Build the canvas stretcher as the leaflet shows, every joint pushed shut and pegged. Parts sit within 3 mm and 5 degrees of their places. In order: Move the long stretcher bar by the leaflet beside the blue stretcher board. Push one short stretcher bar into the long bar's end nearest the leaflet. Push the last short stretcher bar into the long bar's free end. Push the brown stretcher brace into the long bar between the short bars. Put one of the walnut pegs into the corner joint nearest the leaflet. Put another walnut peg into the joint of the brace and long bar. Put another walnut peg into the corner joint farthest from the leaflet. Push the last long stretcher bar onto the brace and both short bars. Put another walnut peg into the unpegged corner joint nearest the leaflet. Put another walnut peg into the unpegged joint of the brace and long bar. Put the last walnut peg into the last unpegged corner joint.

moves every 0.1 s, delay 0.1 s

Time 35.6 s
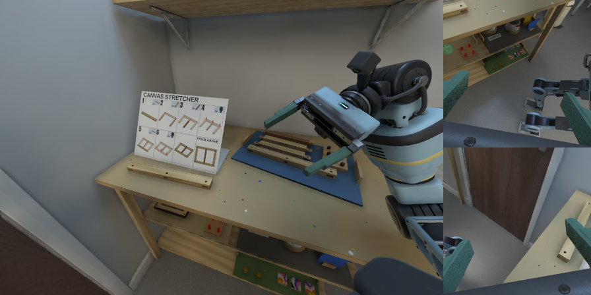C533 R532534313414545477460466585110e615574301 L436539256568565533547494412110e368545181 E478533

hold
R488505495499502499500
R468511488498505497500
R456515484498507495500
R453516483497508495490
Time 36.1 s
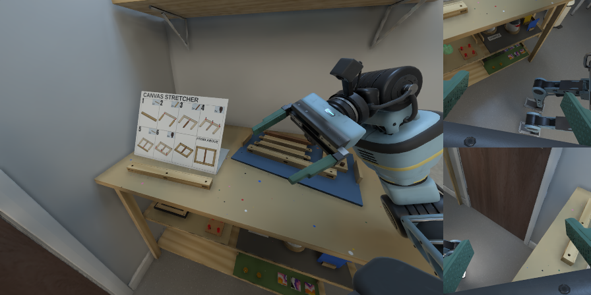C533 R521538309415549482464470588110e612573304 L436539256568566533547494412110e368545181 E478533

R453517485497509495500
R454518488497509495471
R453520493496510495500
R453521498496511495472
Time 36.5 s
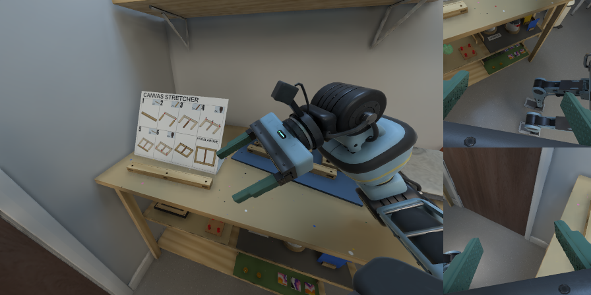C533 R500547303417555490474478594079e599572311 L436539256568566533548494412110e368545182 E478533

R454522505496511494500
R455524512496512494487
R458526520496512494500
R463526527495512494500
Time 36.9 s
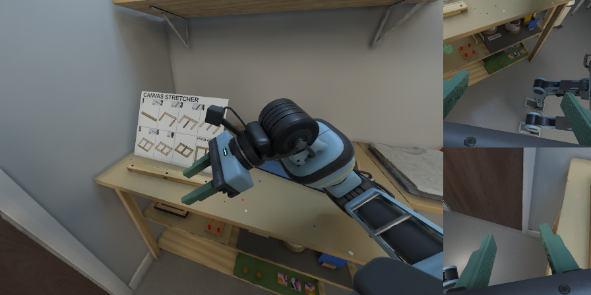C533 R480557308421562500489486598052e582573317 L436539256568566533548494412110e368545182 E478533

R468526534495512495500
R472525539496512495500
R477524543496512495500
R481523546496511495500
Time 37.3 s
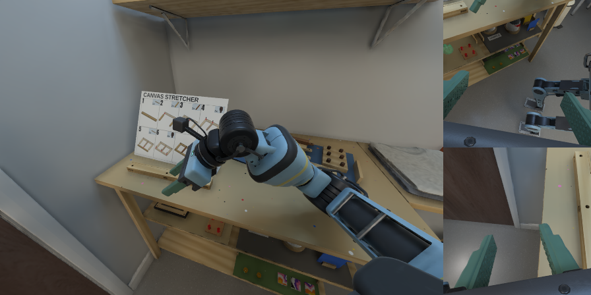C533 R467568324428568509506493600052e571574317 L436539256568566533548494412110e368545181 E478533

R485522548496510496500
R488521550497510496500
R490520550497509497500
R491520550497509497500
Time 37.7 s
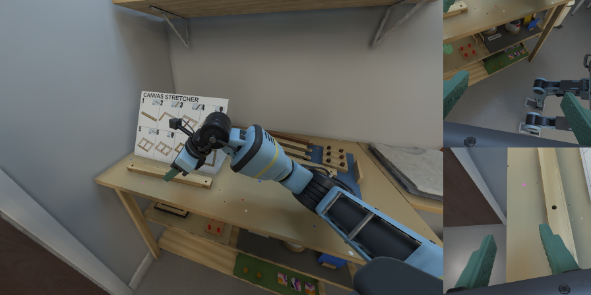C533 R461578345433573514519498598052e564573318 L436539256568566533548494412110e368545181 E478533

R494515537498507497500
R497507517
hold
R501500500500501500500
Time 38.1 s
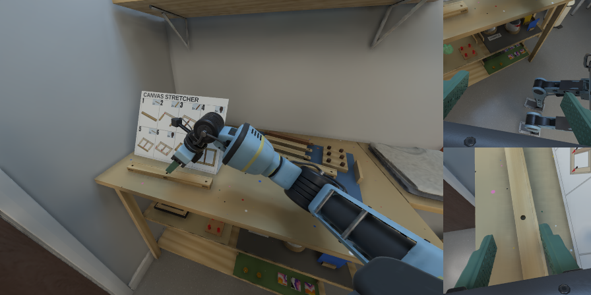C533 R460582355436575516525500597052e560571318 L436539256568566533548494412110e368545181 E478533

hold
hold
E498509
E492528
E487547
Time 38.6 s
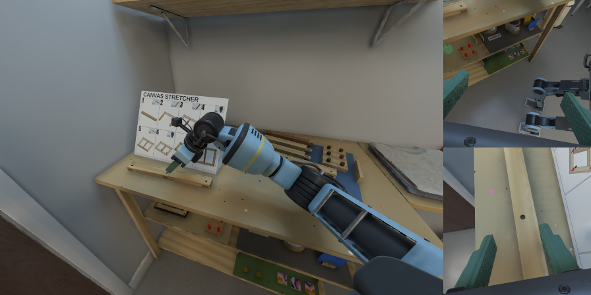C534 R459581355436575517525500597052e560571319 L436539256568565533548494412110e368545181 E478534

E486551
hold
hold
hold
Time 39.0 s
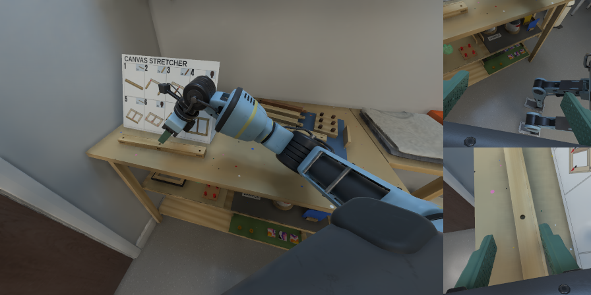C545 R453578355436575513520500598052e555568324 L435536255566565536552494415110e371542177 E475545

hold
hold
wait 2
R499509506500501500500
R498518511500502500500
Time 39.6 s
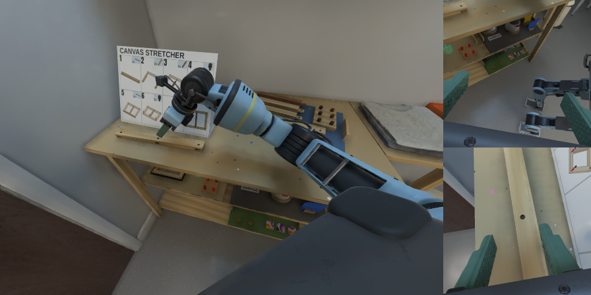C546 R453578355435575513520500598052e555568324 L435535255566565537553494415110e371541176 E474546

R498522508
R499521503
R500520500
R501518500
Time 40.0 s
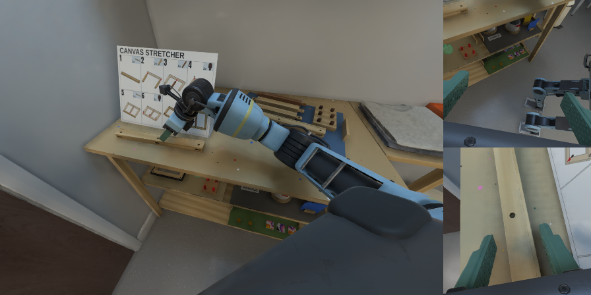C546 R452588358436575514521500598052e555572322 L435535255566565537553494415110e371541176 E474546

R500513500
R500507500
hold
hold
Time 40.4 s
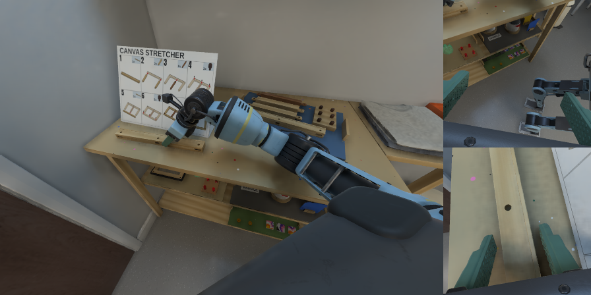C546 R452592358436575514522500598052e556574322 L435535255566565537553494415110e371541176 E474546

R500500500500500501460
R500500500500500501460
R500500500500500500460
R500500500500500500490
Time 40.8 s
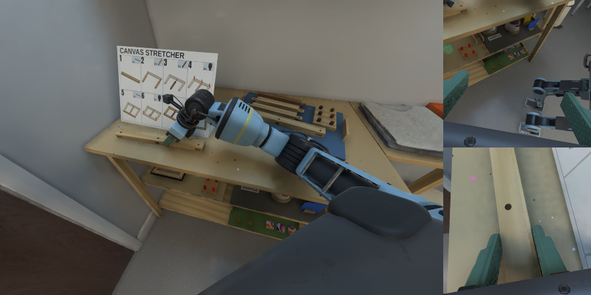C546 R452592358435575514522500598036e556574321 L435535255566565537553494415110e371541176 E474546

R500500500500500500490
R500500500500500500490
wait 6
R507483494500501500500
R516468487
R526465479500502500500
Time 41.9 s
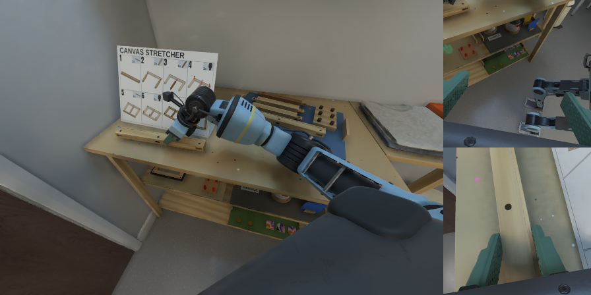C546 R455586355435575515523500597035e559572323 L435535255566565537553494415110e371541176 E474546

R533472472500503500500e528500502
R537476470500503500500
R539476470499502500500
R541478471499502500500
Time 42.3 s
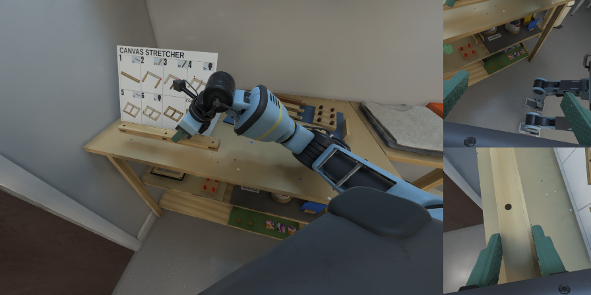C546 R471574343436575518527500596035e573572323 L435535255566565537553494415110e371541176 E474546

R543481474500503500500
R546483478500504500500
R549486481499504500500
R552490486499503500500
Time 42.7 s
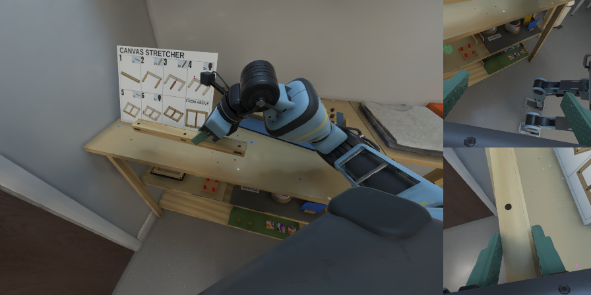C546 R491566333437574522532500595035e590569321 L435535255566565537553494415110e371541176 E474546

R553495492500503499500
R554500498500504499500
R554504503500504500500
R553508509500504500500
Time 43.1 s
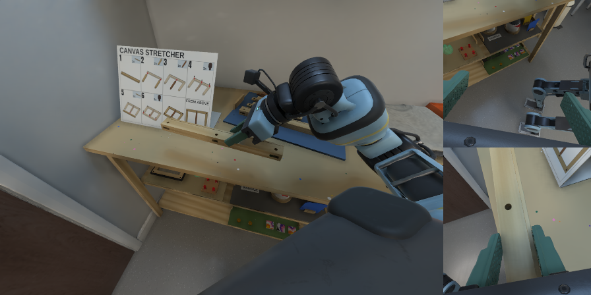C546 R515566331438575525538500593035e615564310 L435535255566565537553494415110e371541176 E474546

R550512513500504500500
R541513515499503500500
R533512515500503500500
R530513516500503500500
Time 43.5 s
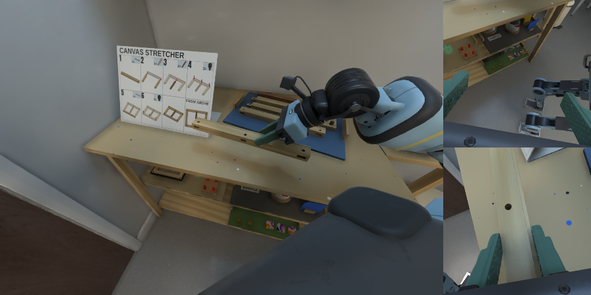C546 R533572337440575528542500591035e636547292 L435535255566565537553494415110e371541176 E474546

R534517521500503500500e516428472
R538520526500503500500
R540521530501504500500
R538524528500503500500
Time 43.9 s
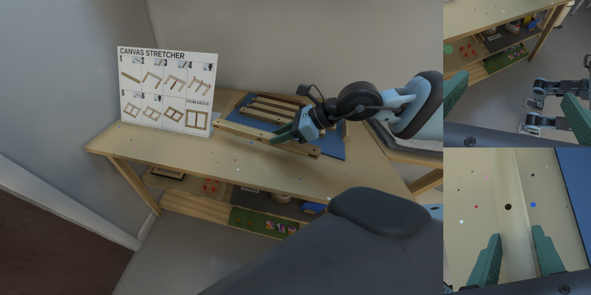C546 R550581348441575530546500589035e640525283 L435536255566565537553494415110e371541176 E474546

R530525521500502500500
R520524514501502500500
R509520507
R502515501
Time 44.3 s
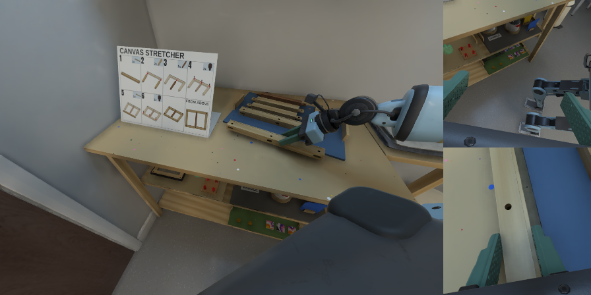C546 R559591355442575532548500588035e640526283 L435536255566565537553494415110e371541176 E474546

R500508499
hold
hold
hold
R502502503
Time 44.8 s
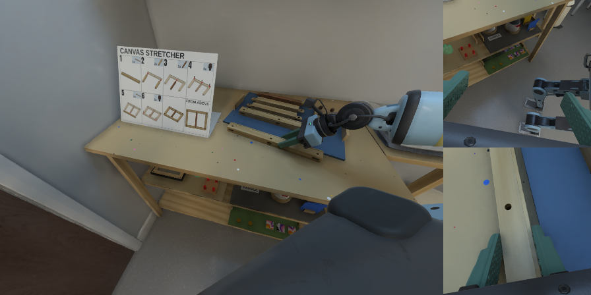C546 R559592355442574532548500588035e640527283 L435536255566565537553494415110e371541176 E474546

R504502507
R505502510
R505502509
R503502506
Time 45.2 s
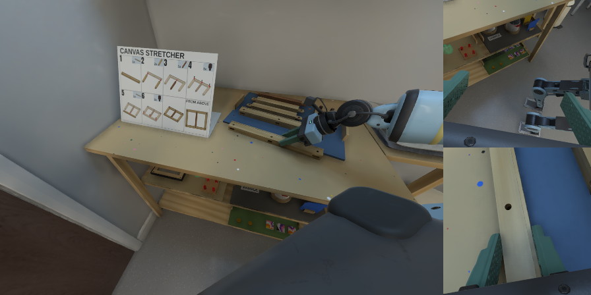C546 R560592358441574531548501588035e640529284 L435536255566565537553494415110e371542177 E474546

hold
hold
R504502508
R506502511
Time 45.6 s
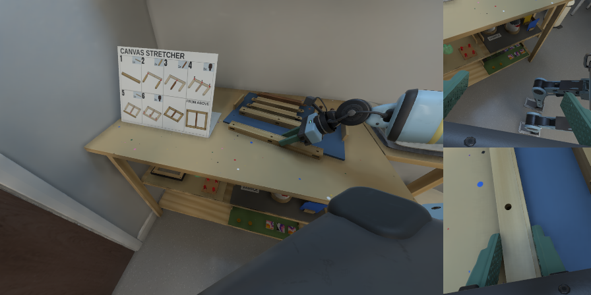C546 R561592359441574531547501588036e640530285 L435536255566565537553494415110e371542177 E474546

R506502512
R505502510
hold
hold
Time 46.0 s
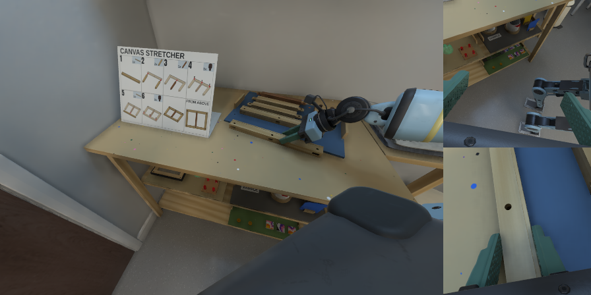C546 R562592361441575531547501588035e640532285 L435536255566565537553494415110e371542177 E474546

hold
hold
R504502507
R505502510
hold
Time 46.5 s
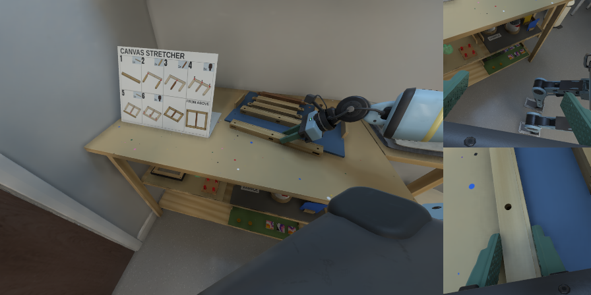C546 R563592362441575531547501588035e640533286 L435536255566565537553494415110e371542177 E474546

hold
hold
R503502504500501500516
hold
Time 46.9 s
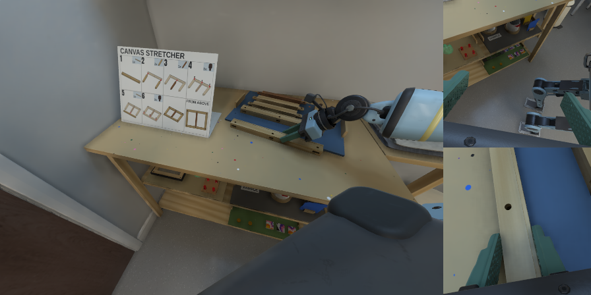C546 R563593363441575531548501588045e640533286 L435536255566565537553494415110e371541177 E474546

hold
hold
R500497499
R505482498
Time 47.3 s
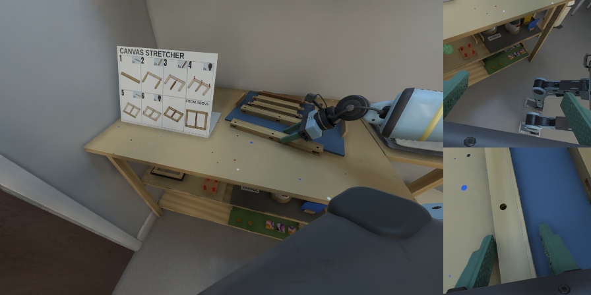C546 R563593363441575531548501588051e640533286 L435536255566565537553494415110e371541176 E474546

R512467497
R520463504501501500500
R528469515500503500500
R533480527500505500500
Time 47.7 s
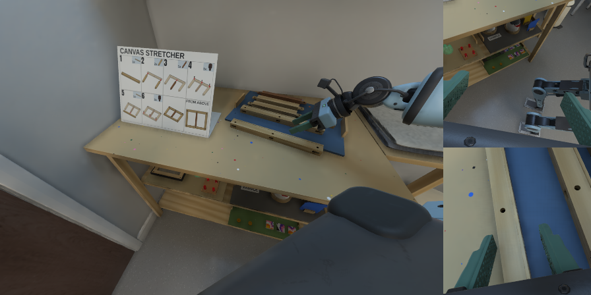C546 R572578366442574533550500587051e641524281 L435536255566565537553494415110e371541177 E474546

R536489536500506500500
R533493543501507501500
R528494546501507500500
R518497548501508500500e481562534
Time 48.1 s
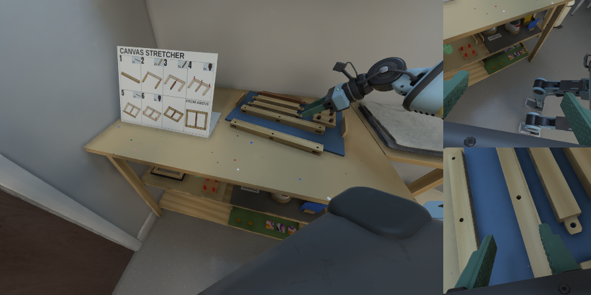C546 R587574383445574539558500581051e639537288 L435536255566565537553494415110e371541176 E474546

R507500550501510500500e470556539
R489502549501510500500
R473504545501510500500
R462506539501509500500
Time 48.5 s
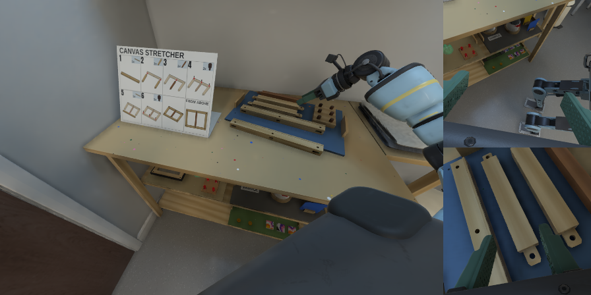C546 R583575404450573546569501573051e624556305 L435535255566566537553494415110e371541176 E474546

R457506533501508500500
R454507529502508500500
R453507526502507500500
R467504517501505499500
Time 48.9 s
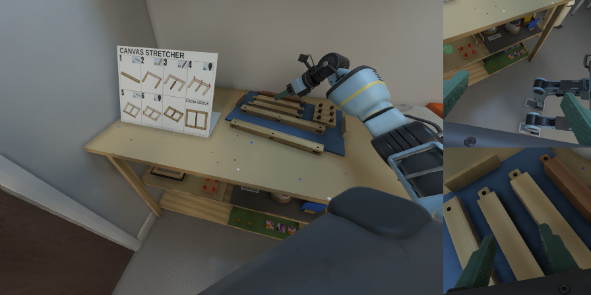C546 R564578417455573552576501565051e608560316 L435535255566566537553494415110e371542177 E474546

R487501507501502499500
hold
hold
R499499500
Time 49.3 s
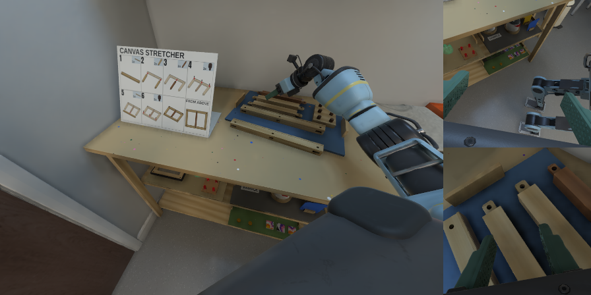C546 R561579418456573553577500563051e605560318 L435535255566566537553494415110e371542176 E474546

B499499501
B498495503
B496491506
B494487509
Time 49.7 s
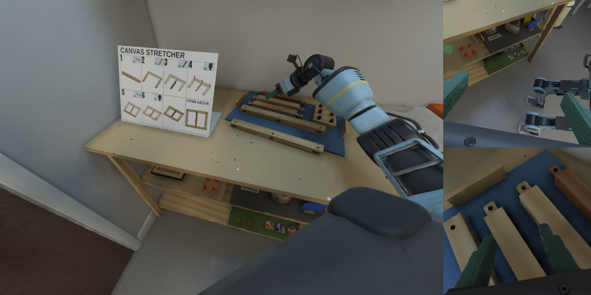C546 R561578418457573553577500563051e605560318 L435535255566565537553494415110e371541176 E474546

B493484512
B492481515
B490477517
B488474519
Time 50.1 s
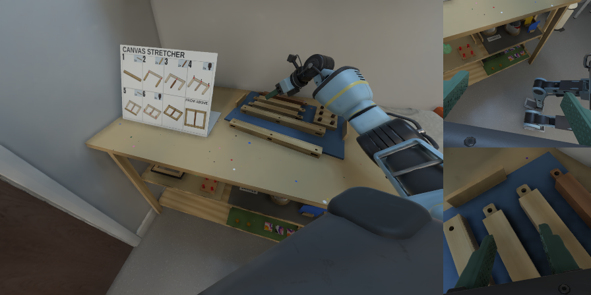C546 R561578418457573553577500563051e606560317 L435535255566565537553494415110e371541176 E474546

B487472520
B487469522
B486467524
B485465526
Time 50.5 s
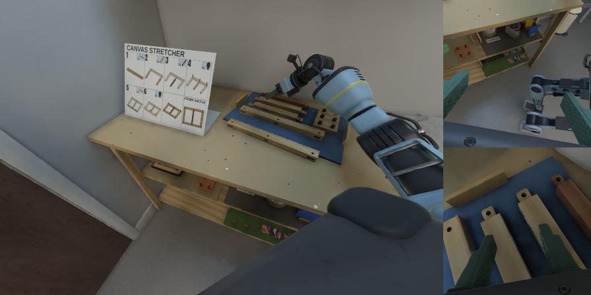C546 R561578418457573553577500563051e605560317 L435535255566565537553494415110e371541176 E474546

B484464526
B484462527
B484462528
B483462528
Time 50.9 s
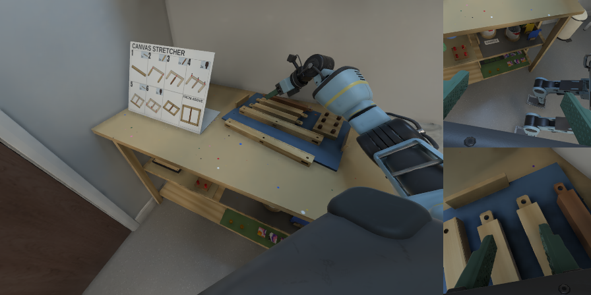C546 R561578418456573553577500563051e605560318 L435535255566565537553494415110e371541176 E474546

B483462527
B484462527
B485464527
B485465526
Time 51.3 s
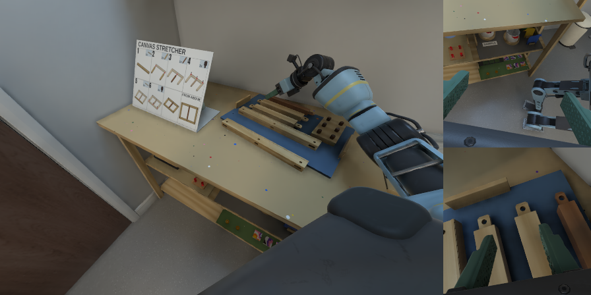C546 R561578418456572553577500563051e605560318 L435535255566565537553494415110e371541176 E474546

B485467524
B486469523
B488471521
B489474519
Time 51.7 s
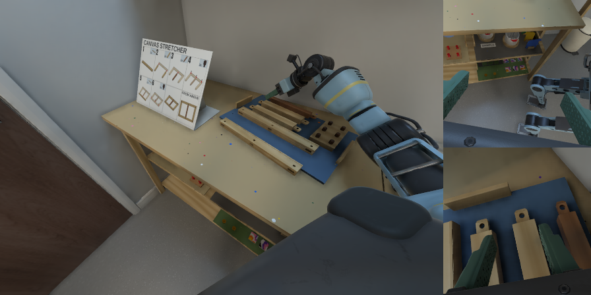C546 R561578418456572553577500563051e605560318 L435535255566565537553494415110e371542177 E474546

B490477516
B491480514
B492484512
B494488510
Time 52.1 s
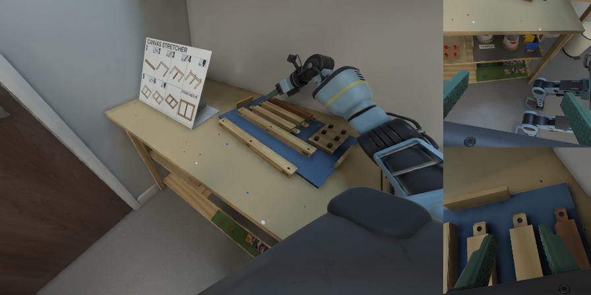C546 R561578418456572553577500563051e605560318 L435535255566566537553494415110e370542176 E474546

B496492507
B498495503
hold
hold
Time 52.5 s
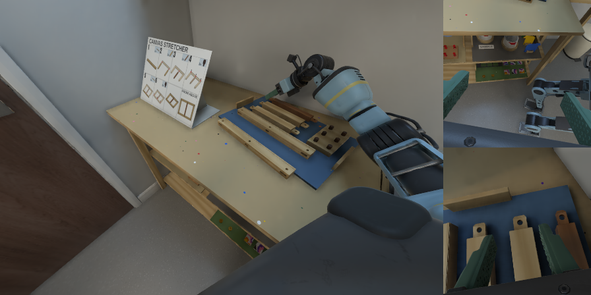C546 R561578418456572553577500563051e605560318 L435535255566566537553494415110e371541176 E474546

hold
hold
hold
R499513503500502500500
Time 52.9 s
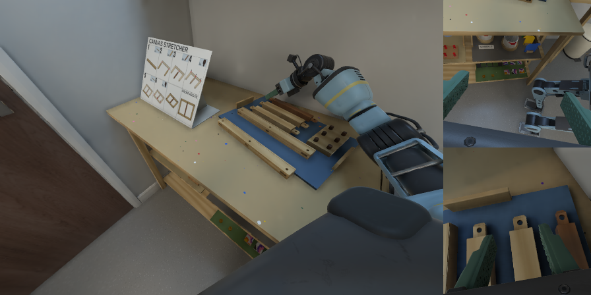C546 R561578418456572553577500563051e605560318 L435535255566565537553494415110e371541176 E474546

R497526506500503500500
R497529504
R499523502
R501515500
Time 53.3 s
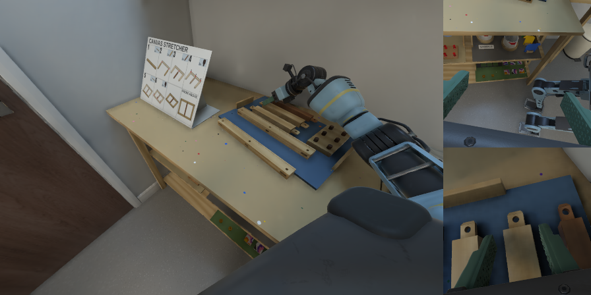C546 R560589420458573554579500561051e604564317 L435535255566565537553494415110e371541176 E474546

R500508500
hold
hold
R500500499500500500460
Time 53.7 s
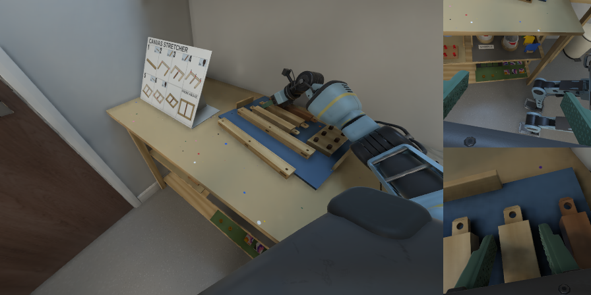C546 R560591420458572555579500561051e604565317 L435535255566565537553494415110e371541176 E474546

R500500499500500500460
R500500500500500500460
hold
hold
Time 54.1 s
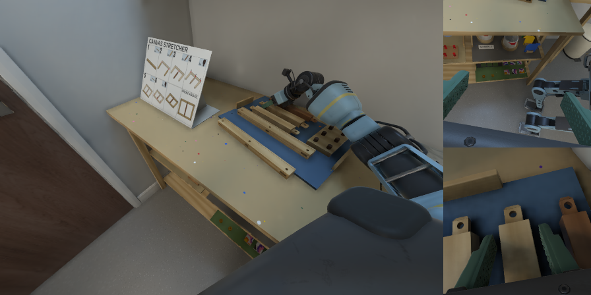C546 R560591420458572555579500561038e604565317 L435535255566565537553494415110e371541176 E474546

R500500500500500500462
hold
hold
R500481500
R500464498500501500500
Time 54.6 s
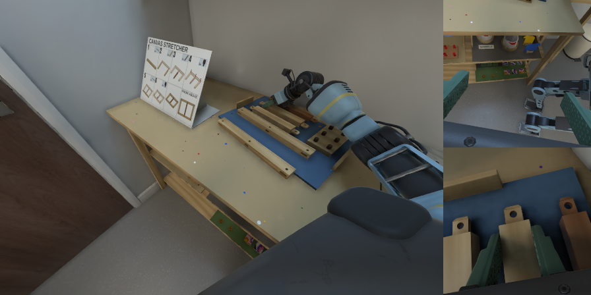C546 R560588420458572555579500561035e604564317 L435535255566566537553494415110e371541176 E474546

R497460489500505500500
R492469477500510500500
R488482467499514500500
R486493461499516500500
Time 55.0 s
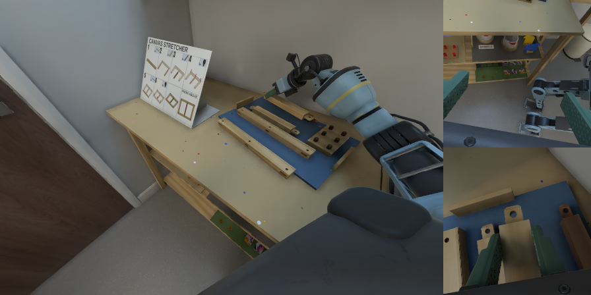C546 R557575411466572560587500549035e611560314 L435535255566565537553494415110e371542176 E474546

R484499460499517500500
R483500460499518500500
R481500463499518500500
R480500466499518499500
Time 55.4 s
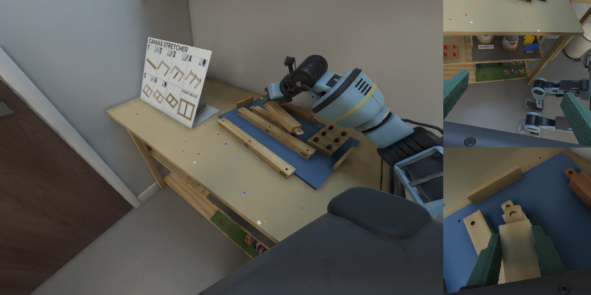C546 R549574394483572567597500524035e615561311 L435535255566565537553494415110e371542176 E474546

R478501468499519499500
R476500471500519500500
R474500474500518500500
R472501476499518500500e462500519
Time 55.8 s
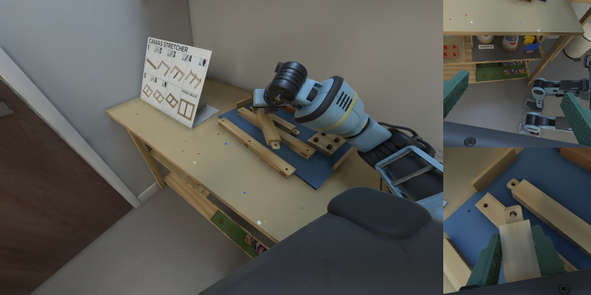C546 R539574381502572569600500496035e603566316 L435535255566566537553494415110e371542177 E474546

R471501478499519500500e462491520
R470501481500518499500e460488519
R471501485500516499500e462481517
R473502488499514500500e469466516
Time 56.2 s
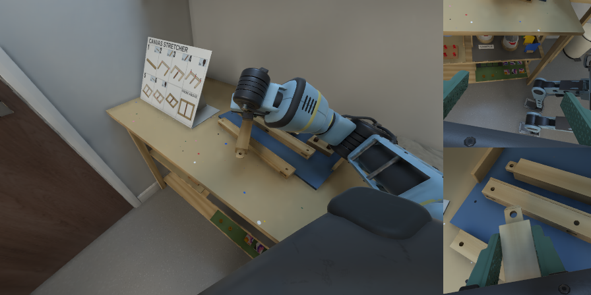C546 R526574372521572566595500470035e587560325 L435535255566566537553494415110e371541177 E474546

R472502489499514501500e468454515
R469502490499516500500e459453512
R465502492499518500500e449460507
R461503494499519500500e443470501
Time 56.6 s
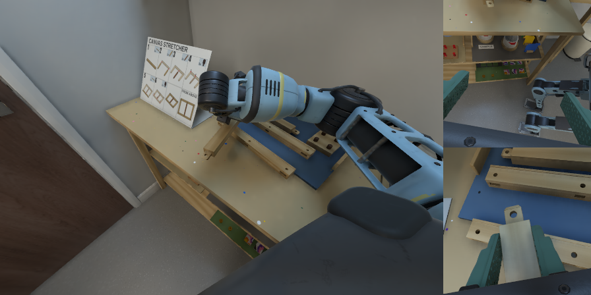C546 R512575368537572559585500447035e569541330 L435535255566566537553494415110e371542177 E474546

R458503496500518501500e439478496
R456504498500517501500e437480489 Le500499500
R461507501500517500500e439486484
R474512507500514500500e452493484
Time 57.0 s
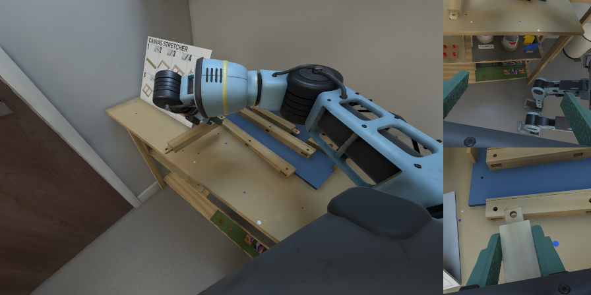C546 R494577367552572546567500426035e541532325 L435535255566566537553494415110e371541177 E474546

R491520513500510501500e472498489
R508520517500505501500e494498497
R516518514e508500503
R511510507e508502504
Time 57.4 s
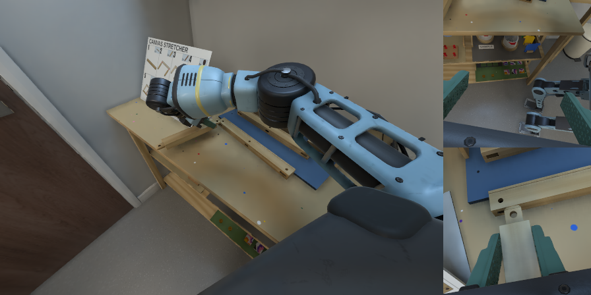C546 R495586373556572541559500420035e535532323 L435536255566566537553494415110e371541176 E474546

hold
hold
hold
R494505506500499501500
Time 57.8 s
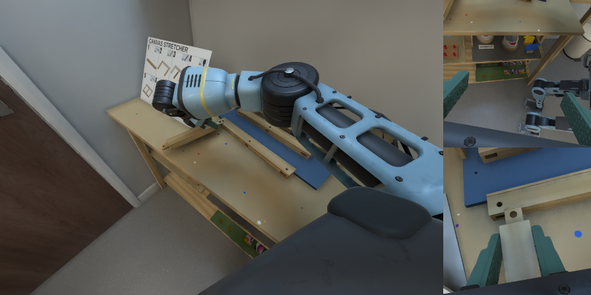C546 R495586374556572541560500420035e536532323 L435535255566565537553494415110e371541176 E474546

R488510510
R490514508501499500500
R494516504
R498514501
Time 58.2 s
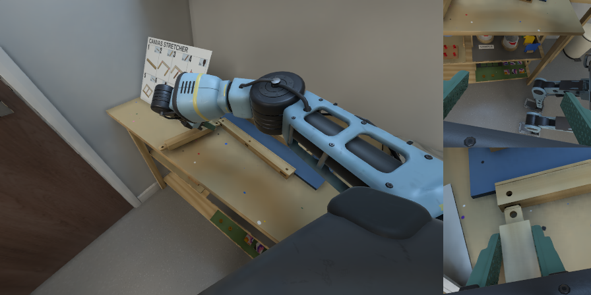C546 R492592377555572542561500420035e530537321 L435535255566565537553494415110e371541176 E474546

R500510500
R500505500
hold
hold
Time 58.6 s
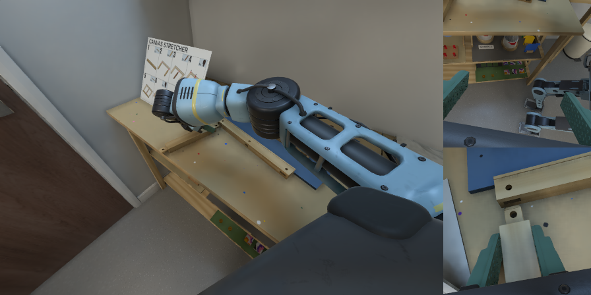C546 R491593377555572542561501420035e529538321 L435535255566565537553494415110e371541177 E474546

R503503501
R505502502
R508501505
R510501507500500501500
R510501507
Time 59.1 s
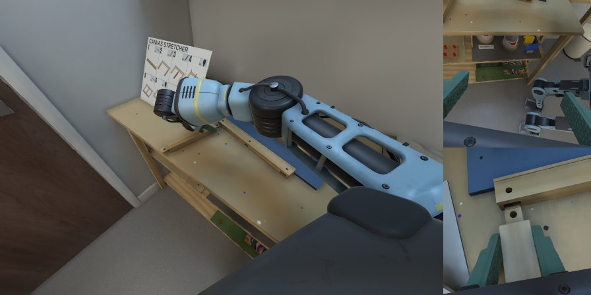C546 R494593379555572543561501421035e532537322 L435535255566565537553494415110e371541176 E474546

R509501507
R510501508
R509501507
R506501504
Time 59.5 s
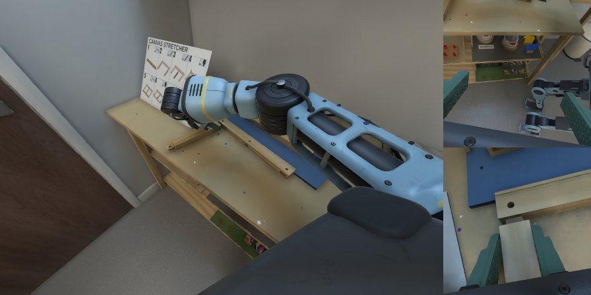C546 R498593382554572543561501421035e535537324 L435535255566565537553494415110e371541176 E474546

hold
hold
R501502501500500500513
hold
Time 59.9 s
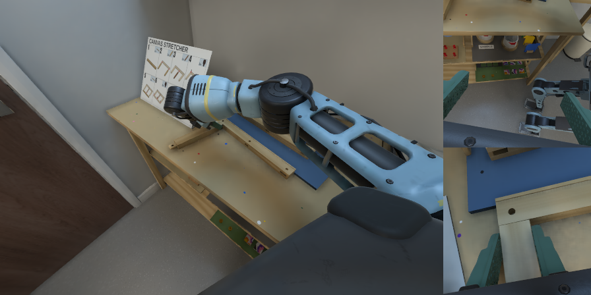C546 R499593382554572543561501421035e536537324 L435535255566565537553494415110e371541177 E474546

hold
hold
R497490498
R492472494
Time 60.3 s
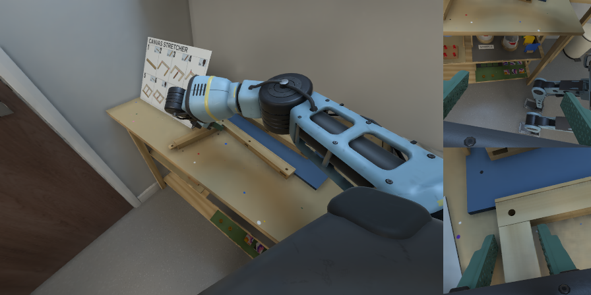C546 R499592382554572543561501421048e536536324 L435535255566565537553494415110e371541176 E474546

R495463495500496500500
R505466501500490500500
R514475507500485500500
R519485511500482500500
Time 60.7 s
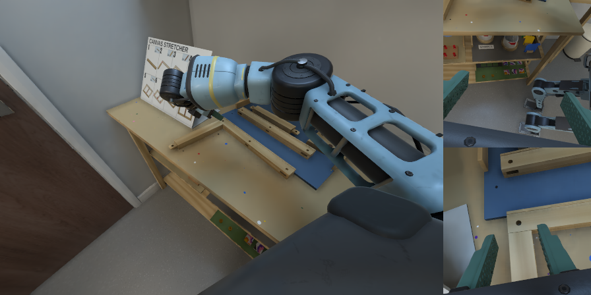C546 R500578382548572550571501430048e544527326 L435535255566565537553494415110e371541176 E474546

R522492513500482500500
R523495513499482500500
R523497512499481500500
R522497512500481500500
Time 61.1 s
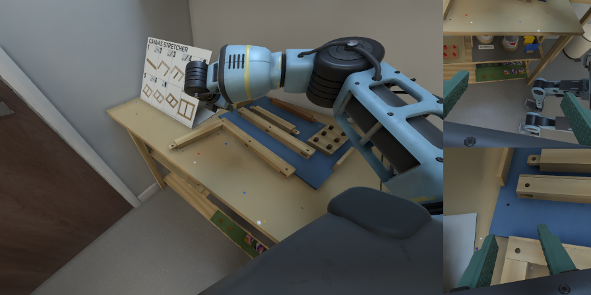C546 R510575388532572561588501453048e564523328 L435535255566565537553494415110e371541176 E474546

R522498512500482500503
R522498512500482500500e540497496
R522499512500481500500e540498494
R521500511500481501500
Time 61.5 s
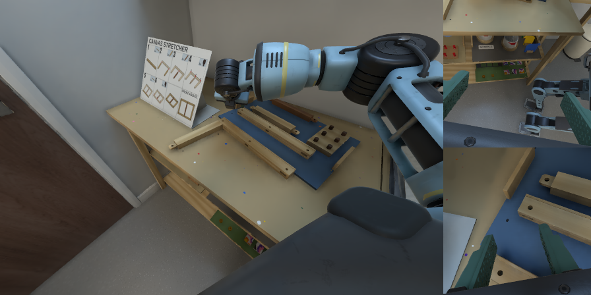C546 R519574393513572568598500480051e583522326 L435535255566565537553494415110e371541176 E474546

R521500511500482501500
R522501511500482500500
R522502511500481500500
R521503511500481500500
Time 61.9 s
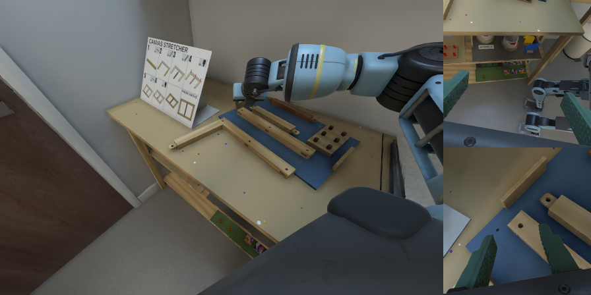C546 R529574398494572569600500509051e599525322 L435536255566565537553494415110e371541176 E474546

R521503511500481501500
R522504510500481501500
R522505510499482500500
R522506510500481500500
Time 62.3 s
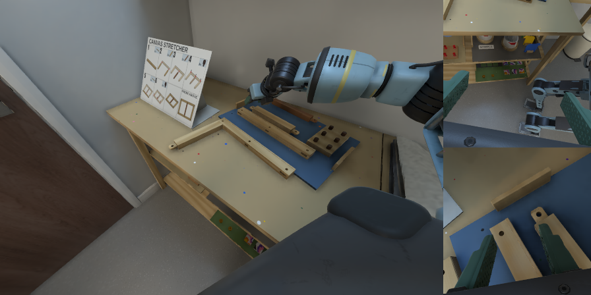C546 R539576403474572564593501537051e610529317 L435535255566565537553494415110e371541176 E474546

R522506510500481500500
R523506509500481500500
R517504507501485500500
Re501500498
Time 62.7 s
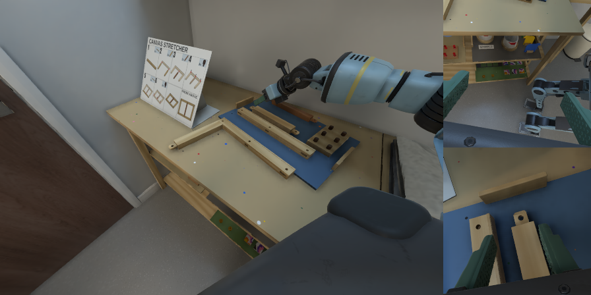C546 R548579407458572555580501560051e616533313 L435535255566565537553494415110e371541176 E474546

hold
R499499500
hold
R498507503
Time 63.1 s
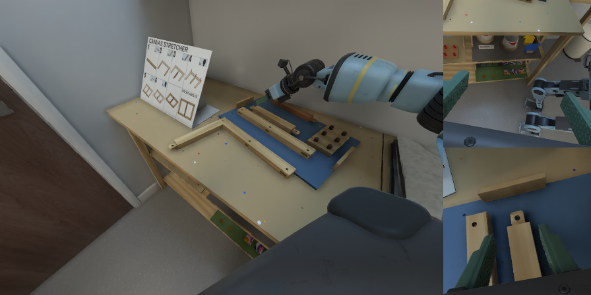C546 R548578407458572555579500561051e616532313 L435535255566565537553494415110e371541177 E474546

R493518508499500499500
R492525510
R496524505
R500519501
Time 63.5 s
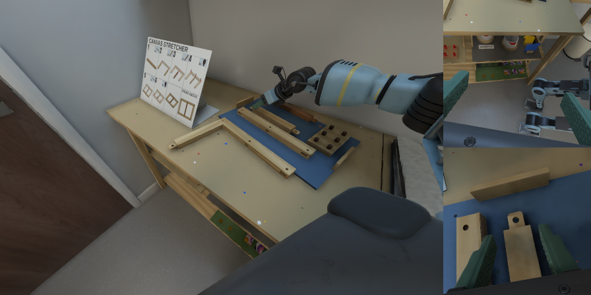C546 R546588410458573554579500561051e611534317 L435535255566565537553494415110e371541176 E474546

R501511500
R500505500
hold
hold
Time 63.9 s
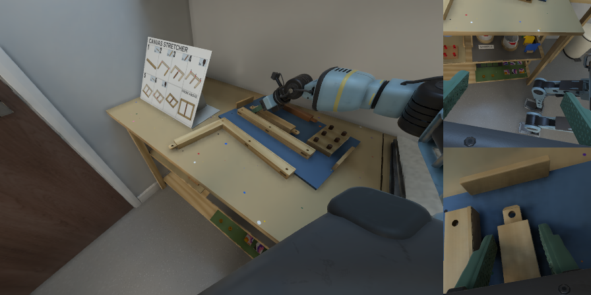C546 R546591410458573554579500561051e611536317 L435535255566565537553494415110e371541176 E474546

R500500499500499500460
R500500500500499500460
R500500500500500500460
R500500500500500500464
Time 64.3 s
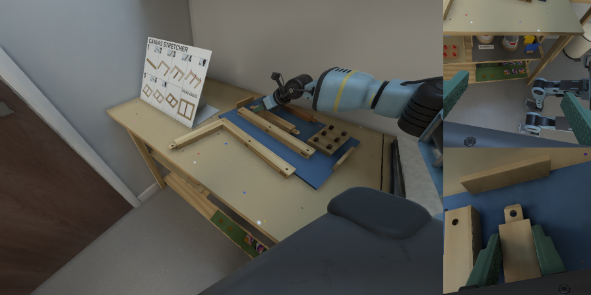C546 R546591410458573554579500561035e611536317 L435535255566565537553494415110e371541177 E474546

hold
R500500500
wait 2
R500484500
R500469500
R499462500
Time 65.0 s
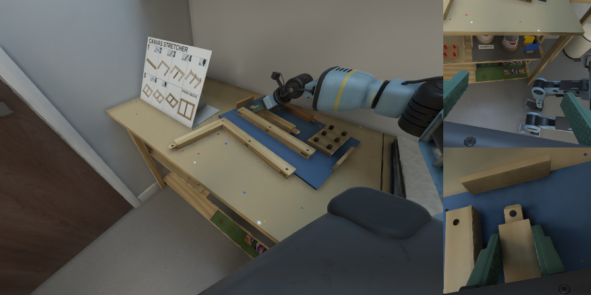C546 R546586410458573554579500561035e612534316 L435535254566566537553494415110e371541176 E474546

R499465500e499486499
R500478500
R500493500
hold
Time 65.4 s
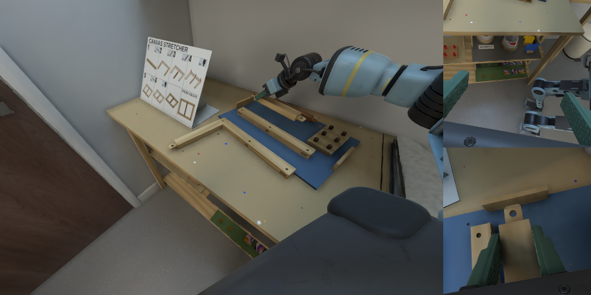C546 R546574410458573554579500561035e612530316 L435535255566565537553494415110e371541177 E474546

hold
R500500500
B498504494
B496509484
B493515473
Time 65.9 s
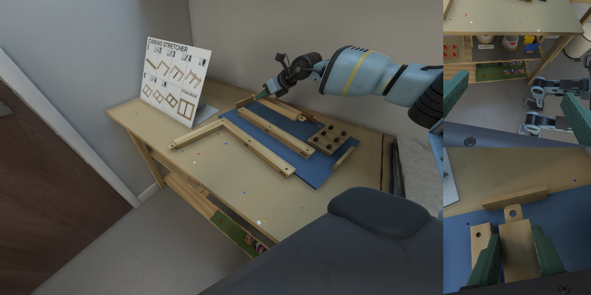C546 R546575410458573554579500561035e612530314 L435535254566566536553494415110e370541177 E474546

B490521463
B487527454
B485531447
B485533442
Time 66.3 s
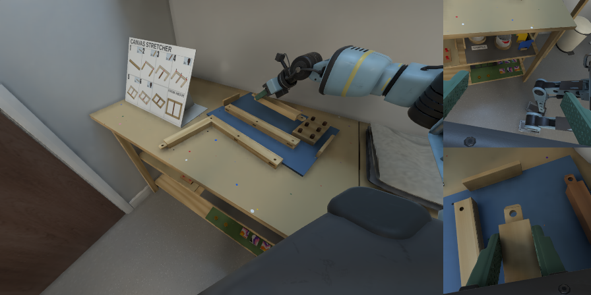C546 R546575410458573554579500561035e613530312 L435535255566566536553494415110e369541178 E474546

B485535439
B484535438
B484534440
B485532444
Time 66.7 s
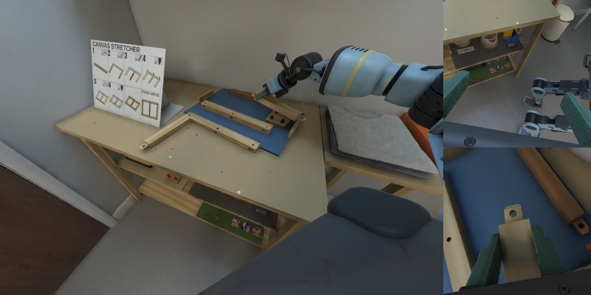C546 R546575410458573554579500562035e613530312 L435535255566566536552494415110e369542178 E474546

B487529450
B489524457
B491519466
B494513476
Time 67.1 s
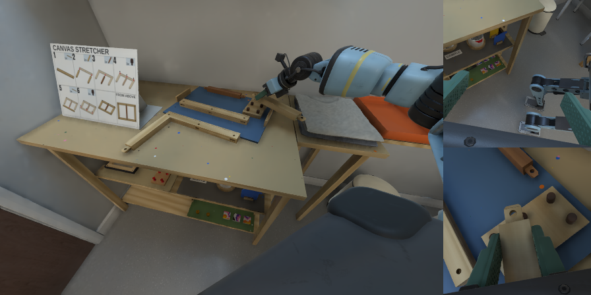C546 R546574410458573554579500562035e613530314 L435535255566565537553494415110e370542178 E474546

B497507488
hold
hold
hold
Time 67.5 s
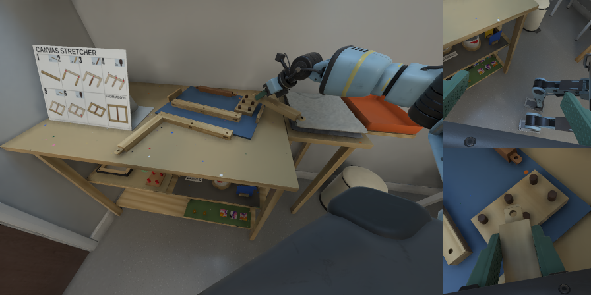C546 R546575410458573554579500561035e612530316 L435535255566565537553494415110e371541176 E474546

hold
hold
hold
hold
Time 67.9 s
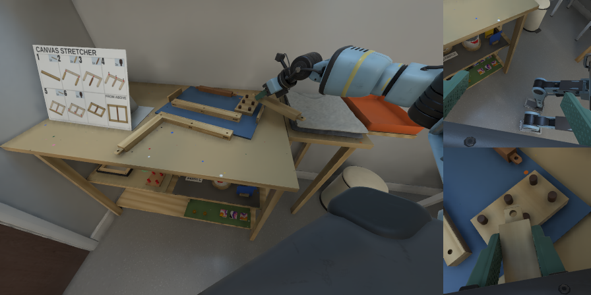C546 R546575410458573554579500561035e612530316 L435535255566565537553494415110e371541176 E474546

R489499486500506500500
R478498473499513500500
R472497466499516499500
R470497463500517499500e495498503
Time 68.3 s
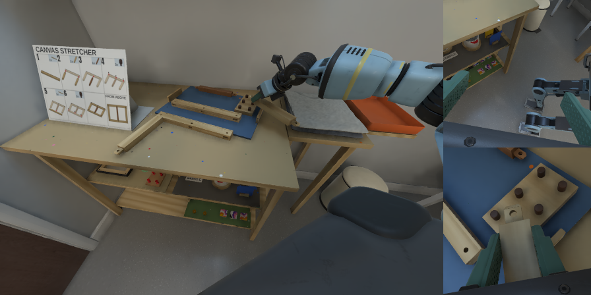C546 R538574400467573560587500548035e612527315 L435535255566565537553494415110e371541177 E474546

R469498462500518500500e488497507
R470499462500519500500
R470499462500519500500
R470501462499519500500
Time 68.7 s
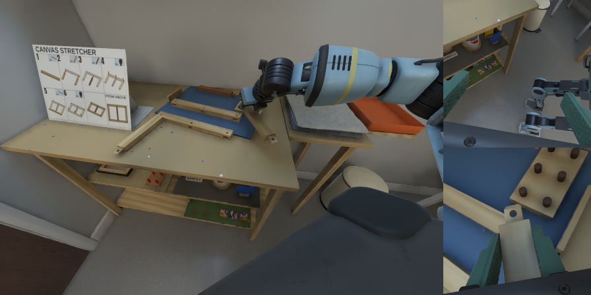C546 R524573383484572568597500522035e605525319 L435535254566566537553494415110e371541177 E474546

R469502462499518499500
R470502461499518499500e453489515
R470502461499519500500e448490513
R470503461500519500500e445487509
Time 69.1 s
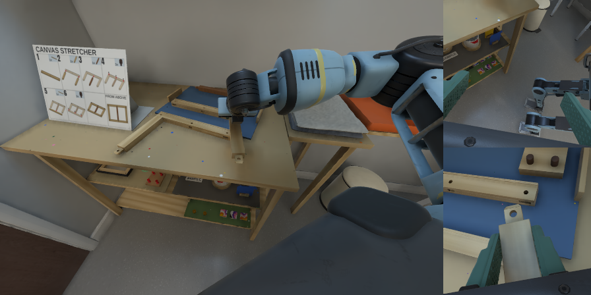C546 R511574366504573569600500494035e585521326 L435536255566566537552494415110e371542176 E474546

R470505461500518499500e441489505
R469505461499518499500e440496502
R474509469499517500500
R483517483500514500500e462508499
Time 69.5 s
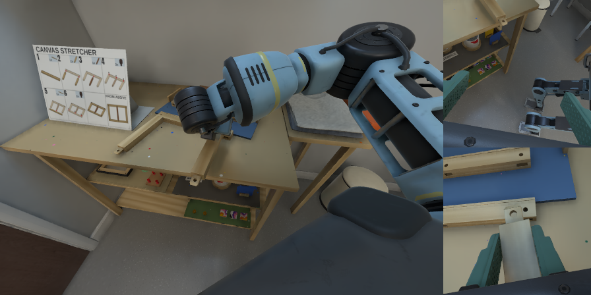C546 R498577350522573565595500468035e560519327 L435535255566565537553494415110e371542177 E474546

R495521501500509500500e480506499
R504521516
R507515517
R504507508
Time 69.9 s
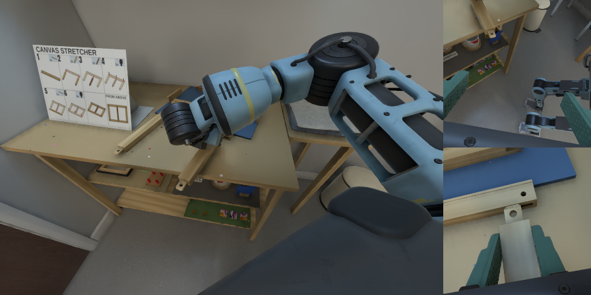C546 R498585353528573563592500460035e556523327 L435535255566566537553494415110e371541176 E474546

hold
hold
R501500499
R507505496
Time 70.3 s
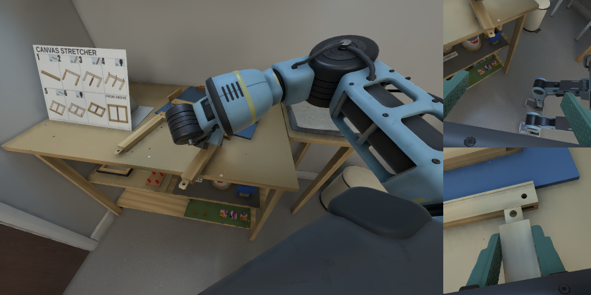C546 R498586354527573563592500460035e556523327 L435535255566565537553494415110e371541176 E474546

R512510494500501501500
R510514495
R504515497
R501513499
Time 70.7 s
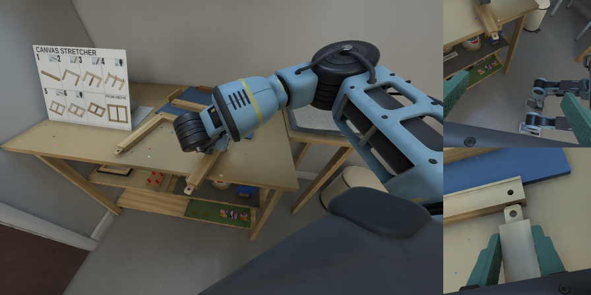C546 R501591352527573563591501460035e558526328 L435535255566565537553494415110e371541176 E474546

R500509500
R500505500
hold
hold
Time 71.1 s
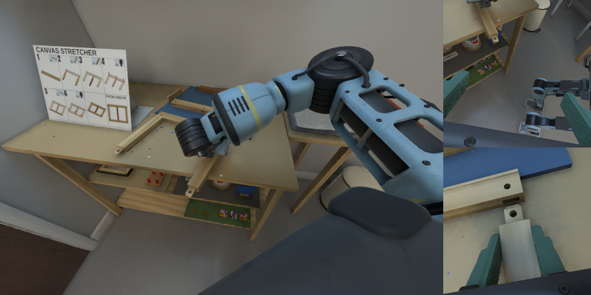C546 R501593352527573563591501460035e558527329 L435535255566565537553494415110e371542177 E474546

R501502503
R503501507500499500500
R504501510
R505501510
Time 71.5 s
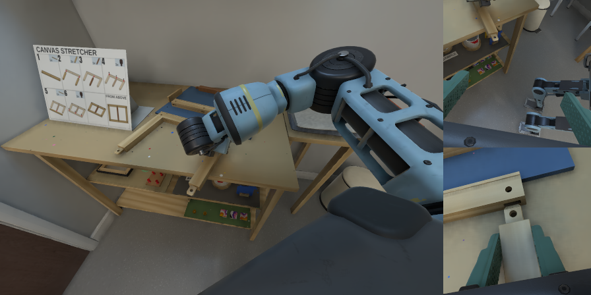C546 R502593354526573564592502460035e560527329 L435535255566565537553494415110e371542177 E474546

R505501510
R505501510
R505501511
R504501511
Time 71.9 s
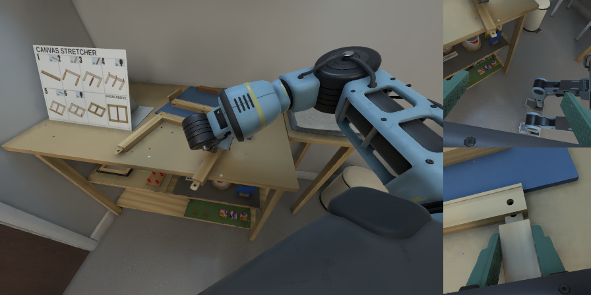C546 R504593358526573564592501460035e562527329 L435535255566565537553494415110e371541177 E474546

hold
R501501502
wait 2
R500501501500500500513
hold
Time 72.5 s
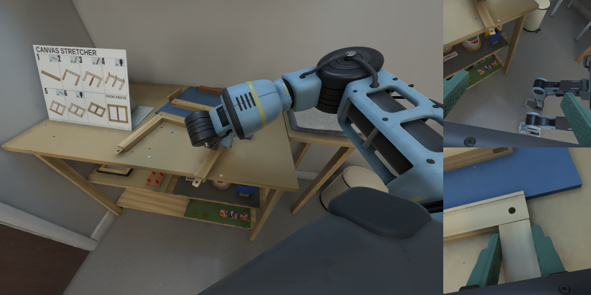C546 R505593360526573564592501460035e563527329 L435535255566565537553494415110e371541177 E474546

hold
R500500500
R499490497e501493499
R497473492e500483497
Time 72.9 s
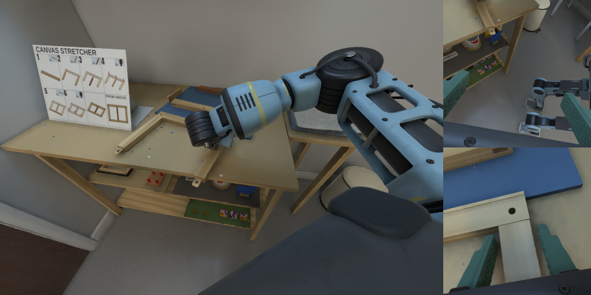C546 R505593360527573563592501460048e563526329 L435535255566565537553494415110e371541176 E474546

R493463499500498500500e501479496
R490466516500494500500e503482496
R489475534501490500500
R489487547501488500500
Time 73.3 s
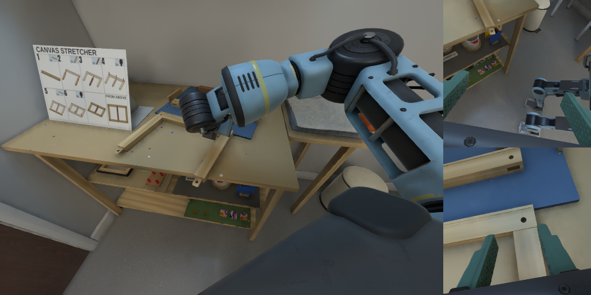C546 R502579364522572565594502466048e565519327 L435535255566565537553494415110e371542177 E474546

R490493553501486500500
R492495555502485500500
R496495555502484500497e506504501
R501496553502482500500e511505501
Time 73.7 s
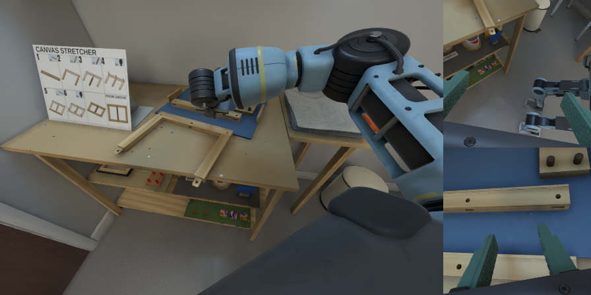C546 R498575387509571570599501487048e566521328 L435535255566566537553494415110e371542177 E474546

R508497549503481501500e519507501
R514498543503481501500
R521499536502480501497
R528501529502480501500
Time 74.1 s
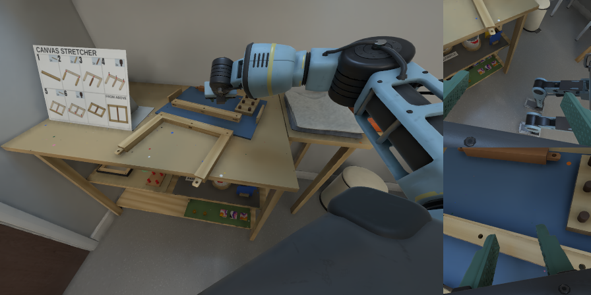C546 R502574407489569572599501515042e576525328 L435536255566565537553494415110e371541176 E474546

R535503521502481501500
R541503513502481501500
R546503506502481501500
R549505499502482501500
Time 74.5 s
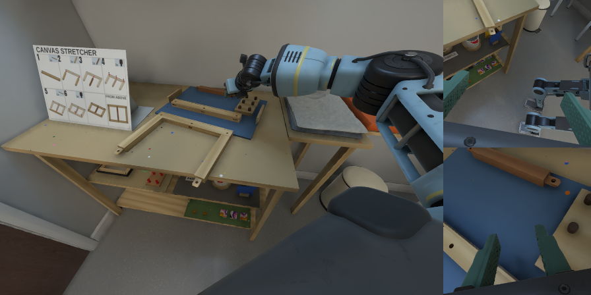C546 R519575415468567567590501543042e594529324 L435536255566565537553494415110e371541176 E474546

R550506494502484501500
R551505490502485501500
R551506487501486501500
R550506487501486501500
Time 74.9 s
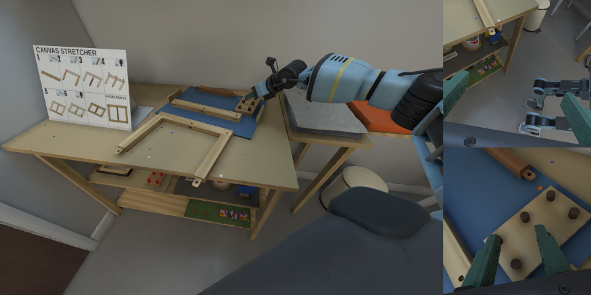C546 R541577412452565559578501563042e614535315 L435536255566565537553494415110e371541176 E474546

R538504490501489500500
R518502495501494500500
R503500499500498500500
hold
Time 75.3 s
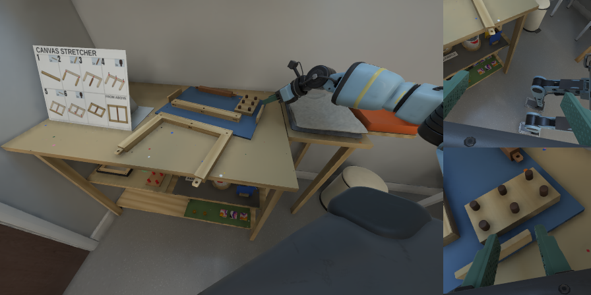C546 R554579409444563553569500572042e620538310 L435535255566565537553494415110e371541176 E474546

hold
hold
B501499501
B506496506
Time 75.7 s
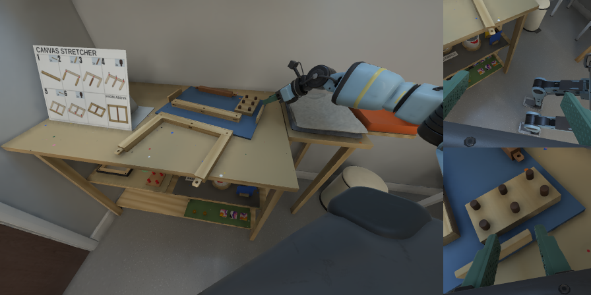C546 R554578409444564553569500572042e620538311 L435536255566565537553494415110e371542176 E474546

B515490516
B526484528
B536478539
B544473546
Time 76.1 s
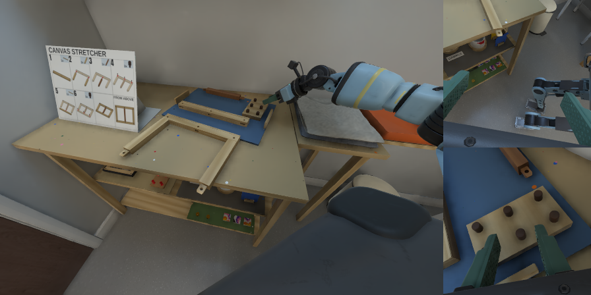C546 R554578409444564553569500572042e620538311 L435535255566565537553495415110e371542177 E474546

B549471551
B550470553
B549470553
B547472550
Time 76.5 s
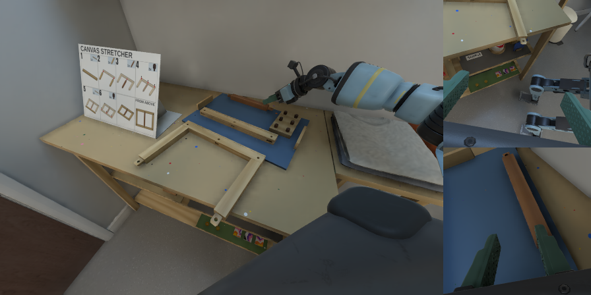C546 R554579409444564553569501572042e620538310 L435536255566565537553494415110e371541176 E474546

B541476544
B533480535
B524485525
B513492514
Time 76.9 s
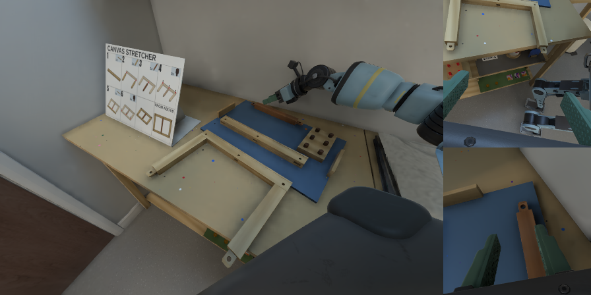C546 R554579408444564553569501572042e620538310 L435536255566566536553494415110e371541176 E474546

hold
hold
hold
hold
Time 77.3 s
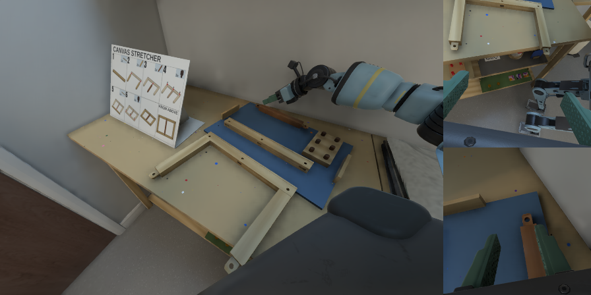C546 R554578409444564553569500572042e620538311 L435536255566565537553494415110e371542177 E474546

hold
hold
hold
hold
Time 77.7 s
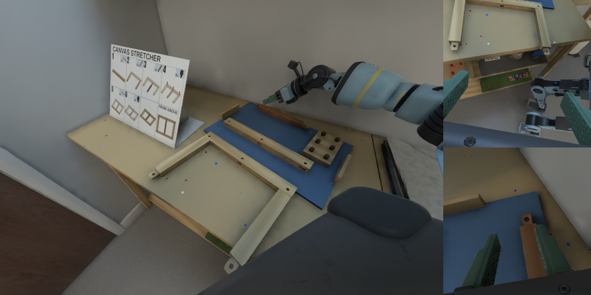C546 R554578409444564553569500572042e620538311 L435536255566565537553494415110e371542176 E474546

hold
R498504510
R496509519500501500500
R497516515
R499520507
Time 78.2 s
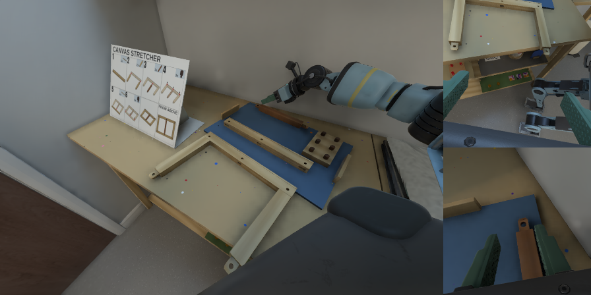C546 R553581414444564553570501572042e615540314 L435536255566566537553494415110e371541176 E474546

R501520502
R501518501
R500513500
R499507500
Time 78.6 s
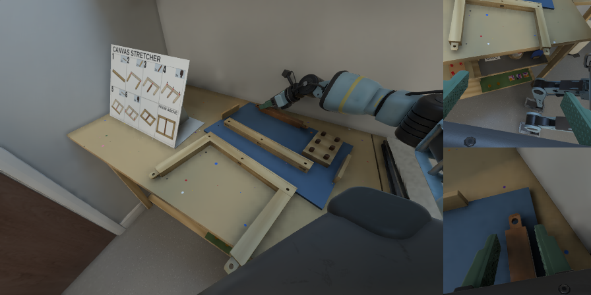C546 R553590415445564553570501572042e614543315 L435536255566566537553494415110e371541176 E474546

hold
R500501500
R500500500500500499460
R500500500500500499460
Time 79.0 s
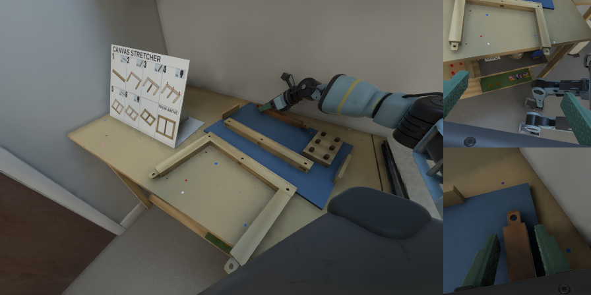C546 R553591415445564553570500572042e614543315 L435536255566565537553494415110e371541176 E474546

R500500500500500500460
hold
hold
hold
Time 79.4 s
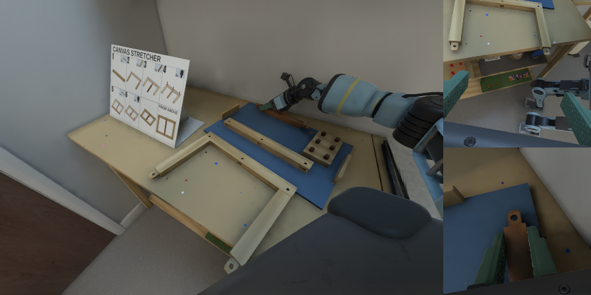C546 R553591415445564553570500572025e614543315 L435536255566565537553494415110e371541176 E474546

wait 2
R500485500
R500469500
R500461500
R500465500
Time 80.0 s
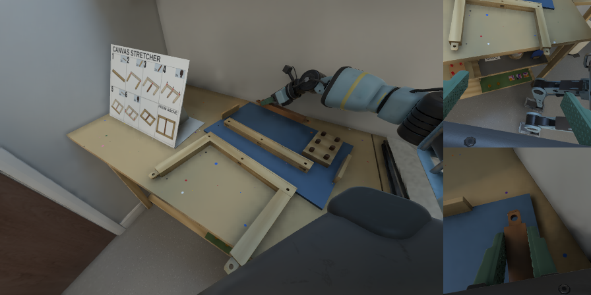C546 R553580415445564554570500572025e615540315 L435536255566565537553494415110e371541176 E474546

R500479500
hold
hold
R500500500
hold
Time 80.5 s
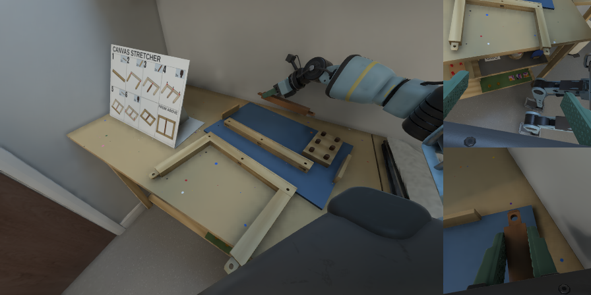C546 R553575415445564554570500572025e615538314 L435536255566565537553494415110e371542176 E474546

B500502498
B500506495
B500511491
B500515487
B501519484
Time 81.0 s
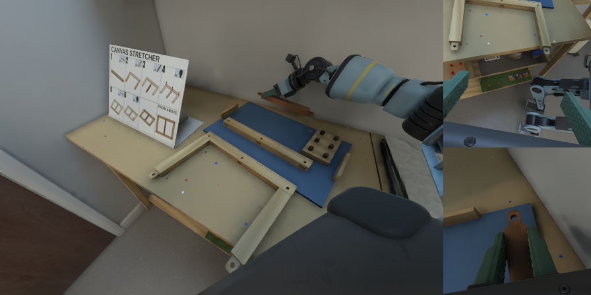C546 R553575415445564554570500572025e614538313 L435535255566566537553494415110e370542177 E474546

B501522481
B501526478
B501529475
B502531473
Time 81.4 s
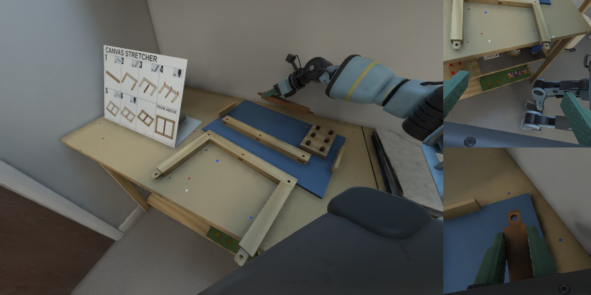C546 R553575415445564554570500572025e614538313 L435535255566566537553494415110e369542177 E474546

B502533472
B502535470
B502536469
B502537468
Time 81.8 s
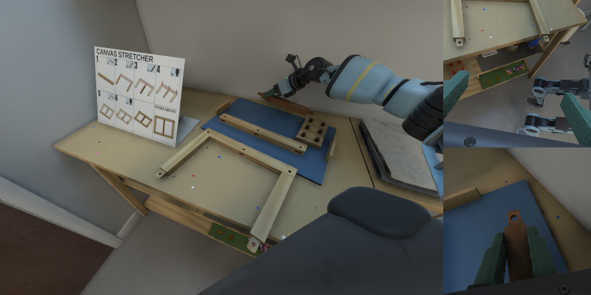C546 R553575415445564554570500572025e614538312 L435536255566566537553494415110e368542177 E474546

B502537468
B502536468
B502535469
B501534470
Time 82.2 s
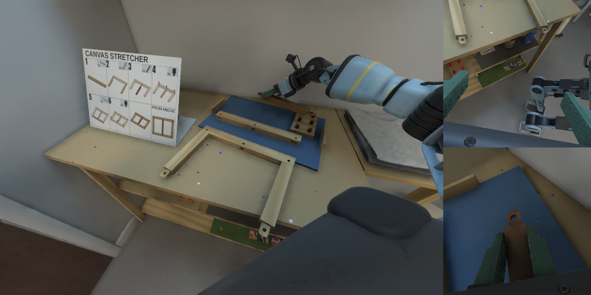C546 R553575415445564554570500572025e614538313 L435536255566566537553494415110e369542177 E474546

B501533472
B501531474
B501528476
B501524479
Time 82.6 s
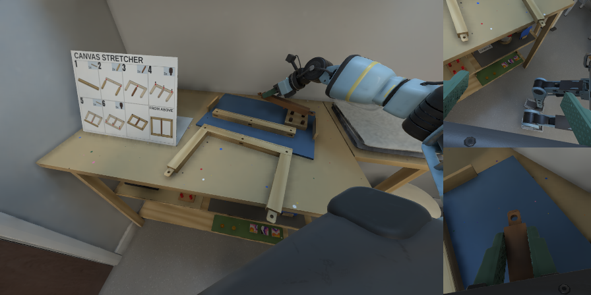C546 R553575415445564554570500572025e615538313 L435536255566565537553494415110e369542177 E474546

B501521482
B501518485
B501514488
B500509492
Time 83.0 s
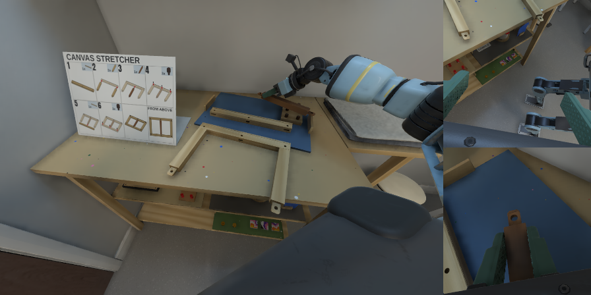C546 R553575415445564554570500572025e615538314 L435536255566565537553494415110e370542177 E474546

B500505496
hold
hold
R493499488500506500500
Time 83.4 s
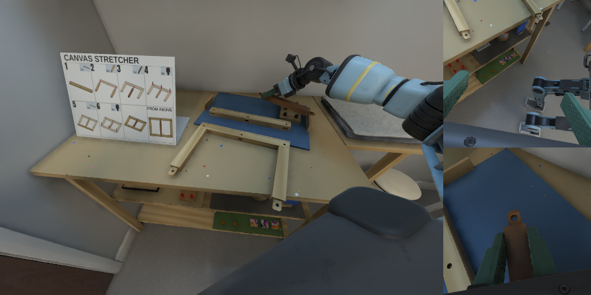C546 R553575415445564554570500572025e615538314 L435536255566565537553494415110e371542176 E474546

R485499476500511499500
R482497471500513499500
R482498470499513500500
R482499470499514500500e506502495 Le500501500
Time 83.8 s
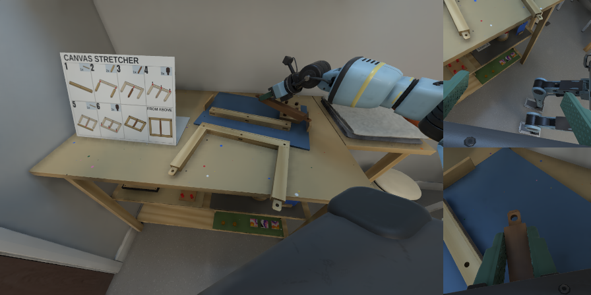C546 R547574405455564562580499560025e621535310 L435536255566565537553494415110e371542176 E474546

R480499468499515500500
R479499466499517500500
R478498465500518500500
R478499464500518500500
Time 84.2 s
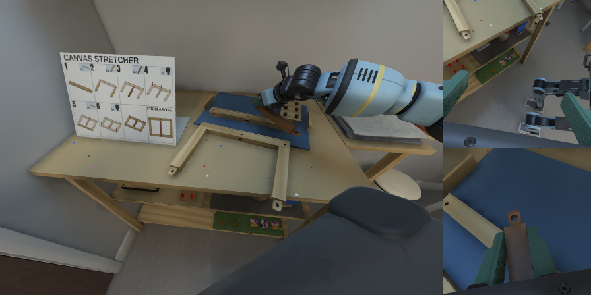C546 R538574390470564571592500539025e619536311 L435536255566566537553494415110e371542177 E474546

R479500464500518500500
R479502463500518499500e473495519
R478503462499517499500e466493521
R478503463499517499500e460491522
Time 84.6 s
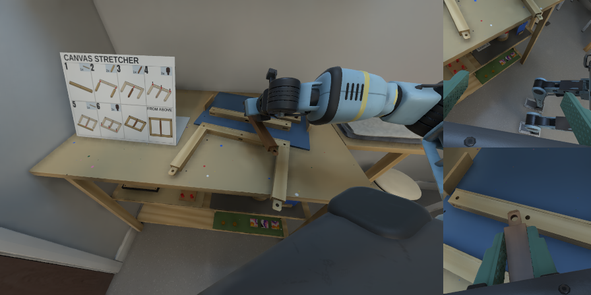C546 R528574374490563577599500513025e608534319 L435536255566566537553494415110e371542176 E474546

R479504463499518499500e451492522
R479504462499518499500e447495520 Le500500500
R478504461499518499500e444495517
R479506463499518499500e440486512
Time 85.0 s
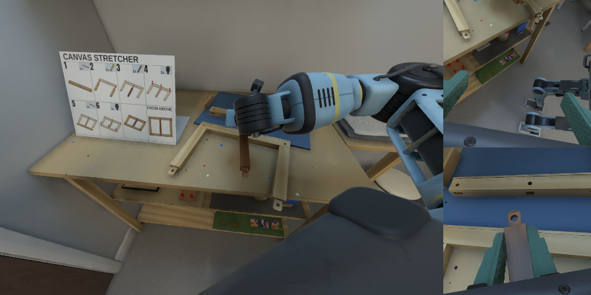C546 R519575357510564576599501487025e586531327 L435535255566566537553494415110e371541176 E474546

R485513476499515499500e451486506 Le500501500
R492519492499512499500e468492502
R501522508499507500500e487494500
R506520518e501494499
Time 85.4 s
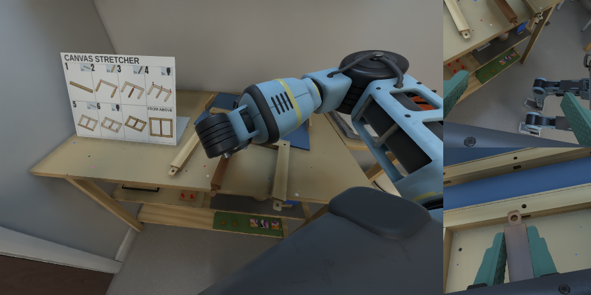C546 R513581349526564573594499467025e571527329 L435536255566566536553494415110e371542177 E474546

R506512514e504498499
R502504505499500500500
hold
hold
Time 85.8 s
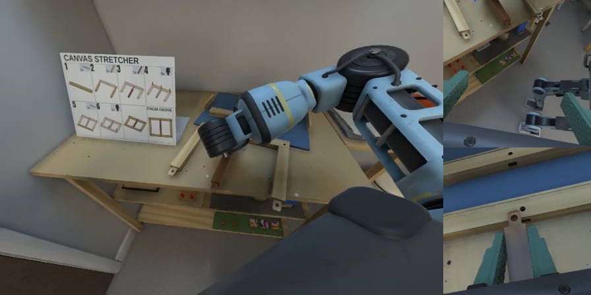C546 R515586354527564572594500466025e572527329 L435536255566565537553494415110e371542176 E474546

R503505493500500501500
R506510487
R505513490
R502514496
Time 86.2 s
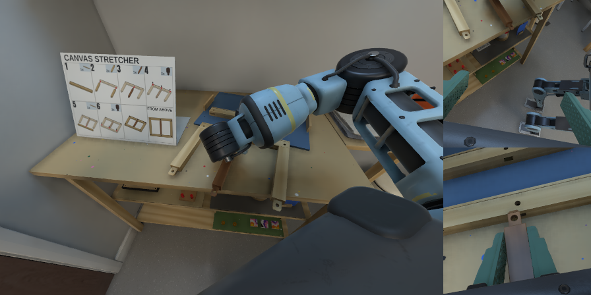C546 R516589351526564572594501466025e573529329 L435536255566565537553494415110e371542176 E474546

R500514499
R500510500
hold
R500503499
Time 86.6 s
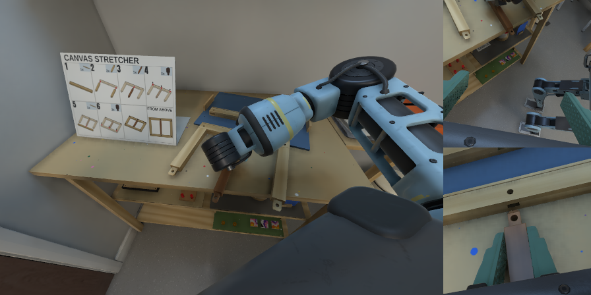C546 R517593350526564572594501466025e572531329 L435536255566565537553494415110e371542176 E474546

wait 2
R502502502500500500500
R503501506
R504501509
R504501510
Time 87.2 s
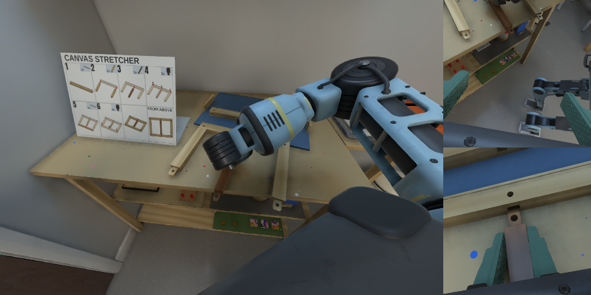C546 R517593352526564572594501466025e574531329 L435536255566565537553494415110e371542176 E474546

R504501511
R505501512
R505501511
R504501510e503496499
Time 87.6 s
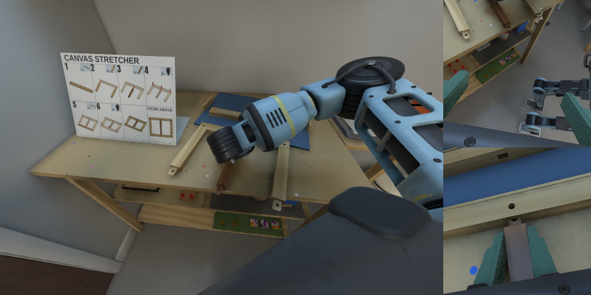C546 R519593357526564573594501466025e576531329 L435536255566565537553494415110e371542176 E474546

R502501507
R501501503
hold
hold
R501501500500500500513
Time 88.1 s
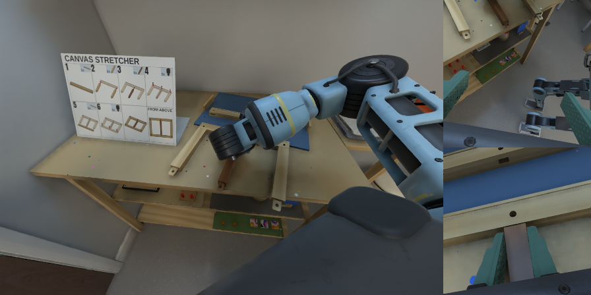C546 R520594359526564573594501466025e577530329 L435536255566565537553494415110e371542176 E474546

hold
hold
hold
R498491497
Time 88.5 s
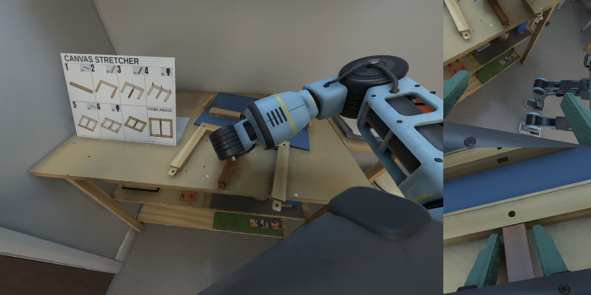C546 R520594358526564572594501466038e577531329 L435536255566565537553494415110e371542176 E474546

R496474492
R502464493500501501500
R514464500499502501500
R527471510498502500500
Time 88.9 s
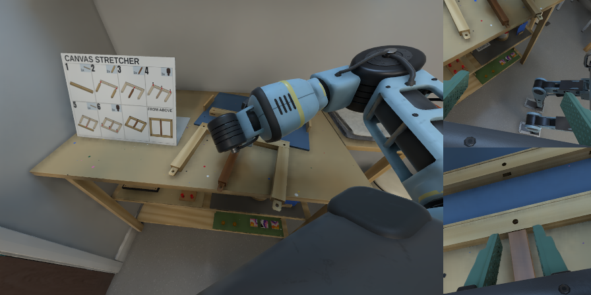C546 R522581357526564572593502464038e581525327 L435536255566565537553494415110e371542176 E474546

R537482519497503500500e541490488
R543490524497503501496e543495485
R544493525497503501500
R544495525498503501500
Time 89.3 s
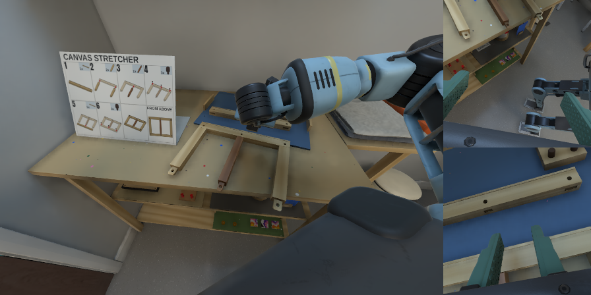C546 R540573366529568568592501460034e600522321 L435535254566565537553494415110e371542177 E474546

R544498525498503501500
R544499526497504501500e531508484
R544500525497504501500e527506484
R545503525498503501497e525508484
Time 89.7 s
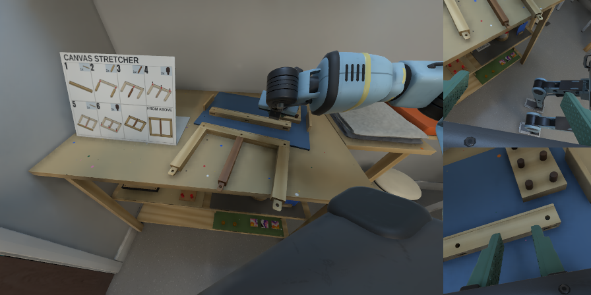C546 R560573377531571563589500455034e614526314 L435536255566565537553494415110e371542176 E474546

R544506525498503501497e522508485
R544507525498503502500
R544508525497503502500
R534507519498503501500
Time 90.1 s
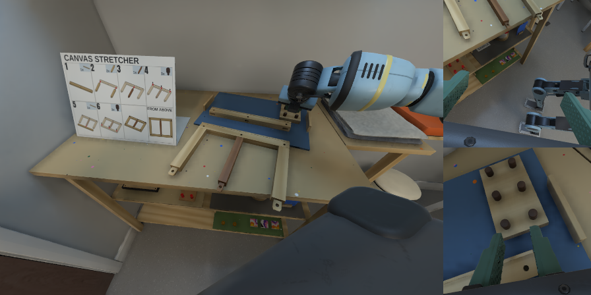C546 R580577389532575558587501451031e622530308 L435536255566565537553494415110e371542176 E474546

R515503508
hold
R499499500
hold
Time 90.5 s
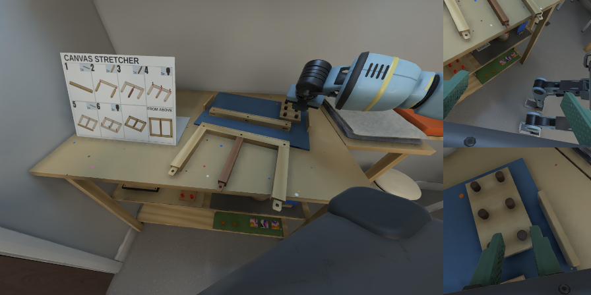C546 R584577391533575558587501450031e623531307 L435536255566565537553494415110e371542176 E474546

R502504504
R507512510
R509518511
R505520506
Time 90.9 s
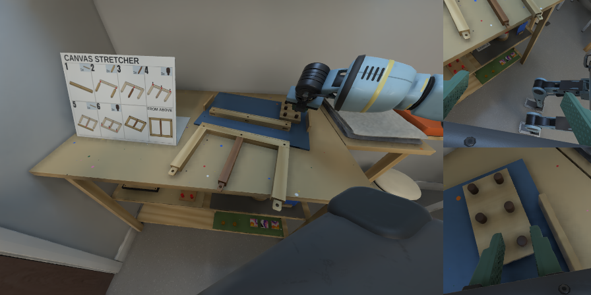C546 R586582394533575558587501450031e623532308 L435536255566565537553494415110e371542176 E474546

R501516501
R500510499
R499505499
hold
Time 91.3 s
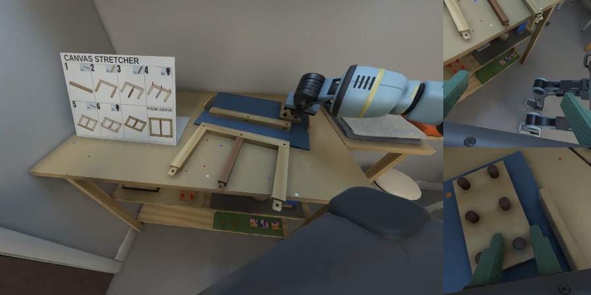C546 R587587394533575558587501450031e622533308 L435536255566565537553494415110e371542176 E474546

hold
R500500500500500499469
hold
hold
hold
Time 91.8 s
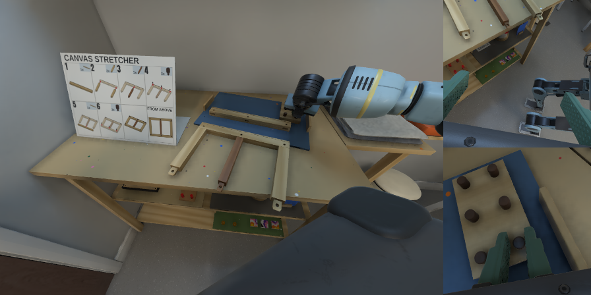C546 R587587394533574558587500450014e622533308 L435536255566565537553494415110e371542176 E474546

hold
hold
R500488500e501494498
R498476500500499500500e501492498
R489470498499496501500e500492499
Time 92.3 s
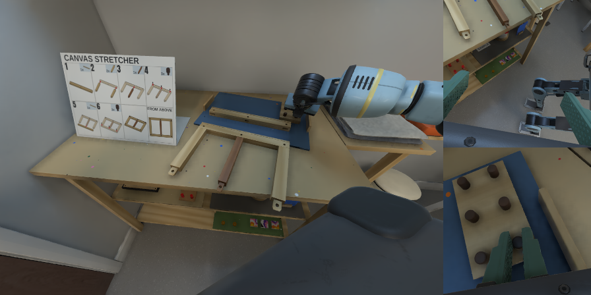C546 R586584394533574558587500450013e622532308 L435536255566565537553494415110e371542176 E474546

R478472496500492500500e498490500
R464480493500487500500
R453491491500483500500
R448496490500482500500
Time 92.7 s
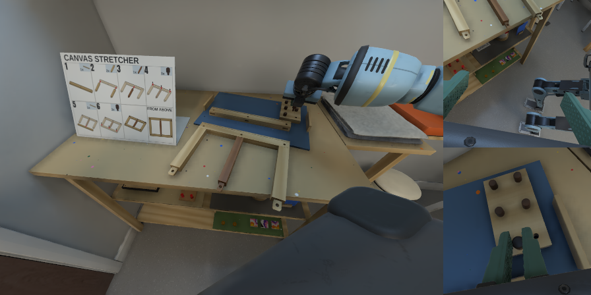C546 R574573392524575562593500464013e620528309 L435536255566565537553494415110e371542176 E474546

R448497489500481500500
R449497489500481500500e488493508
R449499489500482501500e486492509
R449499489499482501500e484493510
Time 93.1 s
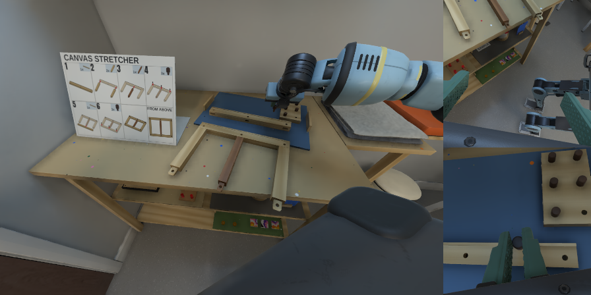C546 R551572387506574567600499492013e614525313 L435535255566566537553494415110e371542177 E474546

R449500488499481500500e482496511
R449501488500481500500e481497511
R449501488500482501500e480497511
R449501488500482501500e478496511
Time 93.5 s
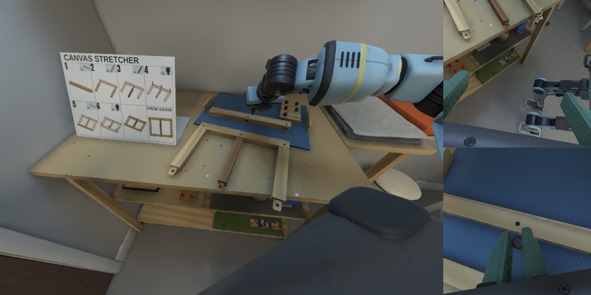C546 R528572382487575565598500520013e606523318 L435535255566566537553494415110e371542177 E474546

R449503488500481500500e476496511
R449504488500481500500e474498511
R451505488500482501500e475500510
R460512493500486501500e477503509
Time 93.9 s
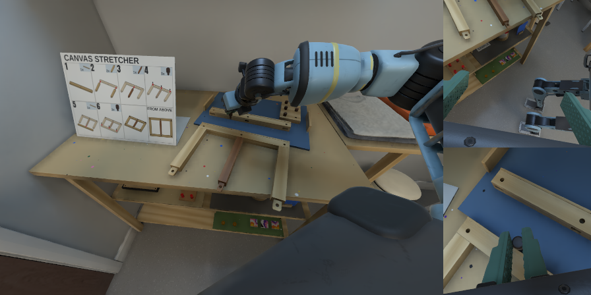C546 R505573376469575558588500547013e594522323 L435536255566566537553494415110e371542176 E474546

R471518499500491500500
R485513501500495500500
R496504500
hold
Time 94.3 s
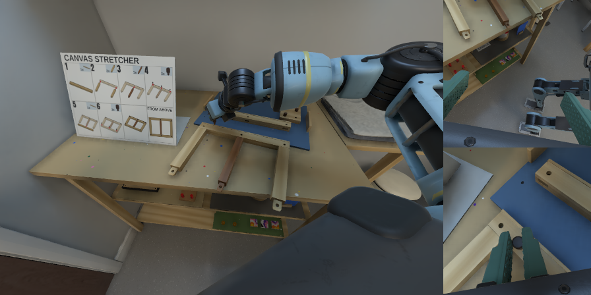C546 R495579376462575554582500558013e589524325 L435536255566566537553494415110e371542176 E474546

hold
R491501504
R482503508
R478504508500501500500
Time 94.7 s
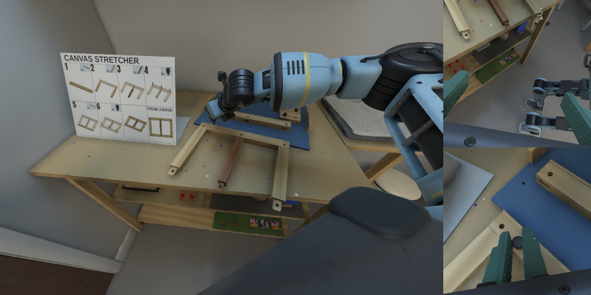C546 R492579377462575554582500558013e585525327 L435536255566566537553494415110e371542176 E474546

R480504508
R485505506
R491508503
R495510502
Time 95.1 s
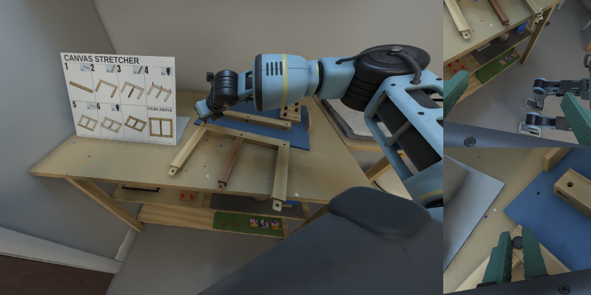C546 R484581380462575554582500557013e578527328 L435536255566566537553494415110e371542176 E474546

R497511501
R499513500
R501513499e500504501
R501509499e500501500
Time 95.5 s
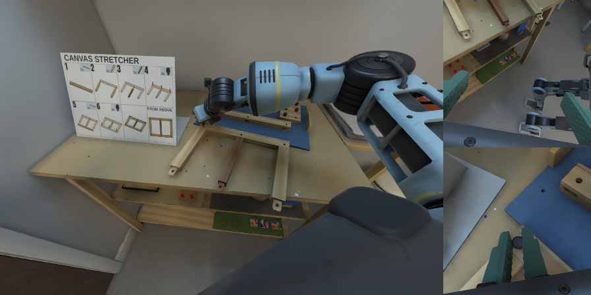C546 R483587380462575554582500557013e576529329 L435536255566566537553494415110e371542176 E474546

hold
R500502500499500500500
hold
R500502500500500500510
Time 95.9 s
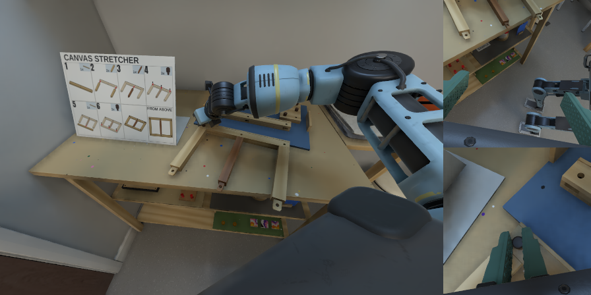C546 R483587380462575555582500557013e576528329 L435535255566565537553494415110e371542177 E474546

R500502500500500500509
hold
R500500500
R501497499
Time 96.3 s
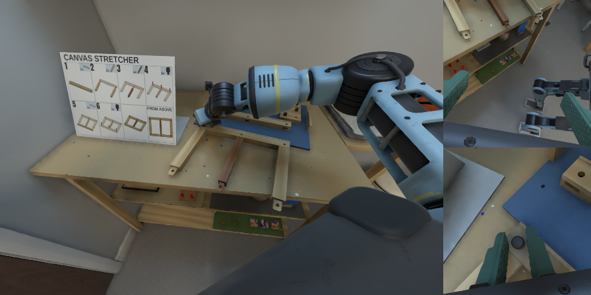C546 R483588380462575555582500557022e576529328 L435535255566565537553494415110e371542177 E474546

R505483498
R512469497
R527471500500502500500
R541481505500503500500e537491490
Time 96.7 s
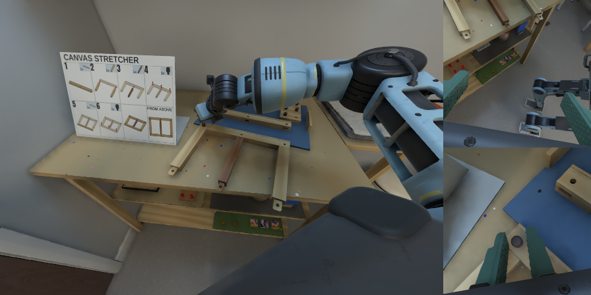C546 R487579379462574555582500557022e584525327 L435535255566565537553494415110e371542177 E474546

R548488509500503500500e540495488
R550492509500503500505e541499486
R550494509500503500500e539503485
R550495510500504500504e538504483
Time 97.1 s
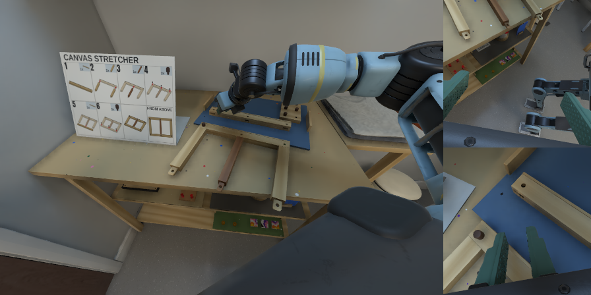C546 R509574382465574557585500553027e601524321 L435535255566565537553494415110e371542176 E474546

R550497510500504500500e536507482
R550499509500503500500e534509481
R550500509501503500500e531507480
R550500510501504500500
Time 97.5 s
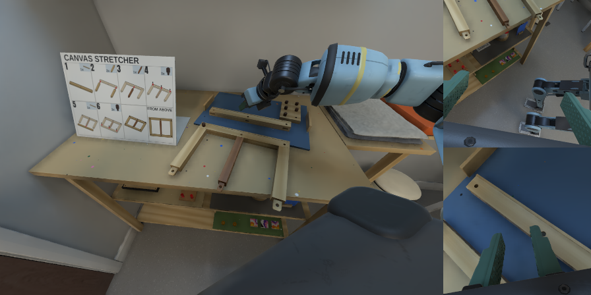C546 R531573387467574559588500548031e616527312 L435536255566565537553494415110e371542176 E474546

R550502510500504500500
R550503510500503500500
R551505509500503501500
R550506509501504501500
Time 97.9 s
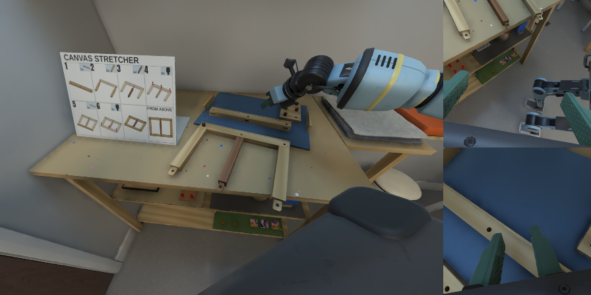C546 R554574391470573561590500543031e628533303 L435535255566565537553494415110e371542176 E474546

R550507510501504500500
R546507509500503500500
R528504505500502500500
R509502502
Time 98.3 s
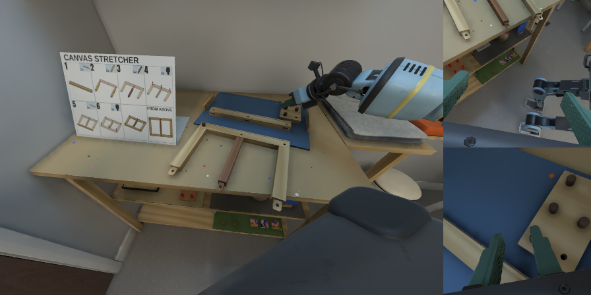C546 R575577394473573563592501539031e634536296 L435535255566565537553494415110e371542176 E474546

hold
hold
R498509506
R496517512500500499500
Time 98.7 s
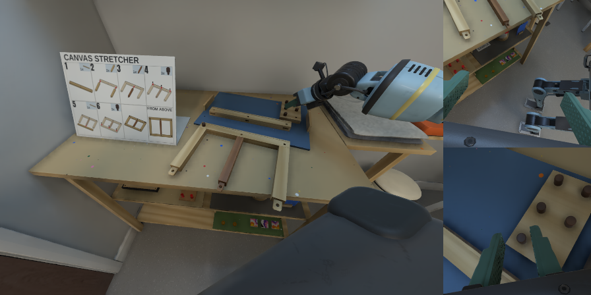C546 R575577395473573563592501539031e633536297 L435535255566565537553494415110e371542177 E474546

R496520510e494498509
R498518503e498499504
R500512500e500501501
R500507500
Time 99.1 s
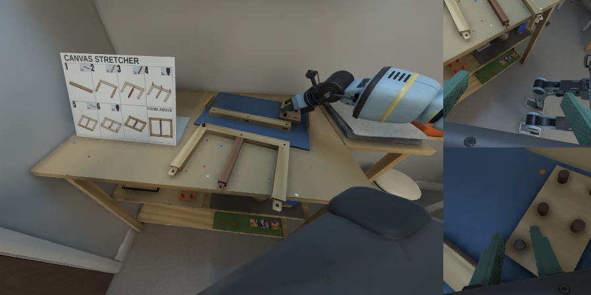C546 R574586398474573563592500539031e631537300 L435536255566565537553494415110e371542176 E474546

R500503500
hold
hold
R500500500500500500469
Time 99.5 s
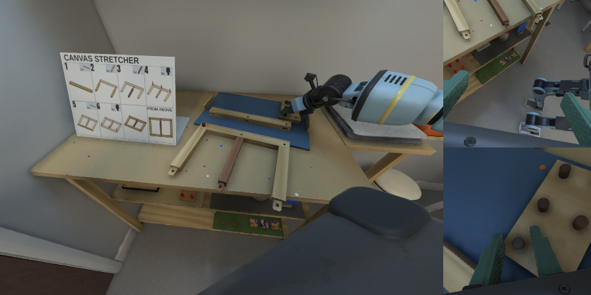C546 R574587398474573563592500539031e631537300 L435536255566565537553494415110e371542176 E474546

hold
hold
hold
hold
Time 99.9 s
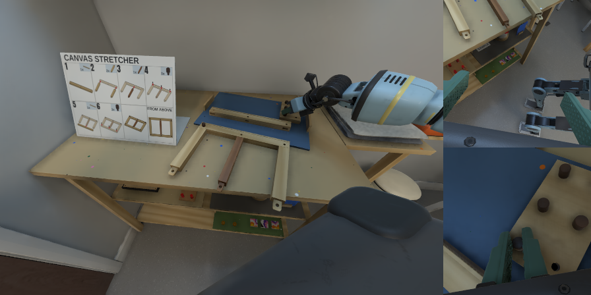C546 R574587398474573563592500539013e631537300 L435536255566565537553494415110e371542176 E474546

hold
R500488500
R499476499500499500500
R493470495500497500500
R485470489500493500500
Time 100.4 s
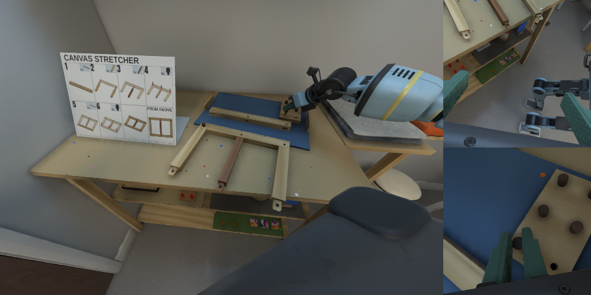C546 R573578397472573563591500540013e631536299 L435536255566565537553494415110e371542176 E474546

R475479481500488500500
R468489475500485500500
R465495473500483500500
R465498472500483501500e499497499
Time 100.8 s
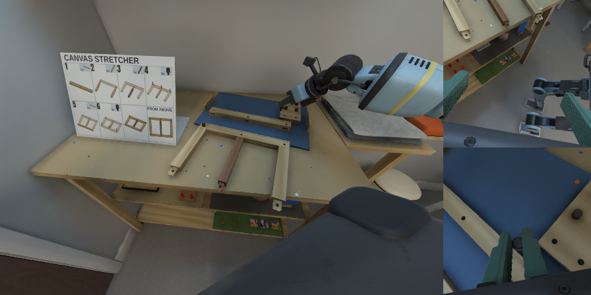C546 R560572387460573556581499559013e632535298 L435536255566565537553494415110e371542176 E474546

R465500471499483501500e498495500
R465500471500483500500
R465503472500483500500
R466506473499484500500
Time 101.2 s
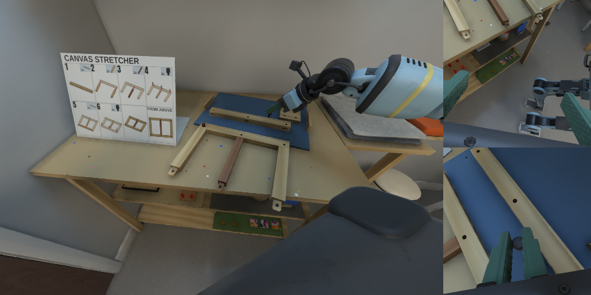C546 R544573375447573543563499578013e631534299 L435536255566566537553494415110e371542176 E474546

R472514481499487500500
R479519490500492501500
R488514496500496501500
hold
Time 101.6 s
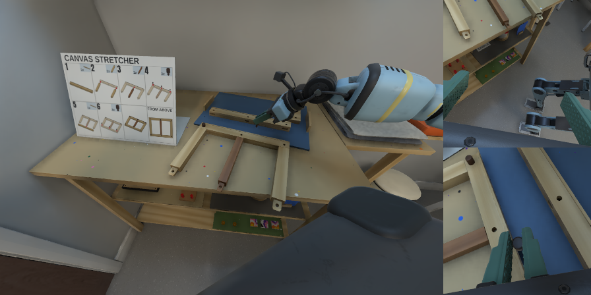C546 R534579369441573535552500586013e628534303 L435536255566566537553494415110e371542176 E474546

hold
hold
R490501498
R480503495
R476504494e487492512 Le500499500
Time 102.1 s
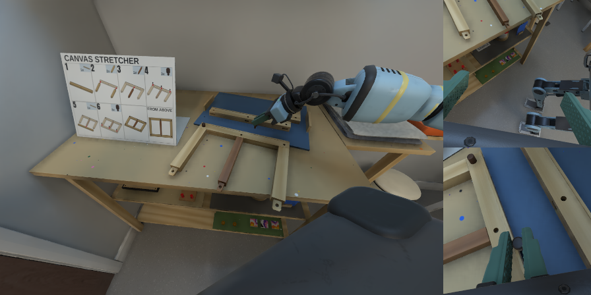C546 R531579368441573535551500586013e626534305 L435536255566566537553494415110e371542176 E474546

R477504494
R483505495
R489509497
R493510499
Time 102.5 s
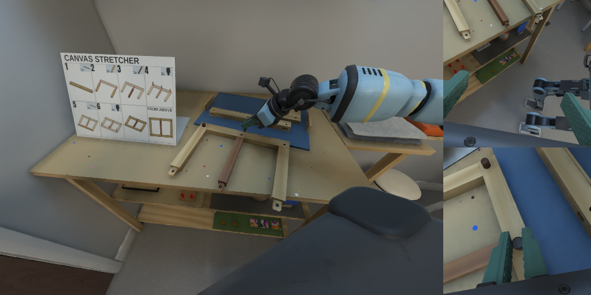C546 R523582366441573535552500586013e621532309 L435536255566565537553494415110e371541176 E474546

R497511499
R499513499
R500513499
R501509500
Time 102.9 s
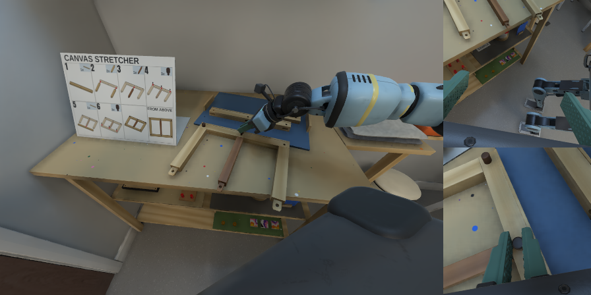C546 R521587366441573535551500586013e620533310 L435536255566565537553494415110e371541176 E474546

hold
hold
R501502500500500499510
R501502500500500499509
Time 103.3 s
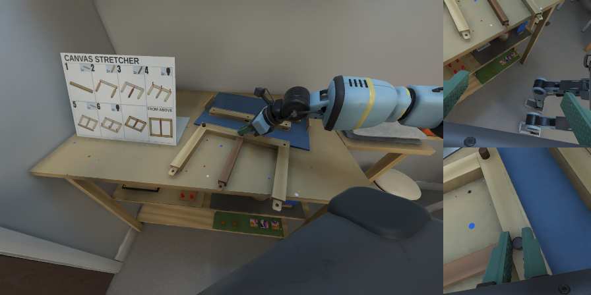C546 R521588366441573535551500586015e620534310 L435536255566565537553494415110e371541176 E474546

hold
hold
R502490500500501500500
R507474500500502500500
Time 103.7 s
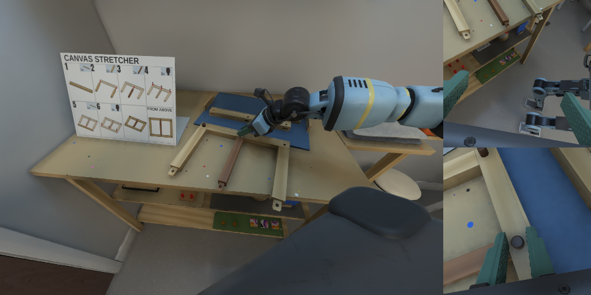C546 R522588366442573535552500586022e621533310 L435536255566565537553494415110e371541176 E474546

R518469505500505500500
R530476514499511500500
R539484523499515499503
R542489526499516499500e511499487
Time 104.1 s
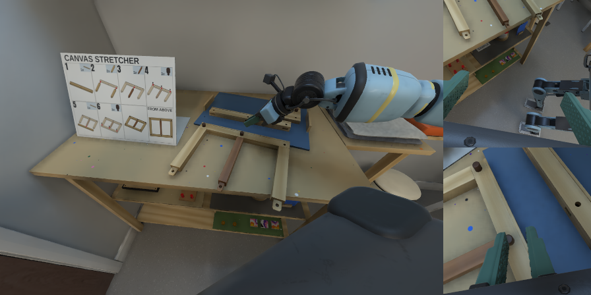C546 R532577370446573542562500579023e627533304 L435536255566565537553494415110e371541176 E474546

R543492526499517499504
R543494526500518499500
R543497526500518499500
R543499526499517499500
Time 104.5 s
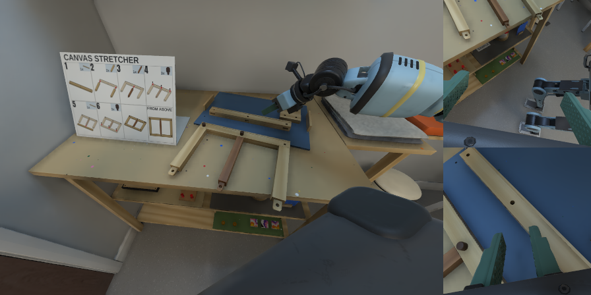C546 R551573381460574554580500560029e631533300 L435535255566565537553494415110e371541176 E474546

R543500526499517499500
R543502525499517499500
R543503525499517499503
R543505525499518499500e498497500
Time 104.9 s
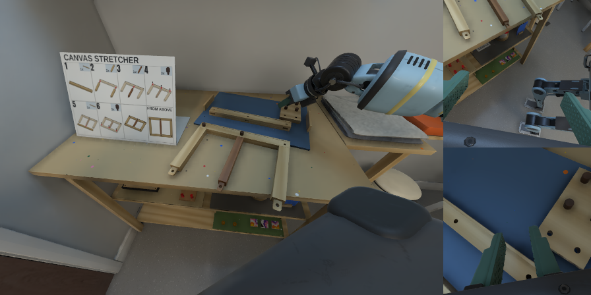C546 R570573392475576560593501537029e632534298 L435535255566565537553494415110e371541176 E474546

R543507525499518499500
R543507524499517499500
R534507518500513499500
R516503508500506500500
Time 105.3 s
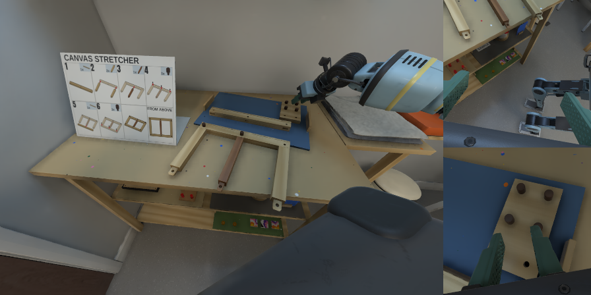C546 R589577403492577563599500512032e630534300 L435536255566565537553494415110e371541176 E474546

hold
hold
hold
hold
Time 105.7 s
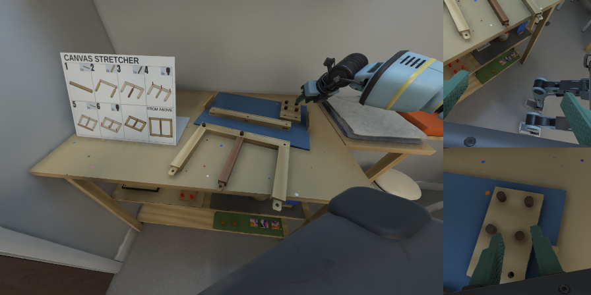C546 R591577404494577563600500509032e630534300 L435536255566565537553494415110e371541176 E474546

R499509508
R498518515501500500500
R498522511
R500520503
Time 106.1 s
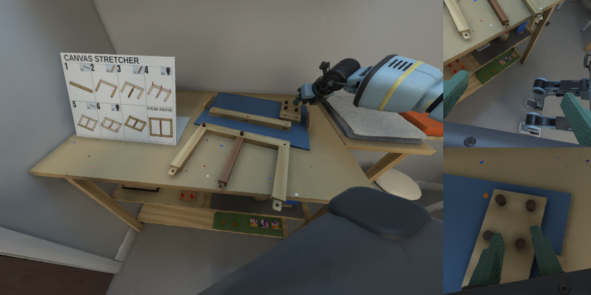C546 R591583408494577564600500509032e627534303 L435536255566566537553494415110e371541176 E474546

R501513500
R501507499
R500503500
R500501500
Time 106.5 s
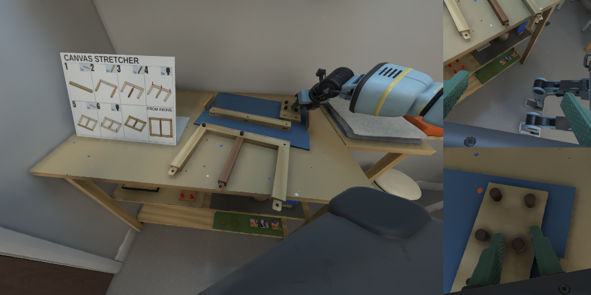C546 R591587408494577564600500509032e627535304 L435536255566565537553494415110e371541176 E474546

hold
R500500500500500500468
hold
hold
hold
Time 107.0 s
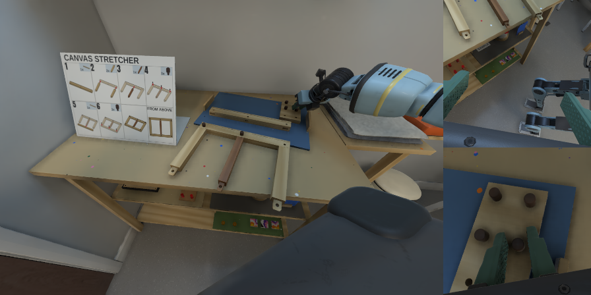C546 R591587408494577564600500509014e627535304 L435536255566565537553494415110e371541176 E474546

hold
hold
R500488500
R499476499500501500500
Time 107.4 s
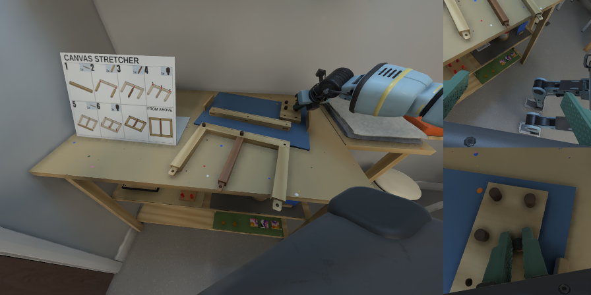C546 R591585408494576564600500509013e627535303 L435536255566565537553494415110e371541176 E474546

R495471492500503500500e502491496
R490472484500506499500
R482480473499510499500
R476491464499513500500
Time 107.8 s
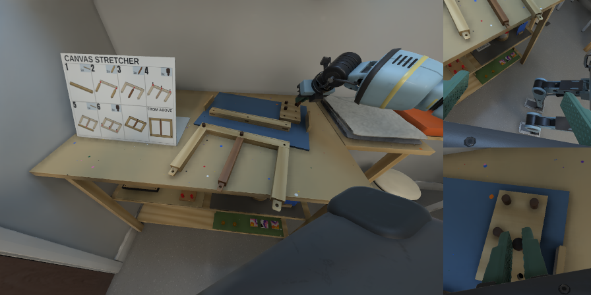C546 R586574401500577564600500500013e629533302 L435536255566565537553494415110e371541176 E474546

R475496460500514500500
R474497459500514500500
R474498459499515500500
R474500459499515500500e489491510
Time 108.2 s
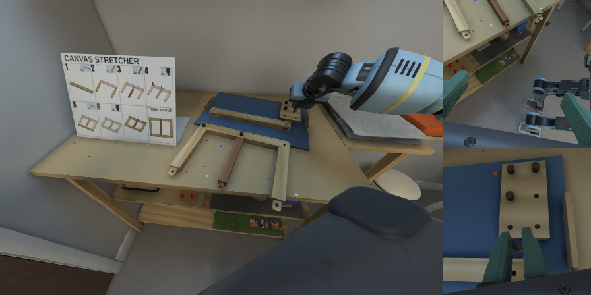C546 R575572383514576563598500478013e629532302 L435536255566565537553494415110e371541176 E474546

R474501458499515500500e485487513
R474501458499515499500
R473503458499515499500
R473504458499515500500
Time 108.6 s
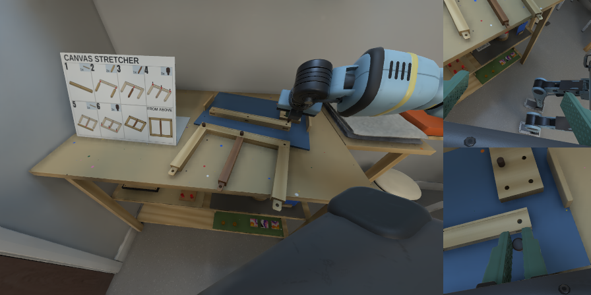C546 R563572365528576558590500457013e621527308 L435536255566566537553494415110e371541176 E474546

R474505458499515500500
R475507460499514500500
R482514471499511500500e471495517
R490520483499508499500e481498512
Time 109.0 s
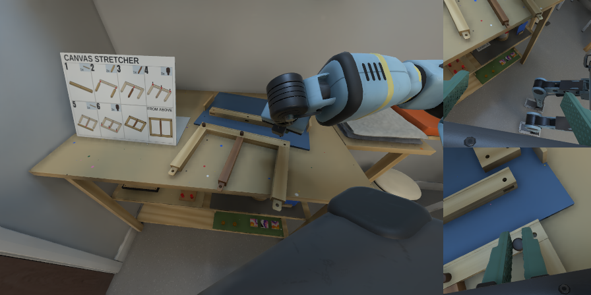C546 R553576349538577552580501440013e609523317 L435536255566566537553494415110e371541176 E474546

R497515492
R499505498500501500500
hold
hold
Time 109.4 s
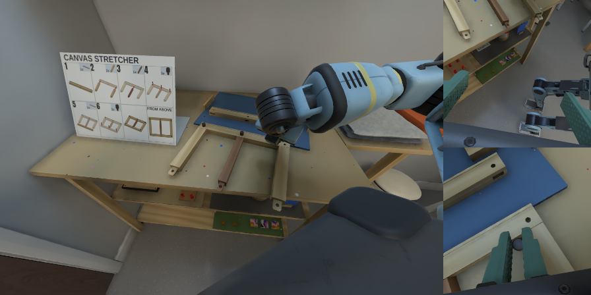C546 R552579347540576550578500437013e606524318 L435535255566565537553494415110e371541176 E474546

R511503506
R522505512
R523508512
R517509509
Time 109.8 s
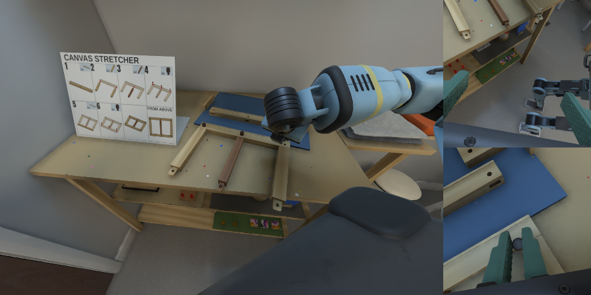C546 R559581351540577550578500437013e612526315 L435535255566565537553494415110e371541176 E474546

R509510505
R503511502
R500513500
R499514499500500501500
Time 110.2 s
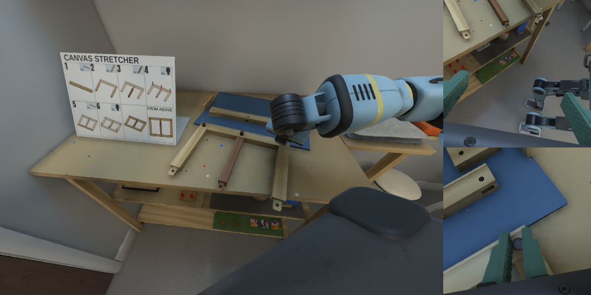C546 R562586352541576550578500437013e614529314 L435536255566565537553494415110e371541176 E474546

R499509499
hold
hold
R500503499499500500510
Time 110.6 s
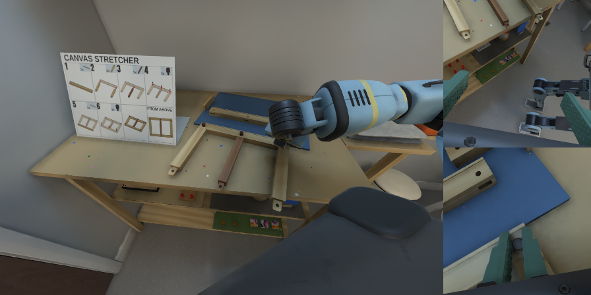C546 R561588352540576551578501437013e614530314 L435536255566565537553494415110e371541176 E474546

R500503499499500500509
R500502500
hold
R499496500
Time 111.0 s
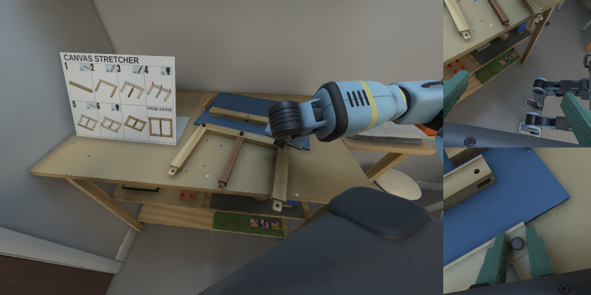C546 R561589352540577550578500437022e614530314 L435536255566565537553494415110e371541176 E474546

R498482499500502500500e497489500
R496469500500504500500
R497472507500510500500
R499482513499515500503
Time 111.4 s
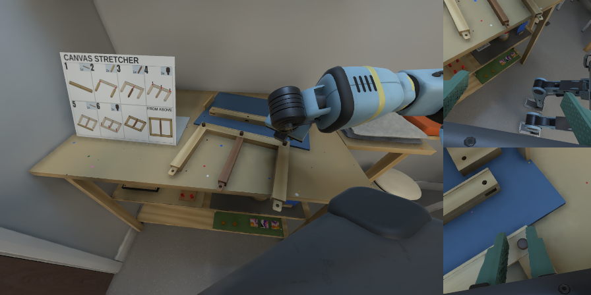C546 R560579353544577547572500431022e612525315 L435535255566565537553494415110e371541177 E474546

R499489516499517500500
R499493517500517500509
R500496517500517500500
R500497516500517500511e481493508
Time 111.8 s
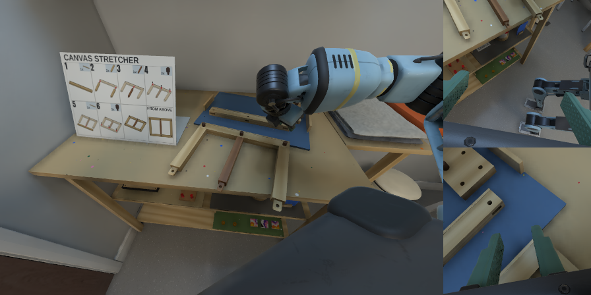C546 R560575360554578533552500415034e604523319 L435535255566566537553494415110e371541176 E474546

R499498516500517500500e479488507
R499498516500517501506e479488506
R499499516500517501500e480493506
R499499516501517500500
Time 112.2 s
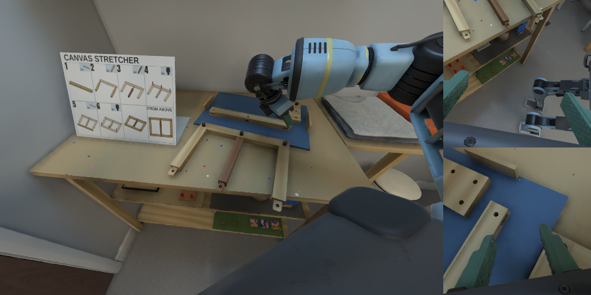C546 R560574367560578517527500404051e594519322 L435536255566566537553494415110e371541176 E474546

R499502516500517500500
R498503517500517500500e476501507
R498504516500517500500e474499506
R498504516500517501500e474502506
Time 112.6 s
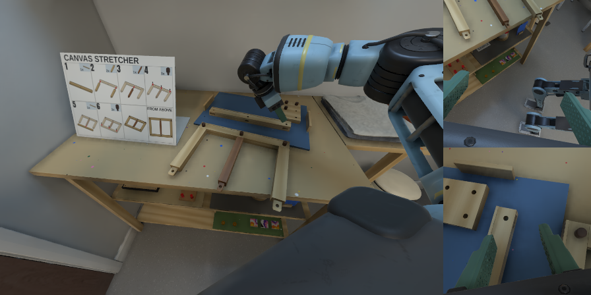C546 R559576374562578500501499400051e584520326 L435536255566566537553494415110e371541176 E474546

R498505517501517501500
R497506517501517500500
R497507517500517500500
R498507516500515500500
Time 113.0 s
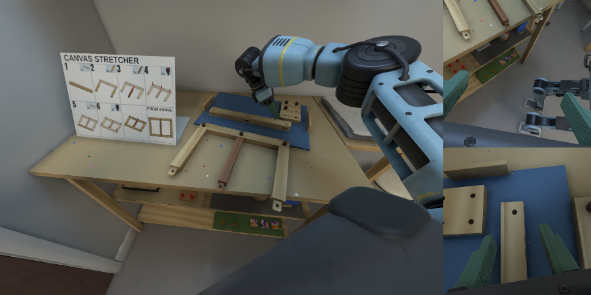C546 R558578382559579483474499403051e570525329 L435536255566566537553494415110e371541176 E474546

R499504509501509500500
hold
hold
R500500501
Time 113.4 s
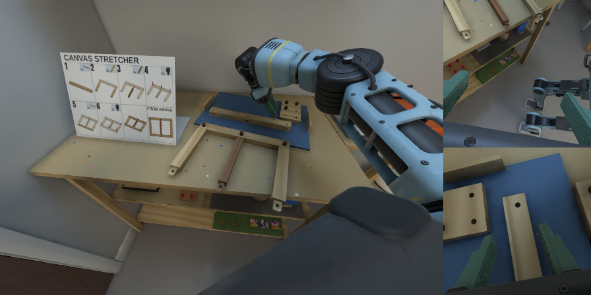C546 R558579384557579479466500406051e565528329 L435536255566566537553494415110e371541176 E474546

R500500501500500500500
hold
R501502499
R507512496
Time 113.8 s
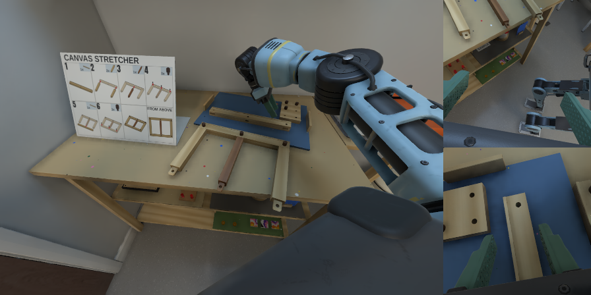C546 R558580384557579479466500406051e565528329 L435536255566565537553494415110e371541176 E474546

R513522494500501500500
R510525495
R503523498
R500515499
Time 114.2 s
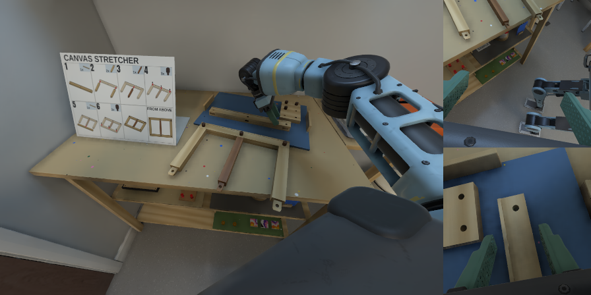C546 R561590382557579479465500406051e570532329 L435536255566565537553494415110e371541176 E474546

R500508500
hold
hold
R499500500501500500460
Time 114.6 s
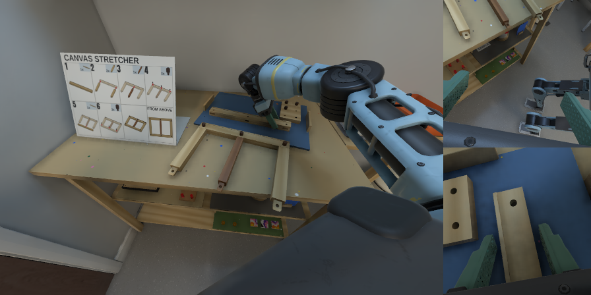C546 R561592382557579479465500406051e570533330 L435536255566565537553494415110e371541176 E474546

R499500500501500500460
R500499500500500500460
R500500500500500500490
R500500500500500500490
R500500500500500500490
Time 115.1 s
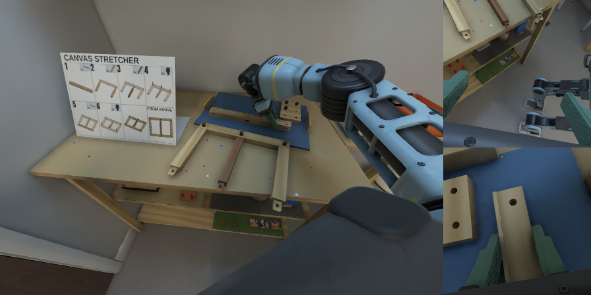C546 R561592382557579479466500406036e570533329 L435536255566565537553494415110e371541176 E474546

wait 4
R500484500
R500468500
R500462500
R500465500
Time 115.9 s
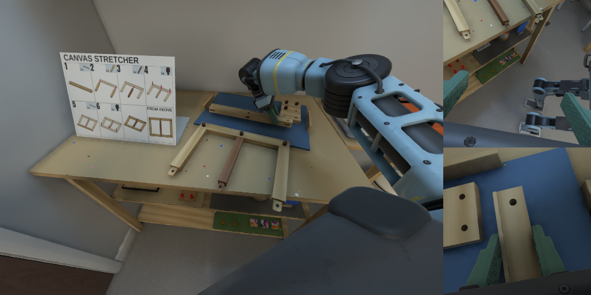C546 R561583382558579479466501406036e571528329 L435536255566565537553494415110e371541176 E474546

R500478500
hold
hold
hold
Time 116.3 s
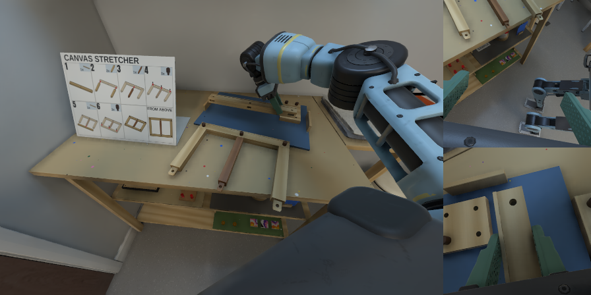C546 R562575382558579479466500406036e571525328 L435536255566565537553494415110e371541176 E474546

R491500496500492501500
R482499492500484501500
R480498490500482500500
R480498491500482501500
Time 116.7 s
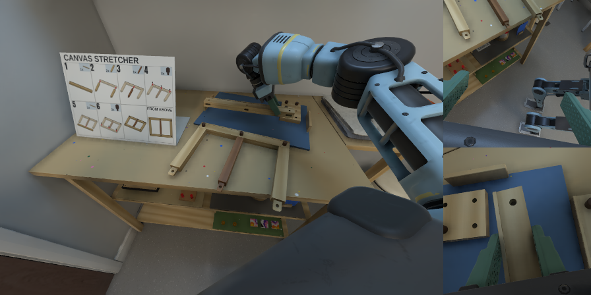C546 R557575380560579489481500402036e574522328 L435536255566565537553494415110e371541176 E474546

R479499491500482501500
R479499491500482501500e502489497
R479499491500482501500
R479498490500482500500
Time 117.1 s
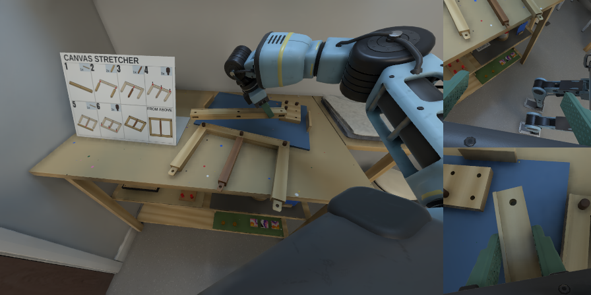C546 R547575376561579506509501400036e575518327 L435536255566565537553494415110e371541176 E474546

R479499490499482500500
R480499490499482501500
R480499490500482501500
R480499490500482501500
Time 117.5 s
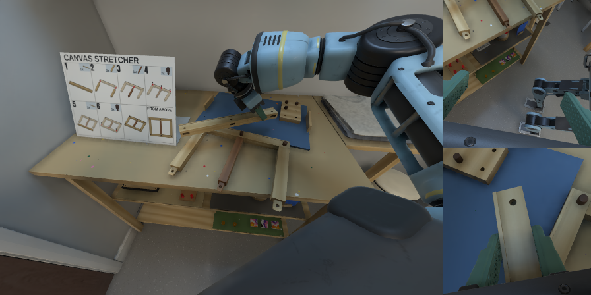C546 R538574371557579523537500407036e575516326 L435535255566565537553494415110e371541176 E474546

R479500489499482501500
R479500488499482501500
R479499488500482501500
R480499488500482501500
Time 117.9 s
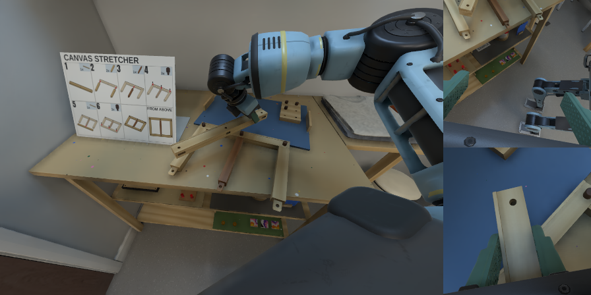C546 R529574367548579538561500421036e575514325 L435536255566565537553494415110e371541176 E474546

R480500488499482501500
R480500488499482500500e498494498
R479500487500482500500e497493498
R479500486500482501500
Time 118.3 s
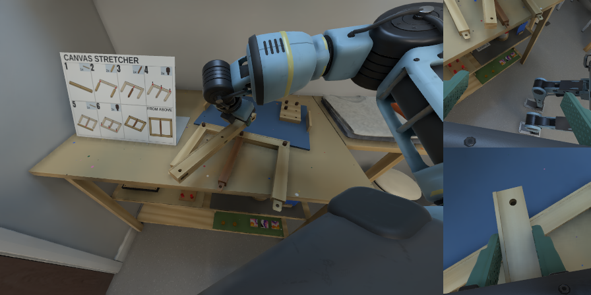C546 R520574361536579550581500441036e574511325 L435535255566566537553494415110e371541176 E474546

R480500486499482501500
R481501486499482501500
R480501485499481501500
R480501485499481500500
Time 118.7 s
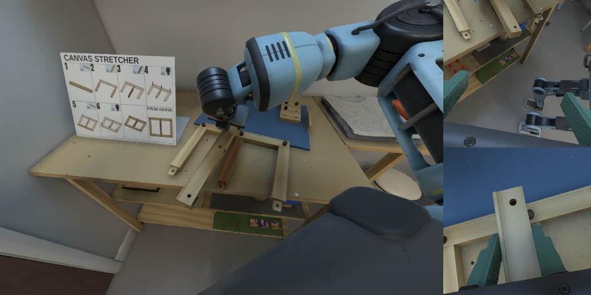C546 R511574355520579558594501466036e575511324 L435536255566565537553494415110e371541176 E474546

R481500485500482500500
R481500484500482501500e498496498
R481501483499482501500
R481501482499482500500
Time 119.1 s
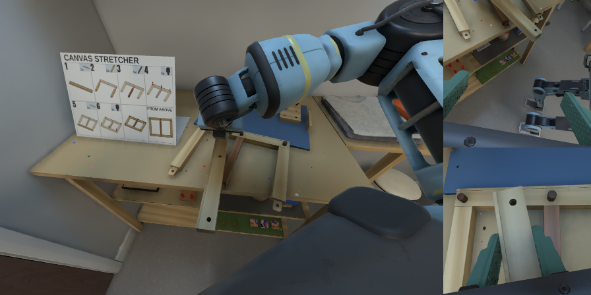C546 R502574348503579562600501495036e574510324 L435536255566565537553494415110e371541176 E474546

R481501482499482500500
R481501482499482500500
R482501482500481501500
R483501482500481501500e500499499
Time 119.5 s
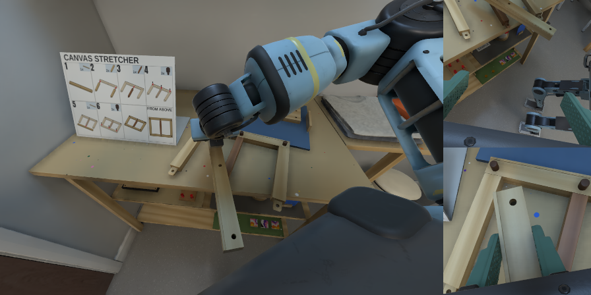C546 R494575340486579560597500523036e574511324 L435535255566565537553494415110e371541176 E474546

R483501481499482500500
R482501480499482500500
R483502480499482500500
R484502480499482500500
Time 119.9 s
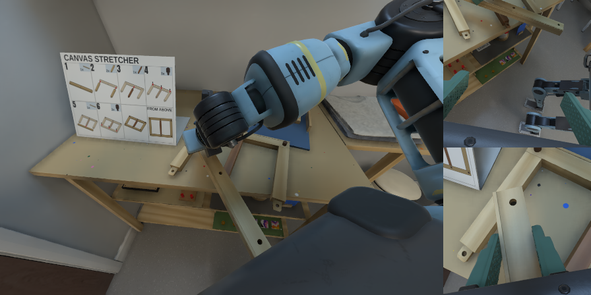C546 R486576332469579553587501549036e573511325 L435536255566565537553494415110e371541176 E474546

R484501480499482500500e499499500
R484501479500481500500e497497499
R484502478500481500500
R485502478499482500500
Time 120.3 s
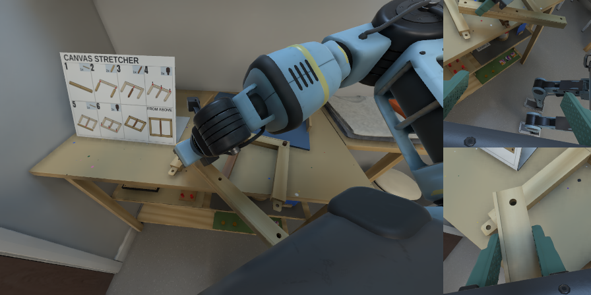C546 R478576323456579543569500572036e572511325 L435536255566565537553494415110e371541176 E474546

R485502478499482500500
R485503478499482500500
R486509479499482500500e492504501
R488516483500483500500
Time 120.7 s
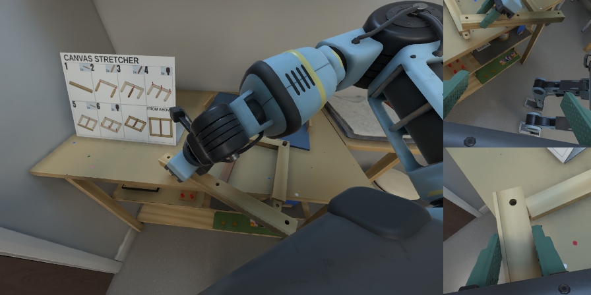C546 R471578313445579528547501588036e570513325 L435536255566566537553494415110e371541176 E474546

R493524491500490500500
R499528499499496500500
R501519502
R501506501
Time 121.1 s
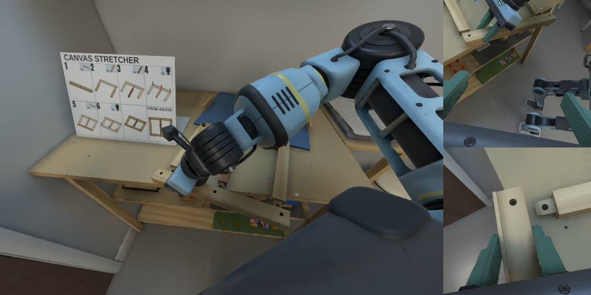C546 R469588310442579520534501594036e568521328 L435535255566566537553494415110e371541176 E474546

hold
hold
R500507501500500498500e496498500
R500514502
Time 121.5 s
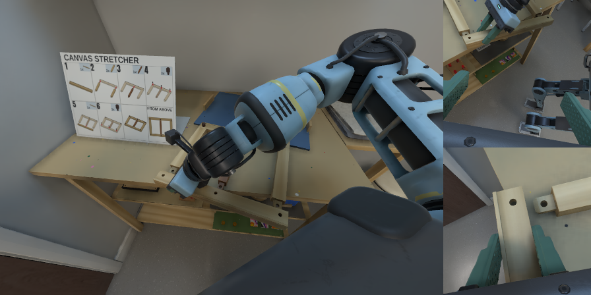C546 R469589310442579520534501594036e567520328 L435535255566565537553494415110e371541176 E474546

R500513501500500498500
R500510501
R500505500
hold
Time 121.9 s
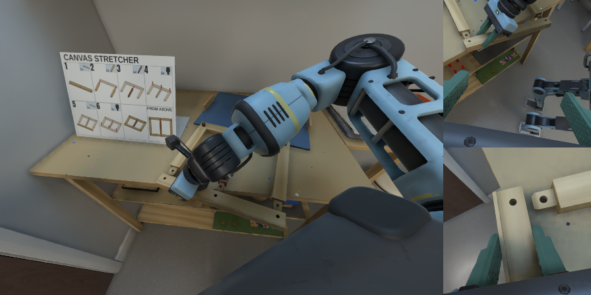C546 R469594311443580521534500594036e566523328 L435535255566565537553494415110e371541176 E474546

hold
R502502504500500500500
R504502507500500501500
R503502506
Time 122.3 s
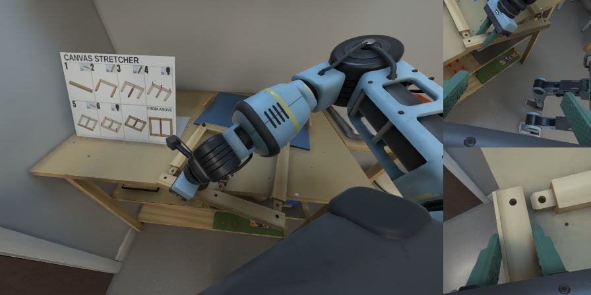C546 R470594312443579521534499594036e568523328 L435535255566565537553494415110e371541177 E474546

hold
hold
R501502503500500500500
R501502505
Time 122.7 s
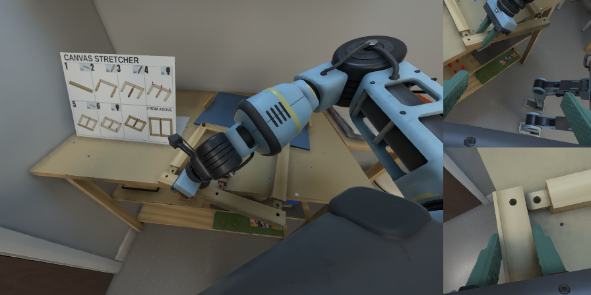C546 R470594313443579521535499594036e568523328 L435535255566565537553494415110e371541176 E474546

R500502505
R500502505
R503502505
R505502504
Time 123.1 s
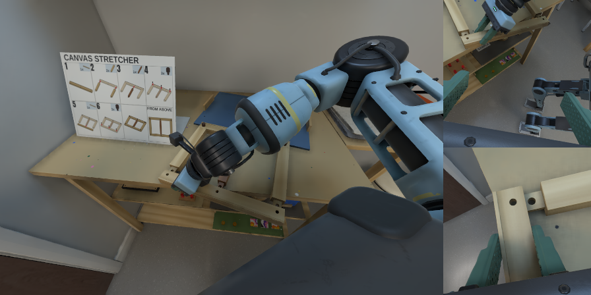C546 R470594314443579521535499594036e569523328 L435535255566565537553494415110e371541176 E474546

R504502505e506498500
R502501506e502496499
hold
R500502502
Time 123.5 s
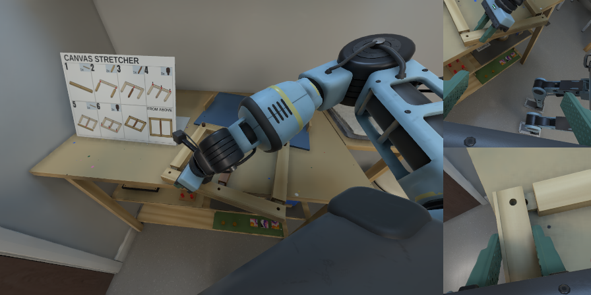C546 R471594316443579521534500594036e571522328 L435536255566565537553494415110e371541176 E474546

hold
hold
R502502504
R503502507
R503501508
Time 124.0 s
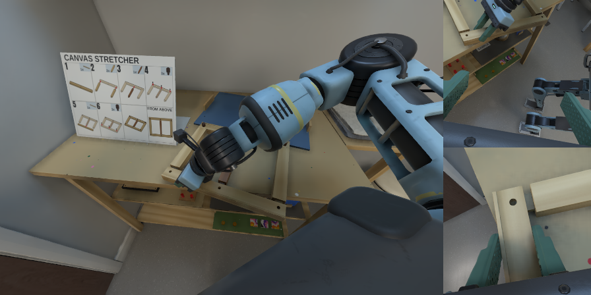C546 R472594317443579521534499594036e572522328 L435536255566565537553494415110e371541176 E474546

R503501508
hold
R501502503
hold
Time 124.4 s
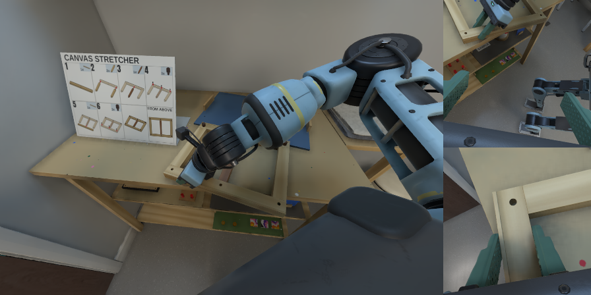C546 R472594319443579521534500594036e573522328 L435536255566565537553494415110e371541177 E474546

hold
R501502503500500500516
hold
hold
hold
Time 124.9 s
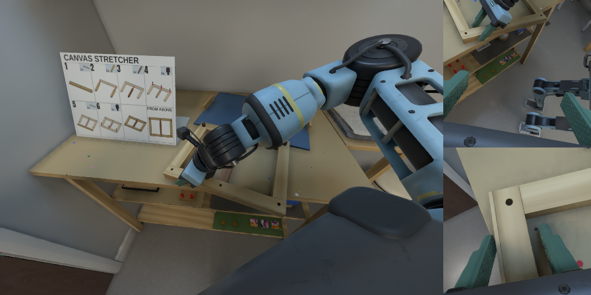C546 R473594320443579521534500594052e573523328 L435536255566566537553494415110e371541176 E474546

R503490498
R508474497
R513465503500501500500e519475491
R516466515500502500500e525478490
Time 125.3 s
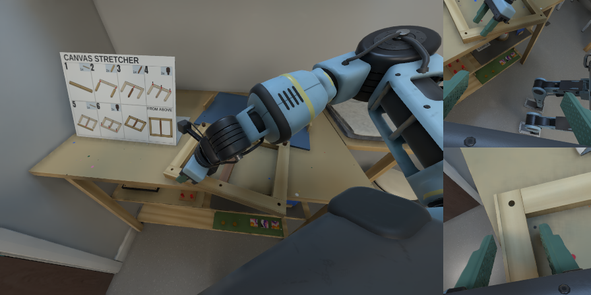C546 R476585320443579521535500594052e578516326 L435535255566565537553494415110e371541176 E474546

R517474528500503501500e527486490
R518485541501505501500
R518492548501505501500
R518495549500505501500
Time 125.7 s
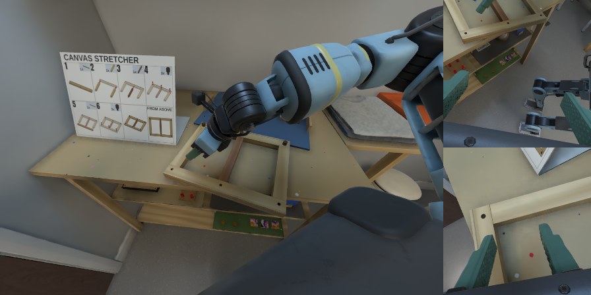C546 R484577336443578526540499591052e590514322 L435535255566565537553494415110e371541176 E474546

R520495549500505501497
R522495548501505501500e518504495
R525495546501506501494e516504495
R527495544501506501500e517506495
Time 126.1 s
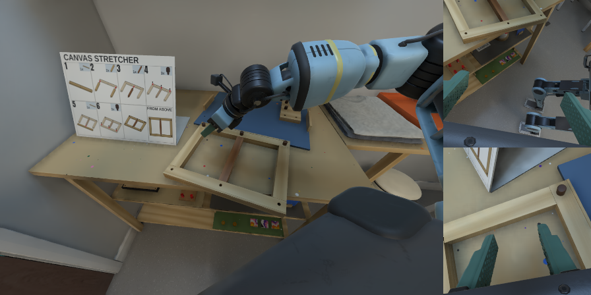C546 R494574357444577531548500588044e598517320 L435535255566565537553494415110e371541176 E474546

R530497543501506502494e517509495
R532497542502506502500e515508495
R535497540502506501496
R536497537501506501500
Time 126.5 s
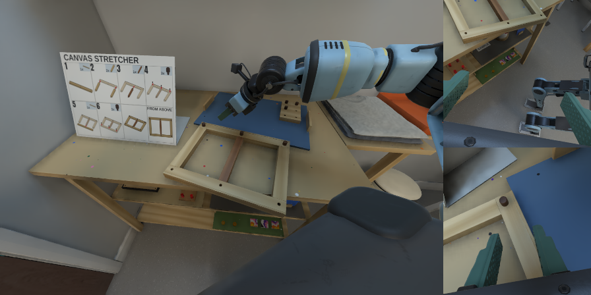C546 R508573376445575537555499583034e605520318 L435535255566565537553494415110e371541176 E474546

R539499535501506501500
R541500533501506501500
R543500530501506501500e516506491
R545501527501506501500
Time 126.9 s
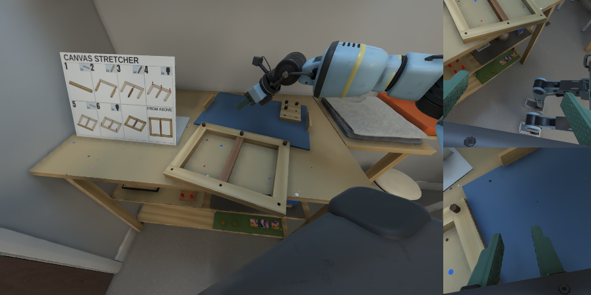C546 R527573390448574542563500578034e612525315 L435535255566565537553494415110e371541176 E474546

R546500525501506501500
R547501523501506501500
R548503520502506501500
R549503517502506501500
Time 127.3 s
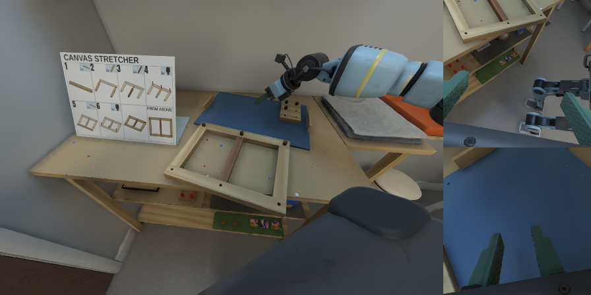C546 R548573400450572548569499572034e619529310 L435535255566565537553494415110e371541176 E474546

R550503514501505501500e515505487
R551503513501505501500
R551503512501505501500
R551504511501505500500
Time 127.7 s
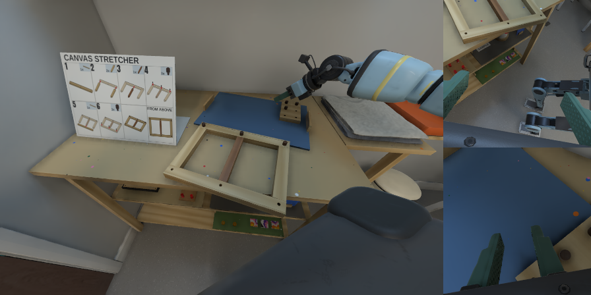C546 R571575406453571553575500566034e625532305 L435536255566565537553494415110e371541176 E474546

R539503509501504500500
R518502504
R503500501500501500500
hold
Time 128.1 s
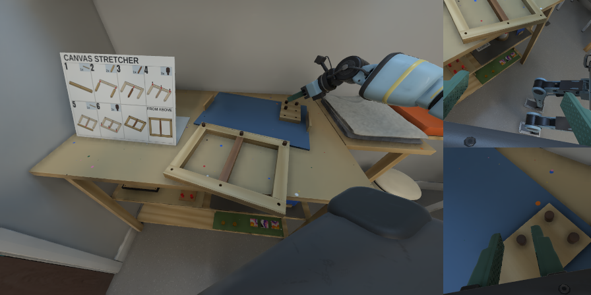C546 R581576408455570555577499564034e627534304 L435536255566565537553494415110e371541176 E474546

hold
R496510506
R492520511500500501500
R493524508
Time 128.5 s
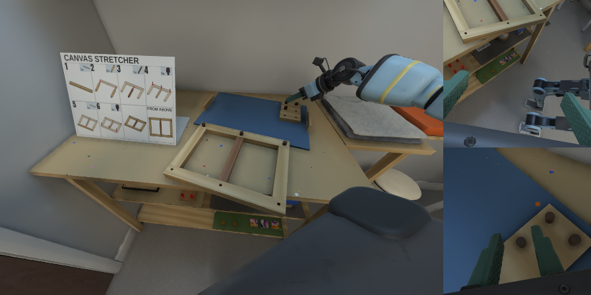C546 R579580411455570555577500564034e624535306 L435536255566565537553494415110e371541176 E474546

R498521503
R500514500
R501507500
R500503500
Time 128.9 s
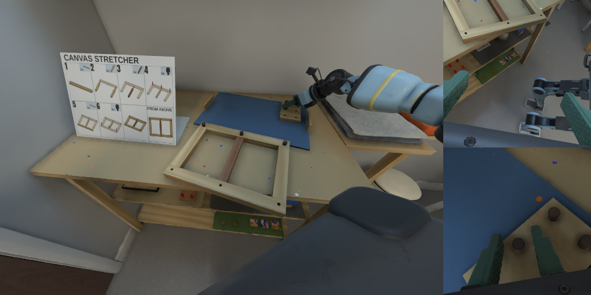C546 R579586412454570555577500564034e623536307 L435535255566565537553494415110e371541176 E474546

hold
hold
R501500500500501500466
hold
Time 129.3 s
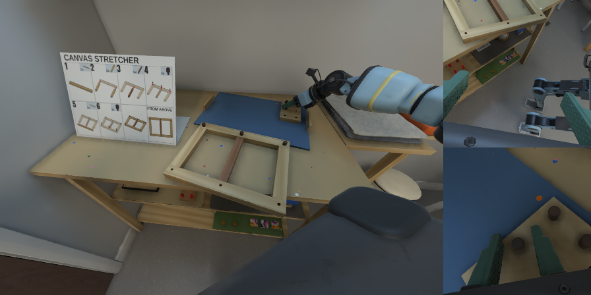C546 R579587412455570556578500563028e623537307 L435536255566565537553494415110e371541176 E474546

hold
hold
hold
hold
R499488500
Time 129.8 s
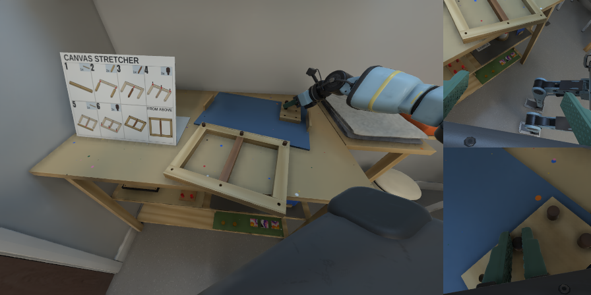C546 R579587412455570556578500563013e624536307 L435536255566565537553494415110e371541176 E474546

R498476499500499500500
R491470492500496500500e502490496
R481472484500492500500e503490496
R469480476500488500500e504494496
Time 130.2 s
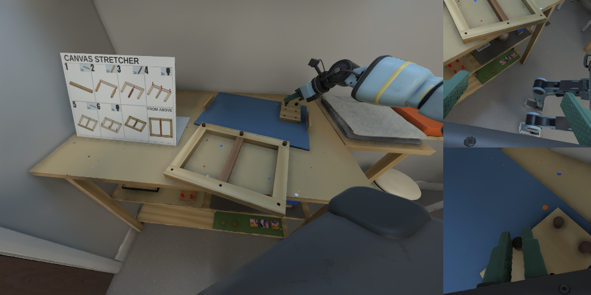C546 R574575408452570553574500568013e625533306 L435536255566565537553494415110e371541176 E474546

R459490468500485500500e505499495
R455494464500483500500e503499497
R455496463499482501500
R456496463499482501500
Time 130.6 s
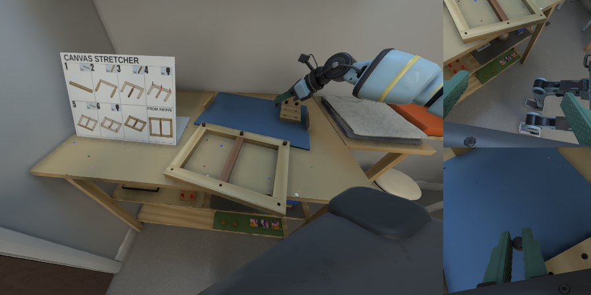C546 R555572393440570540555500584013e626532304 L435536255566565537553494415110e371541176 E474546

R456497463500483500500
R456496463500483500500
R456497463500482500500e492496507
R457498463499482500500e489492509
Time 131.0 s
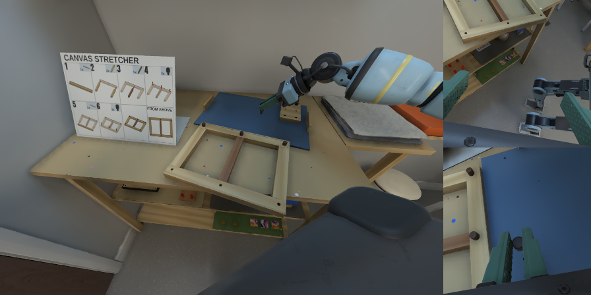C546 R536570377432570523531499595013e624532306 L435536255566566537553494415110e371541176 E474546

R457497463499483501500
R458498463500483501500
R459499462500483500500
R459499462500483500500
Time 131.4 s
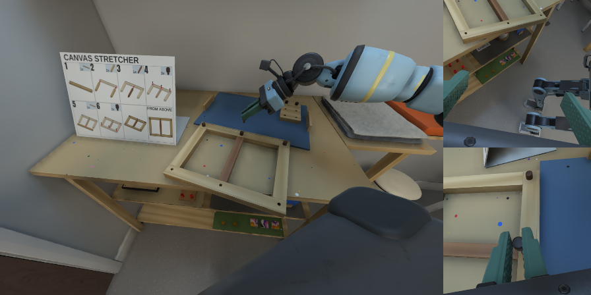C546 R517569360429570504505499600013e618529311 L435535255566566537553494415110e371541176 E474546

R459499462500483500500e478494515
R459499462500482500500e474492516
R459499463500482500500e470494517
R459501463499483500500e468498517
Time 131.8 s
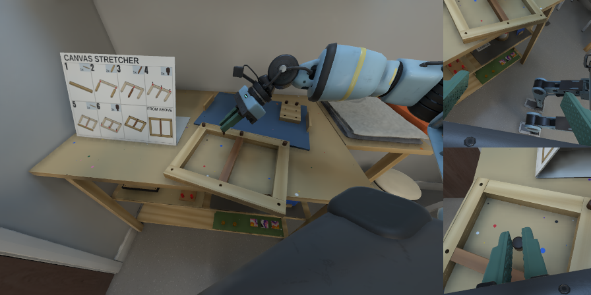C546 R498569343431570485478499598013e606526319 L435535255566566537553494415110e371541176 E474546

R460501462499483501500e466499516
R461501462500483501500e463499515
R462503464500484500500e463499513
R468510471500488500500e465503511
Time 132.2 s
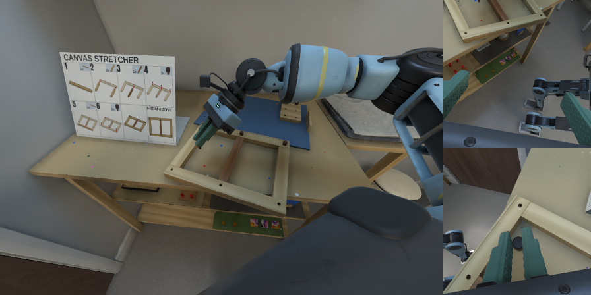C546 R481570326437570467454500589013e590526325 L435535255566566537553494415110e371541176 E474546

R476517480500492500500e475508508
R488512489e486506504
R497505497e496502501
Re500500500
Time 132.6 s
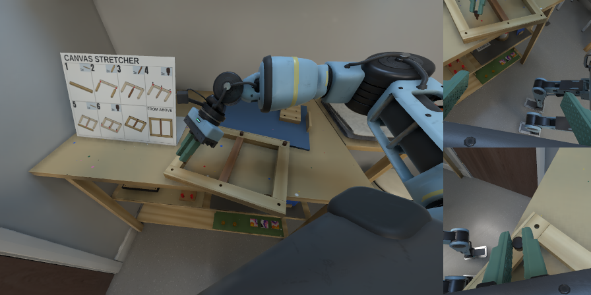C546 R474575321439570463448500585013e583528327 L435536255566566537553494415110e371541176 E474546

hold
R500499500
hold
R495502501
R486507502
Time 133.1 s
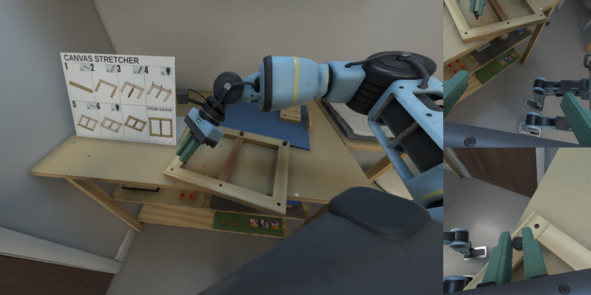C546 R474575321439570463448500585013e582528328 L435536255566565537553494415110e371541176 E474546

R479510502
R478511502
R482511502
R487512501
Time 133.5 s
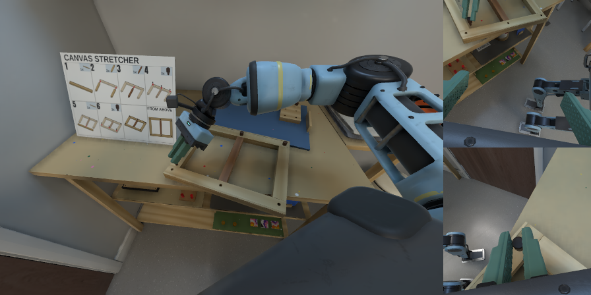C546 R465579322439570463448500585013e573531329 L435536255566566537553494415110e371541176 E474546

R492512501
R496511500
R499512500
R501514501e500503500
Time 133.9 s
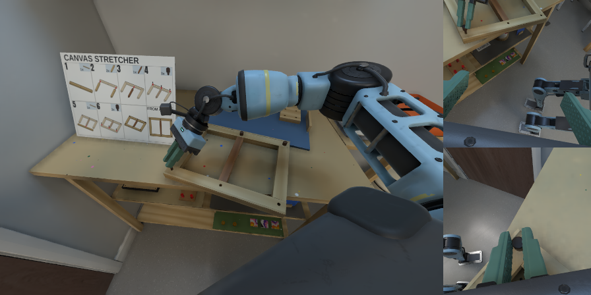C546 R462585322439570463448500585013e571534330 L435536255566565537553494415110e371541176 E474546

R501511501
R500505501
hold
hold
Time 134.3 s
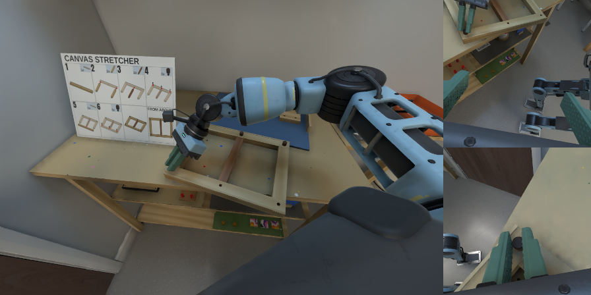C546 R462588322439570463448500585013e570535330 L435536255566565537553494415110e371541176 E474546

hold
R501502500500500500510
R501502500500500500509
hold
hold
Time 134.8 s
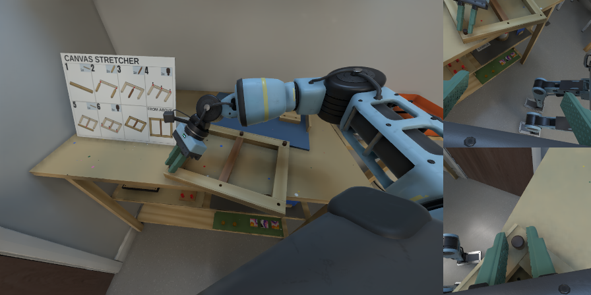C546 R462589322439570462448500585022e571535330 L435536255566565537553494415110e371541176 E474546

R503490503
R508473507500502500500
R518469516500505500500
R529478527500509501500
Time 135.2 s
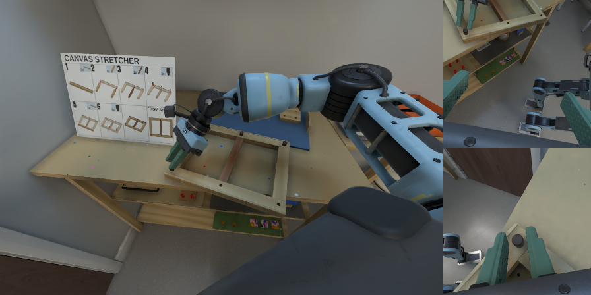C546 R465581325438570464450500586022e576531329 L435536255566565537553494415110e371541176 E474546

R537489535499513501500
R539493538499515501500e540497491
R539495538500515501500e536497488
R539495537500514501500e535500488
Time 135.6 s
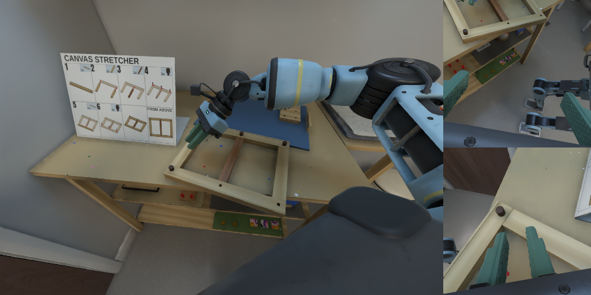C546 R481576340431568477468500595022e593530325 L435536255566565537553494415110e371542176 E474546

R541496537499514501503e533502487
R541495538500515501500e531501486
R542498536500515501503e528502486
R542498535500514501500
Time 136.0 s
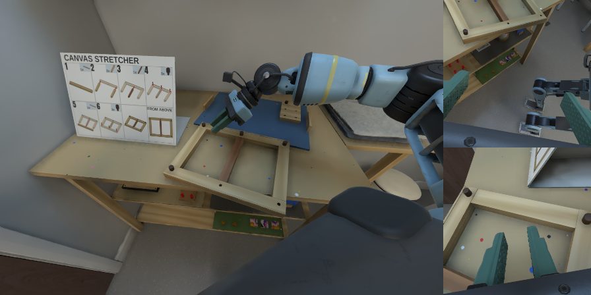C546 R500574357426567493490500600027e607530319 L435536255566565537553494415110e371541176 E474546

R543498535500515501503
R544498535500515501500
R544499534500515502500
R545500534500515501500
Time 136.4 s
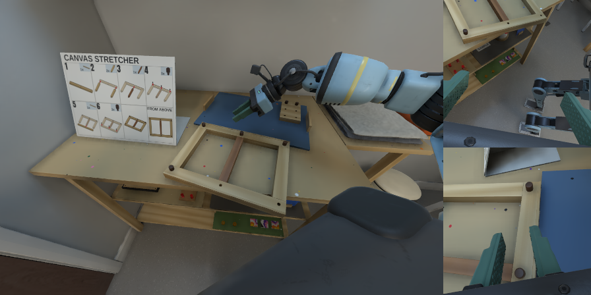C546 R519573372425565510513500599030e617533312 L435536255566565537553494415110e371541176 E474546

R545500533501515501500e514501487
R546500532501515501500
R547501531501515501500
R548502531500515501500
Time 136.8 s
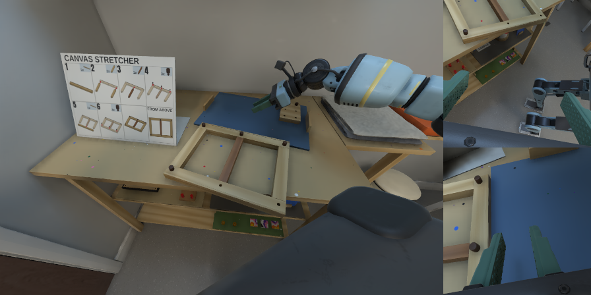C546 R540573387428564527535500594030e624535307 L435536255566565537553494415110e371541176 E474546

R548502531500515501500
R548503530501515501500
R549503529501515501500
R549503527501514501500
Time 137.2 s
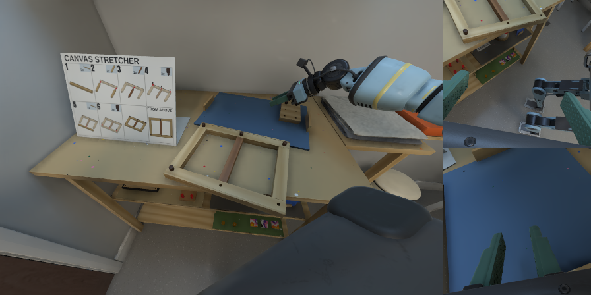C546 R562574400435562543555500583030e627537304 L435536255566565537553494415110e371541176 E474546

R550505527501515500500e503500498
R551504527501515500500e501499500
R550504526501515501500e498501502
R550505526501515501500e496501504
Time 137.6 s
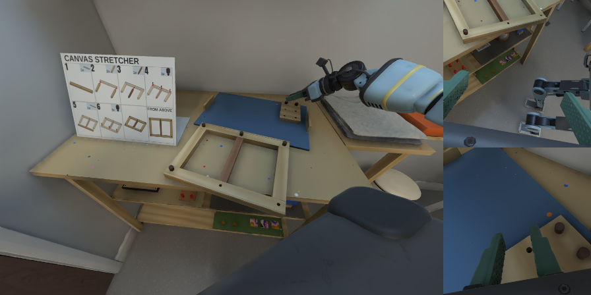C546 R584576412445561557572500569030e627537304 L435536255566566537553494415110e371541176 E474546

R539504520501511500500e494502505
R518501509501505500500
hold
R500500500
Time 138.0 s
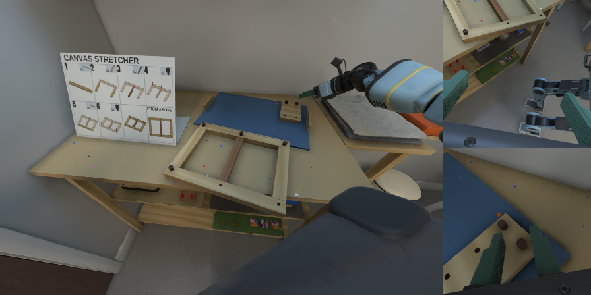C546 R597577418452560565581501559030e625537305 L435536255566565537553494415110e371541176 E474546

hold
hold
R495510505
R492519510500501499500
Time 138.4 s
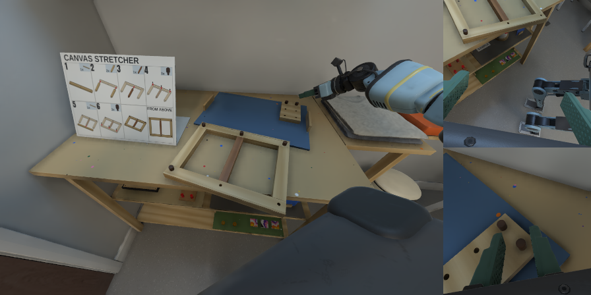C546 R596579419452560565581500559030e624538307 L435536255566565537553494415110e371541176 E474546

R494521508
R498518503500500500500
R500513500
R500508500
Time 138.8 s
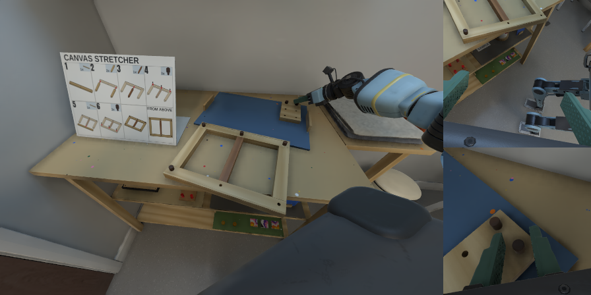C546 R595587421453560565581500559030e621541309 L435536255566566537553494415110e371541176 E474546

R500503500
hold
R500499500500500500470
hold
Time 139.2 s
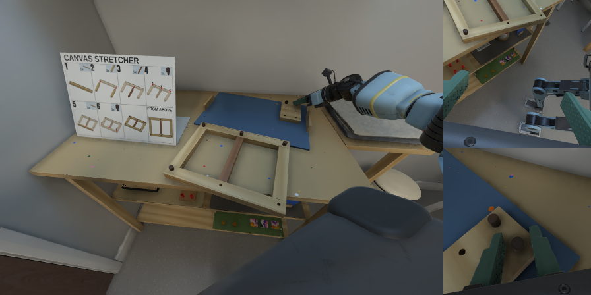C546 R595587421453560565581500559028e621541309 L435536255566565537553494415110e371541176 E474546

R500500500
hold
hold
hold
R500489500
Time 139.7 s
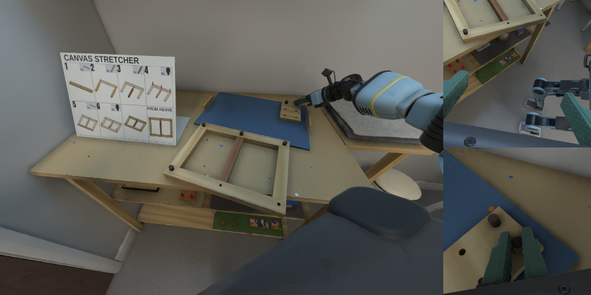C546 R595587421453560565581500559013e621541309 L435536255566565537553494415110e371541176 E474546

R499477498
R493471490500496500500
R484472481500492500500
R475481468500487500500
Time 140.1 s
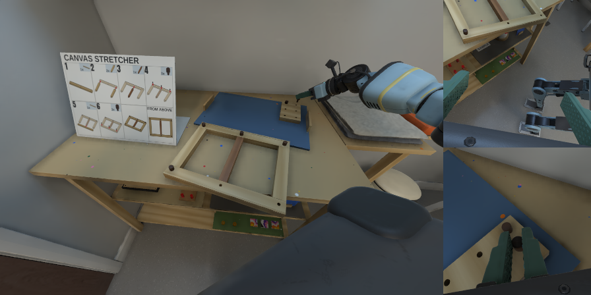C546 R592576417450560562578500563013e625537306 L435536255566565537553494415110e371541176 E474546

R467491458500483500500
R465496454500481501500
R464497453499480501500
R464498453499480500500
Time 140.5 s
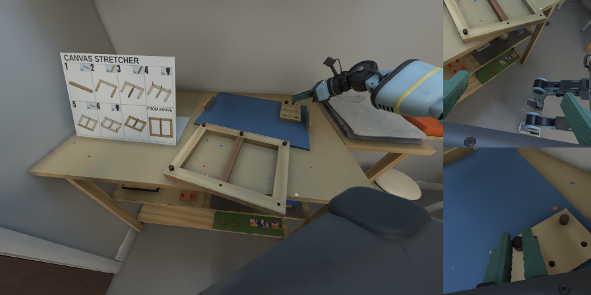C546 R577573398435560547558500581013e633538297 L435536255566565537553494415110e371541176 E474546

R464498453499481500500
R465498453500481501500
R466499453500481501500
R466500453499481501500
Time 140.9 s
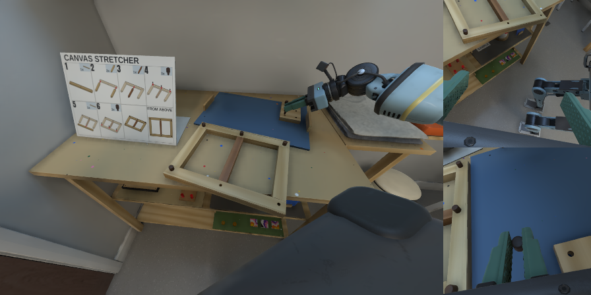C546 R561572377425560527533499594013e636539292 L435536255566565537553494415110e371541176 E474546

R465500452499480500500
R466500452500480500500
R467500453499481500500
R467500453499481501500
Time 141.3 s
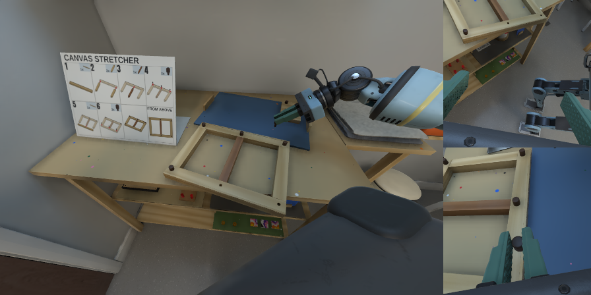C546 R546572356420560504505500600013e636539292 L435536255566565537553494415110e371541176 E474546

R467501453500481501500e495496507 Le499500500
R468502453500481500500e493495511
R468500454499481500500e491496514
R469502453499481500500e489496516
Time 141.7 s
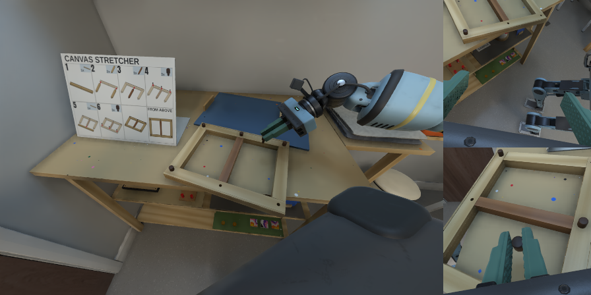C546 R532573335423560480476500597013e633538296 L435536255566566537553494415110e371542176 E474546

R469502453500482501500e486495518
R469503454500482500500e483495521
R470504456500482500500e480496522
R475511464499486500500e480497521
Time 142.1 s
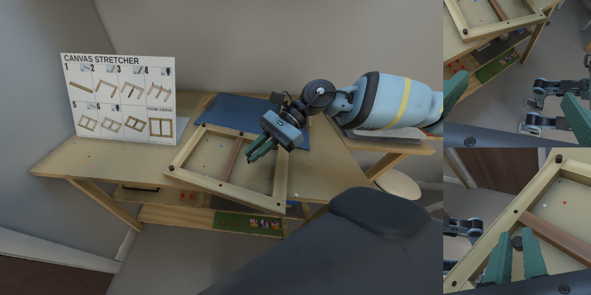C546 R518574315431560460450500586013e626535305 L435536255566566537553494415110e371542177 E474546

R481517475499492500500
R490513487500496501500
hold
hold
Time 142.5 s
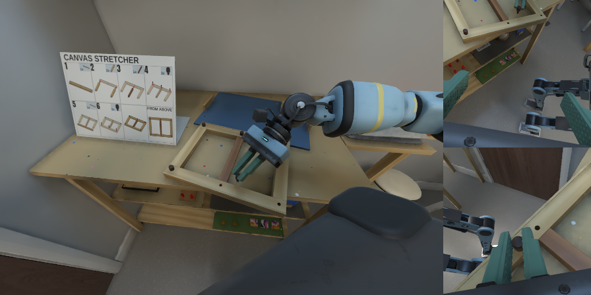C546 R512579308434560454443500582013e621536309 L435535255566566537553494415110e371542177 E474546

hold
R491501501
R481503501
R477504502500501499500
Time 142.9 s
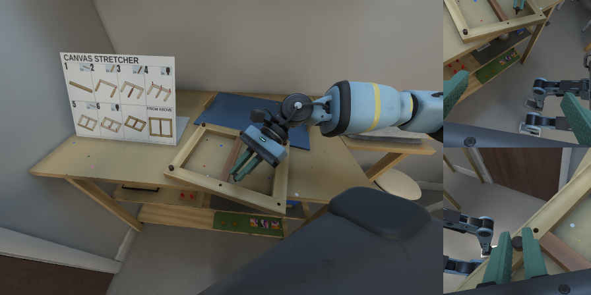C546 R508580308434560454443500582013e618535312 L435535255566566537553494415110e371542177 E474546

R479504502
R485506501
R491508500
R495510500
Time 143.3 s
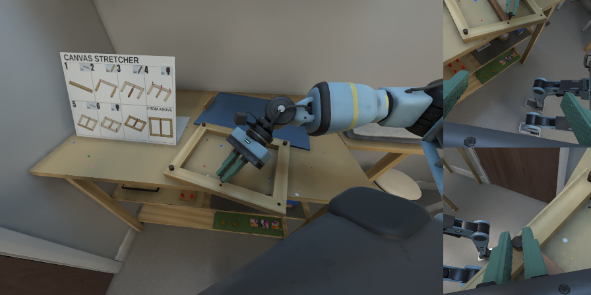C546 R501582309434560454443500582013e612535316 L435535255566566537553494415110e371542177 E474546

R497511500
R499513500
R501513501e498503501
R502508501e500501500
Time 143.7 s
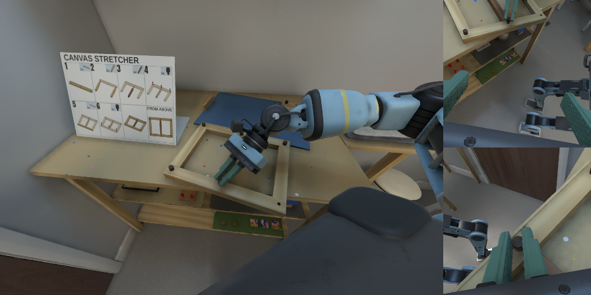C546 R501588309434560454443500582013e610538317 L435536255566565537553494415110e371542177 E474546

R501504501e500499500
R501501501500500500500
hold
hold
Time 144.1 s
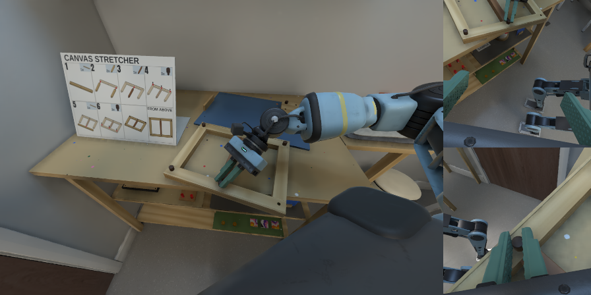C546 R501589309434560454443500582013e610537317 L435536255566565537553494415110e371542177 E474546

R501501501500500500510
R501501501500500500509
R500500501
hold
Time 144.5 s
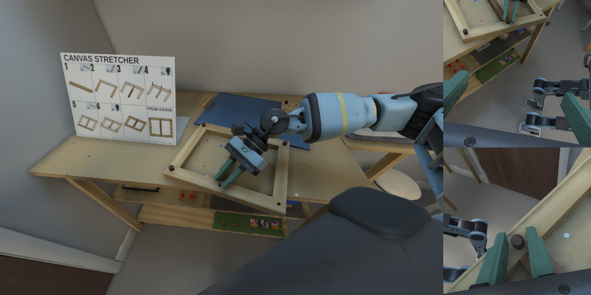C546 R501589309434559454443500582022e610538317 L435536255566566537553494415110e371542177 E474546

R500497501
R505482505500501500500
R511469512500504500500
R519473524500509499500
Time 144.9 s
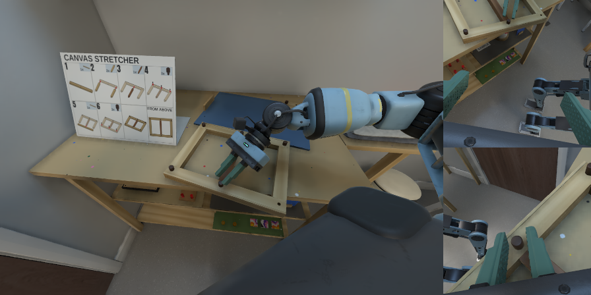C546 R503582311433560456445500584022e614535315 L435536255566565537553494415110e371542177 E474546

R526483537500514499500
R530490544500517500500
R531493545500518500500
R532495545501518500500
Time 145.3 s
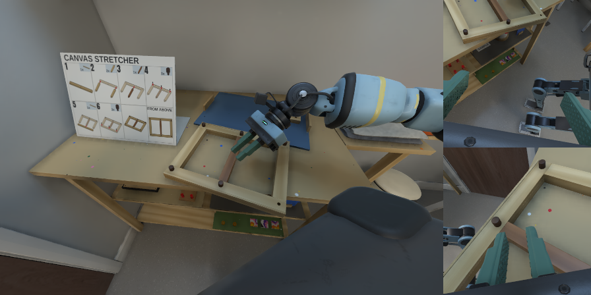C546 R516576329424560474467501595022e625536306 L435536255566565537553494415110e371542177 E474546

R532495546501518500504e516500483 Le500499500
R532496546500518499500
R532497546500518499504
R533498546500518500500
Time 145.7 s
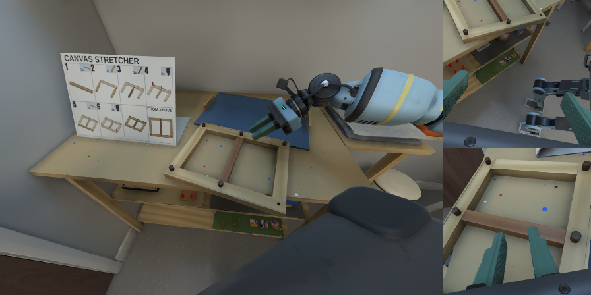C546 R531574350420560495495500600030e631537300 L435536255566565537553494415110e371542177 E474546

R533498546500519500500
R533499546501519500500
R533500546501518499500
R534500546500518499500
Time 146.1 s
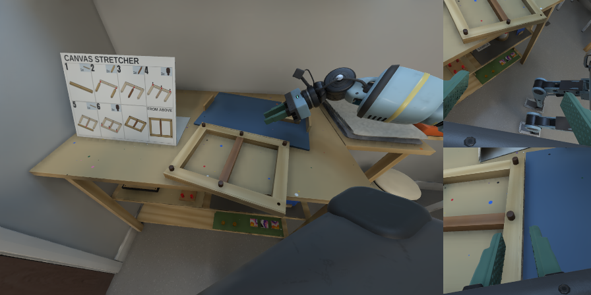C546 R546573370422560518523500597030e633538297 L435536255566565537553494415110e371542177 E474546

R534500546500518500500
R534502546500519500500
R534503545500519499500e495496506 Le499500500
R535503545501518499500e494495508
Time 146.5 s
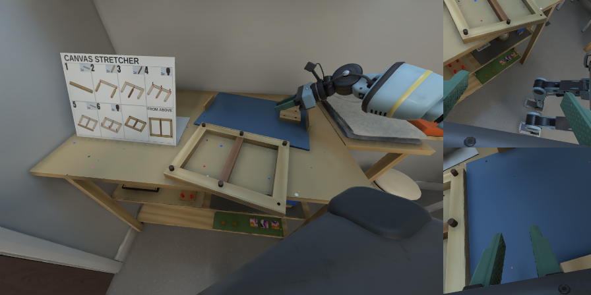C546 R561574390431561538549501587030e631537299 L435536255566566537553494415110e371542176 E474546

R535502546501518499500e491496510
R535505545500519499500e488497513
R535506545500519500500e486498515
R536506545501519500500e483499517
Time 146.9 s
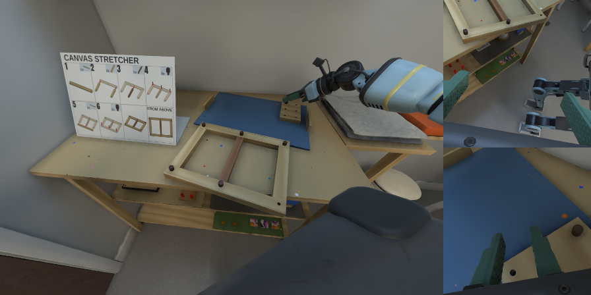C546 R577575410444561556571501570030e626536305 L435536255566566537553494415110e371542176 E474546

R533505542501517499500e481498517
R520503526500511499500e486499511
hold
hold
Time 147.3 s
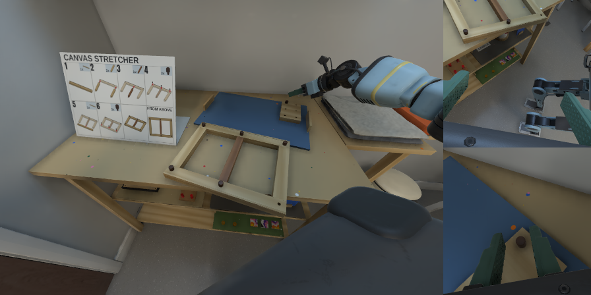C546 R587577422454561565582500557030e621535310 L435535255566566537553494415110e371542176 E474546

R500499500
hold
R499501501
R494508506501499500500
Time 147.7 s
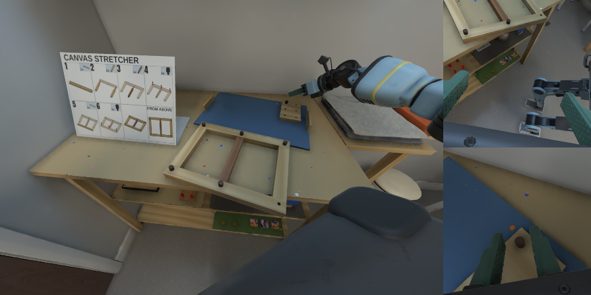C546 R587577422455561565582500557030e621535310 L435535255566565537553494415110e371542177 E474546

R490516511501499501500
R492520509
R498519503
R501513500
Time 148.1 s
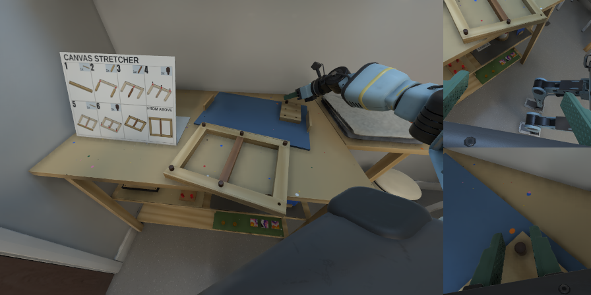C546 R584584425453560565581500558030e616539313 L435535255566566537553494415110e371542176 E474546

R501507500
hold
R499501500
R499500500500500500470
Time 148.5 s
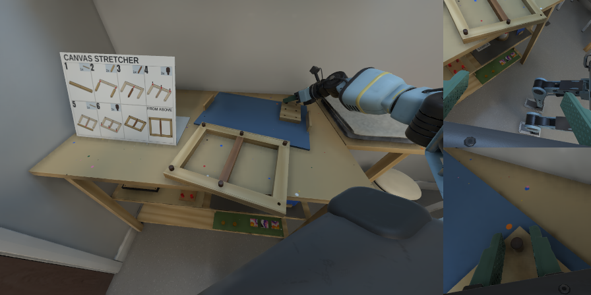C546 R584586425453560565581500558030e616540313 L435535255566565537553494415110e371542177 E474546

hold
hold
hold
hold
hold
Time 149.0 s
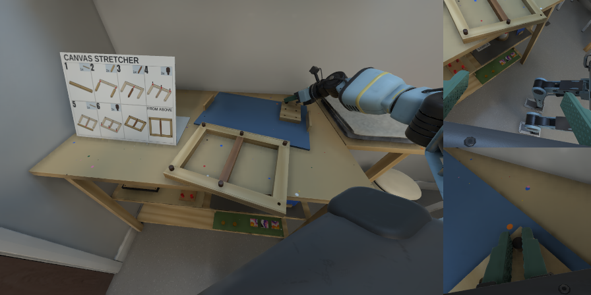C546 R584586425453560565581500558013e616540314 L435535255566565537553494415110e371542177 E474546

R501488500
R500476498500499500500
R497471489500495500500
R493473477500491500500
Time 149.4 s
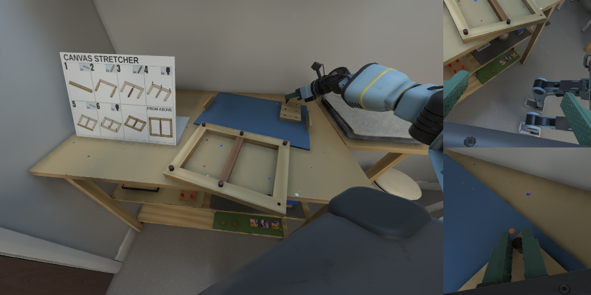C546 R583579424452560564580500560013e618537312 L435535255566565537553494415110e371542176 E474546

R490482465500486500500
R487492456500482500500
R486497453500481500500
R485498452499481500500
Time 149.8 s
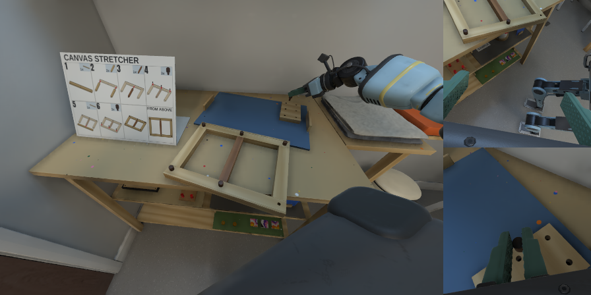C546 R579573408440560553566499575013e629537302 L435535255566565537553494415110e371542177 E474546

R485498451499480501500
R486498451500480501500
R487499451500480500500
R487500451499480500500
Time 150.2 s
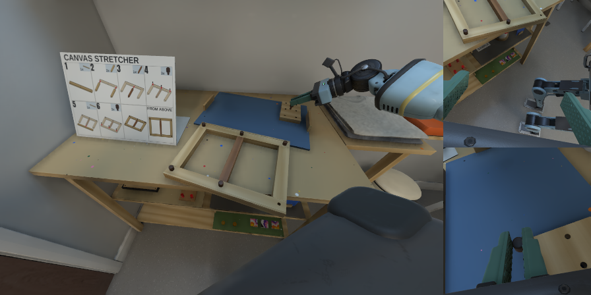C546 R573572387428560534542499591013e636539293 L435535255566565537553494415110e371542177 E474546

R487499451499480500500
R488500451499480500500
R488500450500480501500
R488500451500480501500
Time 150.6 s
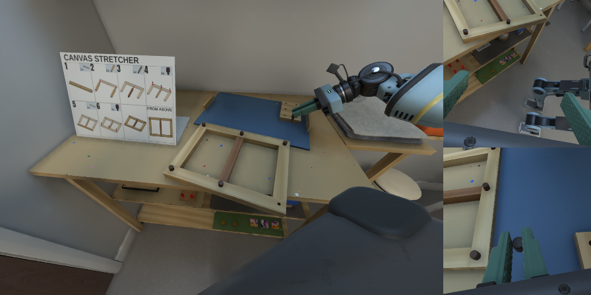C546 R567572366421561511513499599013e640540287 L435535255566565537553494415110e371542177 E474546

R489500451499480500500
R489501451499480500500
R489501450499481501500e504506491 Le501500500
R489501451499481500500
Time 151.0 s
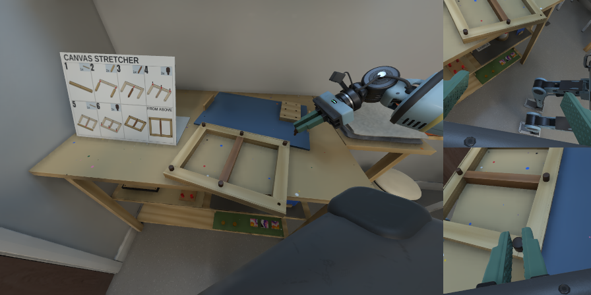C546 R562572344421561488484499599013e642541282 L435535255566565537553494415110e371542176 E474546

R490502451500480500500
R490502451500480500500
R490502451499481501500
R491503451499481500500
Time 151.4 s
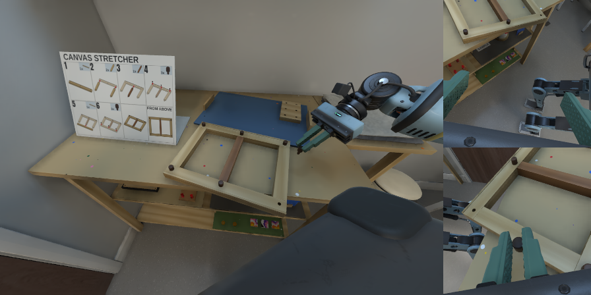C546 R558572322428561466456499590013e644542279 L435535254566565537553494415110e371541176 E474546

R491503452500480500500
R491504454500481500500
R491511461499485500500
R492518471499490500500
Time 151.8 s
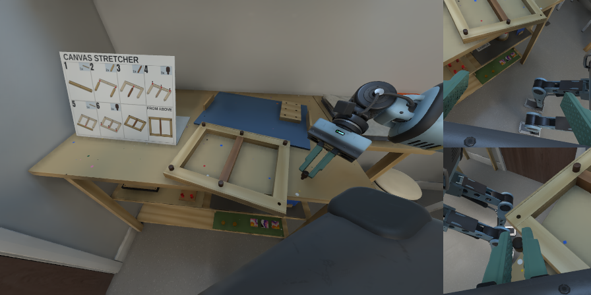C546 R554574302441561447433499574013e643541279 L435535254566565537553494415110e371541176 E474546

R495513484
R498504495500499501500
hold
R500500501500500500500
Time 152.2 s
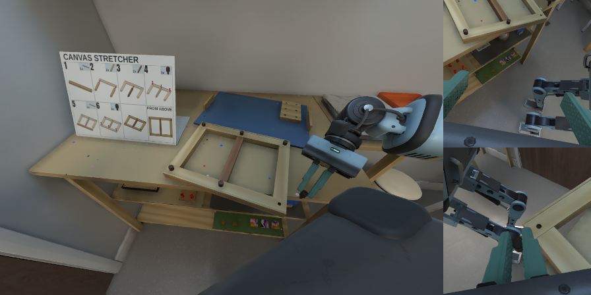C546 R552579296444560443428499570013e643541279 L435535254566565537553494415110e371541176 E474546

R499500501
R490501499
R481503497
R478504497500500499500
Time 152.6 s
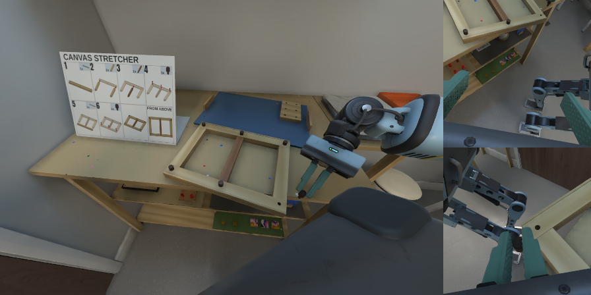C546 R549579295444560443428500570013e642541283 L435535254566566537553494415110e371541176 E474546

R478504497
R483506498500501500500
R490508499
R495510499
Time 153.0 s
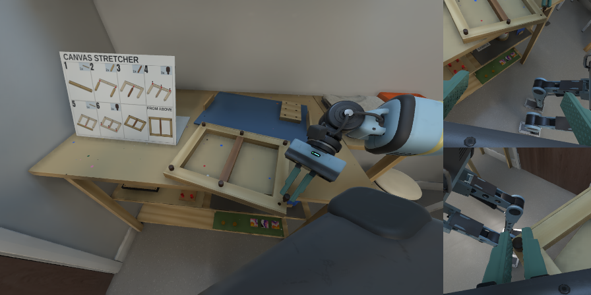C546 R540582294444561443429500570013e638540289 L435535254566566537553494415110e371541176 E474546

R497511499
R499513500
R501513502
R501509501
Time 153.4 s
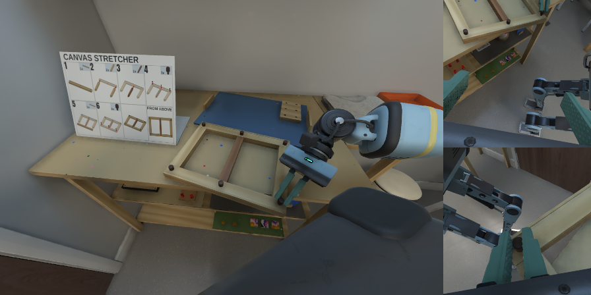C546 R539587294444561443429500570013e638541290 L435535254566565537553494415110e371541176 E474546

hold
hold
hold
R501503501500500499510
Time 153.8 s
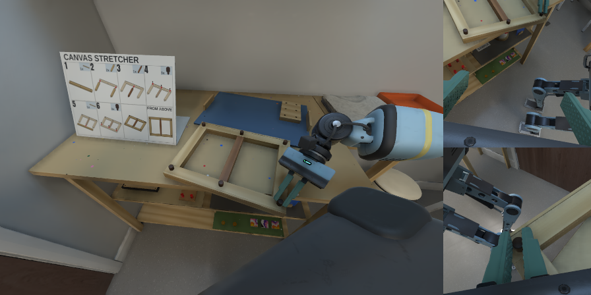C546 R539588294444560443429500570013e638541290 L435535255566565537553494415110e371541177 E474546

R501503501500500499509
hold
hold
R501491502
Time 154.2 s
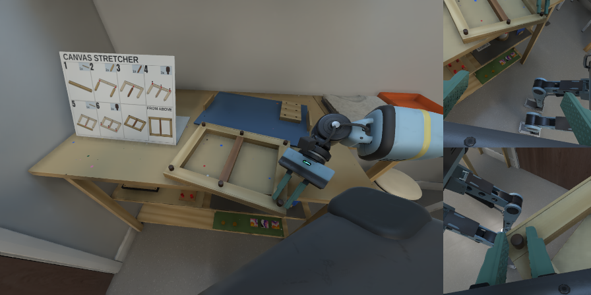C546 R540589294444560443429501570022e637541290 L435535254566565537553494415110e371541176 E474546

R504474507501501500500
R508466517502505499506
R512469530502510497500
R515474539502513496540
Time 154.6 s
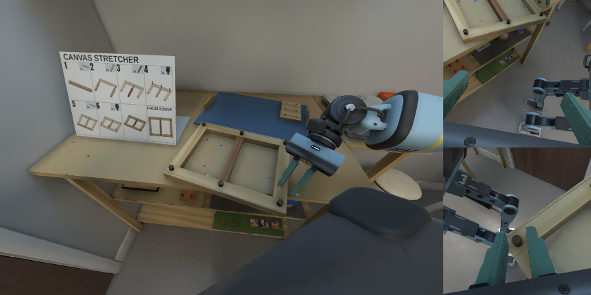C546 R543576302441563449435500576028e639540287 L435535254566565537553494415110e371541177 E474546

R516477544503515496540
R516479545503516495533
R516479545503516495500
R516479545503516495500
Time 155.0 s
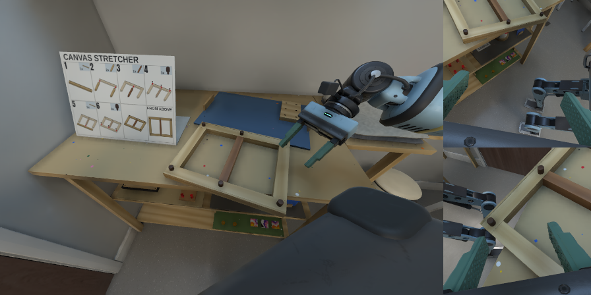C546 R550566322436569467455501589075e640539286 L435535254566565537553494415110e371541176 E474546

R516478546503516495500
R512483535502513496500
R506493516
R501499503501501499500
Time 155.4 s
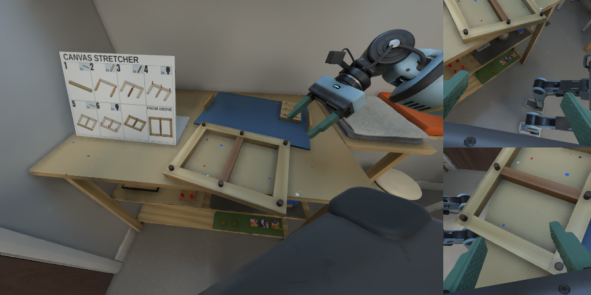C546 R556559336435573480471500596075e639538288 L435535254566565537553494415110e371541176 E474546

hold
hold
hold
hold
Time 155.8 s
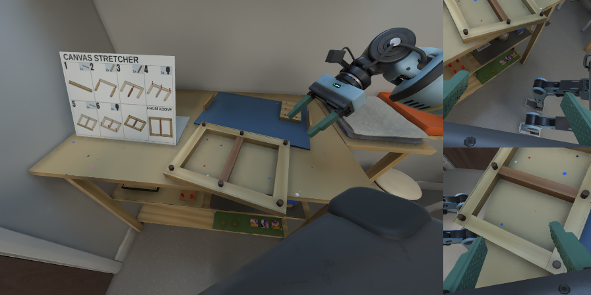C546 R556559336435574481471500596075e639538288 L435535254566565537553494415110e371541176 E474546

hold
hold
hold
hold
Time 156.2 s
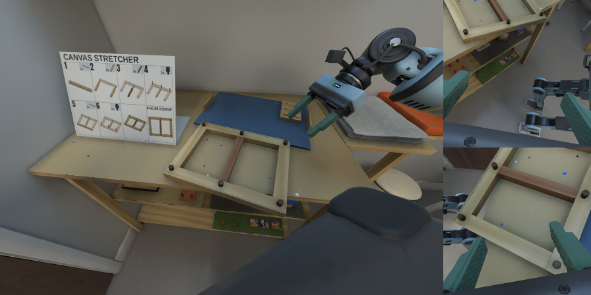C546 R556559336435574481471500596075e639538288 L435535254566565537553494415110e371541176 E474546

hold
hold
hold
hold
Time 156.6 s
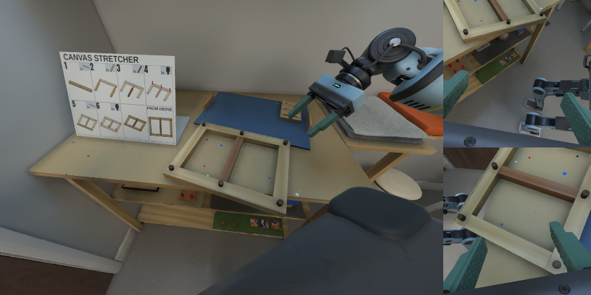C546 R556559336435574481471500596075e639538288 L435535254566565537553494415110e371541176 E474546

done
